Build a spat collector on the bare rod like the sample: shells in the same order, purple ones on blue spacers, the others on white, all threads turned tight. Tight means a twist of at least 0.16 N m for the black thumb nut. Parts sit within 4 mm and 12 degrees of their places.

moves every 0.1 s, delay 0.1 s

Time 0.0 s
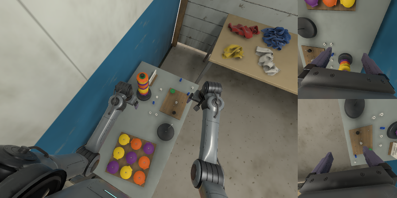C567 R574687316500600500412500547094e553634228 L469699323500600500412500547094e432651240

hold
B500499502
B499495507
B498489513
B497484520
B497479527
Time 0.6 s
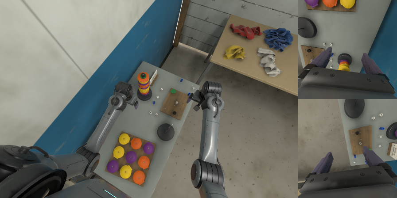C567 R574687316500600500412500547094e553634228 L469699323500600500412500547094e432651240

B496474534
B496469539
B495465545
B495461551
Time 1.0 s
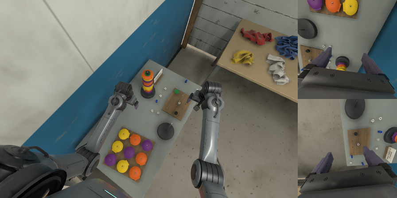C567 R574687316500600500412500547094e553634228 L469699323500600500412500547094e432651240

B495457556
B494453561
B494449565
B494446569
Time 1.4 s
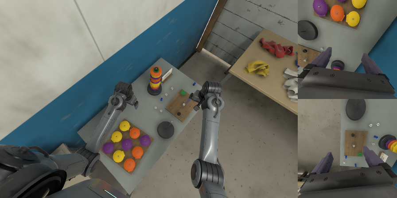C567 R574687316500600500412500547094e553634228 L469699323500600500412500547094e432651240

B494443573
B493441576
B493439578
B494438580
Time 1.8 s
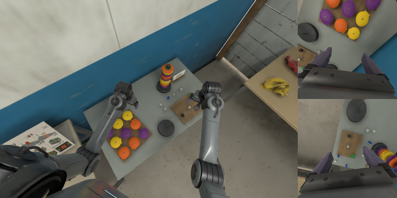C567 R574687316500600500412500547094e553634228 L469699323500600500412500547094e433651240

B494437582
B494436583
B493435583
B493435583
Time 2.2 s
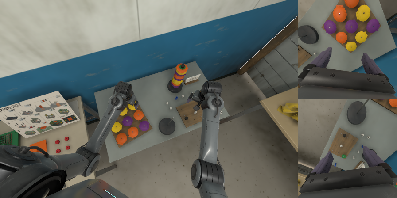C567 R574687316500600500412500547094e553634228 L469699323500600500412500547094e433651240

B493436582
B494437581
B494439579
B494440577
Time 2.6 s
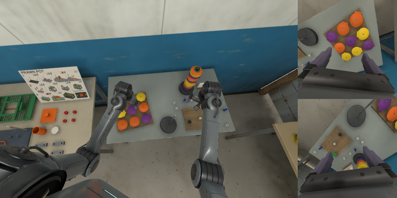C567 R574687316500600500412500547094e553634228 L469699322500600500412500547094e433651240

B494442574
B494445571
B494448567
B494452562
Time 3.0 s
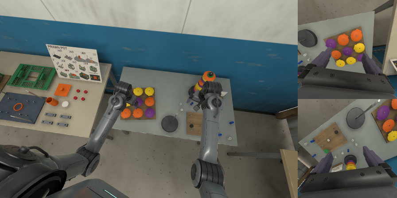C567 R574687316500600500412500547094e553634228 L469699322500600500412500547094e432651240

B494456558
B495459553
B495463547
B495468542
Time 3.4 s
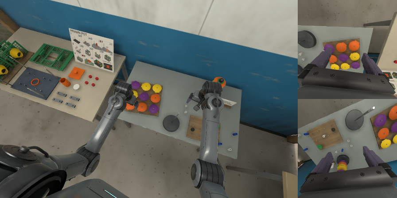C567 R574687316500600500412500547094e553634228 L469699322500600500412500547094e432651240

B496472536
B497477530
B497482523
B498487517
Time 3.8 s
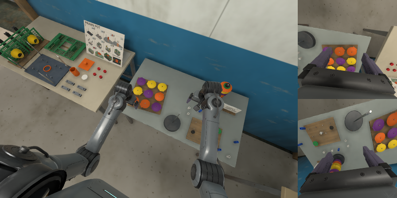C567 R574687316500600500412500547094e553634228 L469699322500600500412500547094e432651240

B499492510
hold
hold
hold
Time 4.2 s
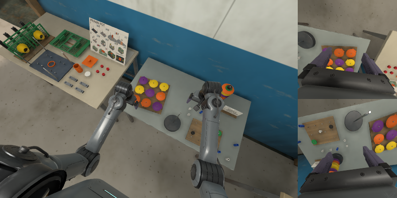C567 R574687316500600500412500547094e553634228 L469699323500600500412500547094e432651240

hold
R501500500501499499460 L501500501501501500500
R504499504503493497460 L503497504504507500500
R508498508507486493460 L506494508508514500500
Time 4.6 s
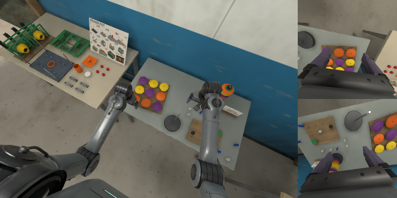C567 R574687316500600501411500546094e553634228 L469699323500600501412500548094e432651240

R513495512511478488500 L511491513512522501500
R516495514512471484460 L514488516516528502500
R515494515511470483473 L516486517517531503500
R513494514510470484500 L517485516517531504500
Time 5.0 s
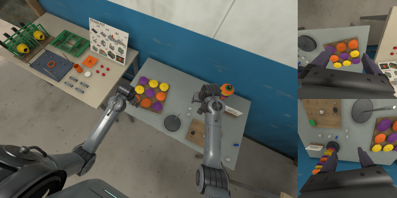C567 R579685321515597517402512517056e559636223 L474695328501598518431488572094e427651241

R513493514510469483500 L518485516517531504500
R514493513509469481500 L517486514517531505500
R512493512507470481500 L517486512516529506500
R510493512506471481500 L517486511515527506500
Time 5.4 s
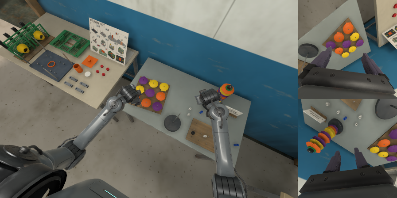C567 R585682327527587540411539475043e572636215 L482688335509591541473463589094e414648248

R510493511505470480500 L518485511515528507500
R511493510504470479500 L519485509515530508500
R510494509504470478500 L519486508516530509500
R509495508503470478500 L519486507516529509500
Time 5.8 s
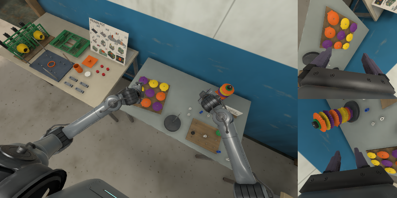C567 R590680332529575559446564445043e588628211 L489682339520581555516442580094e401641263

R508496507502471479500 L518486506515529510500e485477530
R507496506502473480500 L519487504515529510500e490480524
R507497504501473479500 L519487503517530511500e491480523
R507498503501472477500 L519487503517530512500
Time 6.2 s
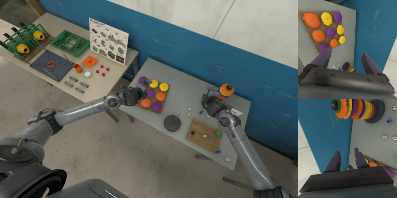C567 R593678335523564574497576435043e599620209 L498676342535571561556432548094e394630277

R509499503501470476500 L518488502516529512500
R510500501500469476500 L517489500515528511500
R509500499500471477500 L515491499515527511500
R509501498500472478500 L515491500515527511500
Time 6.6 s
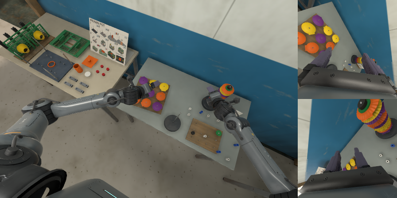C567 R597677336509557581552567447043e606612208 L506671342550564559579439500094e392623286

R509502497499472478500 L515492499515528512500
R511502496499471478500 L515492498516529512500
R512503494500471479500 L513493497515529512500
R513504492500471480500 L512494496515529512500
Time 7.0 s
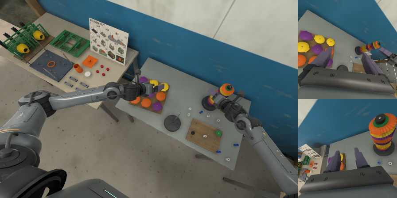C567 R601678335493558581588542478043e609604210 L512667342562561550578459452094e392617292

R514504490499471480500 L512494496515530513500
R515503489499471481500 L511495496514529512500
R515503489500473484500 L508496497512525510500
R513503489500476487500 L505497497509520508500
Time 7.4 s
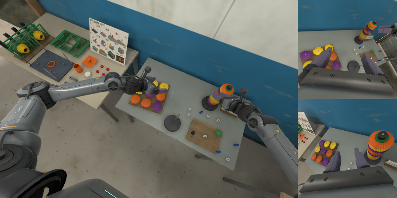C567 R607680330476563574597514520043e611597214 L517665340569563534553487416094e395611299

R508502492500484491500 L503498497505513505500
R505500495500491496500 L502499499503508503500
hold
hold
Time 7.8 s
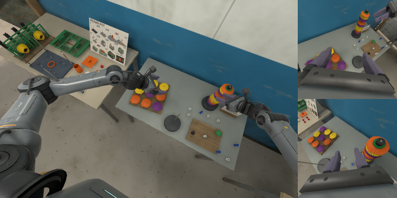C567 R611681327467567566589500545043e611593218 L519664339570567525533500406094e397608302

R500500501500500500500
L500500500500500500500
hold
hold
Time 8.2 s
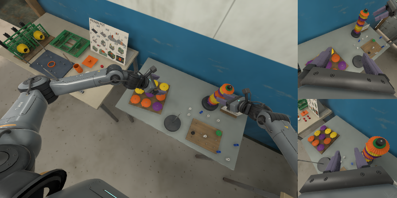C567 R612681327466567566589500545043e611593218 L519664339570567524532500405094e398608302

R499502500 L500502500
R499506500e501506499 L500506500e500507500
R500511500e501511499 L500511500e500512500
R501516499e501515499 L500515499e500516501
R501518500e501518499 L500518500e500519500
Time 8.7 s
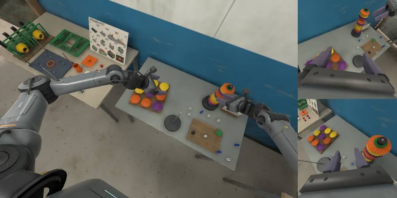C567 R611681326466567566589500545043e611593218 L519664339570567524532500405094e398608302

R500523500e500522500 L500523500e500522500
R499526500e498525501 L500526500e501523499
R499527500e497525501 L500526500e501523499
R500523500e499522501 L500523500e500522499
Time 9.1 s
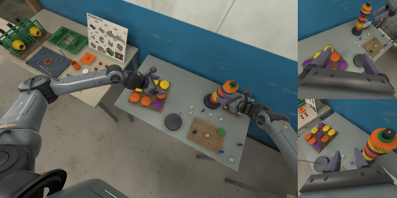C567 R611681327466567566589500545043e610594219 L519665339570567524532500405094e398608302

R501520500e500520499 L500520500e500521500
R501520500e501520499 L500520500e500520500
R500521499e500521499 L499521500e500521500
R500520500e501520499 L499520500e500520500
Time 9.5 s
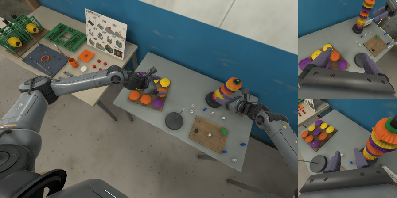C567 R611682327466567566589500545043e610594219 L519665339570567524532500405094e398608302

R500520500e501520500 L500520500e500520501
R500521500e500521500 L501521500e501522500
R500522500e499521500 L500522500e501521500
R500521500e500521500 L500521500e500520500
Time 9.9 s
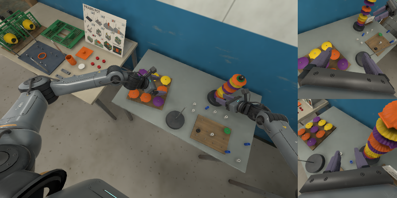C567 R611682326466567566589500545043e610594219 L519665339570567524533500405094e398608302

R500521500e500521499 L500520501e500521500
R500521500e500521499 L500520500e500521500
R500521500e500521500 L500522500e500521500
R500521500e500520500 L500521500e500521500
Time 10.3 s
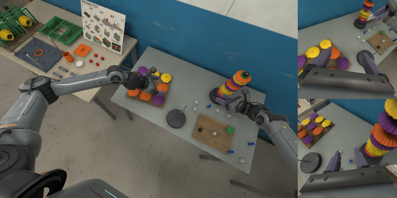C567 R611682327466567566589500545043e610594219 L519665339570567524532500405094e398608302

R500520500e501520499 L500520500e500521500
R500520500e501521499 L500520500e500521500
R500522500e500522500 L500522500e500522500
R500523500e500522500 L500522500e500522500
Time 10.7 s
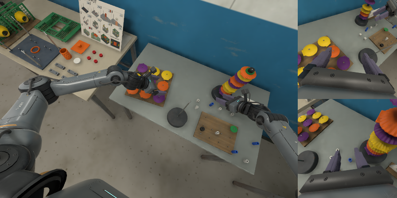C567 R611682326466567566589500545043e610594219 L519665339570567524533500405094e398608302

R500522500e500522500 L500522500e500522500
R500520500e500521499 L500521500e500521500
R500518500e501519499 L500519500e500520500
R500515500e503517498 L500515500e499518501
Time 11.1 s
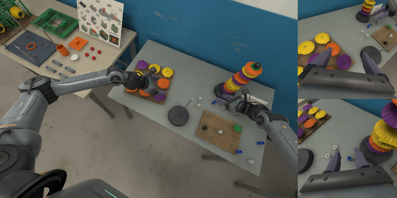C567 R611682327466567566589500545043e610594219 L519665339570567524533500405094e398608302

R500510500e502512498 L500510500e499513501
R500505500e501506499 L500505500e500507500
hold
hold
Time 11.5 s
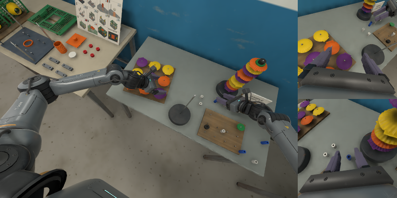C567 R611680326466567566589500545043e611593218 L519663339570567524533500405094e397608303

hold
hold
hold
R499511502 L500513500
R497522504 L500526500
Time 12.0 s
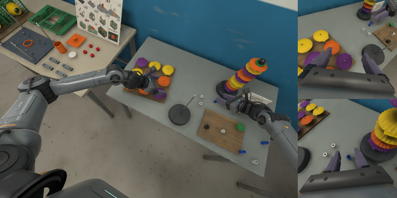C567 R611681327466567566589500545043e611593218 L519664339570567524533500405094e398608302

R496526502 L498532499
R498524501500500500468 L498530499
R500518501 L500524499
R501511501 L500516499
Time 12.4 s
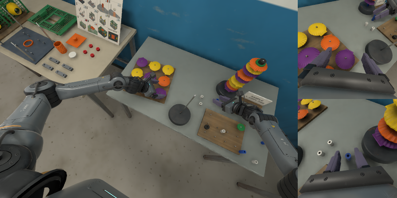C567 R610691328466567566589501546043e605600223 L519677338570567524532500405094e399612300

R501505500 L500508501
L500504500
L500502500
hold
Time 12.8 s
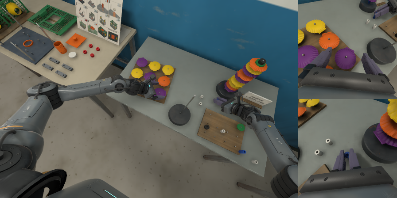C567 R610693328466567566589500546016e602602224 L519681338570567524532500405094e400614299

R500501500500500499495
R500500500
R500497500
R500491500
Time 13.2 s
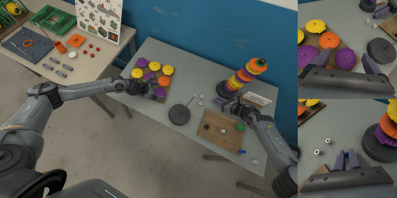C567 R610693328466567566589500546016e603602224 L519681338570567524532500405094e400614299

R499481500
R497473498
R491464494500500501500
R484458491
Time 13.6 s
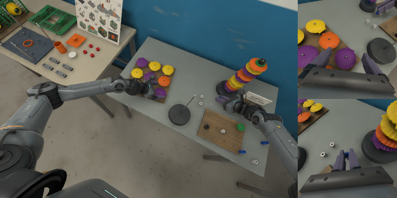C567 R609684327467567566589500545016e608596220 L519681338570567524532500405094e400614299

R478457488
R473459486
R470462485
R469464484
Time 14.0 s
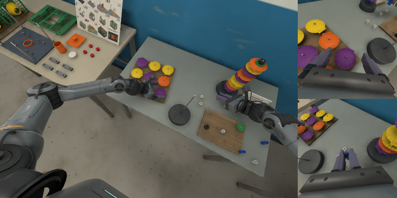C567 R599665322467567566589500545016e618585208 L519681338570567524532500405094e400614299

R468464484
R468464484
R468465483
R468464483
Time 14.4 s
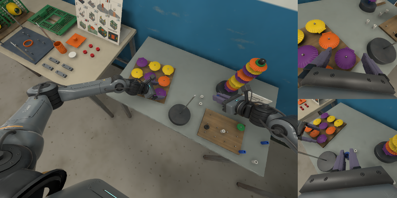C567 R585649314467567566589500545016e622578199 L519681338570567524532500405094e400614299

R469464483
R469465483
R468465484e502483495
R468465484
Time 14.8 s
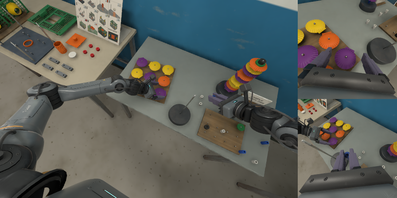C567 R571633307466567566589500545016e624572193 L519681338570567524532500405094e400614299

R469465484
R469466484
R474470486
R479476489
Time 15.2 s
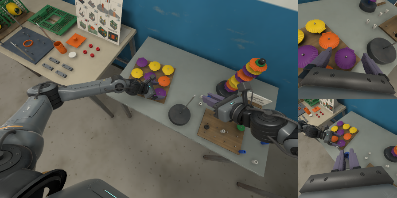C567 R558618300466567566589500545016e624565192 L519681338570567524532500405094e400614299

R485484492
R490489495
R495494498
R498497499
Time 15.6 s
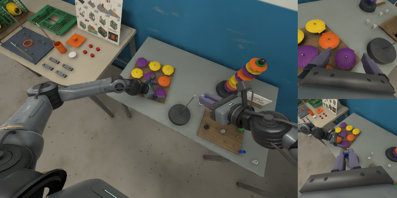C567 R552611296466567566589500545016e624562193 L519681338570567524532500405094e400614299

hold
hold
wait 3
R495502511 L502506501500498500500
R491503521 L505513502500496500500
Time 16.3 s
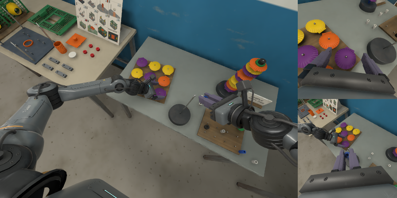C567 R552611296466567566589500545016e624561194 L519681338570567524532500405094e400614299

R491504521 L505516502500496500500
R494504515 L503517502
R497505508 L502516500500499500500
R499505503 L500514500
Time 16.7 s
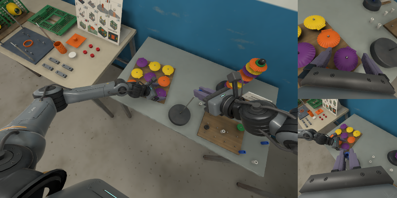C567 R548612304466567566589500546016e622562203 L521687339569567527537500407094e403618298

R499505501 L500510500
R500506500e500500500 L500507500500500500483
R500511500e500503501
R500518500e500507500
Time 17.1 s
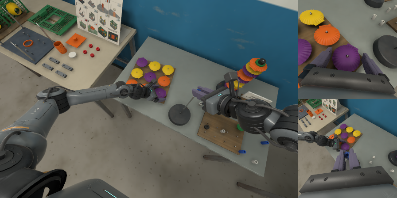C567 R548615305466567566589500545016e622563204 L521692339569567528537500407094e405620297

R500531500
R500542500
R500547499
R500547500
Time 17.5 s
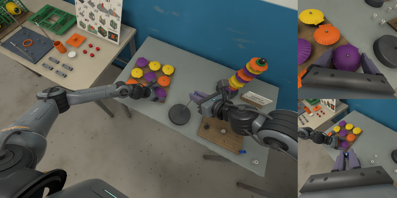C567 R548627305466567566589500546016e621568204 L521691339569567528537500407085e405620297

R501548500 L500500500500500500491
R501548499e496523501
R500547499e495522502 L500496500
R500547500e493524504 L500491500
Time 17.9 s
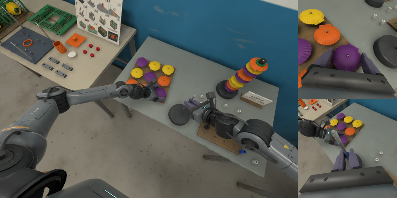C567 R548649305466567566589500545016e620580205 L521692339569567528538500407085e405620297

R500547500e492524505 L500482500
R500547500 L501472497
R501547500 L503463492500502500500
R500544499 L505456487500504500500
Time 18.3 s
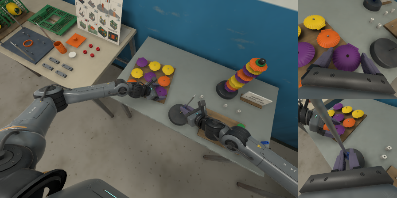C567 R548670305466567566589500545016e617591207 L521684339569567528538500407085e403617298

R500532499 L507454483500505500500
R500518500 L509455479499505500500
R501509500 L511457476499505500500
R501505500500500500526 L511458475500506500500
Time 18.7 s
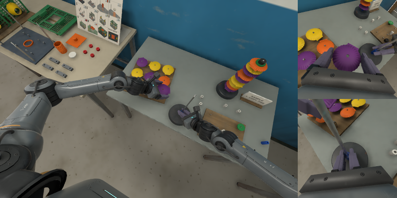C567 R548684305466567566589500545016e613599208 L524665331571567523532500405085e400611302

L511459474500506500500
L511459473500505500500
L511459473500505500500
L511459473500505500500
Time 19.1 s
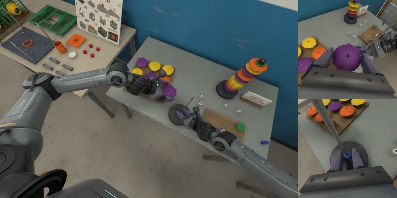C567 R548686305466567566589500545037e613599208 L528646320572567518524500403085e403606306

R500498500 L512459473499505500500
R501496499 L511460474499505501500
R505493494 L509466478500505501500
R511490488 L508473482500504500500
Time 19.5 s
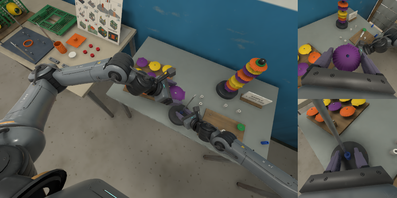C567 R548685305466567566589500545042e613599208 L533628308573567512517500401085e411600312

R524488489 L506481487500503500500
R537487496 L503488491
R543491511500500500500e507485495 L502493496
R541498523e501490508 L502496499
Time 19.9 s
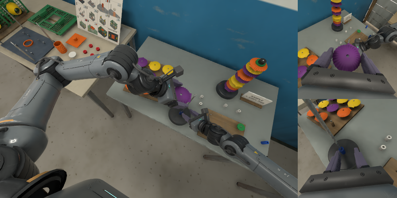C567 R558680301466567566589500545042e618594201 L535619302574567509512500401085e417596315

R538502531
R536505532
R531505527
R524504522
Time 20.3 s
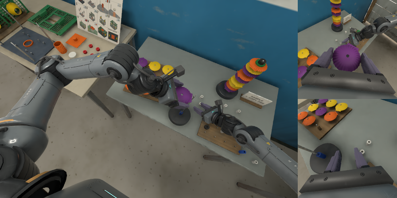C567 R576681313466567566589500545042e617592206 L536618302574567509512500401085e418595316

R517503515
R511502509
R506501505
R503501502
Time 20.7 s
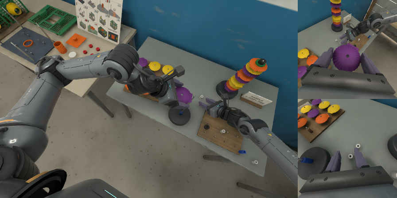C567 R584682320466567566589500545042e614593211 L536618302574567509512500401085e418595315

R501500501
hold
hold
R499511503 L512501502
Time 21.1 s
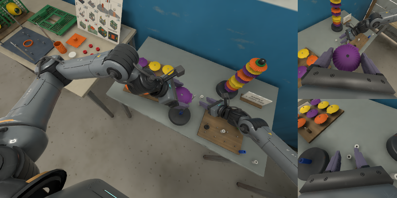C567 R585682321466567566589500545042e614593212 L536618302574567509512500401085e418595316

R498522505 L525503504
R498526504 L530504505
R499524503500500500469 L529505504
R499519500 L521505503
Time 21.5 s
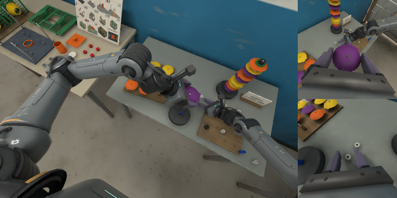C567 R584691323466567566589500545042e611597215 L546620303574567509512500401085e426596316

R499511500 L512506502
R501504500 L506506501
R500501500 L503505500
L501504500
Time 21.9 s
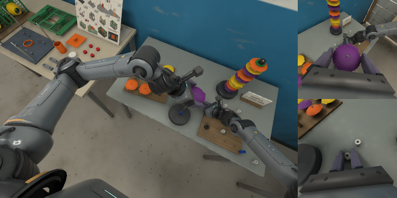C567 R584695323466567566589500545017e608601217 L551622304574567509512500401085e432598316

L500506500
L499512500
L499520500
R500497500 L500537500
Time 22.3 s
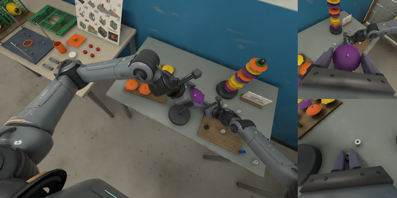C567 R584695323466567566589500545016e608601217 L551626304574567509512500401085e431600315

R500491500 L500553500
R500478499 L500560499500500499500
R498465498 L500561500
R493452495 L500561500
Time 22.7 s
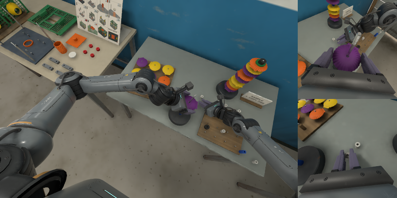C567 R584688323466567566589500545016e610598215 L551650304574567509512500401085e426610309

R488443492 L500560500
R484440489e517467483 L500561500
R481441487e514468484 L500558500
R479441486e512470482 L500540500
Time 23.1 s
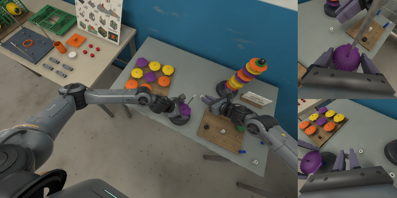C567 R578663319467567566589500545016e618585208 L551677304574567509512500401085e424620302

R477442485 L500521500
R475444484 L500509501
R473446482 L499505500500500500510
R470447480
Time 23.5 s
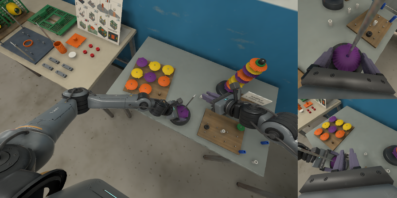C567 R568638311467567566589500545016e622573200 L551685304574567509512500401085e425624299

R469451479
R472459481e501479497 Le500500500
R477468484
R483478489 L500499500
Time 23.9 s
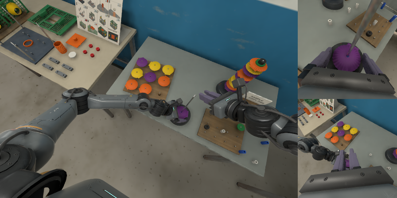C567 R555618303466567566589500545016e623564197 L551686304574567509512500401094e425624298

R488487493 L499497500
R494493496 L491492501
R497496498 L481488503
L470486516500499500500
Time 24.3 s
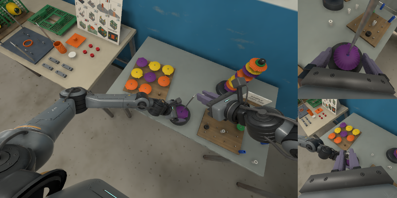C567 R551613300466567566589500545016e623560197 L549683304574567509512500401094e423623299

L465486531500498500500
L471490546500496500500
L480497553500494500500
L487501556500494500500
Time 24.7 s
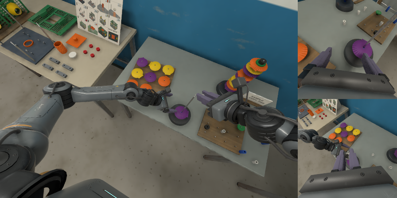C567 R551613300466567566589500545016e623560197 L536678319573567513517500401094e411617302

L488503557500494500500
L488504558500494500500
L489503557500494500500
L491502548500494501500
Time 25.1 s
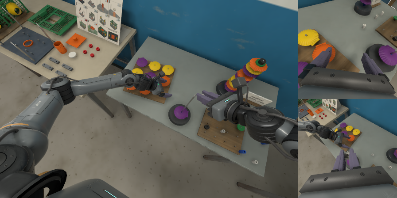C567 R551613300466567566589500545016e623560197 L530680345572567519526500403094e412613305

L493502538500495501500
L495502526500497500500
L496502516500498500500
L498501509
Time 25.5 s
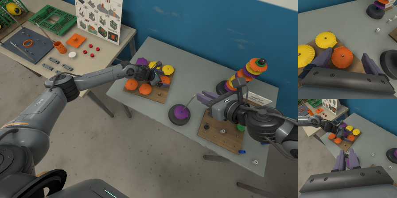C567 R551613300466567566589500545016e623560197 L527681360571567523531499405094e416611307

L500500505
hold
hold
hold
R496502507 L503507501
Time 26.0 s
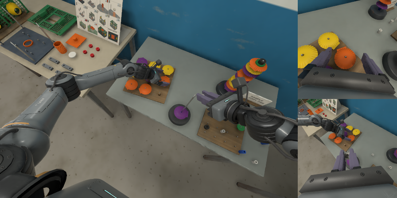C567 R551613300466567566589500545016e623560197 L527681362570567523532500405094e417611308

R493503513 L506513502
R493504513 L505515503
R495504509 L503516502
R498505505 L501517500
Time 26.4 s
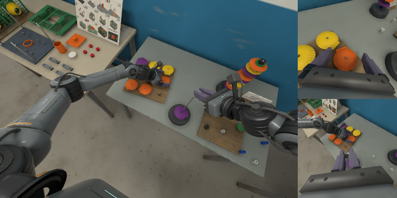C567 R549614304466567566589500546016e622561202 L529685362570567523532500405094e421613307

R499505502 L501514499
R500505500 L500510500
R500506500 L500506500500500500483
R500511500 L500503500
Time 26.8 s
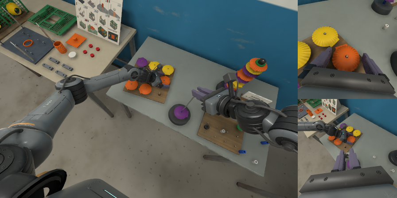C567 R548616305466567566589500545016e622562204 L530691362570567523532500405094e424615306

R500519500
R500532500
R500543500e499519502
R500547500
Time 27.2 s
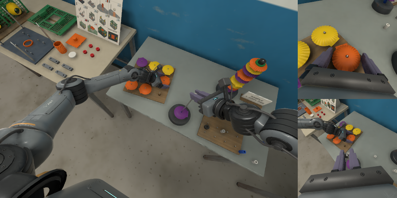C567 R548625305466567566589500545016e621567204 L530692362570567523532500405083e424615306

R501548500
R500548499 L500500500500500500494
R500548499 L500499500
R500548500 L500496500
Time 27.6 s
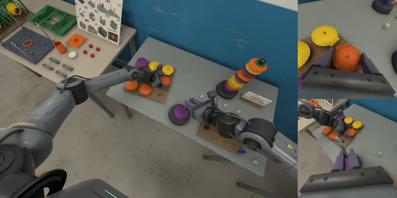C567 R548646305466567566589500546016e620577205 L530692362570567523532500405082e424615306

R500548500e493524505 L500491500
R500547500e492522506 L500482499
R501545500e491522506 L500472496
R500533500 L501463490500501500500
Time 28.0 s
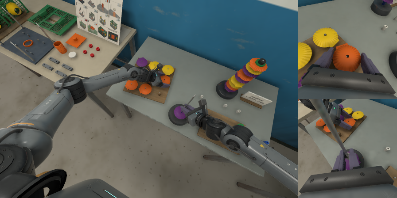C567 R548667305466567566589500545016e617588207 L530688362570567523532500405082e422614307

R500519499 L502457482500503500500
R501509500 L503457474500504500500
R500504500500500500526 L504460469500504500500
R500501500 L504462466500503500500
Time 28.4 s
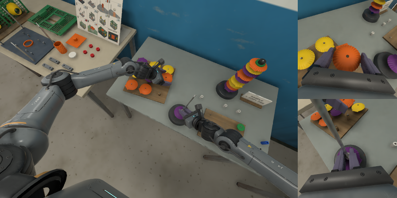C567 R548678305466567566589500545016e615594208 L530670355571567521529500404082e414608309

L504464464500503500500
L504465463500504500500
L505465463499504500500
R500499500 L505465464499504500500
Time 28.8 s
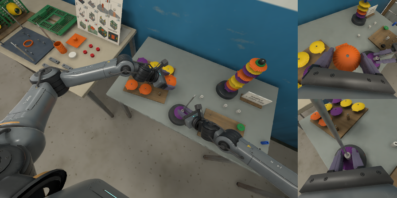C567 R548678305466567566589500546037e615594209 L532654339572567518524500403081e408604309

R501497499 L505465463500504500500
R504493494 L504465463500504500500
R509488488 L504465464500504500500
R520481487 L505465463499504500500
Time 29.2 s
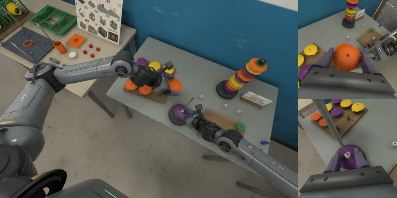C567 R549677304466567566589500545042e616593207 L533638323573567514519500402081e408599311

R529476491 L505466464499503500500
R533479507 L504471469500503500500
R533486523 L503477476500503500500
R531494533500500500500 L502484484
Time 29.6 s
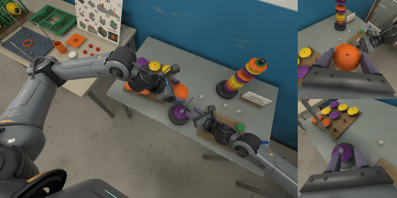C567 R560668302466567566589500545042e620586199 L535624307574567510514500401081e413594315

R530501536e494497522 L501490490500501500500
R529511534 L501494494
R528516533 L501497497
R527521532 L500499499
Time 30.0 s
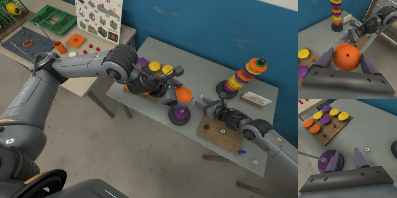C567 R574668316466567566589500545042e618585207 L536619302574567509512500401081e416592316

R526523530
R522522524
R517518519
R512513513
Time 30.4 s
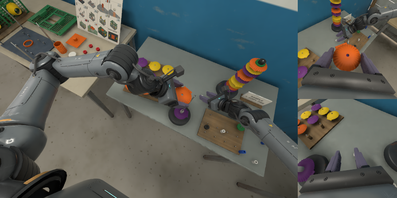C567 R585678329466567566589501546042e611591218 L536618302574567509512500401081e417592316

R507508508
R504505504
R502503502
R501501501
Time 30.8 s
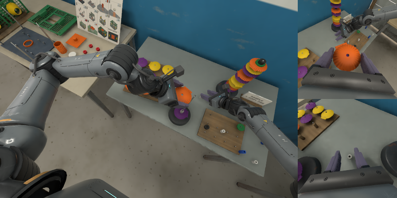C567 R589682333466567566589500545042e608594223 L536618302574567509512500401081e416592316

hold
hold
R499510503 L512500502
R498521505 L524501503
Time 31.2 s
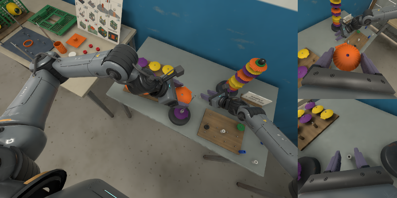C567 R589682334466567566589500545042e607594223 L536618302574567509512500401081e416592316

R498526505 L529502504
R499525503500500500469 L528504504
R499519501 L521506503
R500511500 L512507502
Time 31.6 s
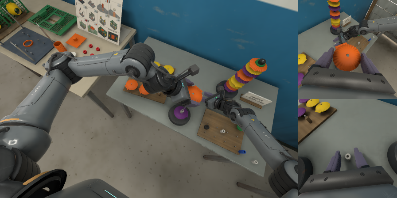C567 R588693336466567566589501546042e601601228 L548620303574567509512500401081e428593317

R500505500 L506506501
L502505500
L501505500
L500506500
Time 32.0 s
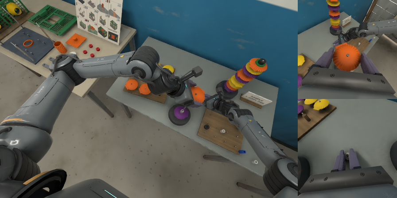C567 R588695336466567566589500545017e599603229 L551622304574567509512500401081e430595317

L500511500
L500519500
R500496500 L500534500
R500491499 L500547500
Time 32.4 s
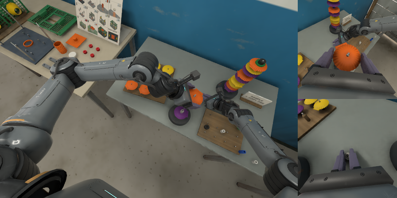C567 R588695336466567566589500545016e599603229 L551629304574567509512500401081e429598316

R500481498 L500553499
R499472496 L500553499
R497461491 L499553500
R494455483 L499554501
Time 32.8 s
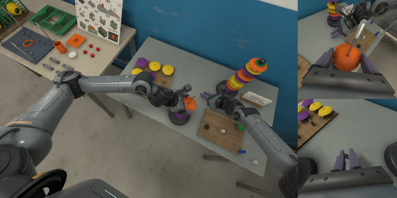C567 R588685334466567566589500545016e604597225 L551652304574567509512500401081e425609310

R491453477 L500554500
R489456473 L500551499
R487458470e521473468 L500536499
R487459468 L500519500
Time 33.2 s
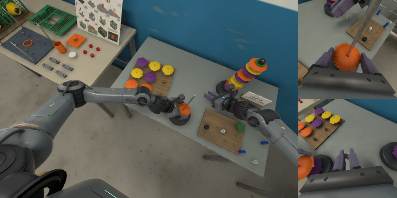C567 R584665324467567566589500545016e616585213 L551675304574567509512500401081e423618304

R487459468 L500509501
R487460468 L500505500500500500513
R487460468
R487461468
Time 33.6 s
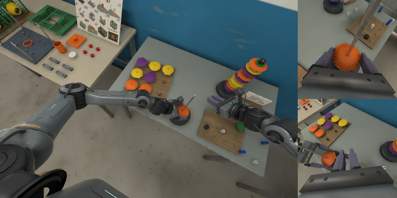C567 R578647309467567566589500545016e623575198 L551679304574567509512500401081e424620302

R487460468
R488461469
R489467473
R491475479e501488481 Le499500500
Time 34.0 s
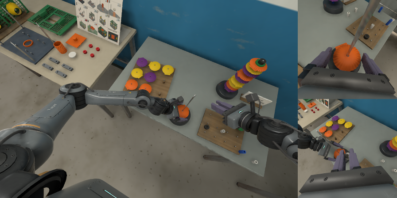C567 R572630295467567566589500545016e625568183 L551679304574567509512500401094e424620302

R494483487
R497489492
R499495496
hold
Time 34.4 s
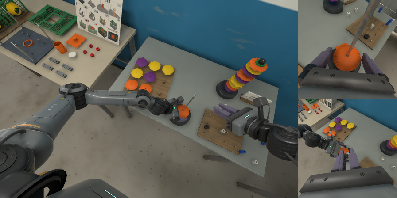C567 R570623290466567566589500545016e625564177 L551679304574567509512500401094e424620302

hold
R500500501
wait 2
R491495504 L500499500
R482490509 L498497500
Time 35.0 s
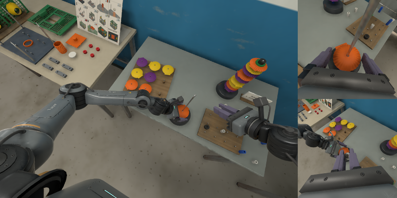C567 R570623290466567566589500545016e625564177 L551679304574567509512500401094e424620302

R474486515 L491493501
R468483517 L483488503
R470485515 L476482512500499500500
R476488512 L472479524500498500500
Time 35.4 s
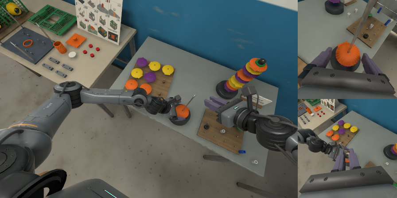C567 R558616296466567566589500546016e625562188 L546675304574567509512500401094e420618303

R483491509 L478480536500495500500
R490494505e497492511 L487484545500491500500
R496497503 L495489549499490500500
R498499501 L498492551500490500500
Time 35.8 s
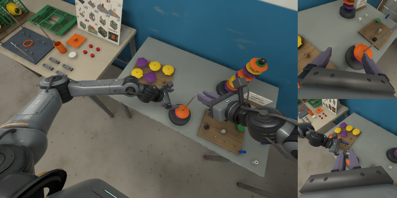C567 R551613300466567566589500545016e623559196 L537667322573567516522500402094e411611306

L498496551500490500500
R499500500 L499500551500490500500
L499505551500489500500
L499509551500489500500
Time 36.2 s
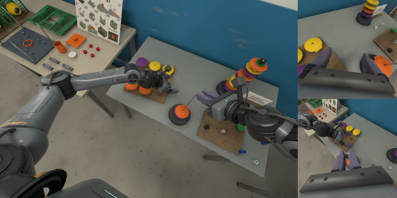C567 R551612300466567566589500545016e623558197 L537666344569567527537500407094e415609308

L498513550500490500500
L498516549500490501500
L498518548501489500500
L499518546501490500500
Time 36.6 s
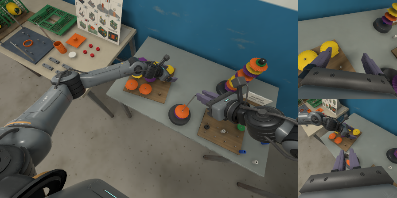C567 R551612300466567566589500545016e623558197 L536672367564567537551499414094e423609310

L498517539500492500500
L498513531500493500500
L499509522501495500500
L500506513501497501500
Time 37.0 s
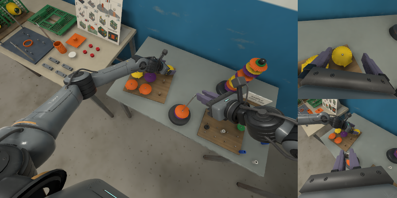C567 R551612300466567566589500545016e623558197 L536678383559567545561499421094e434610310

L499504507500498501500
L500501504
hold
L500500500
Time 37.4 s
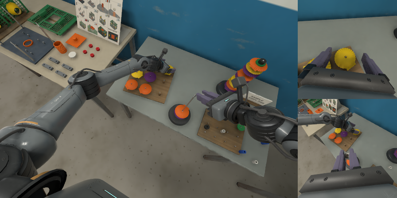C567 R551612300466567566589500545016e623558197 L536680386558567546562500422094e438610310

hold
hold
R497502507 L502506502
R493504513 L504512504
R493504513 L505515504
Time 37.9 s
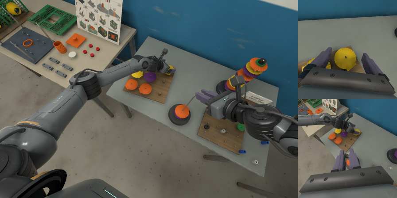C567 R550613302466567566589500546016e623558199 L536682386558567546562500422094e439610309

R495504509 L503516503
R498505505 L501517500
R499505502 L500515499
R500505500 L500510500
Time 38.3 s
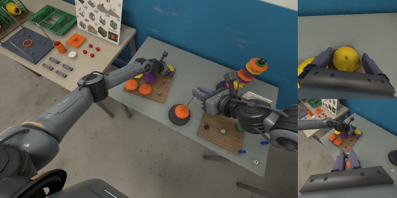C567 R548615305466567566589500546016e621559204 L537689387558567546562500422094e446611307

R500506500 L500506501500500500483
R500511500
R500519500
R500533500
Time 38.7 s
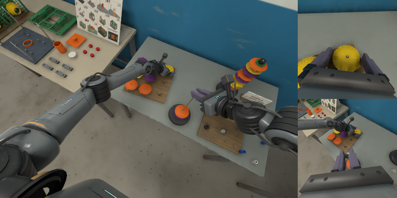C567 R548619305466567566589500546016e621561204 L537691387558567546562500422094e449612306

R500547500
R500553500e499525503
R500553500
R500552500
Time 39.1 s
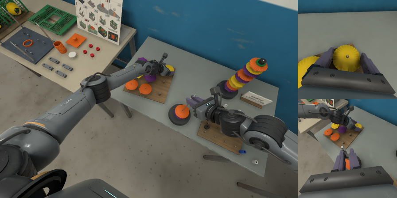C567 R548640305466567566589500546016e621571205 L537691387558567546562500422083e449612306

R500553499
R501553499 L500496500
R500550499 L500491499
R500536500 L500482500
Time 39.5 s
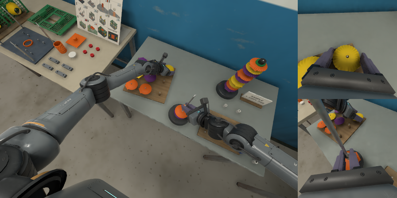C567 R548663305466567566589500546016e619583207 L538690387558567546562500422083e448612307

R500520500e496508504 L500472499
R501509501 L500461495500502500500
R501504501500500500525 L500455490500505500500
L500456481500507500500
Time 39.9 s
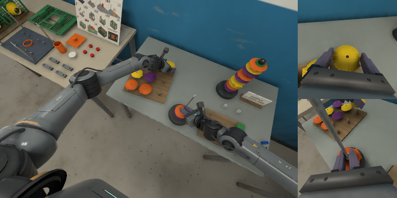C567 R548672305466567566589500546016e616589209 L537676385559567545561500421083e440609310

L500459472500508500500
L501463465500508499500
L501467462499508499500
R499499500 L500470460499508500500
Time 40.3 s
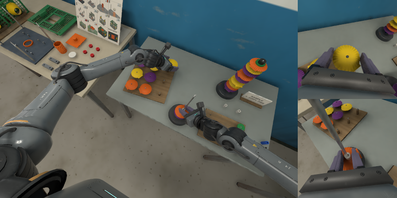C567 R548672305466567566589500546036e616589209 L537658372564567539551500414083e427603313

R500496499 L501470459500508500500
R505492493 L501471457500508500500
R512490486 L501472457499507500500
R527489483 L501473457499507500500
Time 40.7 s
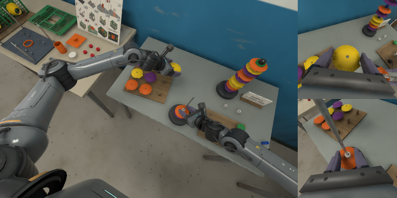C567 R550670303466567566589500545041e617588207 L537645354568567531541500409083e418600313

R542491485500500500503 L501472457500508500500
R549497495 L501471457500508500500
R551505506 L501472457499508500500
R550509514 L500472458499508500500
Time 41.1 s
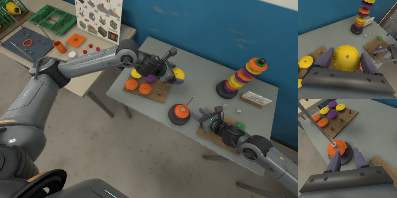C567 R568667299466567566589500545042e622583196 L537632335571566523531500405083e414596314

R549511516e499499506 L501472458500508500500
R548512516e498500510 L501474456500508501500
R548512517e497502511 L501478455499508501500
R548513517e495505515 L501484460499507500500
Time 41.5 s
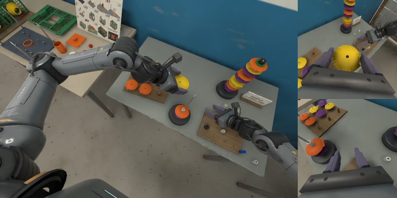C567 R589672306466567566589501546044e622583197 L537621316573567515520501402083e414592316

R548513517 L500490467499505500500
R548513517 L500496477500504500500
R547512517 L501500485
R541510514 L501501492
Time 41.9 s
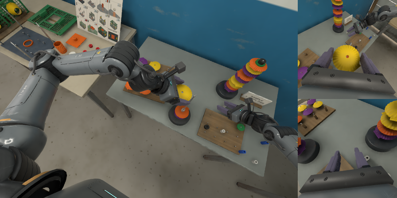C567 R611678313465567566589501546044e619586205 L537617304574567510513500401083e417590317

R533508511 L500501496
R523506508
R514505505
R508502503
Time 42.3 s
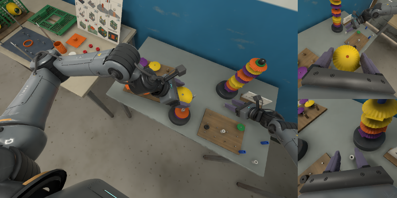C567 R623681317466567566589501546044e614591214 L537618302574567510513500401083e418591317

R504501501
hold
hold
hold
R500511503 L512500501
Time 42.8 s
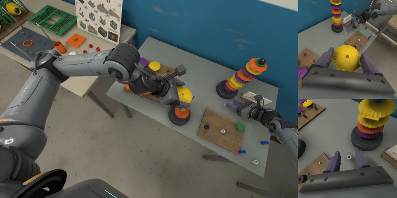C567 R625682318466567566589500546044e613592215 L537618302574567510513500401083e418591317

R499522505 L524500503
R498526504 L528502504
R499524502500500499466 L526504504
R499520500 L520506503
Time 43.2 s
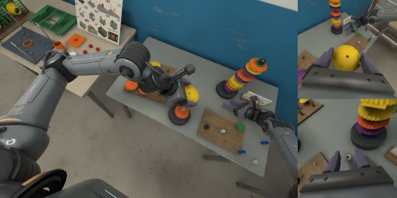C567 R625689319466567566589501546044e607599220 L545618303574567510513500401083e426591318

R500512500 L512506502
L506506501
R500501500 L503505500
L501505500
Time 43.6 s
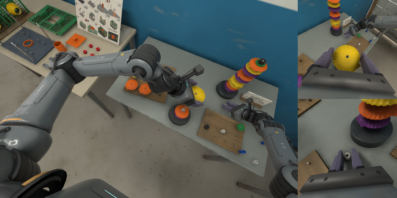C567 R624695320466567566589500546019e602604223 L551621304574567510513500401083e431593317

L500507500
L499512500
L499519500
R500496500 L500537500
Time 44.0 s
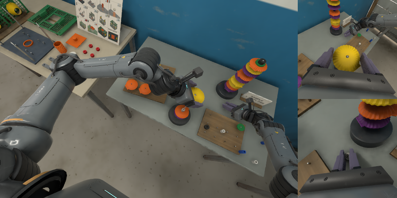C567 R624695320466567566589500546016e602604223 L552624304574567510513500401083e431595317

R500491500 L501554500
R499480499 L501562499
R495468498 L500562499
R485457496500500501500 L500562500
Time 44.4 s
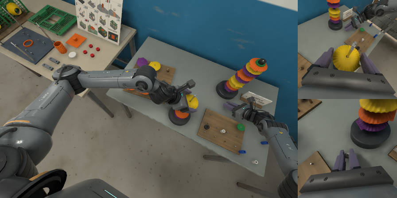C567 R624691320467567566589500545016e607599220 L552645304574567509512500401083e427606312

R474452493 L500559500
R465453490 L499541500
R460456489 L499522500
R456458490 L500510501
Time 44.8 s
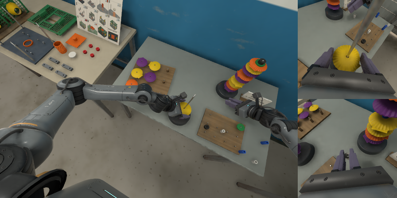C567 R614671317467567566589500545016e619583207 L552669304574567509512500401083e424616306

R455460489 L500505500500500500511
R455461488
R455460488
R455460488
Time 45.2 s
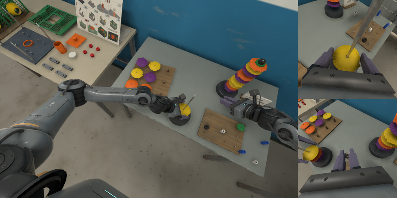C567 R595653312467567566589500545016e623574196 L552672304574567509512500401083e424617305

R456461488e502483492 Le499500500
R457461489e502482497 L500498501
R456461489 L498496500
R456461488 L489492500
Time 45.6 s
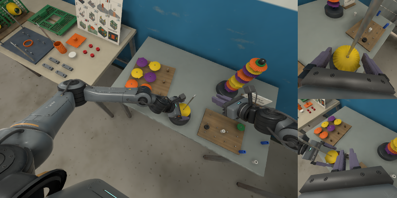C567 R576635306466567566589500545016e624566192 L552672304574567509512500401094e424617305

R457462488 L477489502
R462467490500500500500 L461488514500498500500
R470474493 L450490527500496500500
R479482496 L449497539499493500500
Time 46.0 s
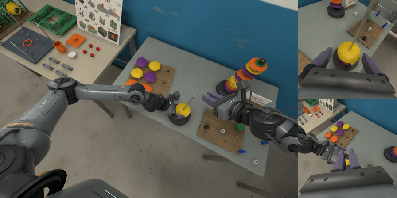C567 R558619301467567566589500545016e624560195 L542667306574567511514500401094e414613306

R487489497 L455505546499491500500
R494493498 L459510550500491500500
R498496499 L460511552500490500500
R498499500 L459511553500490500500
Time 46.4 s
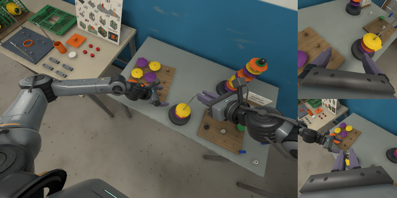C567 R551613300467567566589500545016e623557197 L521668326572567519526500403094e397606303

L459512553500490500500
L460512553500490500500
L460511552501490500500
L460511553501490500500
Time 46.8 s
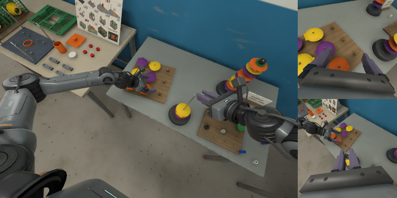C567 R551612300467567566589500545016e623557197 L503673349568567529540499408094e390602301

L461511551500490500500
L466510544500491501500
L473508534500493501500
L482505524500496500500
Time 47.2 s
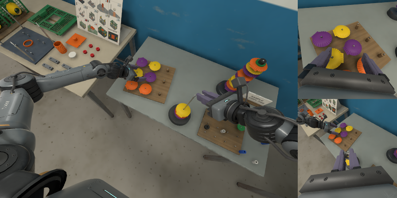C567 R551612300466567566589500545016e623557197 L487678371563567539553500415094e388601301

L489503515500497500500
L494502508
L497501504
hold
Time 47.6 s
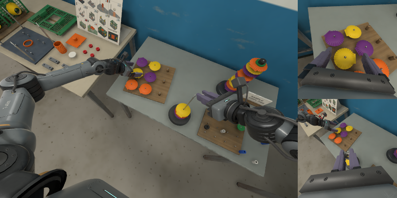C567 R551613300466567566589500545016e623557197 L481680379561567542557500418094e389601301

hold
hold
R497501506 L502506502500498500500
R493503513e496496515 L504512504500496500500
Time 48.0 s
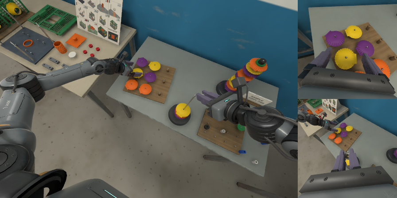C567 R551613300467567566589500545016e623557197 L480680379561567542557500418094e389601302

R493504513 L504516503500496500500
R496504510 L502516503
R498505505 L501517500500499500500
R499505502 L500514500
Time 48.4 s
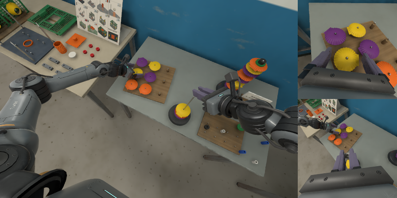C567 R548614305466567566589500545016e621556203 L482687381559567545561500421094e393605302

R500505500 L500510499
R500506500 L499506500500500500485
R500511500 L500503500
R500519500
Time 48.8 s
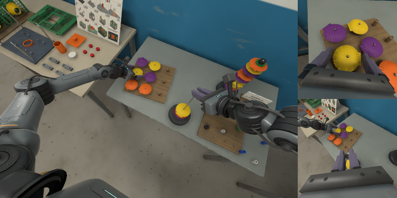C567 R548617305466567566589500545016e621558204 L482691381559567545561500421094e395607301

R500531500
R500541500
R500545500
R500546500e499521504
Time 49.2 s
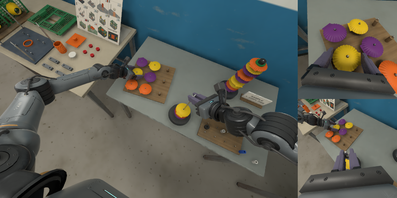C567 R548632305466567566589500545016e621565205 L482691381559567545561500421085e395607301

R500546499
R500546500 L500499500
R500547499 L500496500
R500543499 L500491500
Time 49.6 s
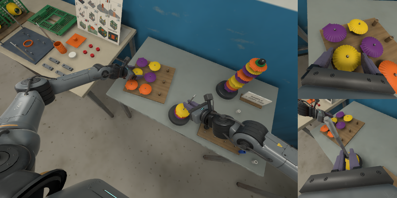C567 R548653305466567566589500545016e620576207 L482691380559567545561500421085e395608301

R501531500 L501482499
R501518500 L502473497
R500509500 L506465491500503500500
R500505501500500500526 L511461483500506500500
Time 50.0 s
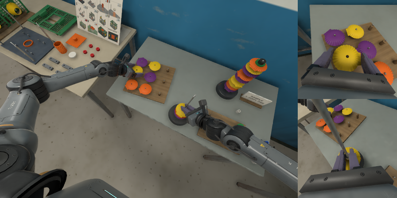C567 R548665305466567566589500545016e618584209 L483682379559567545561500420085e392604301

R500502500 L516461476500508500500
L519464471500509500500
L520468468500510500500
L521469467500510500500
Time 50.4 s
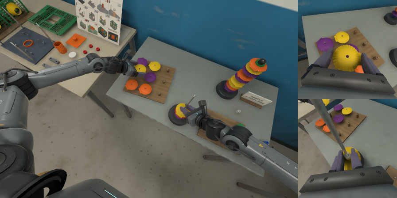C567 R548666305466567566589500545031e618585209 L490665368564567538551500414085e386597301

L522470467500509500500
L522470466500509500500
L522471465499510500500
L522471466499510500500
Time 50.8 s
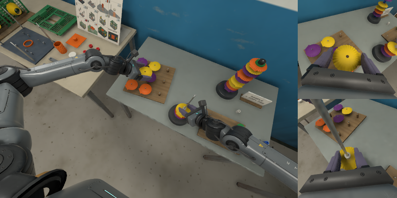C567 R548666305466567566589500545042e618585209 L499652353569567528538500407085e384593302

L522471467500509500500e504491507
L522471466500509500500
L521471466500510500500
L521472467500510500500
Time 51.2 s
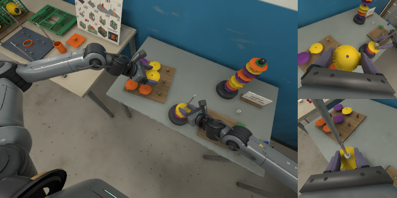C567 R548665305466567566589500545042e618584209 L508639338572567518524500403085e386589305

L518476472499508500500
L514480478499506499500
L509487484500504499500
L506492490500502500500
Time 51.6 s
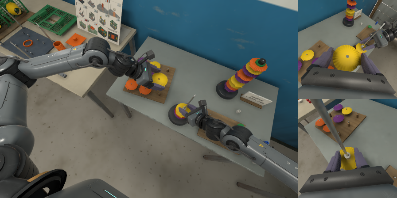C567 R548665305466567566589500545042e618584209 L515629326574567510514500401085e390587308

hold
L501499499500501500500
hold
hold
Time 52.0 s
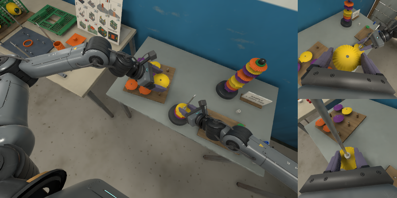C567 R548665305466567566589500545042e618584209 L517627325574567509512500401085e392587309

R500499500 L506497493
R501496499 L514493486
R505492493 L521490478
R511490485e508489484 L525488472
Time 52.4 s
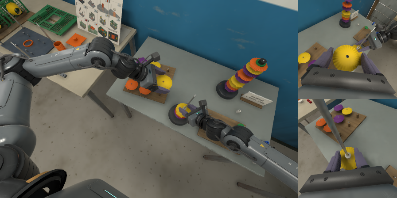C567 R548664305466567566589500545042e618584208 L521625320574567509512500401085e394587310

R524489475 L527487470
R535490470 L526487471
R543495472500501500500 L523490475
R547501477500502500500 L518492480
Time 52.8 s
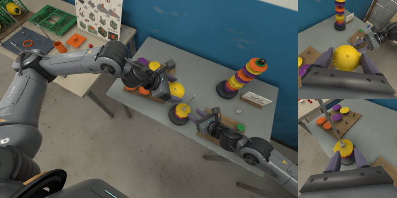C567 R560660294467567566589500545042e623579195 L532620308574567509512500401085e407588315

R548506481 L512493487
R549510484500502500500 L507496492
R550511485e501494476 L504498495
R550511485500502500500 L502499498
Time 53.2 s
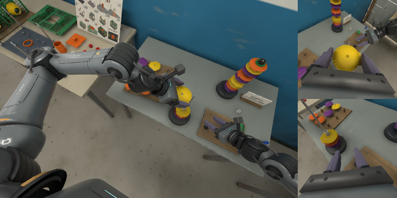C567 R582663285469567567591500542042e625577178 L537618302574567509512500401085e416588317

R551511486500502500500
R551511486500502500500
R550510486500502500500
R550511486
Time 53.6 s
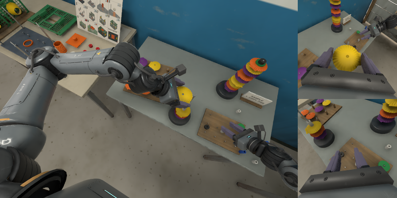C567 R604667279470567568592500540042e624575170 L537617302574567509512500401085e417588318

R550511486500502500500
R551511486
R550511485500502500500e500500503
R550511486500502500500
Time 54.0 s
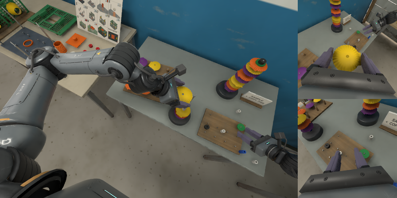C567 R626672272472567569593500538042e624576168 L537617302574567509512500401085e417588318

R550510487500502499500 L500500500
R550512486500502499500
R550511486500502500500
R548511486500502500500
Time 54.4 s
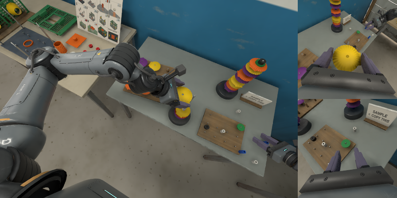C567 R649678266474567570594500535042e624579172 L537618302574567509512500401085e417588318

R542509488500502500500
R533507490
R523505493500501499500
R515504496
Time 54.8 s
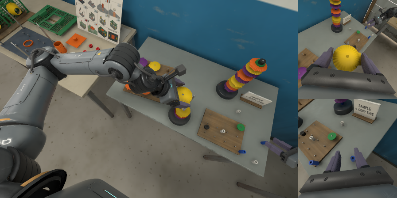C567 R665681260475567570594500533042e623586179 L537618302574567509512500401085e417588318

R509502498
R504501499
R502500500
hold
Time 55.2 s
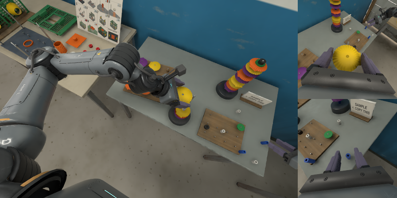C567 R669682260476567570594500533042e622589182 L537618302574567509512500401085e417588318

hold
hold
R498509503 L512501502
R497518506 L524502503
R497522506 L528503504
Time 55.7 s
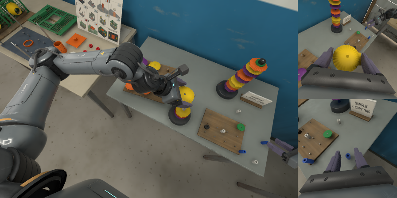C567 R668685260476567570594500533042e622591183 L541618302574567509512500401085e419588318

R499521504500500500469 L526504504
R499517501 L519506503
R499510500 L512507502
R500505499 L506506501
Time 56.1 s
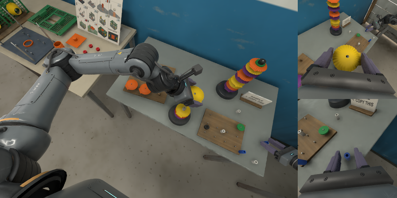C567 R668693262475567570594500533038e617601190 L550620304574567509512500401085e429590318

L503504500
L501504500
L500506500
L499512500
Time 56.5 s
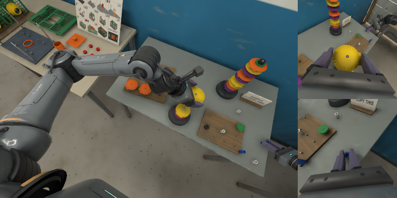C567 R668693262475567570594500533017e616602190 L552622304574567509512500401085e430591318

R500500500 L499519500
R500496500 L500534499
R500491500 L500546500
R499481500 L500552500
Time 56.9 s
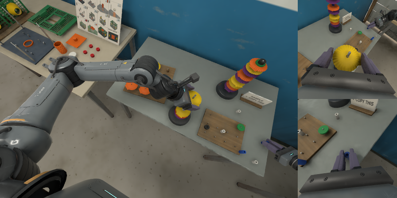C567 R668692262476567570594500533017e617601190 L552634304574567508511500401085e429596316

R495471502 L500553500e492523489
R485462505 L500553500
R474459508 L500550500
R464462510500498501500 L499536499
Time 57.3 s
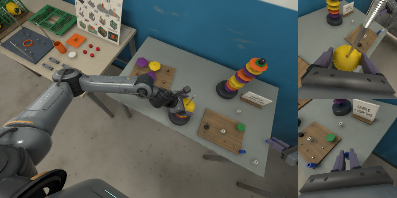C567 R663678263476567571595499532017e623586180 L552657304574567508512500401085e425607311

R458468512 L499521500
R455471515500498501500 L499509501
R454473515500498501500 L500504500500500500510
R454473515500498500500 L500502500
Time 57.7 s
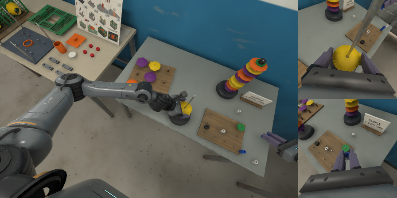C567 R645664269474567570594500535017e624574168 L552666304574567509511500401085e425611308

R454474514500498500500
R454474515500498500500e499490492
R455474515500498501500
R455474515500498501500 L500498500
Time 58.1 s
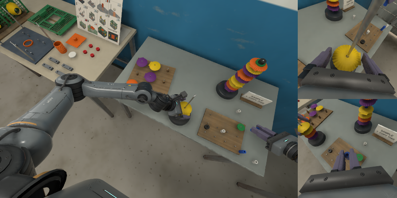C567 R625653275473567569593499537017e624569163 L552666304574567509512500401094e425612308

R455475514500498500500 L499496500
R455474514500498500500 L491493500
R455473514 L481490502
R454474514500498501500 L468490511500499500500
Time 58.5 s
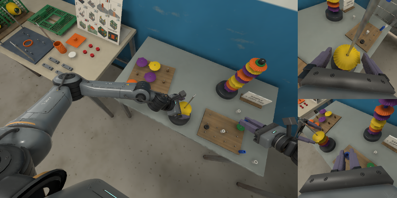C567 R605641282471567568592500539017e624567163 L549664304574567509512500401094e423611309

R454474515e502491516 L460492523
R454474515500498500500e502489520 L461499534500498500500
R454474515500498500500e502488524 L467507541500498500500
R455474514500498500500 L472513544500498500500
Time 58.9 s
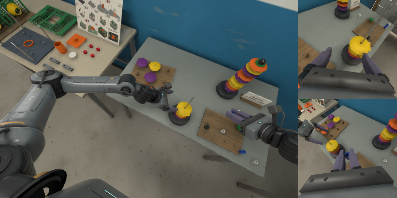C567 R585630288469567567591500542017e625564169 L533662315574567511514500401094e408605308

R455473514 L475514547500497500500
R455475514500499500500 L476516548500496500500
R456475514500498500500 L476515547500497500500
R462478512 L476516546500497500500
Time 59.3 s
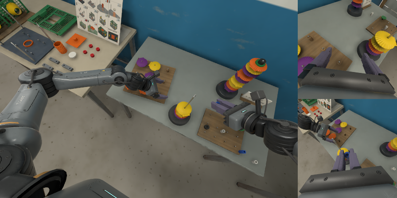C567 R565618294468567567590500544017e625559182 L522669336573567514519500402094e401602307

R470482510e495486526 L476515547500497500500
R480488506e495488518 L476516546500497500500
R487493504 L477515545500497500500
R493496502 L481513539500497500500
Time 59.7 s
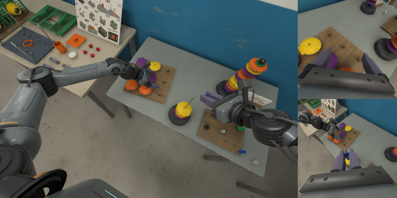C567 R553611298467567567590500544017e623553194 L511675357573567517523499403094e401601308

R497497501 L485509531
L489507521
L493505513501499501500
L496503507
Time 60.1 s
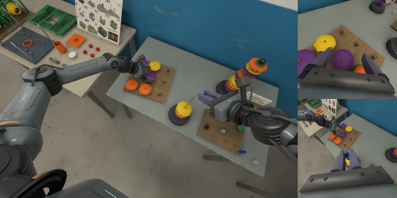C567 R551610299467567567590500544017e622552196 L505679369572567518525500403094e404602309

L498502504500499500500
hold
hold
hold
R496502508 L502506501500498500500
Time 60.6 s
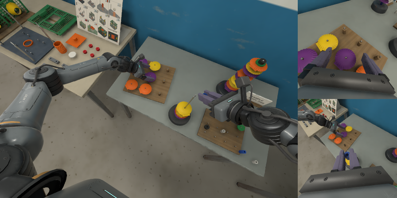C567 R551610299467567567590500544017e622552196 L504680371572567519526500403094e405602309

R492504515 L505512502500496500500
R492505515 L505516502500496500500
R494504511 L503517502
R497504505 L501517501500499500500
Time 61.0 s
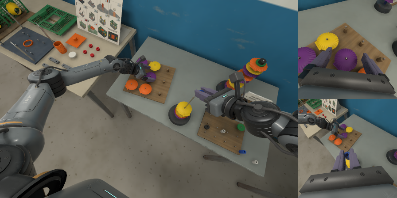C567 R549612304467567566590500544017e621552202 L506684371571567522530500404094e407605308

R499504502 L501515499
R500505501 L500511499
R500507500 L500506500500500500483
R500512500
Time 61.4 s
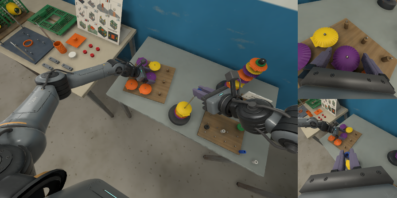C567 R548613305467567567590500544017e620553204 L506691371571567522530500405094e410607308

R500519500
R500533500e500515505
R499546500e500521506
R500551500
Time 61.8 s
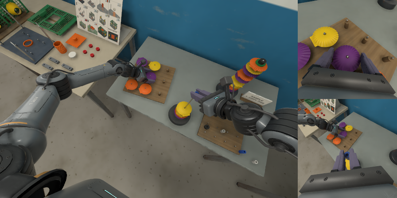C567 R548623305467567566590500545017e621557205 L506691371571567522530500405082e411608308

R500552499
R501552500 L500500500
R500549500
R500535499 L500496500
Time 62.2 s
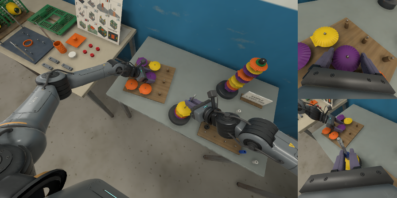C567 R548645305467567566590500544017e620570208 L506691371571567522530500405081e411608308

R500520499e498508503 L500491500
R501509500 L501482499
R500504501500500500525 L502473497
L505464489500501500500
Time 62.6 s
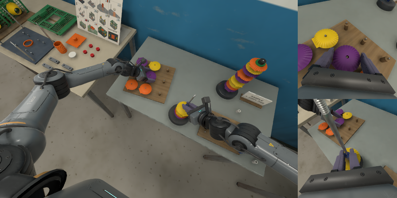C567 R548657305467567567590500544017e619576210 L506687371571567523531500405081e409606308

L508459480500502500500
L512460473500503500500
L515463469500503500500
R501499500 L516466466500503500500
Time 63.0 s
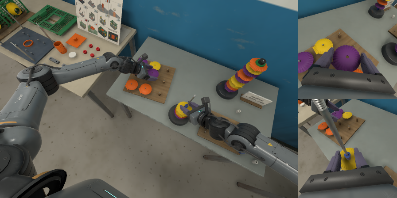C567 R548657305467567567590500544042e619576210 L510670363571567521528500404081e401599309

R501497499 L516468464499503500500
R504493493 L517469463499503500500
R510491485 L517469463500503500500
R521493476500499500500 L518469462500503500500
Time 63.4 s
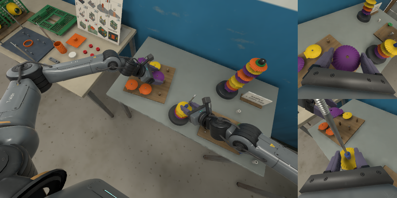C567 R549655304467567567590500545042e620575208 L516656348572567518524500403081e397595309

R531496471 L518469462500503500500
R538503474500498500500 L518469463500504500500
R540511479500496500500 L517469463499504500500
R541518484500495500500e503499473 L516470464499503500500e513490509
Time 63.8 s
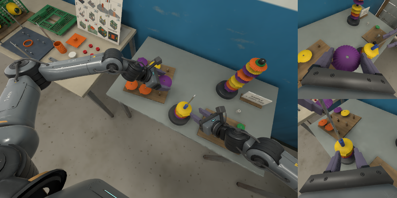C567 R561654293466567566589500546042e624573192 L524642331573567515520500402081e399593311

R540522486500495500500e502500480 L516469464500503500500
R540523488500495500500e501501486 L517469464500503500500
R540524488500496500500 L517470464500503500500
R541523488500496500500 L514474469
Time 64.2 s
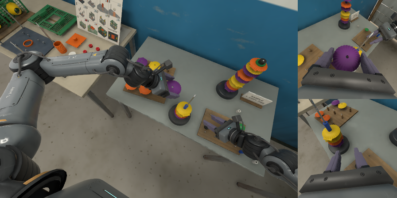C567 R579663286461567563585500553042e625573182 L531628315574567512516500401081e406588315

R540523488500495500500 L511480476500502500500
R540524488500495500500 L508486483
R539524488500496500500 L505491489
R533520490500497500500 L503495494
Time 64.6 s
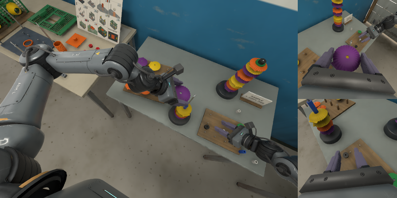C567 R597673281456567560581500559042e625576180 L536619304574567510513500401081e415585318

R526515492500497500500 L502497497500501500500
R519510495
R512507497500499499500
R506504499
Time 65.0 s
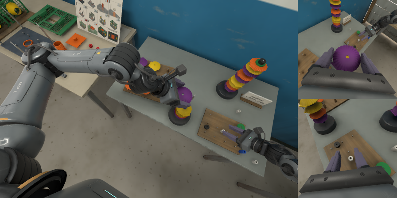C567 R609680277454566559578500562042e624579182 L537617302574567509512500401081e416584318

R503502500
hold
hold
hold
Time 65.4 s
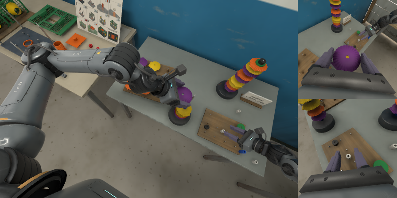C567 R611681276454567558578499563042e624579183 L537617302574567509512500401081e416584318

R498509502500502500500 L512501502
R497518504500504500500 L524502504
R497522504499504500500 L529503504
R498521503500502500469 L527504504
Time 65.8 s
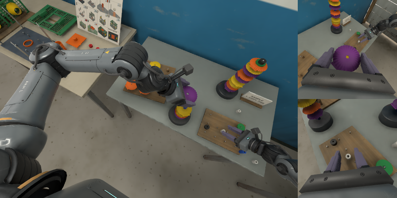C567 R610687278456567560580500560042e624582184 L544618303574567509512500401081e422585319

R499516501500501500500 L519506503
R499509500 L512507501
R500503500 L506506500
L502504501
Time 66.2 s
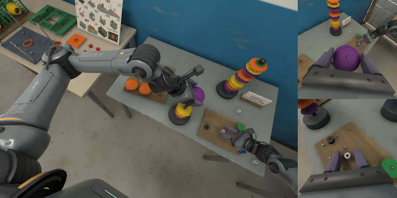C567 R609692278457567560581500559041e622586187 L552621304574567509512500401081e430587319

L501504501
L500506500
L500512499
L500518500
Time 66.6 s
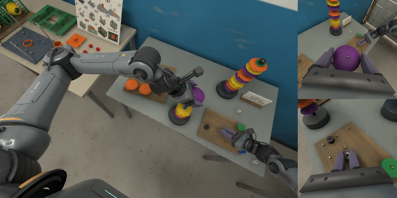C567 R609692278457567560581500558016e622587187 L552623304574567509512500401081e430588319

R500497500 L500527500
R500491500 L500535500
R499481501 L500538500
R496471502 L500538500
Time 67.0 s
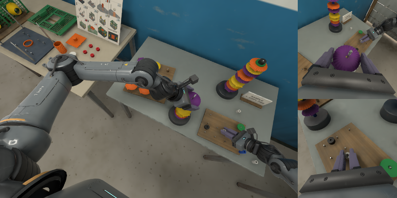C567 R609690278457567560581500558016e623585186 L552636304574567509512500401081e428595317

R489461504500501500500 L500538500
R481454507500502500500 L499537500
R474454509500502501500 L499528500
R469457511500502501500 L500517500
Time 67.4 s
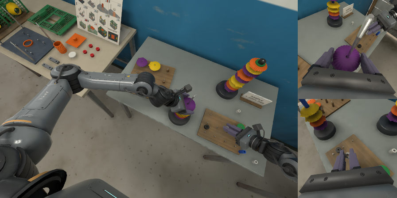C567 R603672280458567561583500556016e625577179 L552653304574567509512500401081e426603313

R467459513500502500500 L500509500
R466460513500502500500 L500504500500500500512
R465461513500503501500
R464462513500503501500
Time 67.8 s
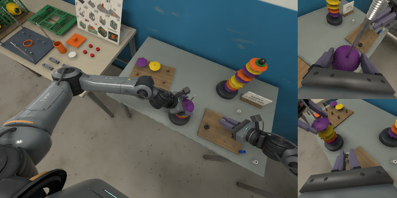C567 R589654286460567563585500553016e625571176 L552656304574567509512500401081e425606312

R464461513500502500500 L500500500
R464461513500502500500
R465461513500502500500 L500499500
R464461513500502500500e499483521 L499497500
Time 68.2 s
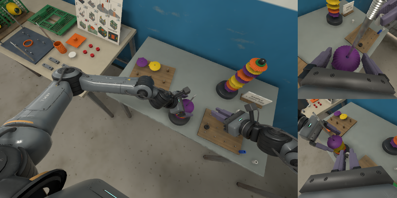C567 R573637291463567564587500550016e625567179 L552656304574567509512500401093e425606312

R464462513500502500500 L492493500
R465463513500503500500 L482490501
R470468511 L468492505
R476474509500501500500 L459496512
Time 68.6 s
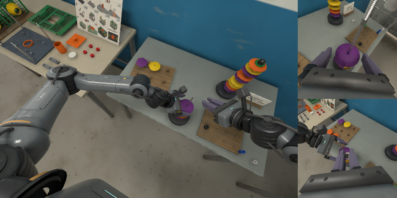C567 R558621297466567566588500547016e624560190 L546653304574567509512500401093e421604312

R483482506500501501500 L458504519
R489488504 L461512525
R495494502 L465518528
R498497501 L468521530
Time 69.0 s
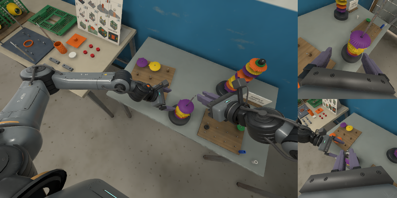C567 R551613299466567566589500546016e623556196 L528656314574567509512500401093e404600310

L469523531
L470523531
R500500500500501500500 L470524532
L470524531
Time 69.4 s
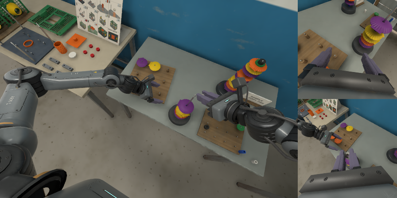C567 R551613300466567566589500546016e623556197 L515666328574567509512500401093e394598306

L469523531
L470522530e494496499
Re499495500 L475519526
L480515521
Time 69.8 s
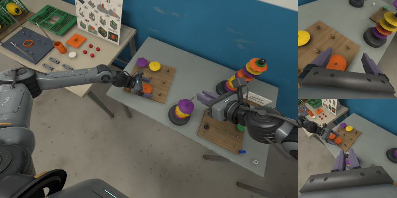C567 R551613300466567566589500545016e623555197 L502676341574567509512500401093e390597304

L486511514
L491508509
L495504505
L498502502
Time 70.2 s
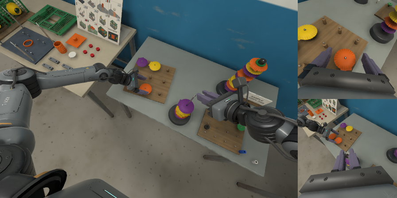C567 R551612300466567566589500545016e623554197 L496680347574567509512500401093e389597304

hold
hold
hold
R496502507 L503506501
R493504513 L505512501
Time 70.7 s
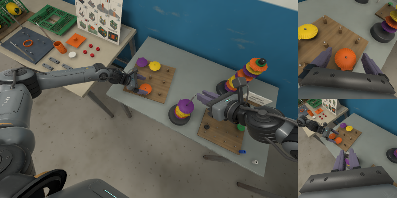C567 R551612300466567566589500545016e623554197 L496681347574567509512500401093e389597304

R494504513 L505515501
R495504509 L503516501
R497504504 L501517500
R499505501 L500516499
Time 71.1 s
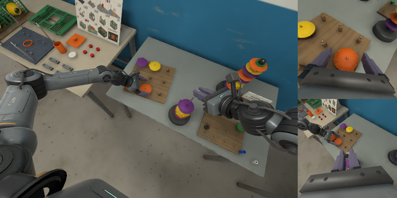C567 R548614305466567566589500545016e621554203 L498687348574567509512500401093e393600304

R500505501 L500511500
R500506500 L500506500500500500483
R500511500
R500520500
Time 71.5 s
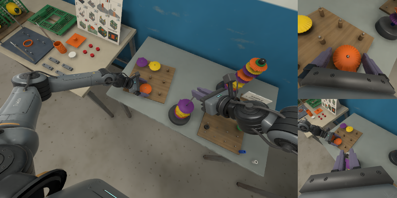C567 R548617305466567566589500545016e621556204 L498692348574567509512500401093e395603304

R500535500
R501549500 L500500500
R500555500e499528506
R500553499
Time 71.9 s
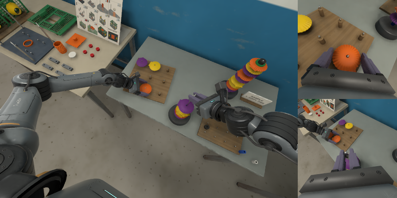C567 R548631305466567566589501545016e621564206 L498692347574567509512500401085e395603304

R500538499
R500521499
R501509500 L500496500
R500505500500500499526 L500491500
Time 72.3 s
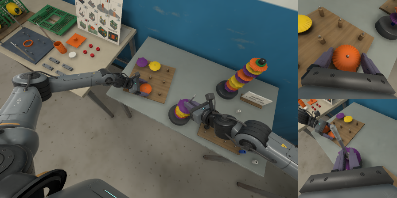C567 R548648305466567566589500545016e620573208 L498692347574567509512500401085e395603304

L501480499
L503469497
L509458491
L516452483
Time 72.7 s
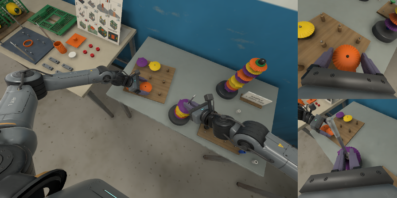C567 R548650305467567566589500545016e620574208 L498684347574567509512500401085e392599304

R501498500 L521453476
R501496499 L524456473
R505492492 L526458470
R512490482 L527459470
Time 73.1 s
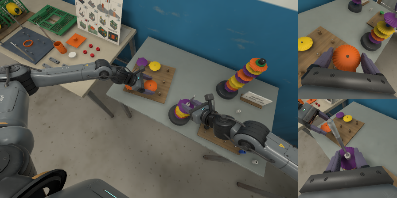C567 R548649305467567566589500545042e620573208 L507663337574567509512500401085e389593305

R526492470 L528461468
R537497462 L528461468
R544505462e509496441 L528460468
R546513466e504498446 L527460469
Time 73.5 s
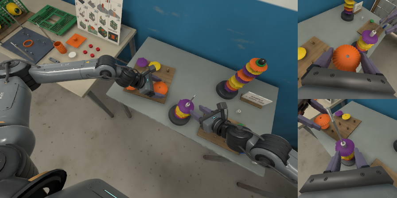C567 R559646293467567566589500545042e624571190 L519645323574567509512500401085e393590308

R547519471e500502454 L527460470
R547523472e498502460 L527461470
R548524473 L523467474e531485515
R548524473 L518474479e528486511
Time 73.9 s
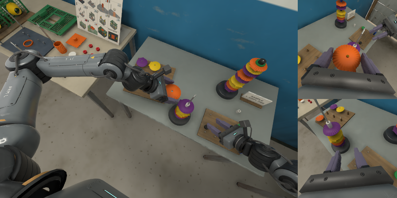C567 R579653279467567566589500545042e625571169 L530627310574567509512500401085e405587315

R547524473 L512482486
R547524473 L508488491
R548524473 L505494495
R548523473 L502497498
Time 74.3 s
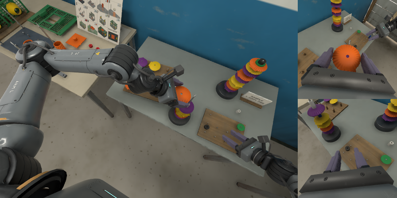C567 R600664267467567566589500545042e623572159 L536619303574567509512500401085e415582319

R548523473500500500500 L501499499
R546523474
R539520477
R531515482
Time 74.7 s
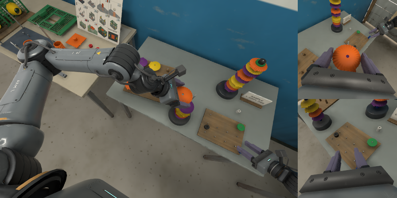C567 R621674254466567566589500545042e622574156 L537618302574567509512500401085e416582319

R522511488
R514507493
R507504496
R503502498
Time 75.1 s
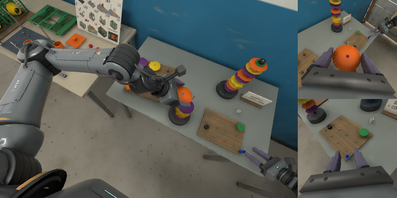C567 R632679248466567566589500545042e622575158 L537618302574567509512500401085e416582319

hold
R501500500
hold
hold
R496506503 L512500502
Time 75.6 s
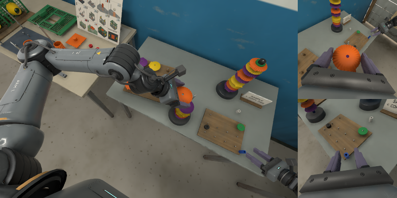C567 R633680248467567566589500545042e622576158 L537618302574567509512500401085e416582319

R492512506 L524500504
R493514506 L528502504
R495515503 L526504504
R496516500 L520506503
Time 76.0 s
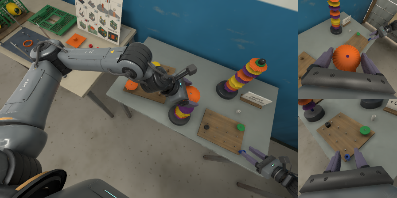C567 R630685250467567566589500545042e623578161 L547619303574567509512500401085e424583320

R499514500500500500469 L512507502
R500509500 L505506501
R500505500 L502505500
R500502500 L501505500
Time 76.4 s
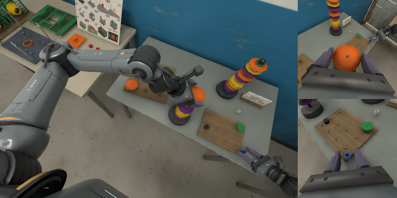C567 R629690250466567566589500545037e623581164 L552622304574567509512500401085e429585320

L500506500
L500511500
L500518500
L500529500
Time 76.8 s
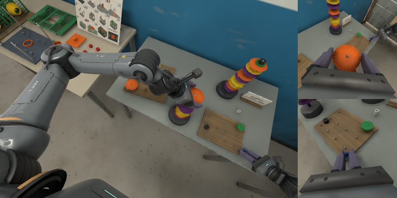C567 R629690250467567566589500545017e623581164 L552626304574567509512500401085e429587319

L500539500
R500497500 L500544500
R500491500 L500541500
R499481501 L500530500
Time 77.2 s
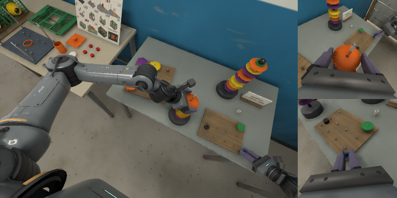C567 R629689250467567566589500545017e623581164 L552643304574567509512500401085e427595317

R498472503 L499518500
R492463509 L500509500
R484458515 L500505500500500500510
R478458520
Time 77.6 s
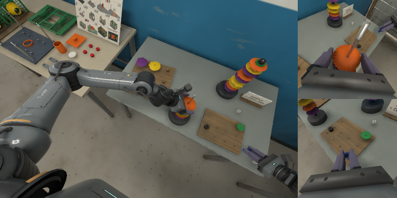C567 R627676253467567566589500545017e622575158 L552650304574567509512500401085e426600314

R475461523
R473464525
R472466527
R471467527 L500500500
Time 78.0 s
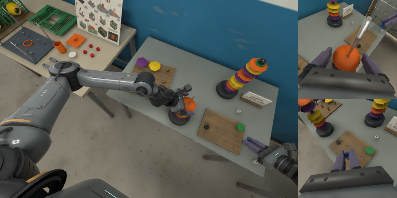C567 R615659263467567566589500545017e621571153 L552650304574567509512500401094e426600314

R470467527
R470467528
R470467528
R471467527e505492519
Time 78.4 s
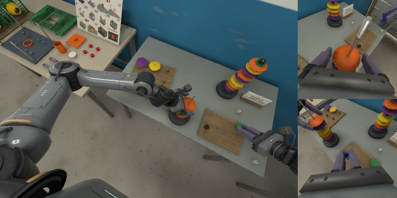C567 R602644275467567566589500545017e622570157 L552651304574567509512500401094e426600314

R471467527e505490522
R471467527e504490525
R471468526
R475472523
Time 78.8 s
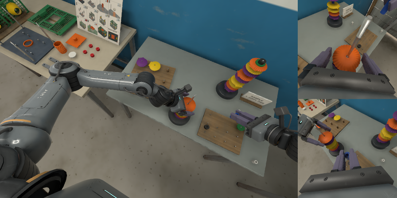C567 R590629287467567566589500545017e624566167 L552651304574567509512500401094e426601314

R481478518
R487485512
R492491507
R497496503
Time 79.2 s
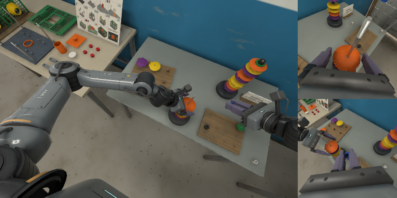C567 R582621294467567566589500545017e625563176 L552651304574567509512500401094e426601314

R499499501
hold
hold
R491497501 L500499500
R480494502 L498496500
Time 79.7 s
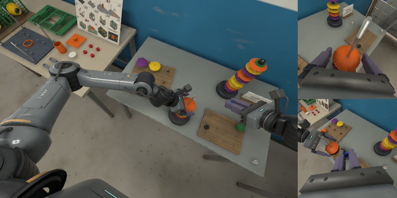C567 R581620295467567566589500545017e625563177 L552651304574567509512500401094e426601314

R470490504 L491492500
R464488505e499490519 L481489501500499500500
R460488505 L470484507500497500500
R461487505 L463481516500494500500
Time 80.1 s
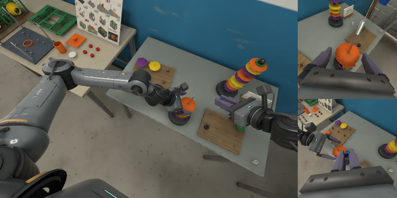C567 R567616296467567566589500545017e625560183 L546646304574567510513500401094e422599315

R466488505 L466484526500489501500e468483500
R474491504 L473490533500484500500e478486499
R483494503 L479496536500482500500e484493498
R489496501 L480501538499482500500
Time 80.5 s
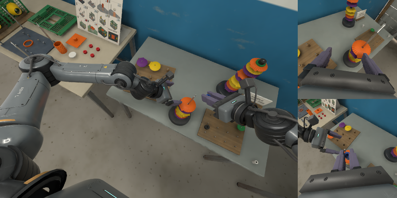C567 R554611298467567566589500545017e624556193 L532640317571567524532500405094e409592314

R494498501 L481505539500481500500
R497499501 L481509539500481500500
R499500500 L481513538500481500500
L481515538500481500500
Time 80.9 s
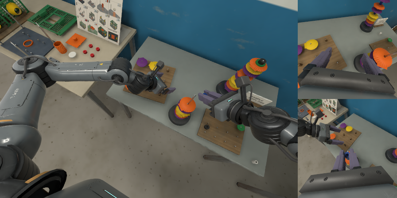C567 R552610299467567566589500545017e623556196 L524643334561567542557499418094e404592313

L482517536500482501500
L482518535500482500500
L482518535500481500500
L481520535500481500500
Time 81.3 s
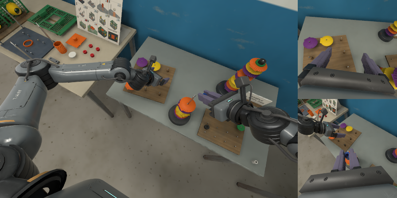C567 R551610299467567566589500545017e623556196 L515651350547567557578499437094e404595312

L482519535501482500500
L482519535501482501500
L482519534500481500500
L482519534500481500500
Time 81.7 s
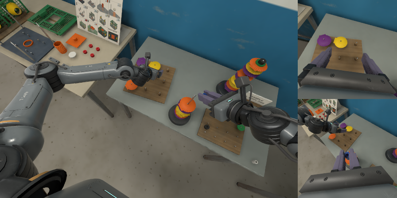C567 R551610299467567566589500545017e623556196 L508659366529567569592500461094e408599312

L482519535500482500500
L482519534500482500500
L482519534500481500500
L482518534500481500500
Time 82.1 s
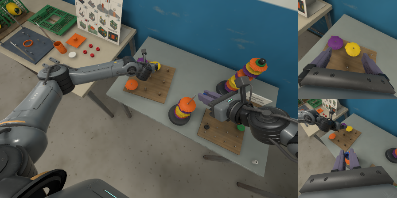C567 R551610299467567566589500545017e623556196 L499668381508567574599500489094e415603311

L482518534500482500500
L482518533500482500500
L485515529500484500500
L489512522501488500500
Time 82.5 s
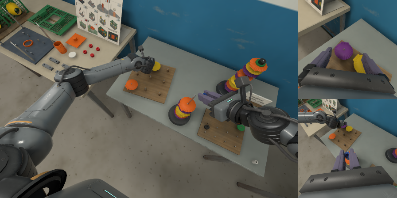C567 R551610299467567566589500545017e623556196 L491676396487567573599500517094e427607311

L492508515501492500500
L495505510500495500500
L497503506500497500500
hold
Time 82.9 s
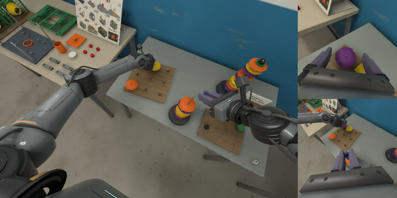C567 R551610299467567566589500545017e623556196 L488680402479567571596500528094e436607311

hold
L500500500
hold
hold
R496501508 L499506503
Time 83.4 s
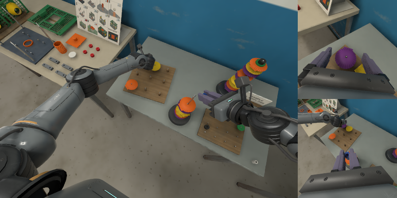C567 R551610299467567566589500545017e623556196 L488680402479567571596500529094e437607311

R492503515 L498512506
R492504515 L499515506
R494504511 L499515504
R497504505 L500516500
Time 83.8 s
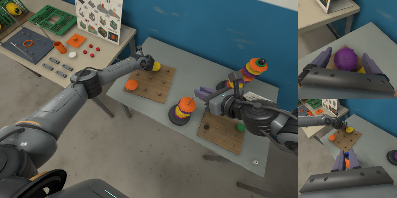C567 R549612304467567566589500545017e622556202 L487685405479567571596500529094e441608310

R499504501 L500515499
R500505500 L501511500
R500506500 L500507500500500500483
R500511500
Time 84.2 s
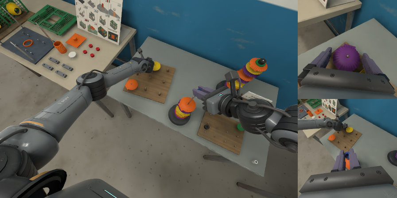C567 R548614305467567566589500545017e621557204 L488691405479567571596500529094e446610308

R500519500
R500529500
R500537500e500517504
R500542500e499520503
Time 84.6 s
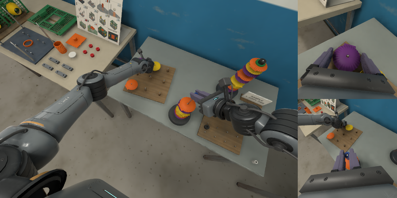C567 R548624305467567566589500545017e621561204 L487691405479567571596500529083e446610308

R500540500e499521503
R500530500
R500517500 L501499500500500500493
R501509500 L500497500500500500504
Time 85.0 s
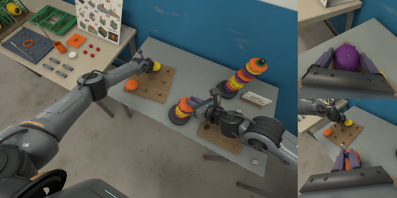C567 R548639305467567566589500545017e621570206 L487691405479567571596500529083e446610308

R500505500500500500525 L500491500
L501479498
L504468494500501500500
L508462485500508500500e463487510
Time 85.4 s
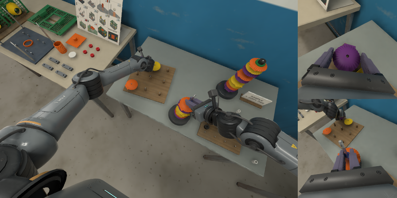C567 R548641305467567566589500545017e621571206 L488685404479567571596499528083e442609310

R500500500 L513461474500516501500
R500499500 L517462464500521501500
R500498499500500500505 L522465455499524500500
R504494494 L525468450499526500500
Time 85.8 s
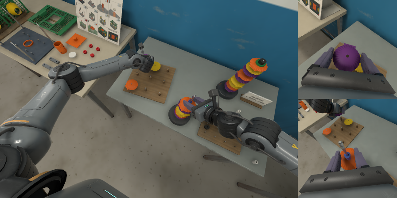C567 R548641305466567566589500545044e621571206 L494667391497567575600500504083e424603313

R509489486 L526470448500526500500
R523484479 L527471446500526500500
R540481476500501500500 L527472445499526500500
R553488485500502500500e509491454 L527471446499526500500
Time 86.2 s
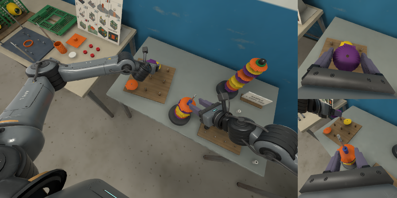C567 R555635298467567566589500545044e623569198 L505654368526567570594500465083e410598312

R559500499500503500500e504494469 L527470447500526500500
R560513509500504500500 L526469447500527500500
R558524510500504500500 L526469446499527500500
R555531509500504500500 L526470446499526500500
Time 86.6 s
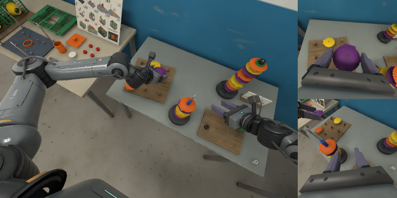C567 R581637298470567568591500540044e625567183 L516641344551567555573500432083e404593313

R553535509500504500500 L527471445500526500500
R552537509500504500500 L527470445500527500500
R552537508500504500500 L526469446499527500500
R551537508500504500500 L523472451499524500500e516487509
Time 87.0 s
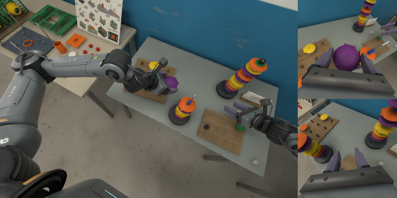C567 R605653302473567570594500535044e625572184 L527627320568567531541501409083e406589315

R551537509500504499500 L519478459500519500500
R551537509500504499500 L514484470500514500500
R551537508500504500500 L509489480499510500500
R545533507500504500500 L506493488499506500500
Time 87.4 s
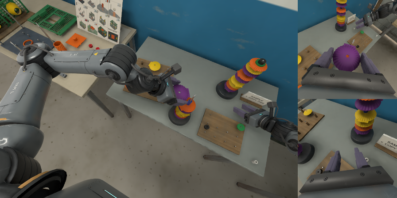C567 R627669305477567571595500530044e623580192 L535619304573567512516500401083e413584318

R537528507500503499500 L503496494500503500500
R528520505500503499500
R519513503
R511508502
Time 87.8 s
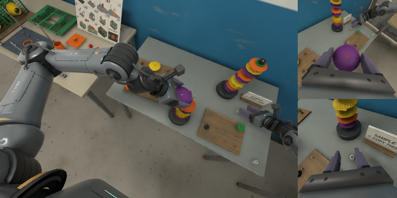C567 R642680307480567572596500526044e618589203 L536617302574567509512500401083e415583318

R505504502
R502501501 L500500500
hold
hold
R500502500 L502500500
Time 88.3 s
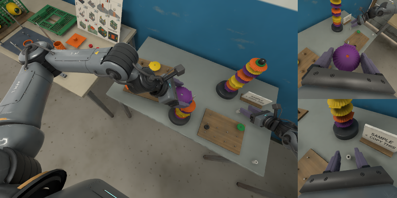C567 R644682308481567572597500526044e617592206 L536617302574567509512500401083e415584318

R499511503 L513501502
R498521505 L524502504
R498526505 L529503505
R499525503500500500467 L528504504
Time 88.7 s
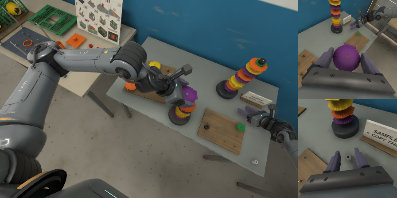C567 R644688309481567572597500526044e614596209 L543618303574567509512500401083e421584319

R499519501 L521506502
R500511500 L513506502
R501505499 L506506501
L502505500
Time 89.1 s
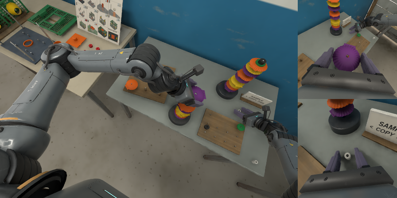C567 R644695310481567572597500526042e608603215 L551620304574567509512500401083e430586319

L501505500
L500506501
L500511500
R500499501 L500518500
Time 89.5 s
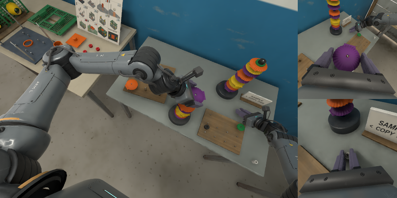C567 R644695310481567572597500526016e607604215 L551623304574567509512500401083e430587319

R500496500 L500530500
R499491500 L500536500
R498480499 L500530499
R494469499 L500518500
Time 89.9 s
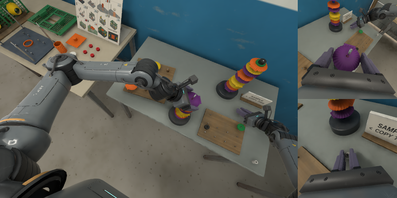C567 R643692310481567572597500526016e609602214 L551636304573567509512500401083e428594317

R484459498500499500500 L500509500
R472454497500498501500 L500505500500500500511
R461456495500497501500e518464472
R455460495500496501500
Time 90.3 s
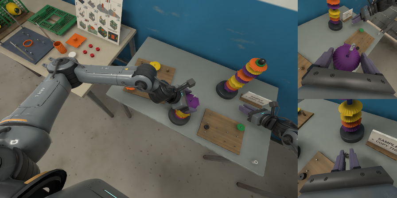C567 R635674309480567572596500527016e620587201 L551640304574567509512500401083e427597316

R451463495500496501500
R450465495500496500500
R450465495500496500500 L500499500
R451465495500496501500 L498496500
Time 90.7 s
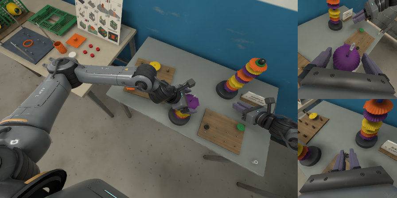C567 R614658306477567571595499532016e624576191 L551640304574567509512500401094e427597316

R451466495500497501500 L490491500
R451465495500497500500 L479487502
R450466495500496500500e501486499 L466483515500497500500
R451466495500496501500e501485503 L460482530500494500500
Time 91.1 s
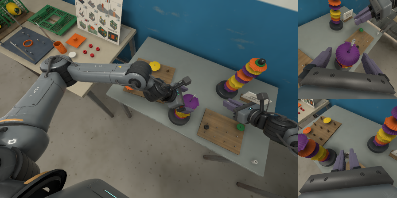C567 R592642304473567569593499537016e625570186 L545636305574567510513500401094e422595316

R451465496499497501500 L467492546500490500500
R451465495499497500500 L477506557500487500500
R452465495500497500500 L483519559500485500500
R454467495500496500500 L484526557500485500500e490504495
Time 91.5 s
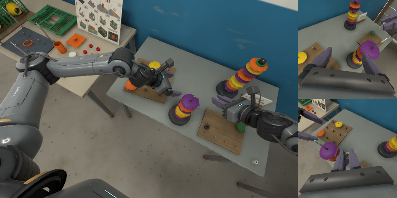C567 R570626302470567568591500541016e625564188 L532634326571567522529500404094e408591315

R460471495 L484532555500485500500
R467476497500498500500 L484536554500485500500
R477484497 L485538552500485500500
R486490498 L486538551501485500500
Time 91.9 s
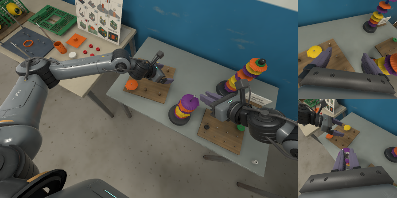C567 R554615300467567567590500544016e624558195 L525649351564567537550499413094e405594313

R493495499500499501500 L486538551501485500500
R497497500 L485538552500485500500
L485537551500485500500
L486536550501485500500
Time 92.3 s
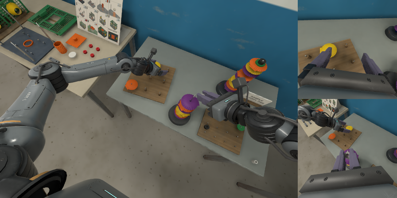C567 R551613300466567566589500545016e623557197 L518666374554567550568500427094e410600311

R500500500 L488532543501487500500
L490525533500490500500
L493518523500493500500
L497512515500496500500
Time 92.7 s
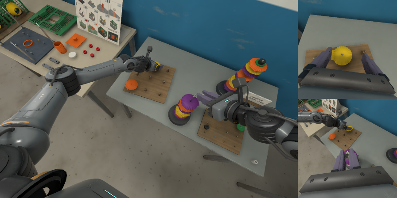C567 R551613300466567566589500545016e623557197 L513678391545567559580500440094e420606311

L499507507500498500500
L500502503
L499501501
hold
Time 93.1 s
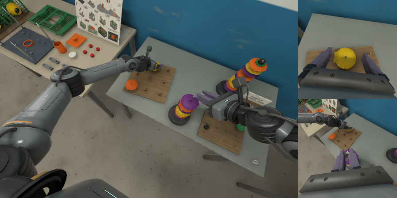C567 R551613300466567566589500545016e623557197 L512681394543567560581500442094e423607311

hold
R496502506 L502506503500498500500
R493505512 L503512505500496500500
R494505512 L503516504500496500500
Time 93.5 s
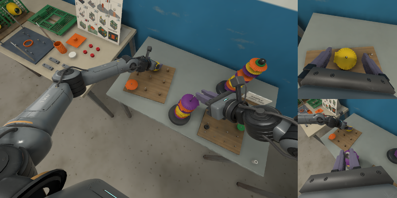C567 R550613302466567566589500545016e623557198 L513683395542567561582500443094e425607311

R495504509 L501516503
R497504505 L500516501500499500500
R499505502 L500514501
R500505500 L501510500
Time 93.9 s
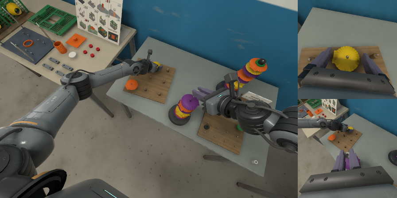C567 R548615305466567566589500545016e621558203 L513690396540567562584500446094e431610309

R500506500 L501506499500500500485
R500511500e500503501
R500518500e500504501 L499501501
R500528500e500514503
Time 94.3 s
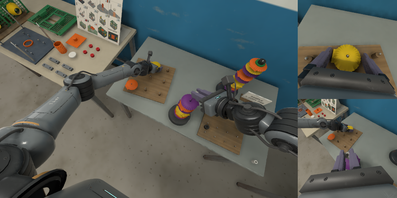C567 R548620305466567566589500545016e621559204 L513692396540567562584500446094e433612309

R500535500e500519504
R500528499 L500499500
R500518499
R501509500
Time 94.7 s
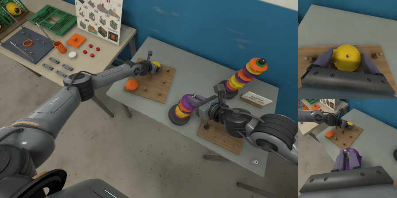C567 R548632305466567566589500545016e621565205 L513692396540567562584500446085e432612309

R500505500500500500526
R500502500 L500496500
L500490499
L500478498
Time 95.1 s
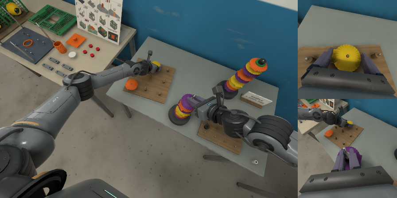C567 R548634305466567566589500545022e621567205 L513690396540567562584500446085e432611309

L502466494500501500500
R500498501 L505454483500506500500
R501496499 L508449470500512500500
R505493490 L510449460500514500500
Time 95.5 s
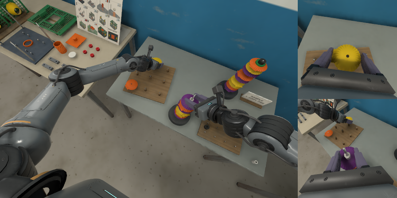C567 R548633305466567566589500545042e621567205 L515674390544567560581500441085e423606311

R513490479 L512453454500515500500
R528493467 L514457451499515500500
R540501459 L515457450499515500500
R547512459 L515458448499515500500
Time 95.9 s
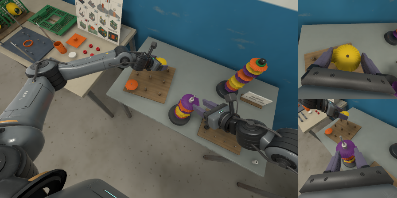C567 R557630294466567566589500545042e624565193 L520653371556567549566500425085e410598312

R548521463 L514460447500515500500
R549527467 L514463446500515500500e495483504
R549530470 L516467444499515500500e500485505
R550530470 L517471441499516500500
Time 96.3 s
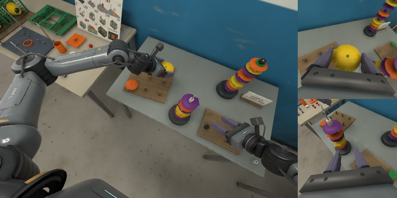C567 R578640278466567566589500545042e624569166 L526636347565566536548500412085e405591314

R550530469 L517473439500516500500
R549531469 L517476437500515500500
R549530470 L516479439499514501500
R550530470 L514482447499513501500
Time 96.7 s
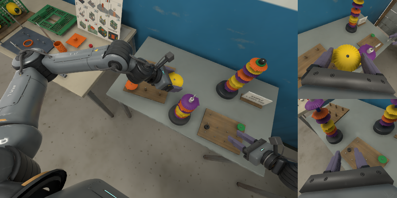C567 R600653264466567566589501545042e621570152 L532624320572566521527501404085e408587316

R550529470 L512485459500511500500
R549530469 L508490471500507500500
R549530469 L505494481499504500500
R549530470 L503497489
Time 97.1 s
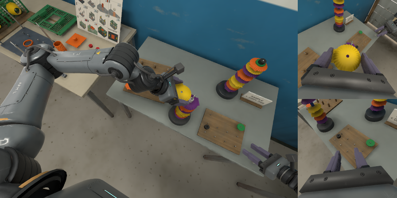C567 R622666250466567566589501545042e619571148 L536618304574567511514501401085e415585318

R548529471500500499500e506505515 L501498495500501500500
R541525475
R533519481
R522515485
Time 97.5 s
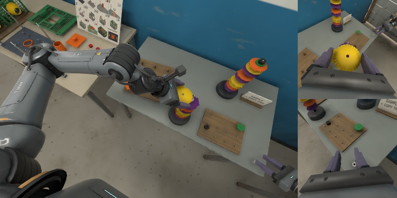C567 R641678238466567566589500546042e621574154 L537618302574567509513500401085e416585318

R514509491
R508505496
R504503498
hold
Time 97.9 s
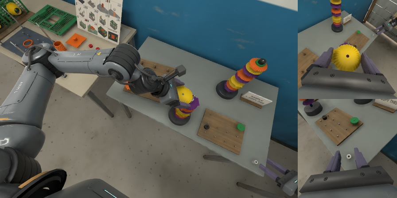C567 R647682235466567566589500545042e622577157 L537618302574567509513500401085e416585318

hold
hold
R499510503 L512501502
R497522506 L524502503
R497526506 L529503504
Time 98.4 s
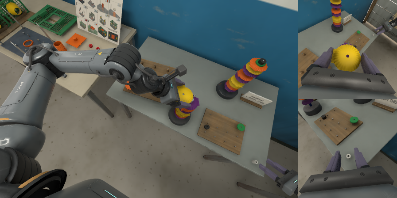C567 R647684235466567566589500545042e622578159 L539618302574567509513500401085e418585319

R498525503500500500469 L527504504
R498520500 L519506503
R499512499 L511506501
R500505500 L506505500
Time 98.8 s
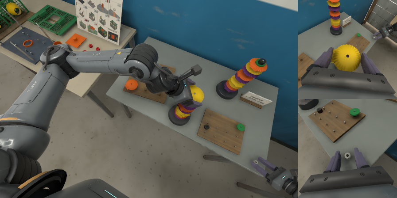C567 R646694236466567566589500545042e622586165 L550620304574567509513500401085e429587319

L503505500
L501505501
L500506500
L500511500
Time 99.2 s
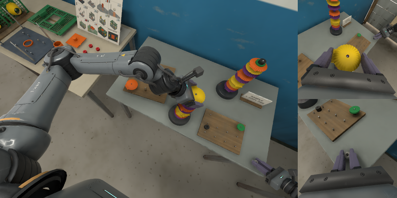C567 R646695236466567566589500545017e622587166 L552623304574567509513500401085e430588319

R500499500 L500517500
R500496500 L500517500
R500491500 L499516500
R499482501 L500515500
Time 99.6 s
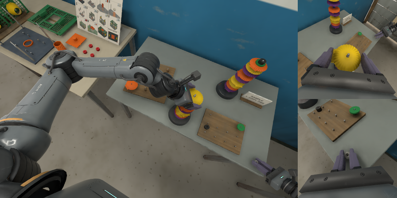C567 R646695236466567566589500545017e622586165 L552629304574567509513500401085e429592318

R496473503 L500513500
R488465508 L500508500
R479460514 L500505500500500500510
R471462518
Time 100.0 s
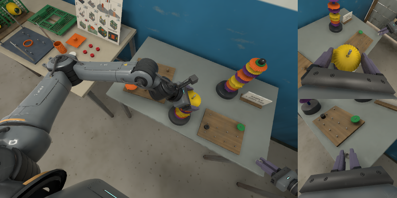C567 R644683238467567567589500545017e622578159 L552634304574567509513500401085e428595317

R467467521
R464470524
R463472525
R463474525 L500499500
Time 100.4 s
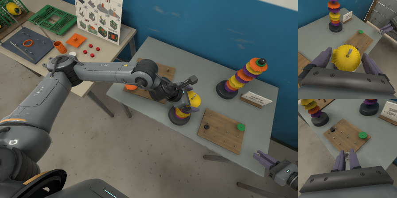C567 R629668247467567566589500545017e620572150 L552635304574567509512500401094e428595317

R463474525 L498497500
R463474524 L491493500
R463474524 L481491500
R462474525 L466494505
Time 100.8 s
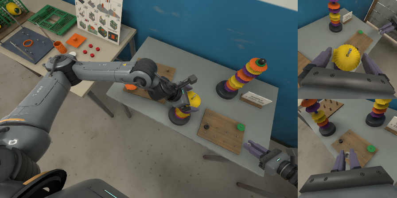C567 R613657258467567566589500545017e619570148 L550633304574567509513500401094e426595317

R462474525 L455499512
R462474525 L452509518
R462474525e507495519 L456518523
R463473524e507493523 L461524526
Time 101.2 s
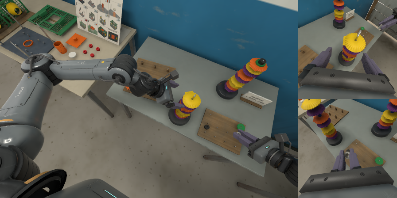C567 R597645269466567566589500545017e621569153 L532633309574567510513500401094e407592314

R464473525e507492526 L464528528
R463474525 L465529528
R463474524 L465529528
R463473525 L464529529
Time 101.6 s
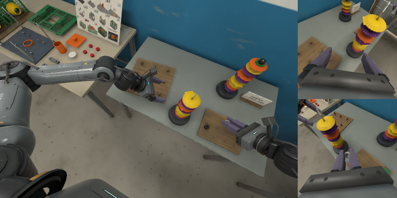C567 R580633280466567566589500545017e624566164 L516645321574567509512500401094e390591307

R463474525 L465529528e481494489
R462474524 L465529528
R463474523e497483542 L465528529
R469477521 L464529528
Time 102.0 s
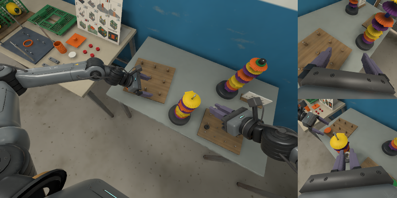C567 R564622291466567566589500545017e625562181 L500657333574567509512500401094e381589301

R476483517 L465529528
R483488511 L465530527
R489492507 L466529527
R494496504 L471524523
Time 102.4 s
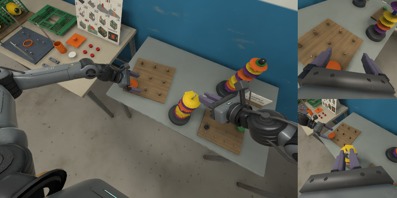C567 R553614299466567566589500545017e623556195 L485670346574567509512500401094e379590299

R497498502 L477519518
L484513513
L490508508
L495505505
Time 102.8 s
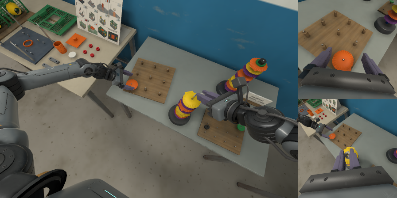C567 R551612300466567566589500545017e623555197 L474679354574567509512500401094e380592299

L498503502
hold
L499500500
hold
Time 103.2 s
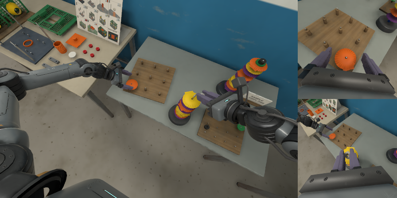C567 R551612300466567566589500545017e623555197 L472680356574567509512500401094e380593299

hold
R497502506 L503506500
R494505512 L505512501
R494506512 L505516501
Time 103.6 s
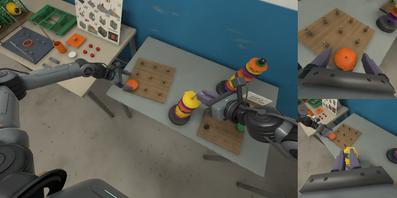C567 R550613301466567566589500545017e622555198 L473681356574567509512500401094e381593299

R495505509 L503517501
R497504504 L502516499
R499504501 L500514499
R500505500 L500510500
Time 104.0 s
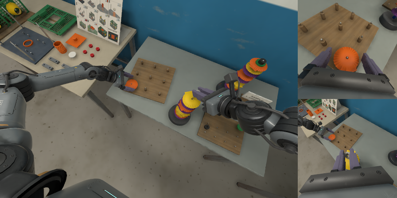C567 R548615305466567566589500545017e621556203 L474688356574567509512500401094e384597300

R500508500 L500506500500500500483
R500517500
R500525500 L500501500
R500523500e500508502
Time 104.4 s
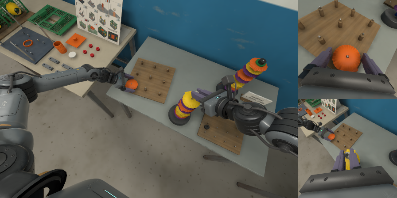C567 R548619305466567566589500545017e621559204 L474691356574567509512500401087e385599300

R501516500e500505501
R501509500
R500505500500501500525 L500500500500500500492
hold
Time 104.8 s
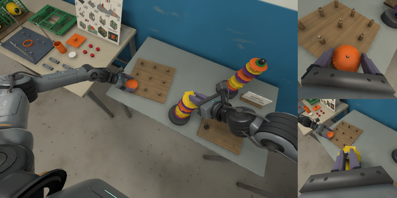C567 R548627305466567566589500545017e621562205 L474692356574567509512500401085e386599300

hold
hold
R500500500
hold
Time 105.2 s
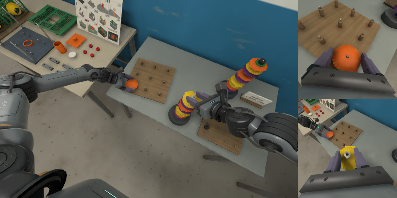C567 R548628305467567567589500545042e621562205 L474692356574567509512500401084e385599300

hold
L500496500
L500491500
R500499500 L501481500
R501497499500500500522 L503470498
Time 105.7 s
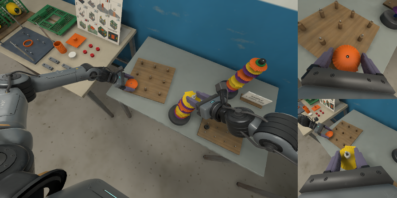C567 R548628305467567567589500545042e621562205 L474689356574567509512500401084e385598300

R504493492 L509460493
R511491484 L516455486
R526494476 L522455481
R538501473 L525457478
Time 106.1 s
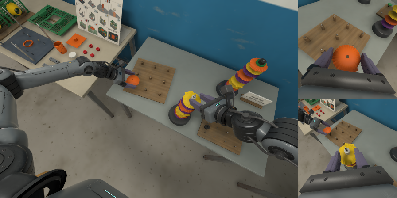C567 R552625300467567567589500545051e623561200 L479671351574567509513500401084e379591299

R544512477 L528459476
R546522485 L529461475
R545529491e502509473 L530461476
R544531494e500507482 L530463475
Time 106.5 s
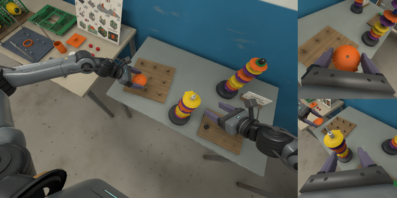C567 R571631291467567567589500545064e625565180 L491653341574567509513500401084e377586299

R545531495 L531464474
R545532494 L533466473e513497512
R544532494500500500500 L534469472e519498515
R544531495 L535471470e524500517
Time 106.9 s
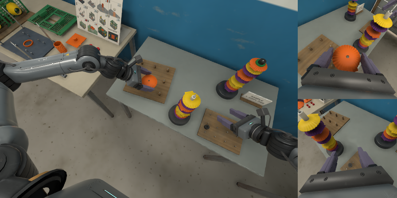C567 R591646288467567566589500545064e625569174 L506637329574567509513500401084e381584303

R545531495 L536474469
R544531495 L538476469
R544531495 L539478468
R544531495 L537479469
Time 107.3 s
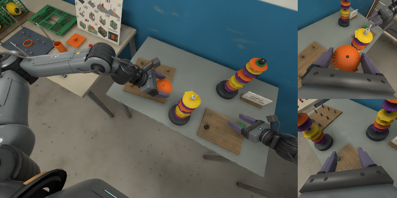C567 R610659286466567566589500545064e625572174 L522626315574567509513500401084e394585311

R544532495 L532483473
R543531495 L526487478
R537526496 L517491484
R529520497 L511494490
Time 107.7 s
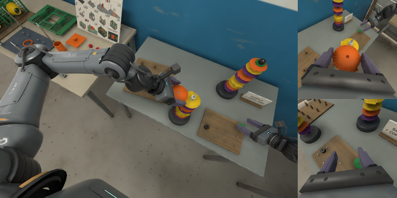C567 R629673284466567566589500545064e624578180 L535619304574567509512500401084e411585317

R519514498 L506497495
R512509498 L503498498
R507505499
R504503500
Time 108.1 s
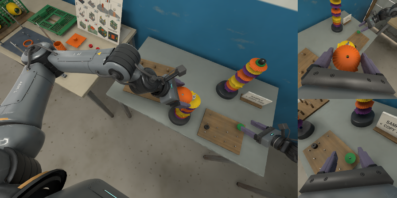C567 R637679283466567566589500545064e623583185 L537618302574567509512500401084e416584318

hold
hold
hold
R499509502 L512500502
R498518504 L524500504
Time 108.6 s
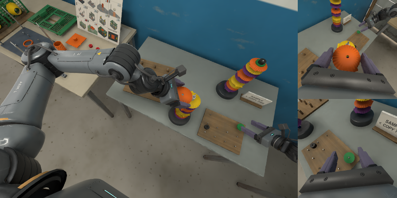C567 R638679283467567567589500545064e623583186 L537618302574567509512500401084e416584318

R498522505 L529502504
R499521503 L527504503
R499517501 L520506502
R500510500500500500473 L512507501
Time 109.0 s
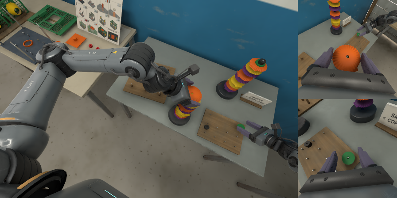C567 R637688284466567566589500545064e621590191 L548619304574567509512500401084e428586319

R500504500 L506506501
R500501500 L502505501
L500505500
L500506500
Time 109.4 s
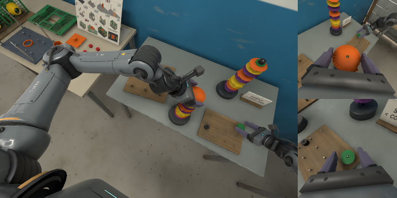C567 R637690284466567566589500545064e620592192 L552622304574567509512500401084e430587319

L500511500
L500516500
L500513500
R500499500 L500506500500500500510
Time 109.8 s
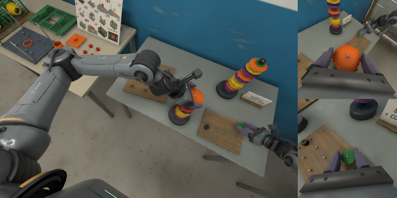C567 R637690284466567566589500545043e620592192 L552626304574567509512500401084e430590318

R500496500
R500491500
R499482500 L500500500
R497472501
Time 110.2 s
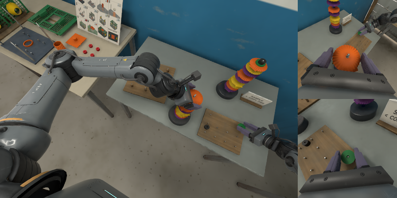C567 R637689284466567566589500545043e621590191 L552628304574567509512500401092e429591318

R490463502e508471484 L500499500
R482458503 L499497500
R475457504 L492493499
R470459504 L482491499e483490502
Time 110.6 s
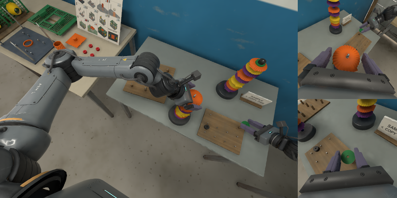C567 R633673285467567567589500545043e624579184 L552628304574567509512500401094e429591318

R466462505 L469493500
R464464506 L458496503
R463464506 L455504506
R463464505 L456511508
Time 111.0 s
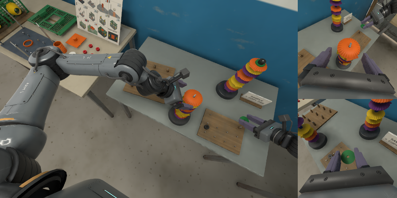C567 R618656287467567567589500545043e625571176 L539625304574567509513500401094e416587318

R464465505 L458518510
R463467506 L460521512
R461469507 L461523513
R459471506 L463523513
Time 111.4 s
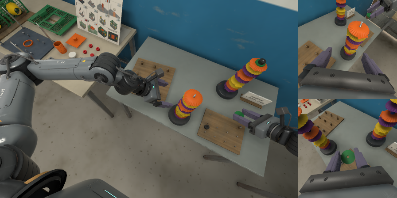C567 R602641290467567567589500545043e625567172 L520631309574567509512500401094e395587310

R458473506e499490509 L468521511
R456474507e500489514 L475517509
R455476508e500490518 L483511507
R455479507 L489507505
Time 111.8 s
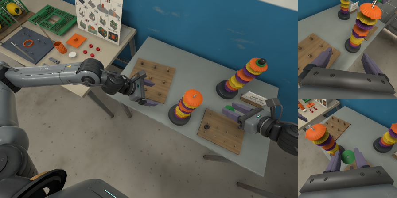C567 R583628293467567566589500545043e625563175 L506640314574567509512500401094e380586302

R454480507 L494504502
R455481507 L497502501
R461484506 L499501500
R469488505
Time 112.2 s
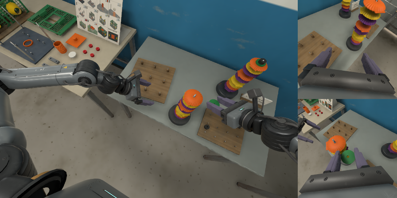C567 R563619296467567566589500545043e625559186 L503642315574567509512500401094e378584300

R479491503
R486494502
R493497501
R497499500
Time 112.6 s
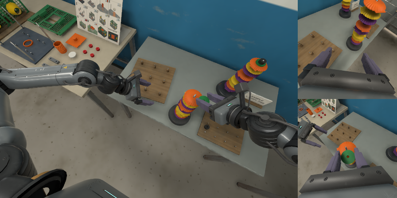C567 R553615297466567566589500545043e624557194 L503642315574567509512500401094e378585300

R499499500
hold
hold
hold
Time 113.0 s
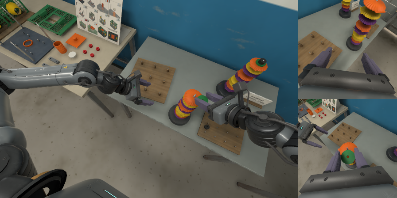C567 R552614297466567566589500545043e623556194 L503642315574567509512500401094e378585300

R495500509e497496512
R490501518e494494523
R490502519
R493503514
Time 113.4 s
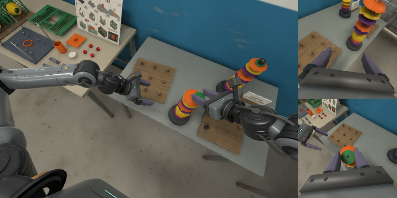C567 R549615302466567566589500545043e622555199 L503643315574567509512500401094e378585300

R496504507
R498505503
R500505501
R500506500
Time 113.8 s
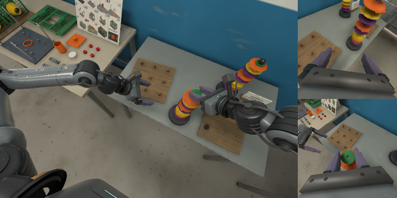C567 R548617305466567566589500545043e621556204 L503643315574567509512500401094e378585300

R500511499
R500514499
R500510500
R501506500500500500525
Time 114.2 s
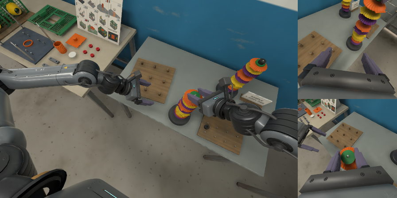C567 R548622305466567566589500545043e621558205 L503643315574567509512500401094e378585300

hold
hold
hold
hold
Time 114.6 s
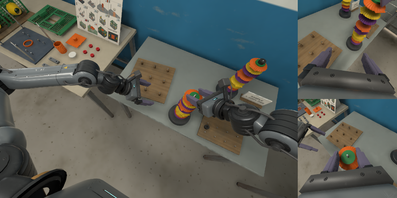C567 R548623305466567566589500545059e621559205 L503643315574567509512500401094e378585300

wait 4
R500499500
R500497499500500500474
R504493493
R510492484
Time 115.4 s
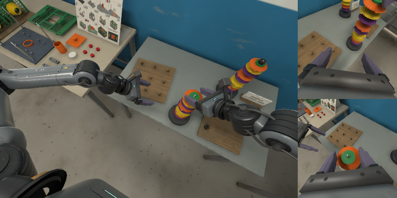C567 R548622305466567566589500545068e621559205 L503643315574567509512500401094e378585300

R520501475
R528513470
R529527475e507513460
R527537483e504515473
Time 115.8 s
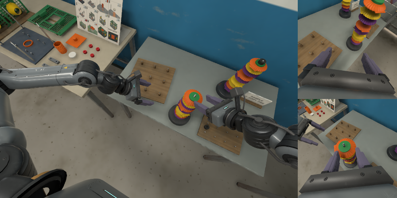C567 R556623295467567566589500545043e624561191 L503643315574567509512500401094e378585300

R525543490
R524545492
R524547492
R523546493
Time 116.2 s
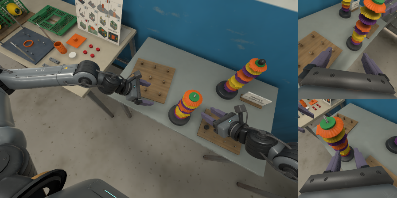C567 R567641290466567566589500545042e625569181 L503643315574567509512500401094e378585300

R523546493
R523545493e499513500
R523545493e499512503
R523543493e498514505
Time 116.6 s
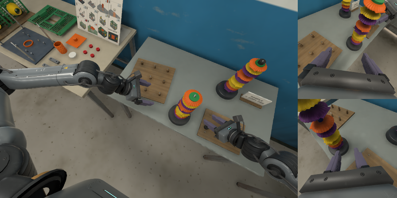C567 R578661286466567566589500545042e625575180 L503643315574567509512500401094e378585300

R519538494
R515531495
R511521496
R507513498
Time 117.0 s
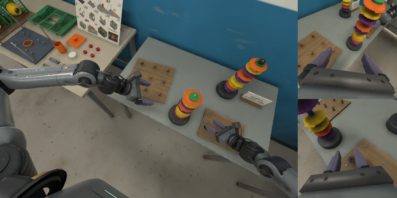C567 R586678284466567566589500545042e624581182 L503643315574567509512500401094e378585300

R504507499
R502503500
R501501500
hold
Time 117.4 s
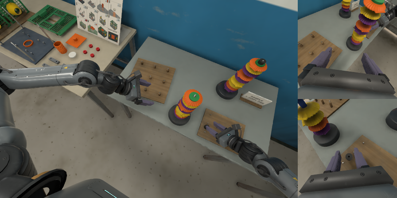C567 R588682283466567566589500545042e624583183 L503643315574567509512500401094e378585300

hold
R498509503
R497518505
R497522504
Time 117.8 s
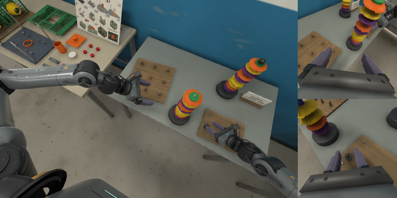C567 R588685284466567566589500545042e623584184 L503643315574567509512500401094e378585300

R498521503
R499516501
R500510500
hold
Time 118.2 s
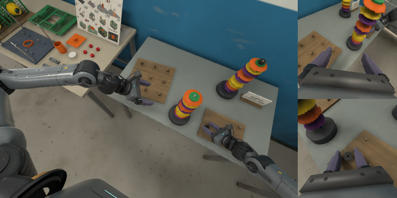C567 R587693285466567566589500545042e622589188 L503643315574567509512500401094e378585300

hold
R500500500500500500479
hold
hold
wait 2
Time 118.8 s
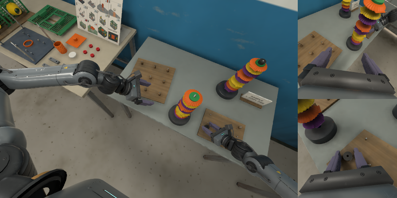C567 R587693285466567566589500545041e621590189 L503643315574567509512500401094e378585300

hold
hold
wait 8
R500496500
R500491500
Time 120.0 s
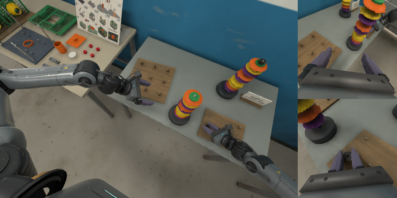C567 R587693285466567566589500545026e621590189 L503643315574567509512500401094e378585300

R500481500
R498471501
R494460503e506478490
R489452504e506475489
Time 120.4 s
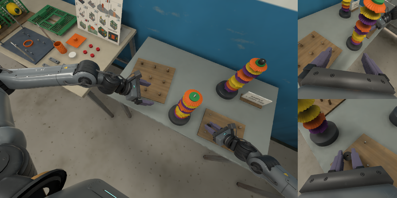C567 R587685285466567566589500545026e623586185 L503643315574567509512500401094e378585300

R485449506
R482450507
R480451507
R479451508
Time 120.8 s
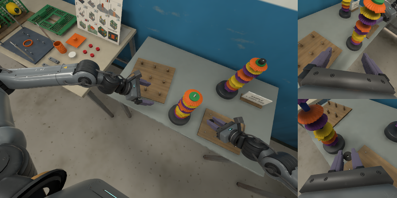C567 R581663287466567566589500545026e625575181 L503642315574567509512500401094e378585300

R478452509
R478453509e501482506
R478452508e500480509
R478452509e499480511
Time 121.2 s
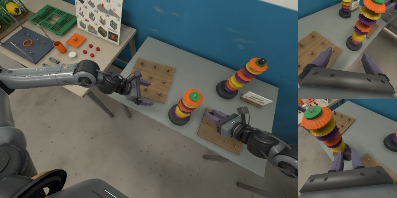C567 R571642291466567566589500545026e625568181 L503642315574567509512500401094e378585300

R475454509
R474456510
R475464510
R477475509
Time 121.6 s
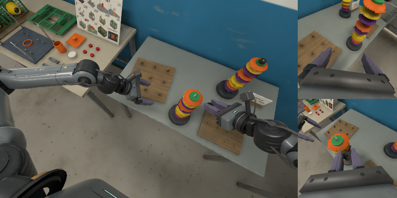C567 R561621295466567566589500545026e625559187 L503642315574567509512500401094e378584300

R481486506
R487494504
R492498503
R496499502
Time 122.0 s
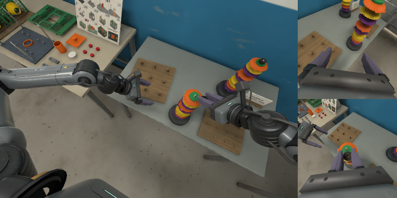C567 R553614298466567566589500545026e623555194 L503642315574567509512500401094e378584300

R499500501
hold
hold
R496500507
R492500514
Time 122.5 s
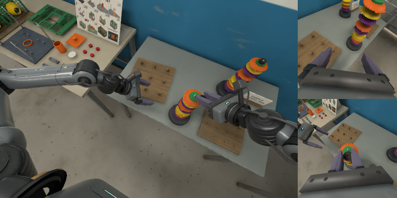C567 R552613298466567566589500545026e623555196 L503642315574567509512500401094e378584300

R492501515
R494504512e496497514
R496504507
R498503504
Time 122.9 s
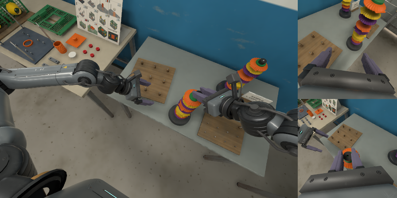C567 R549614304466567566589500545026e621555203 L503642315574567509512500401094e378584300

R500504501
R500503500
R500503500
R500503500
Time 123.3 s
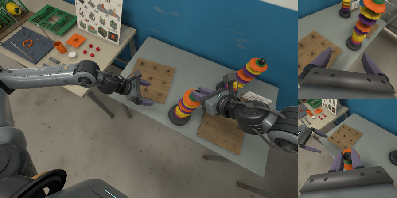C567 R548616305466567566589500545026e621555204 L503642315574567509512500401094e378585300

R500504500
R500506500
R500507500
R500506500
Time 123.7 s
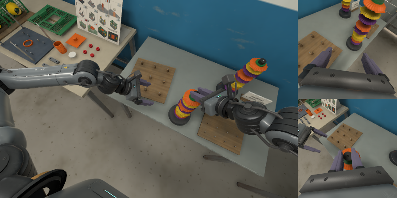C567 R548618305466567566589500545026e621556204 L503642315574567509512500401094e378585300

R500504500
hold
hold
R500502500500500500522
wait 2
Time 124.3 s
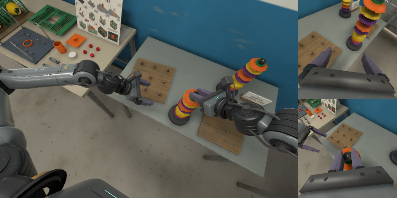C567 R548619305466566567589500545026e621557204 L503642315574567509512500401094e378585300

hold
hold
hold
R500498499499496495500
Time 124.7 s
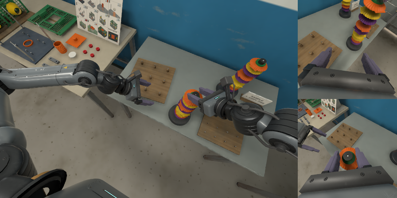C567 R548620305466567567589500545048e621557204 L503642315574567509512500401094e378585300

R500495499499488486500
R500492500499479477500
R501493500498472470500
R500494499497466469500e479464527
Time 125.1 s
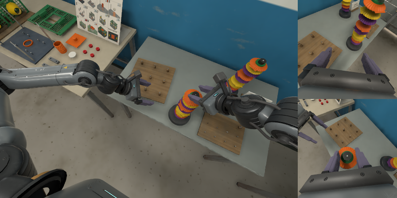C567 R548618305470576558574480565048e619552209 L503642315574567509512500401094e378585300

R500497498495463470500e475462527
R501500498494462471500
R501503498493461474500
R500506499491459477500
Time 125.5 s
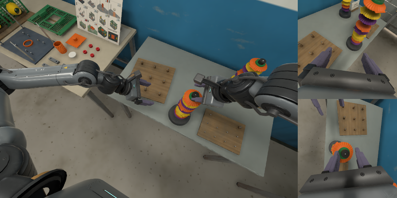C567 R548617304481591537514465593048e608536220 L503643315574567509512500401094e378585300

R500508499490458479500
R501509498489457482500
R501510498488456485500
R501509499489462489500e461486523 L500500500
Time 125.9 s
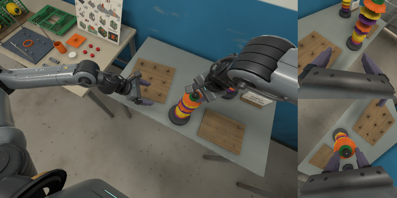C567 R549621303493599513446485583048e594528233 L503643315574567509512500401094e378585300

R499507500491472493500e456475514
R500504499495484496500e461472505
R501501499498494498500e480484500
hold
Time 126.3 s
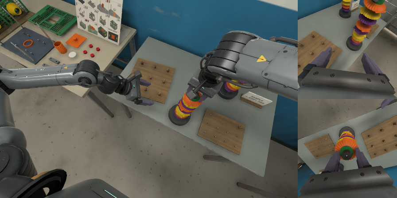C567 R549623303500600500419500559048e576518240 L503642315574567509512500401094e378585300

hold
hold
R500500500500500500460
R500500500500500500460
R500500500500500500460
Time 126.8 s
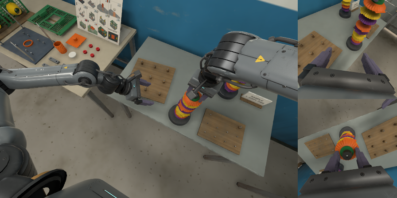C567 R549623303500600500419500559048e575517240 L503643315574567509512500401094e378585300

R500500500500500500460
R500500500500500500469
hold
R500500501500513500500
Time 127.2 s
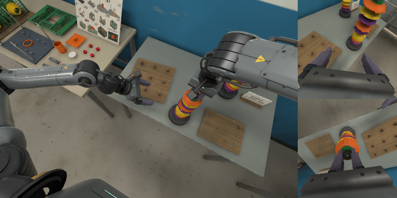C567 R549623303500600500419500559026e575517240 L503643315574567509512500401094e378585300

R500500501500537501500
R500500501500553501500
R500500500500558500500
R500500500501559500500
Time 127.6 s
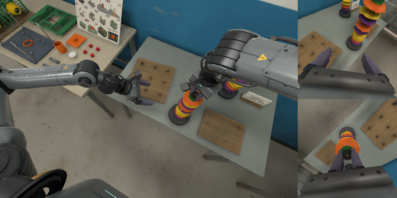C567 R549623303500600500455500589026e578521240 L503643315574567509512500401094e378585300

R500500500500559500500
R500500500500559500500
R500500500500559500500e508512502
R500500500500559500500
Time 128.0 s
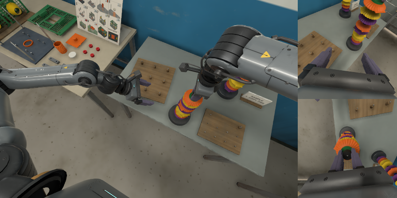C567 R549623303500600500542500591026e583527242 L503642315574567509512500401094e378585300

R500500499501558500500
R500500499500558500500e504505500
R500500499500559500500e501501500
R499500499500559500500e499499500
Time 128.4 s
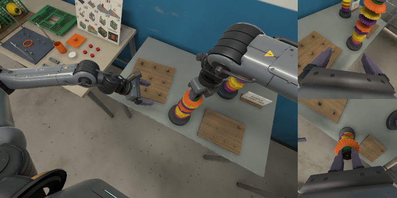C567 R549623303500600500597500524026e586532242 L503642315574567509512500401094e378585300

R499500499500559500500e500500500
R499500499500558501500e499497499
R499500499500558501500
R499500499500559500500e500501500
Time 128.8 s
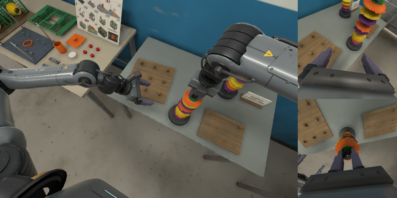C567 R549623303500600500580500440026e586532242 L503643315574567509512500401094e378585300

R499500499500559500500e499498500
R499500500500558501500e500498499
R499500500500559501500e500500500
R499500500500559500500e501501500
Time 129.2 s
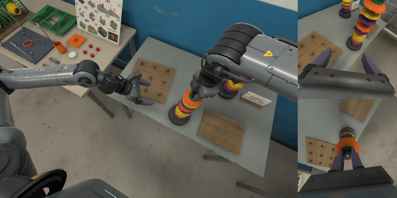C567 R549623303500600500503500400026e586532242 L503642315574567509512500401094e378585300

R499500500500558500500e501501500
R499500500501558500500e501500499
R499500500501559500500e499498499
R499500500500559500500e500500500
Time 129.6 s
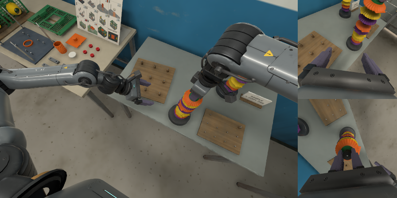C567 R549623303500600500424500435026e586532242 L503643315574567509512500401094e378585300

R499500500500559500500
R499500501500546500511e502504501
R499500501500522500500
R499500501500506500500
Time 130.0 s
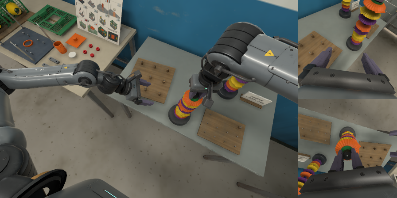C567 R549623303500600500401500511026e586533243 L503643315574567509512500401094e378585300

hold
R500500500
hold
hold
hold
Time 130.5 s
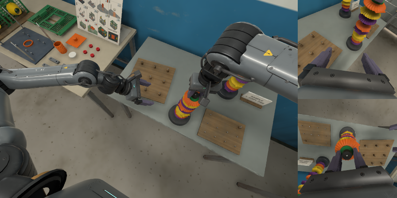C567 R549623303500600500401500517037e586533243 L503643315574567509512500401094e378585300

hold
R500500500500475500500
R500500500500450500500e495488497
R500500500500442500500
R500500500500442500500e492485496
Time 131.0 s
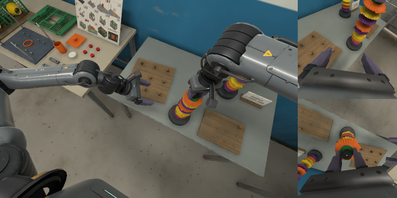C567 R549623303500600500402500480037e585531242 L503643315574567509512500401094e378585300

R500500500500442500500
R500499500500441500500
R500499500500441500500e490485497
R500500500500441500500
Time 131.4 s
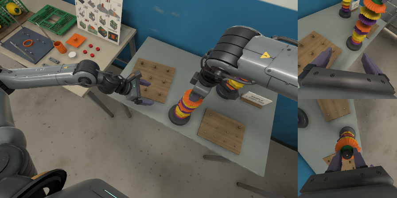C567 R549623303500600500454500411037e582525241 L503642315574567509512500401094e378585300

R500500500500442500500e487485497
R500500500500442500500
R500500500500441500500
R500500500500441500500e493492498
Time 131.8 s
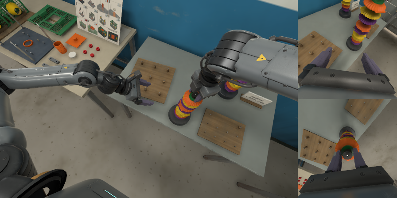C567 R549623303500600500541500409037e576518240 L503642315574567509512500401094e378585300

R500500500500441500500e497496499
R500500500500442500500e498498499
R500500500500442500500e500499499
R500500500500441500500e503502500
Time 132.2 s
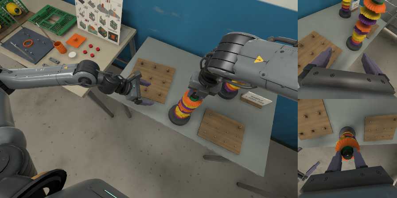C567 R549623303500600500597500474037e573516239 L503643315574567509512500401094e378585300

R500500500500441500500e502501500
R500500500500442500500e499499499
R500499500500442500500e500499499
R500500500500441500500e501500500
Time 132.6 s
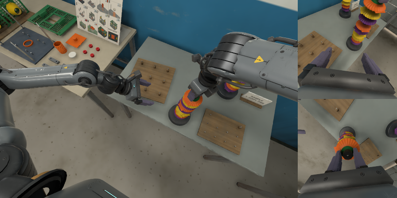C567 R549623303500600500581500559037e574516239 L503642315574567509512500401094e378585300

R500500501500441500500e499499500
R500500500500445500463e500500500
R500500500500467500500
R500500500500489500500
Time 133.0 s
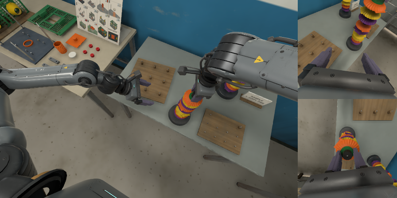C567 R549623303500600500506500600037e574516239 L503643315574567509512500401094e378585300

R500500500500498500500
hold
hold
hold
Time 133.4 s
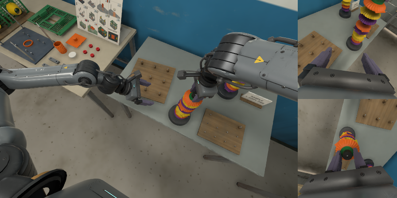C567 R549623303500600500496500600037e573516239 L503643315574567509512500401094e378585300

hold
hold
hold
R500500500500504500500e505504501
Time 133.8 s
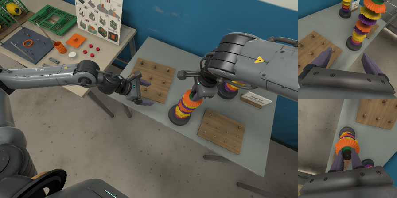C567 R549623303500600500496500600026e573516239 L503643315574567509512500401094e378585300

R500500500500525500500e515514503
R500500500500547500500
R500500500500557500500
R500500500500558500500
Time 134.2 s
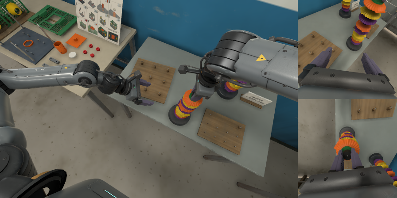C567 R549623303500600500533500594025e578521240 L503643315574567509512500401094e378585300

R500500499500558501500
R500500499500558501500
R500500499500559500500e507511501
R500500499500559500500e504507501
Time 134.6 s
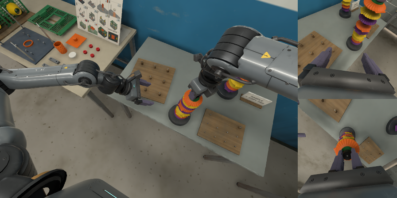C567 R549623303500600500594500534025e583528241 L503643315574567509512500401094e378585300

R499500499500559500500
R499500499500558500500
R499500499500558500500e503505501
R499500499500559500500e498496499
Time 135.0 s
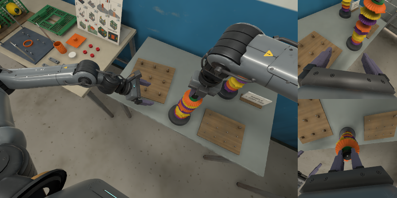C567 R549623303500600500585500448025e586532242 L503642315574567509512500401094e378585300

R498500499500559500500e500499499
R498500499500558500500e499499500
R498500499500558501500e501501500
R498500500500558501500e500500500
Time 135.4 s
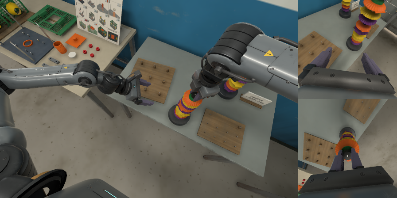C567 R549623303501600500513500401025e586532242 L503642315574567509512500401094e378585300

R498500500500558501500e499498500
R498500500500559500500e499499500
R498500500500559500500e500501500
R498500501501559501500e502501499
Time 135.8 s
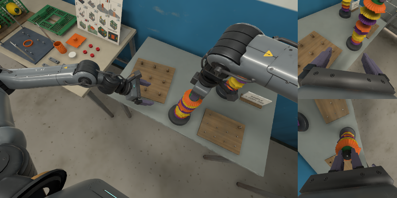C567 R549623303501600499431500428025e586532242 L503643315574567509512500401094e378585300

R499500501501558500500e501500500
R499499501501554500512e500500500
R499499501501534500500
R499499501501513500500
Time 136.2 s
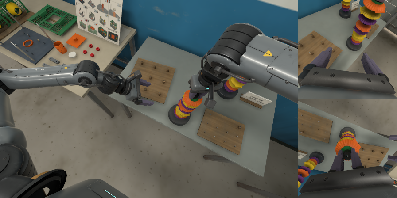C567 R549623303500600499400500506025e586532242 L503643315574567509512500401094e378585300

R500500501
hold
hold
hold
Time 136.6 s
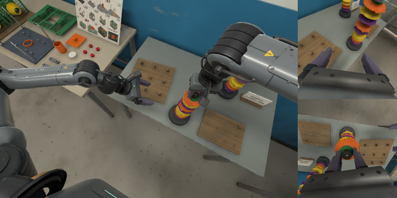C567 R549623303500600500402500518037e586533242 L503642315574567509512500401094e378585300

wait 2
R500500500500475500500e496492499
R500500500500450500500
R500499500500442500500
R500500500500442500500e490486498
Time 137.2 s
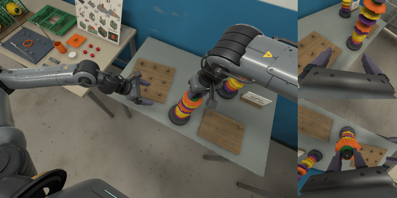C567 R549623303500600500402500481037e585530242 L503643315574567509512500401094e378585300

R500500500500441500500
R500500500500441499500
R500500500500442499500e488485498
R500500500500442500500
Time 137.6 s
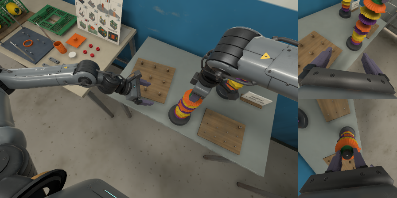C567 R549623303500600500454500411037e581524241 L503642315574567509512500401094e378585300

R500499500500441500500
R500500500500441500500e486486497
R500500500500441500500
R500500500500442500500e493493498
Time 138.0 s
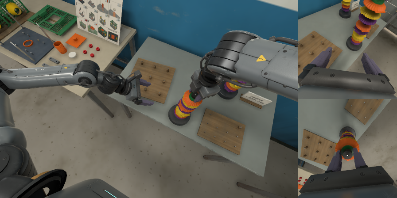C567 R549623303500600500540500408037e575518240 L503643315574567509512500401094e378585300

R500499500500442500500e500500500
R500500500500441500500e502502500
R500500500500441500500e500499500
R500500500500441500500e499499500
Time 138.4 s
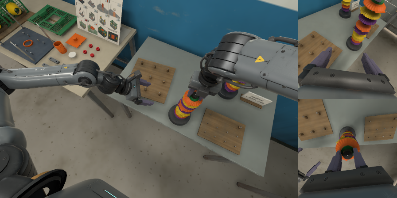C567 R549623303500600500596500474037e574516239 L503642315574567509512500401094e378585300

R500500500500442500500e501500500
R501500500500442500500e502502500
R501500500501441500500e500500499
R500500500500441500500e500500500
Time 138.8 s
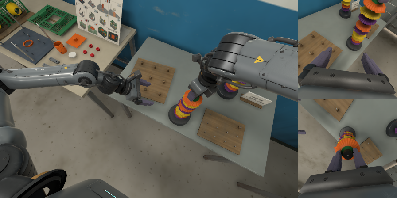C567 R549623303500600500581500559037e574516239 L503643315574567509512500401094e378585300

R500499500500442500500e500501501
R500500501500446500463
R500500500500466500500e497497500
R499500499500488500500
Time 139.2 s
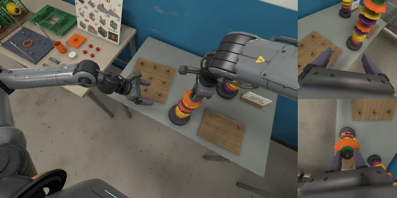C567 R549623303500600500508500600037e573515239 L503642315574567509512500401094e378585300

hold
hold
hold
R500501500500504500500
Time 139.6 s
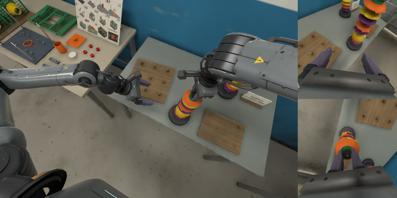C567 R549623303500600500497500600026e573516239 L503643315574567509512500401094e378585300

R500501500500525500500e513513502
R500501500500547500500
R500501500500557500500
R500501500500559500500
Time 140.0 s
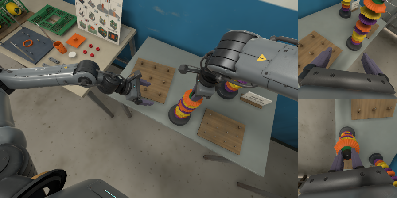C567 R549623303500600500533500595026e577519240 L503642315574567509512500401094e378585300

R500501500500559500500
R500501500500559500500
R500501499501559500500
R499500499501559500500e507509501
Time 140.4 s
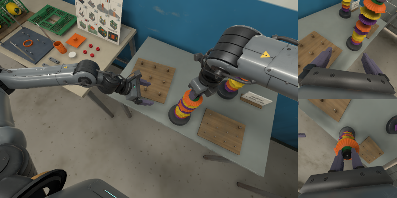C567 R549623303500600500594500533026e582526241 L503642315574567509512500401094e378585300

R499500499500559500500
R499500499500558501500e505510502
R499500499500558501500e505508501
R499500499500559500500e500501501
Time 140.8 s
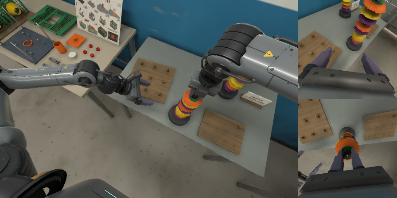C567 R549623303500600500585500448026e586531242 L503642315574567509512500401094e378585300

R499500499500559501500e500501501
R499500500500558501500e500500500
R499500500500559501500e500501500
R499500500500559501500e499498500
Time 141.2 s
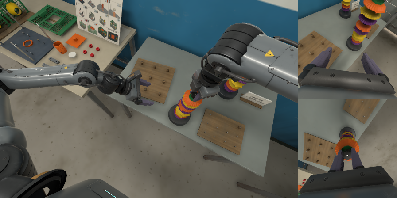C567 R549623303500600500512500401026e586532242 L503643315574567509512500401094e378585300

R499500500500559500500e501501500
R499500500500559500500e500500500
R499500500500559501500e500500500
R499500500500558500500e500499499
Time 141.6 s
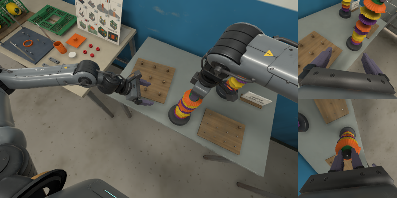C567 R549623303500600500430500428026e586532242 L503643315574567509512500401094e378585300

R499500500500558500500e502503500
R499500500501555500511
R499500500501535500500
R499500500500513501500
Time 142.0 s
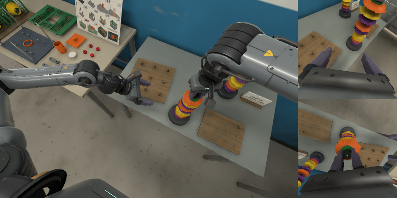C567 R549623303501600500400501507026e586534243 L503642315574567509512500401094e378585300

hold
hold
hold
hold
R500500500500475500500e496492499
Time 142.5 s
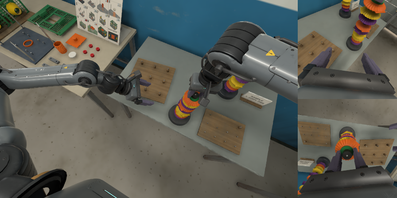C567 R549623303500600500402500518037e587535243 L503643315574567509512500401094e378585300

R500500500500450500500
R500500500500442499500
R501500500500442500500e492486498
R500499500500442500500
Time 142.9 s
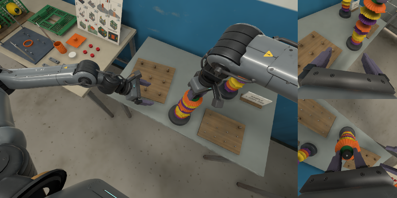C567 R549623303500600500408500460037e585531242 L503643315574567509512500401094e378585300

R500500500500441500500
R500500500500441500500e489485497
R500499501500442500500
R500500500500441500500
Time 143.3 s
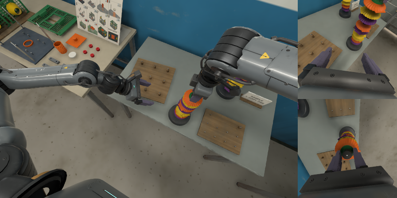C567 R549623303500600500473500404037e581524241 L503643315574567509512500401094e378585300

R500500500500441500500e488486497
R500500500501442500500
R500500500500442500500
R501500500500441500500e492492498
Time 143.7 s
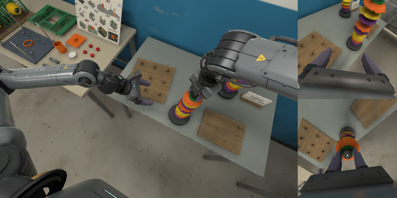C567 R549623303500600500558500419037e576518240 L503642315574567509512500401094e378585300

R500499500500441500500e497497499
R500499500500442500500e499498499
R500500500500442500500e499499500
R500500500500442500500e501500500
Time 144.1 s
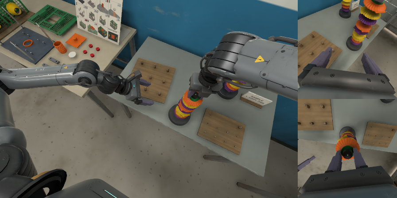C567 R549623303500600500600500495037e573516239 L503642315574567509512500401094e378585300

R500501500500441500500e500500500
R500500501500441500500e500500500
R500500500500441500500e501501500
R500500500500442500500e502501500
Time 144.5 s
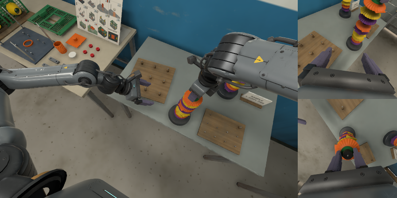C567 R549623303500600500567500575037e573516239 L503643315574567509512500401094e378585300

R500500500500446500463
R500500500500466500500
R500500500500488500500
hold
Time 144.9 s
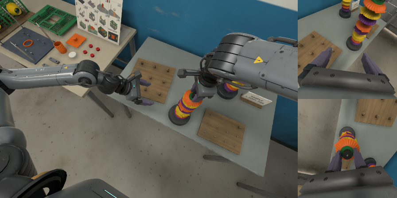C567 R549623303500600500500500600037e572515239 L503643315574567509512500401094e378585300

hold
hold
R500500500500504500500e507506501
R500500500500525500500e517515503
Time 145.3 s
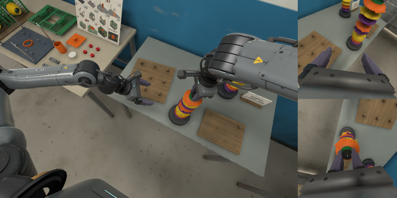C567 R549623303500600500498500600027e572515239 L503643315574567509512500401094e378585300

R500500500500547500500
R500500500500557500500
R500500500500558500500
R500500499500558500500
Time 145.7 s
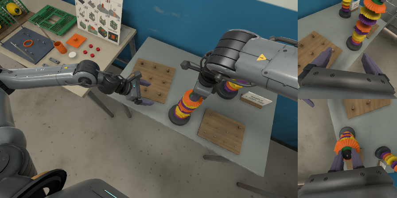C567 R549623303500600500554500584027e579522241 L503643315574567509512500401094e378585300

R500500499500559500500
R500500499500559500500
R500500499500559500500e506508500
R499500499500558500500
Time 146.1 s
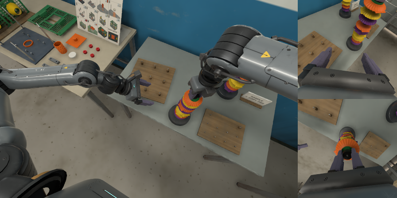C567 R549623303500600500599500510027e584529242 L503643315574567509512500401094e378585300

R499500499500558500500e506509501
R499500499500559500500e505508501
R499500499500559500500e501501500
R499500499500558500500e500499499
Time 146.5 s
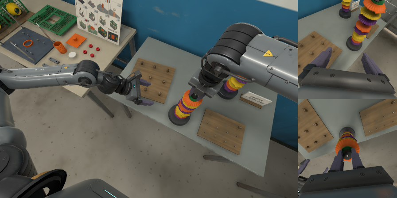C567 R549623303500600500570500429027e586532242 L503642315574567509512500401094e378585300

R498500499500558500500e500499499
R498500499501558500500e500500500
R498500500501559500500e500497499
R498500500500559501500e501501500
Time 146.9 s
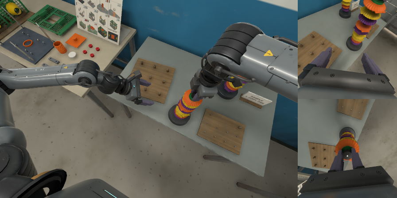C567 R549623303501600500489500401027e586532242 L503642315574567509512500401094e378585300

R498500500500558501500e501500499
R498499500501558500500e501500499
R499499501501559500500e500498499
R499499501501559501500
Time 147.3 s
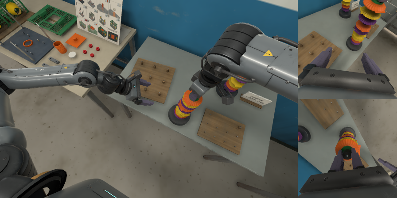C567 R549623303501600500416500446027e586532242 L503643315574567509512500401094e378585300

R499499501501554500510e504508501
R499499501500534500500
R499499501500513501500
hold
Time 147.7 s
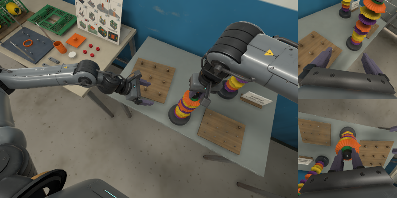C567 R549623303501600499401501517027e587534243 L503642315574567509512500401094e378585300

hold
hold
hold
hold
R500500500500476500500
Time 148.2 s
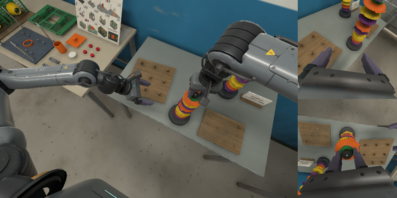C567 R549623303500600500402500519037e587534243 L503642315574567509512500401094e378585300

R500500500500452500500e494488498
R500500500500443499500
R500500500501443500500
R501500500500443500500e493486497
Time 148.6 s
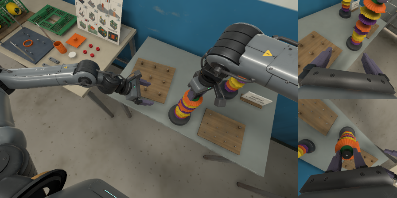C567 R549623303500600500412500452037e585530242 L503642315574567509512500401094e378585300

R501500500500443500500
R499500500500442500500e490485497
R500500500500442500500
R500499500500443500500
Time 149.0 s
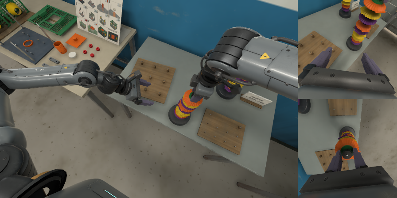C567 R549623303500600500481500402037e581525241 L503643315574567509512500401094e378585300

R500500500500443500500e488485497
R500500500501443500500e491490498
R500500500500443500500e497496499
R500500500500442500500e500500500
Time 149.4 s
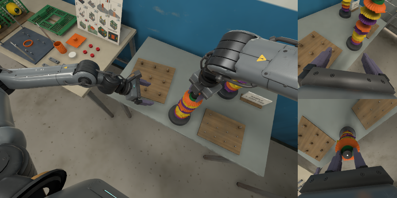C567 R549623303500600500563500422037e577519240 L503643315574567509512500401094e378585300

R500499501500442500500e502501500
R500500500500443500500
R500500500500443500500e499498499
R500500500500443500500e502502500
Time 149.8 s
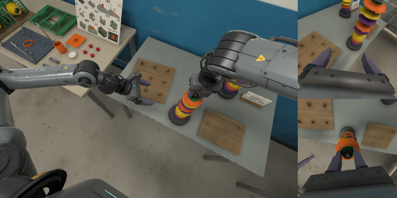C567 R549623303500600500600500498037e576519240 L503643315574567509512500401094e378585300

R500500500500443500500e502502500
R500500500500442500500e500499499
R500500500500442500500e501500499
R500500500500443500500e499498499
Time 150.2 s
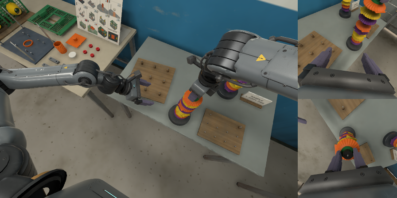C567 R549623303500600500565500576037e576519240 L503643315574567509512500401094e378585300

R500500500500443500500e499498499
R500500500500442500500e501501500
R500500500500443500500
R501500500500443500500
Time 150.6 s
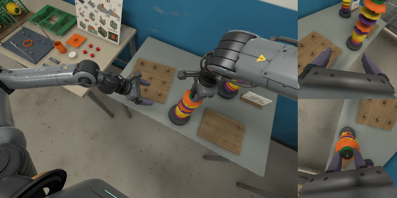C567 R549623303500600500484500599037e576519240 L503642315574567509512500401094e378585300

R500500500500446500463
R500500500500466500500
hold
hold
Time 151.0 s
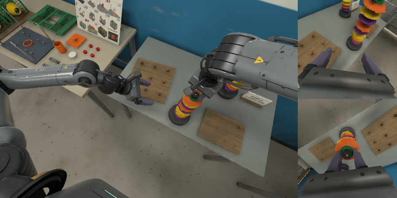C567 R549623303500600500429500571032e572515239 L503642315574567509512500401094e378585300

hold
hold
R499500500500500500500
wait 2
R499500500500524500500
R499500500500549500500
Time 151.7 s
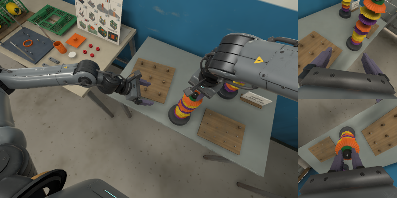C567 R549623303500600500429500571027e572515239 L503642315574567509512500401094e378585300

R499500500500557500500
R499500500500558500500
R499500500500558501500
R499500500500559501500
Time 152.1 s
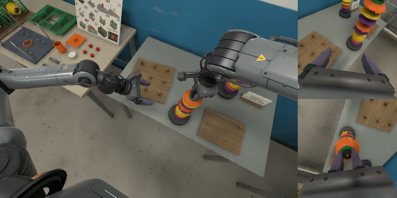C567 R549623303501600500501500600027e578520240 L503642315574567509512500401094e378585300

R499500500500559500500
R499500500500558500500
R499500500501558501500
R499500500501558501500
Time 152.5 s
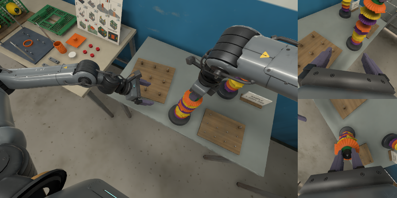C567 R549623303501600500577500563027e583527242 L503642315574567509512500401094e378585300

R499500500500558500500e507512502
R499500500500558500500e502505501
R499500500500559501500e502502500
R499500500500559501500e500498499
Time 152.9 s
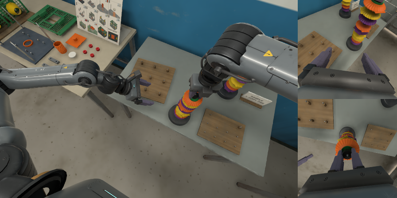C567 R549623303501600500598500481027e586532242 L503642315574567509512500401094e378585300

R499500500500558500500
R499500500500557500500e501500499
R499500500500558501500e501500499
R499500500500558500500e500498499
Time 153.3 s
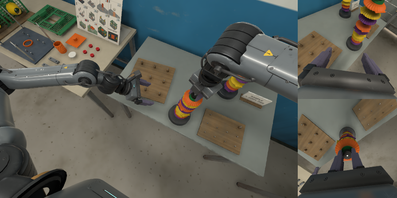C567 R549623303500600500548500412027e586532242 L503643315574567509512500401094e378585300

R499499500501557500500e501500499
R499499500501558500500e501499499
R499499500500558501500e501501500
R499499500500558501500e501499499
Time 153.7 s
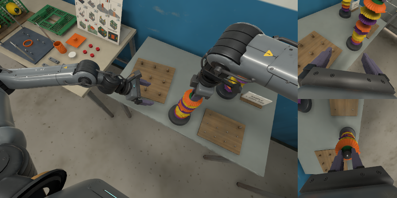C567 R549623303501600500462500407027e586532242 L503642315574567509512500401094e378585300

R499499500501558500500e501501500
R500500499500557500500e500499500
R500500499500550500500
R500500498500540500500
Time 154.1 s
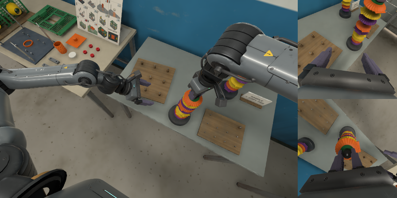C567 R549623303500600500405500469026e586532242 L503643315574567509512500401094e378585300

R499500499500530500500e503505500
R499500500500522500500
R499500500500512500500
hold
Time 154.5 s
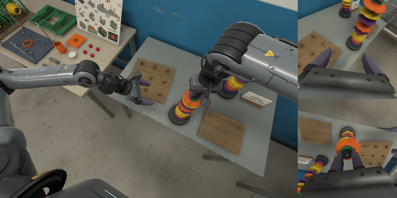C567 R549623303501600500401500515027e587534243 L503643315574567509512500401094e378585300

hold
R499500500500500501529
hold
R499500500500500500500
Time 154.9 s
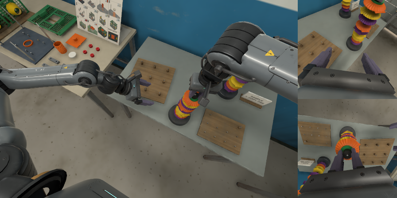C567 R549623303500600500402500519027e587534242 L503643315574567509512500401094e378585300

hold
hold
hold
hold
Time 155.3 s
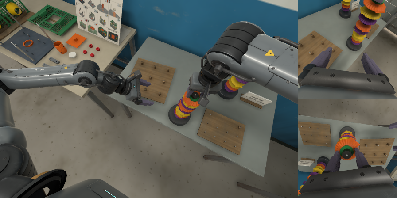C567 R549623303500600500402500519053e587534243 L503643315574567509512500401094e378585300

hold
R500499500500500500538
R500490500e496488497
R502479498e494478492
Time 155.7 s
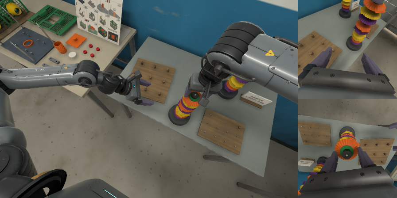C567 R549623303500600500402500519069e587534243 L503643315574567509512500401094e378585300

R508471492e501477485
R515469484e508475477
R524474474e516474468
R531482466e524482463
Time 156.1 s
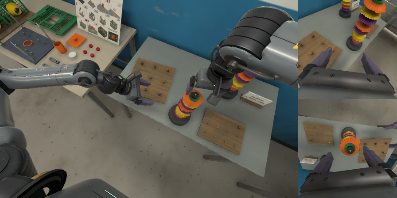C567 R552612300500600501402500519094e588524236 L503642315574567509512500401094e378585300

R533489463e528492461
R532494464e527498463
R527497470e522500469
R520499478
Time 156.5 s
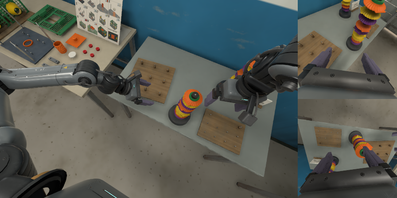C567 R566606284500600501402500519094e599519219 L503642315574567509512500401094e378585300

R511500488
hold
R500500500
hold
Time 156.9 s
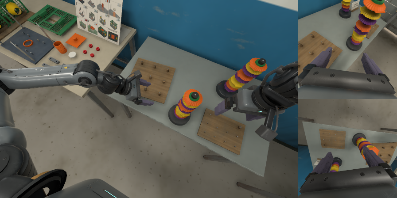C567 R572606278500600500402500519094e603520212 L503643315574567509512500401094e378585300

hold
hold
hold
hold
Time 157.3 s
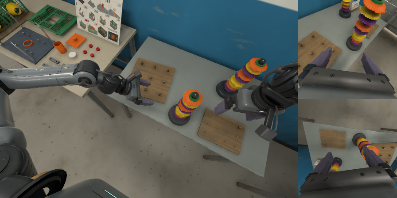C567 R572606278500600500402500519094e603520212 L503643315574567509512500401094e378585300

hold
hold
hold
hold
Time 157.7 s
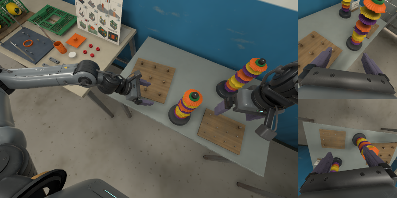C567 R572606278500600500402500519094e603520212 L503643315574567509512500401094e378585300

done
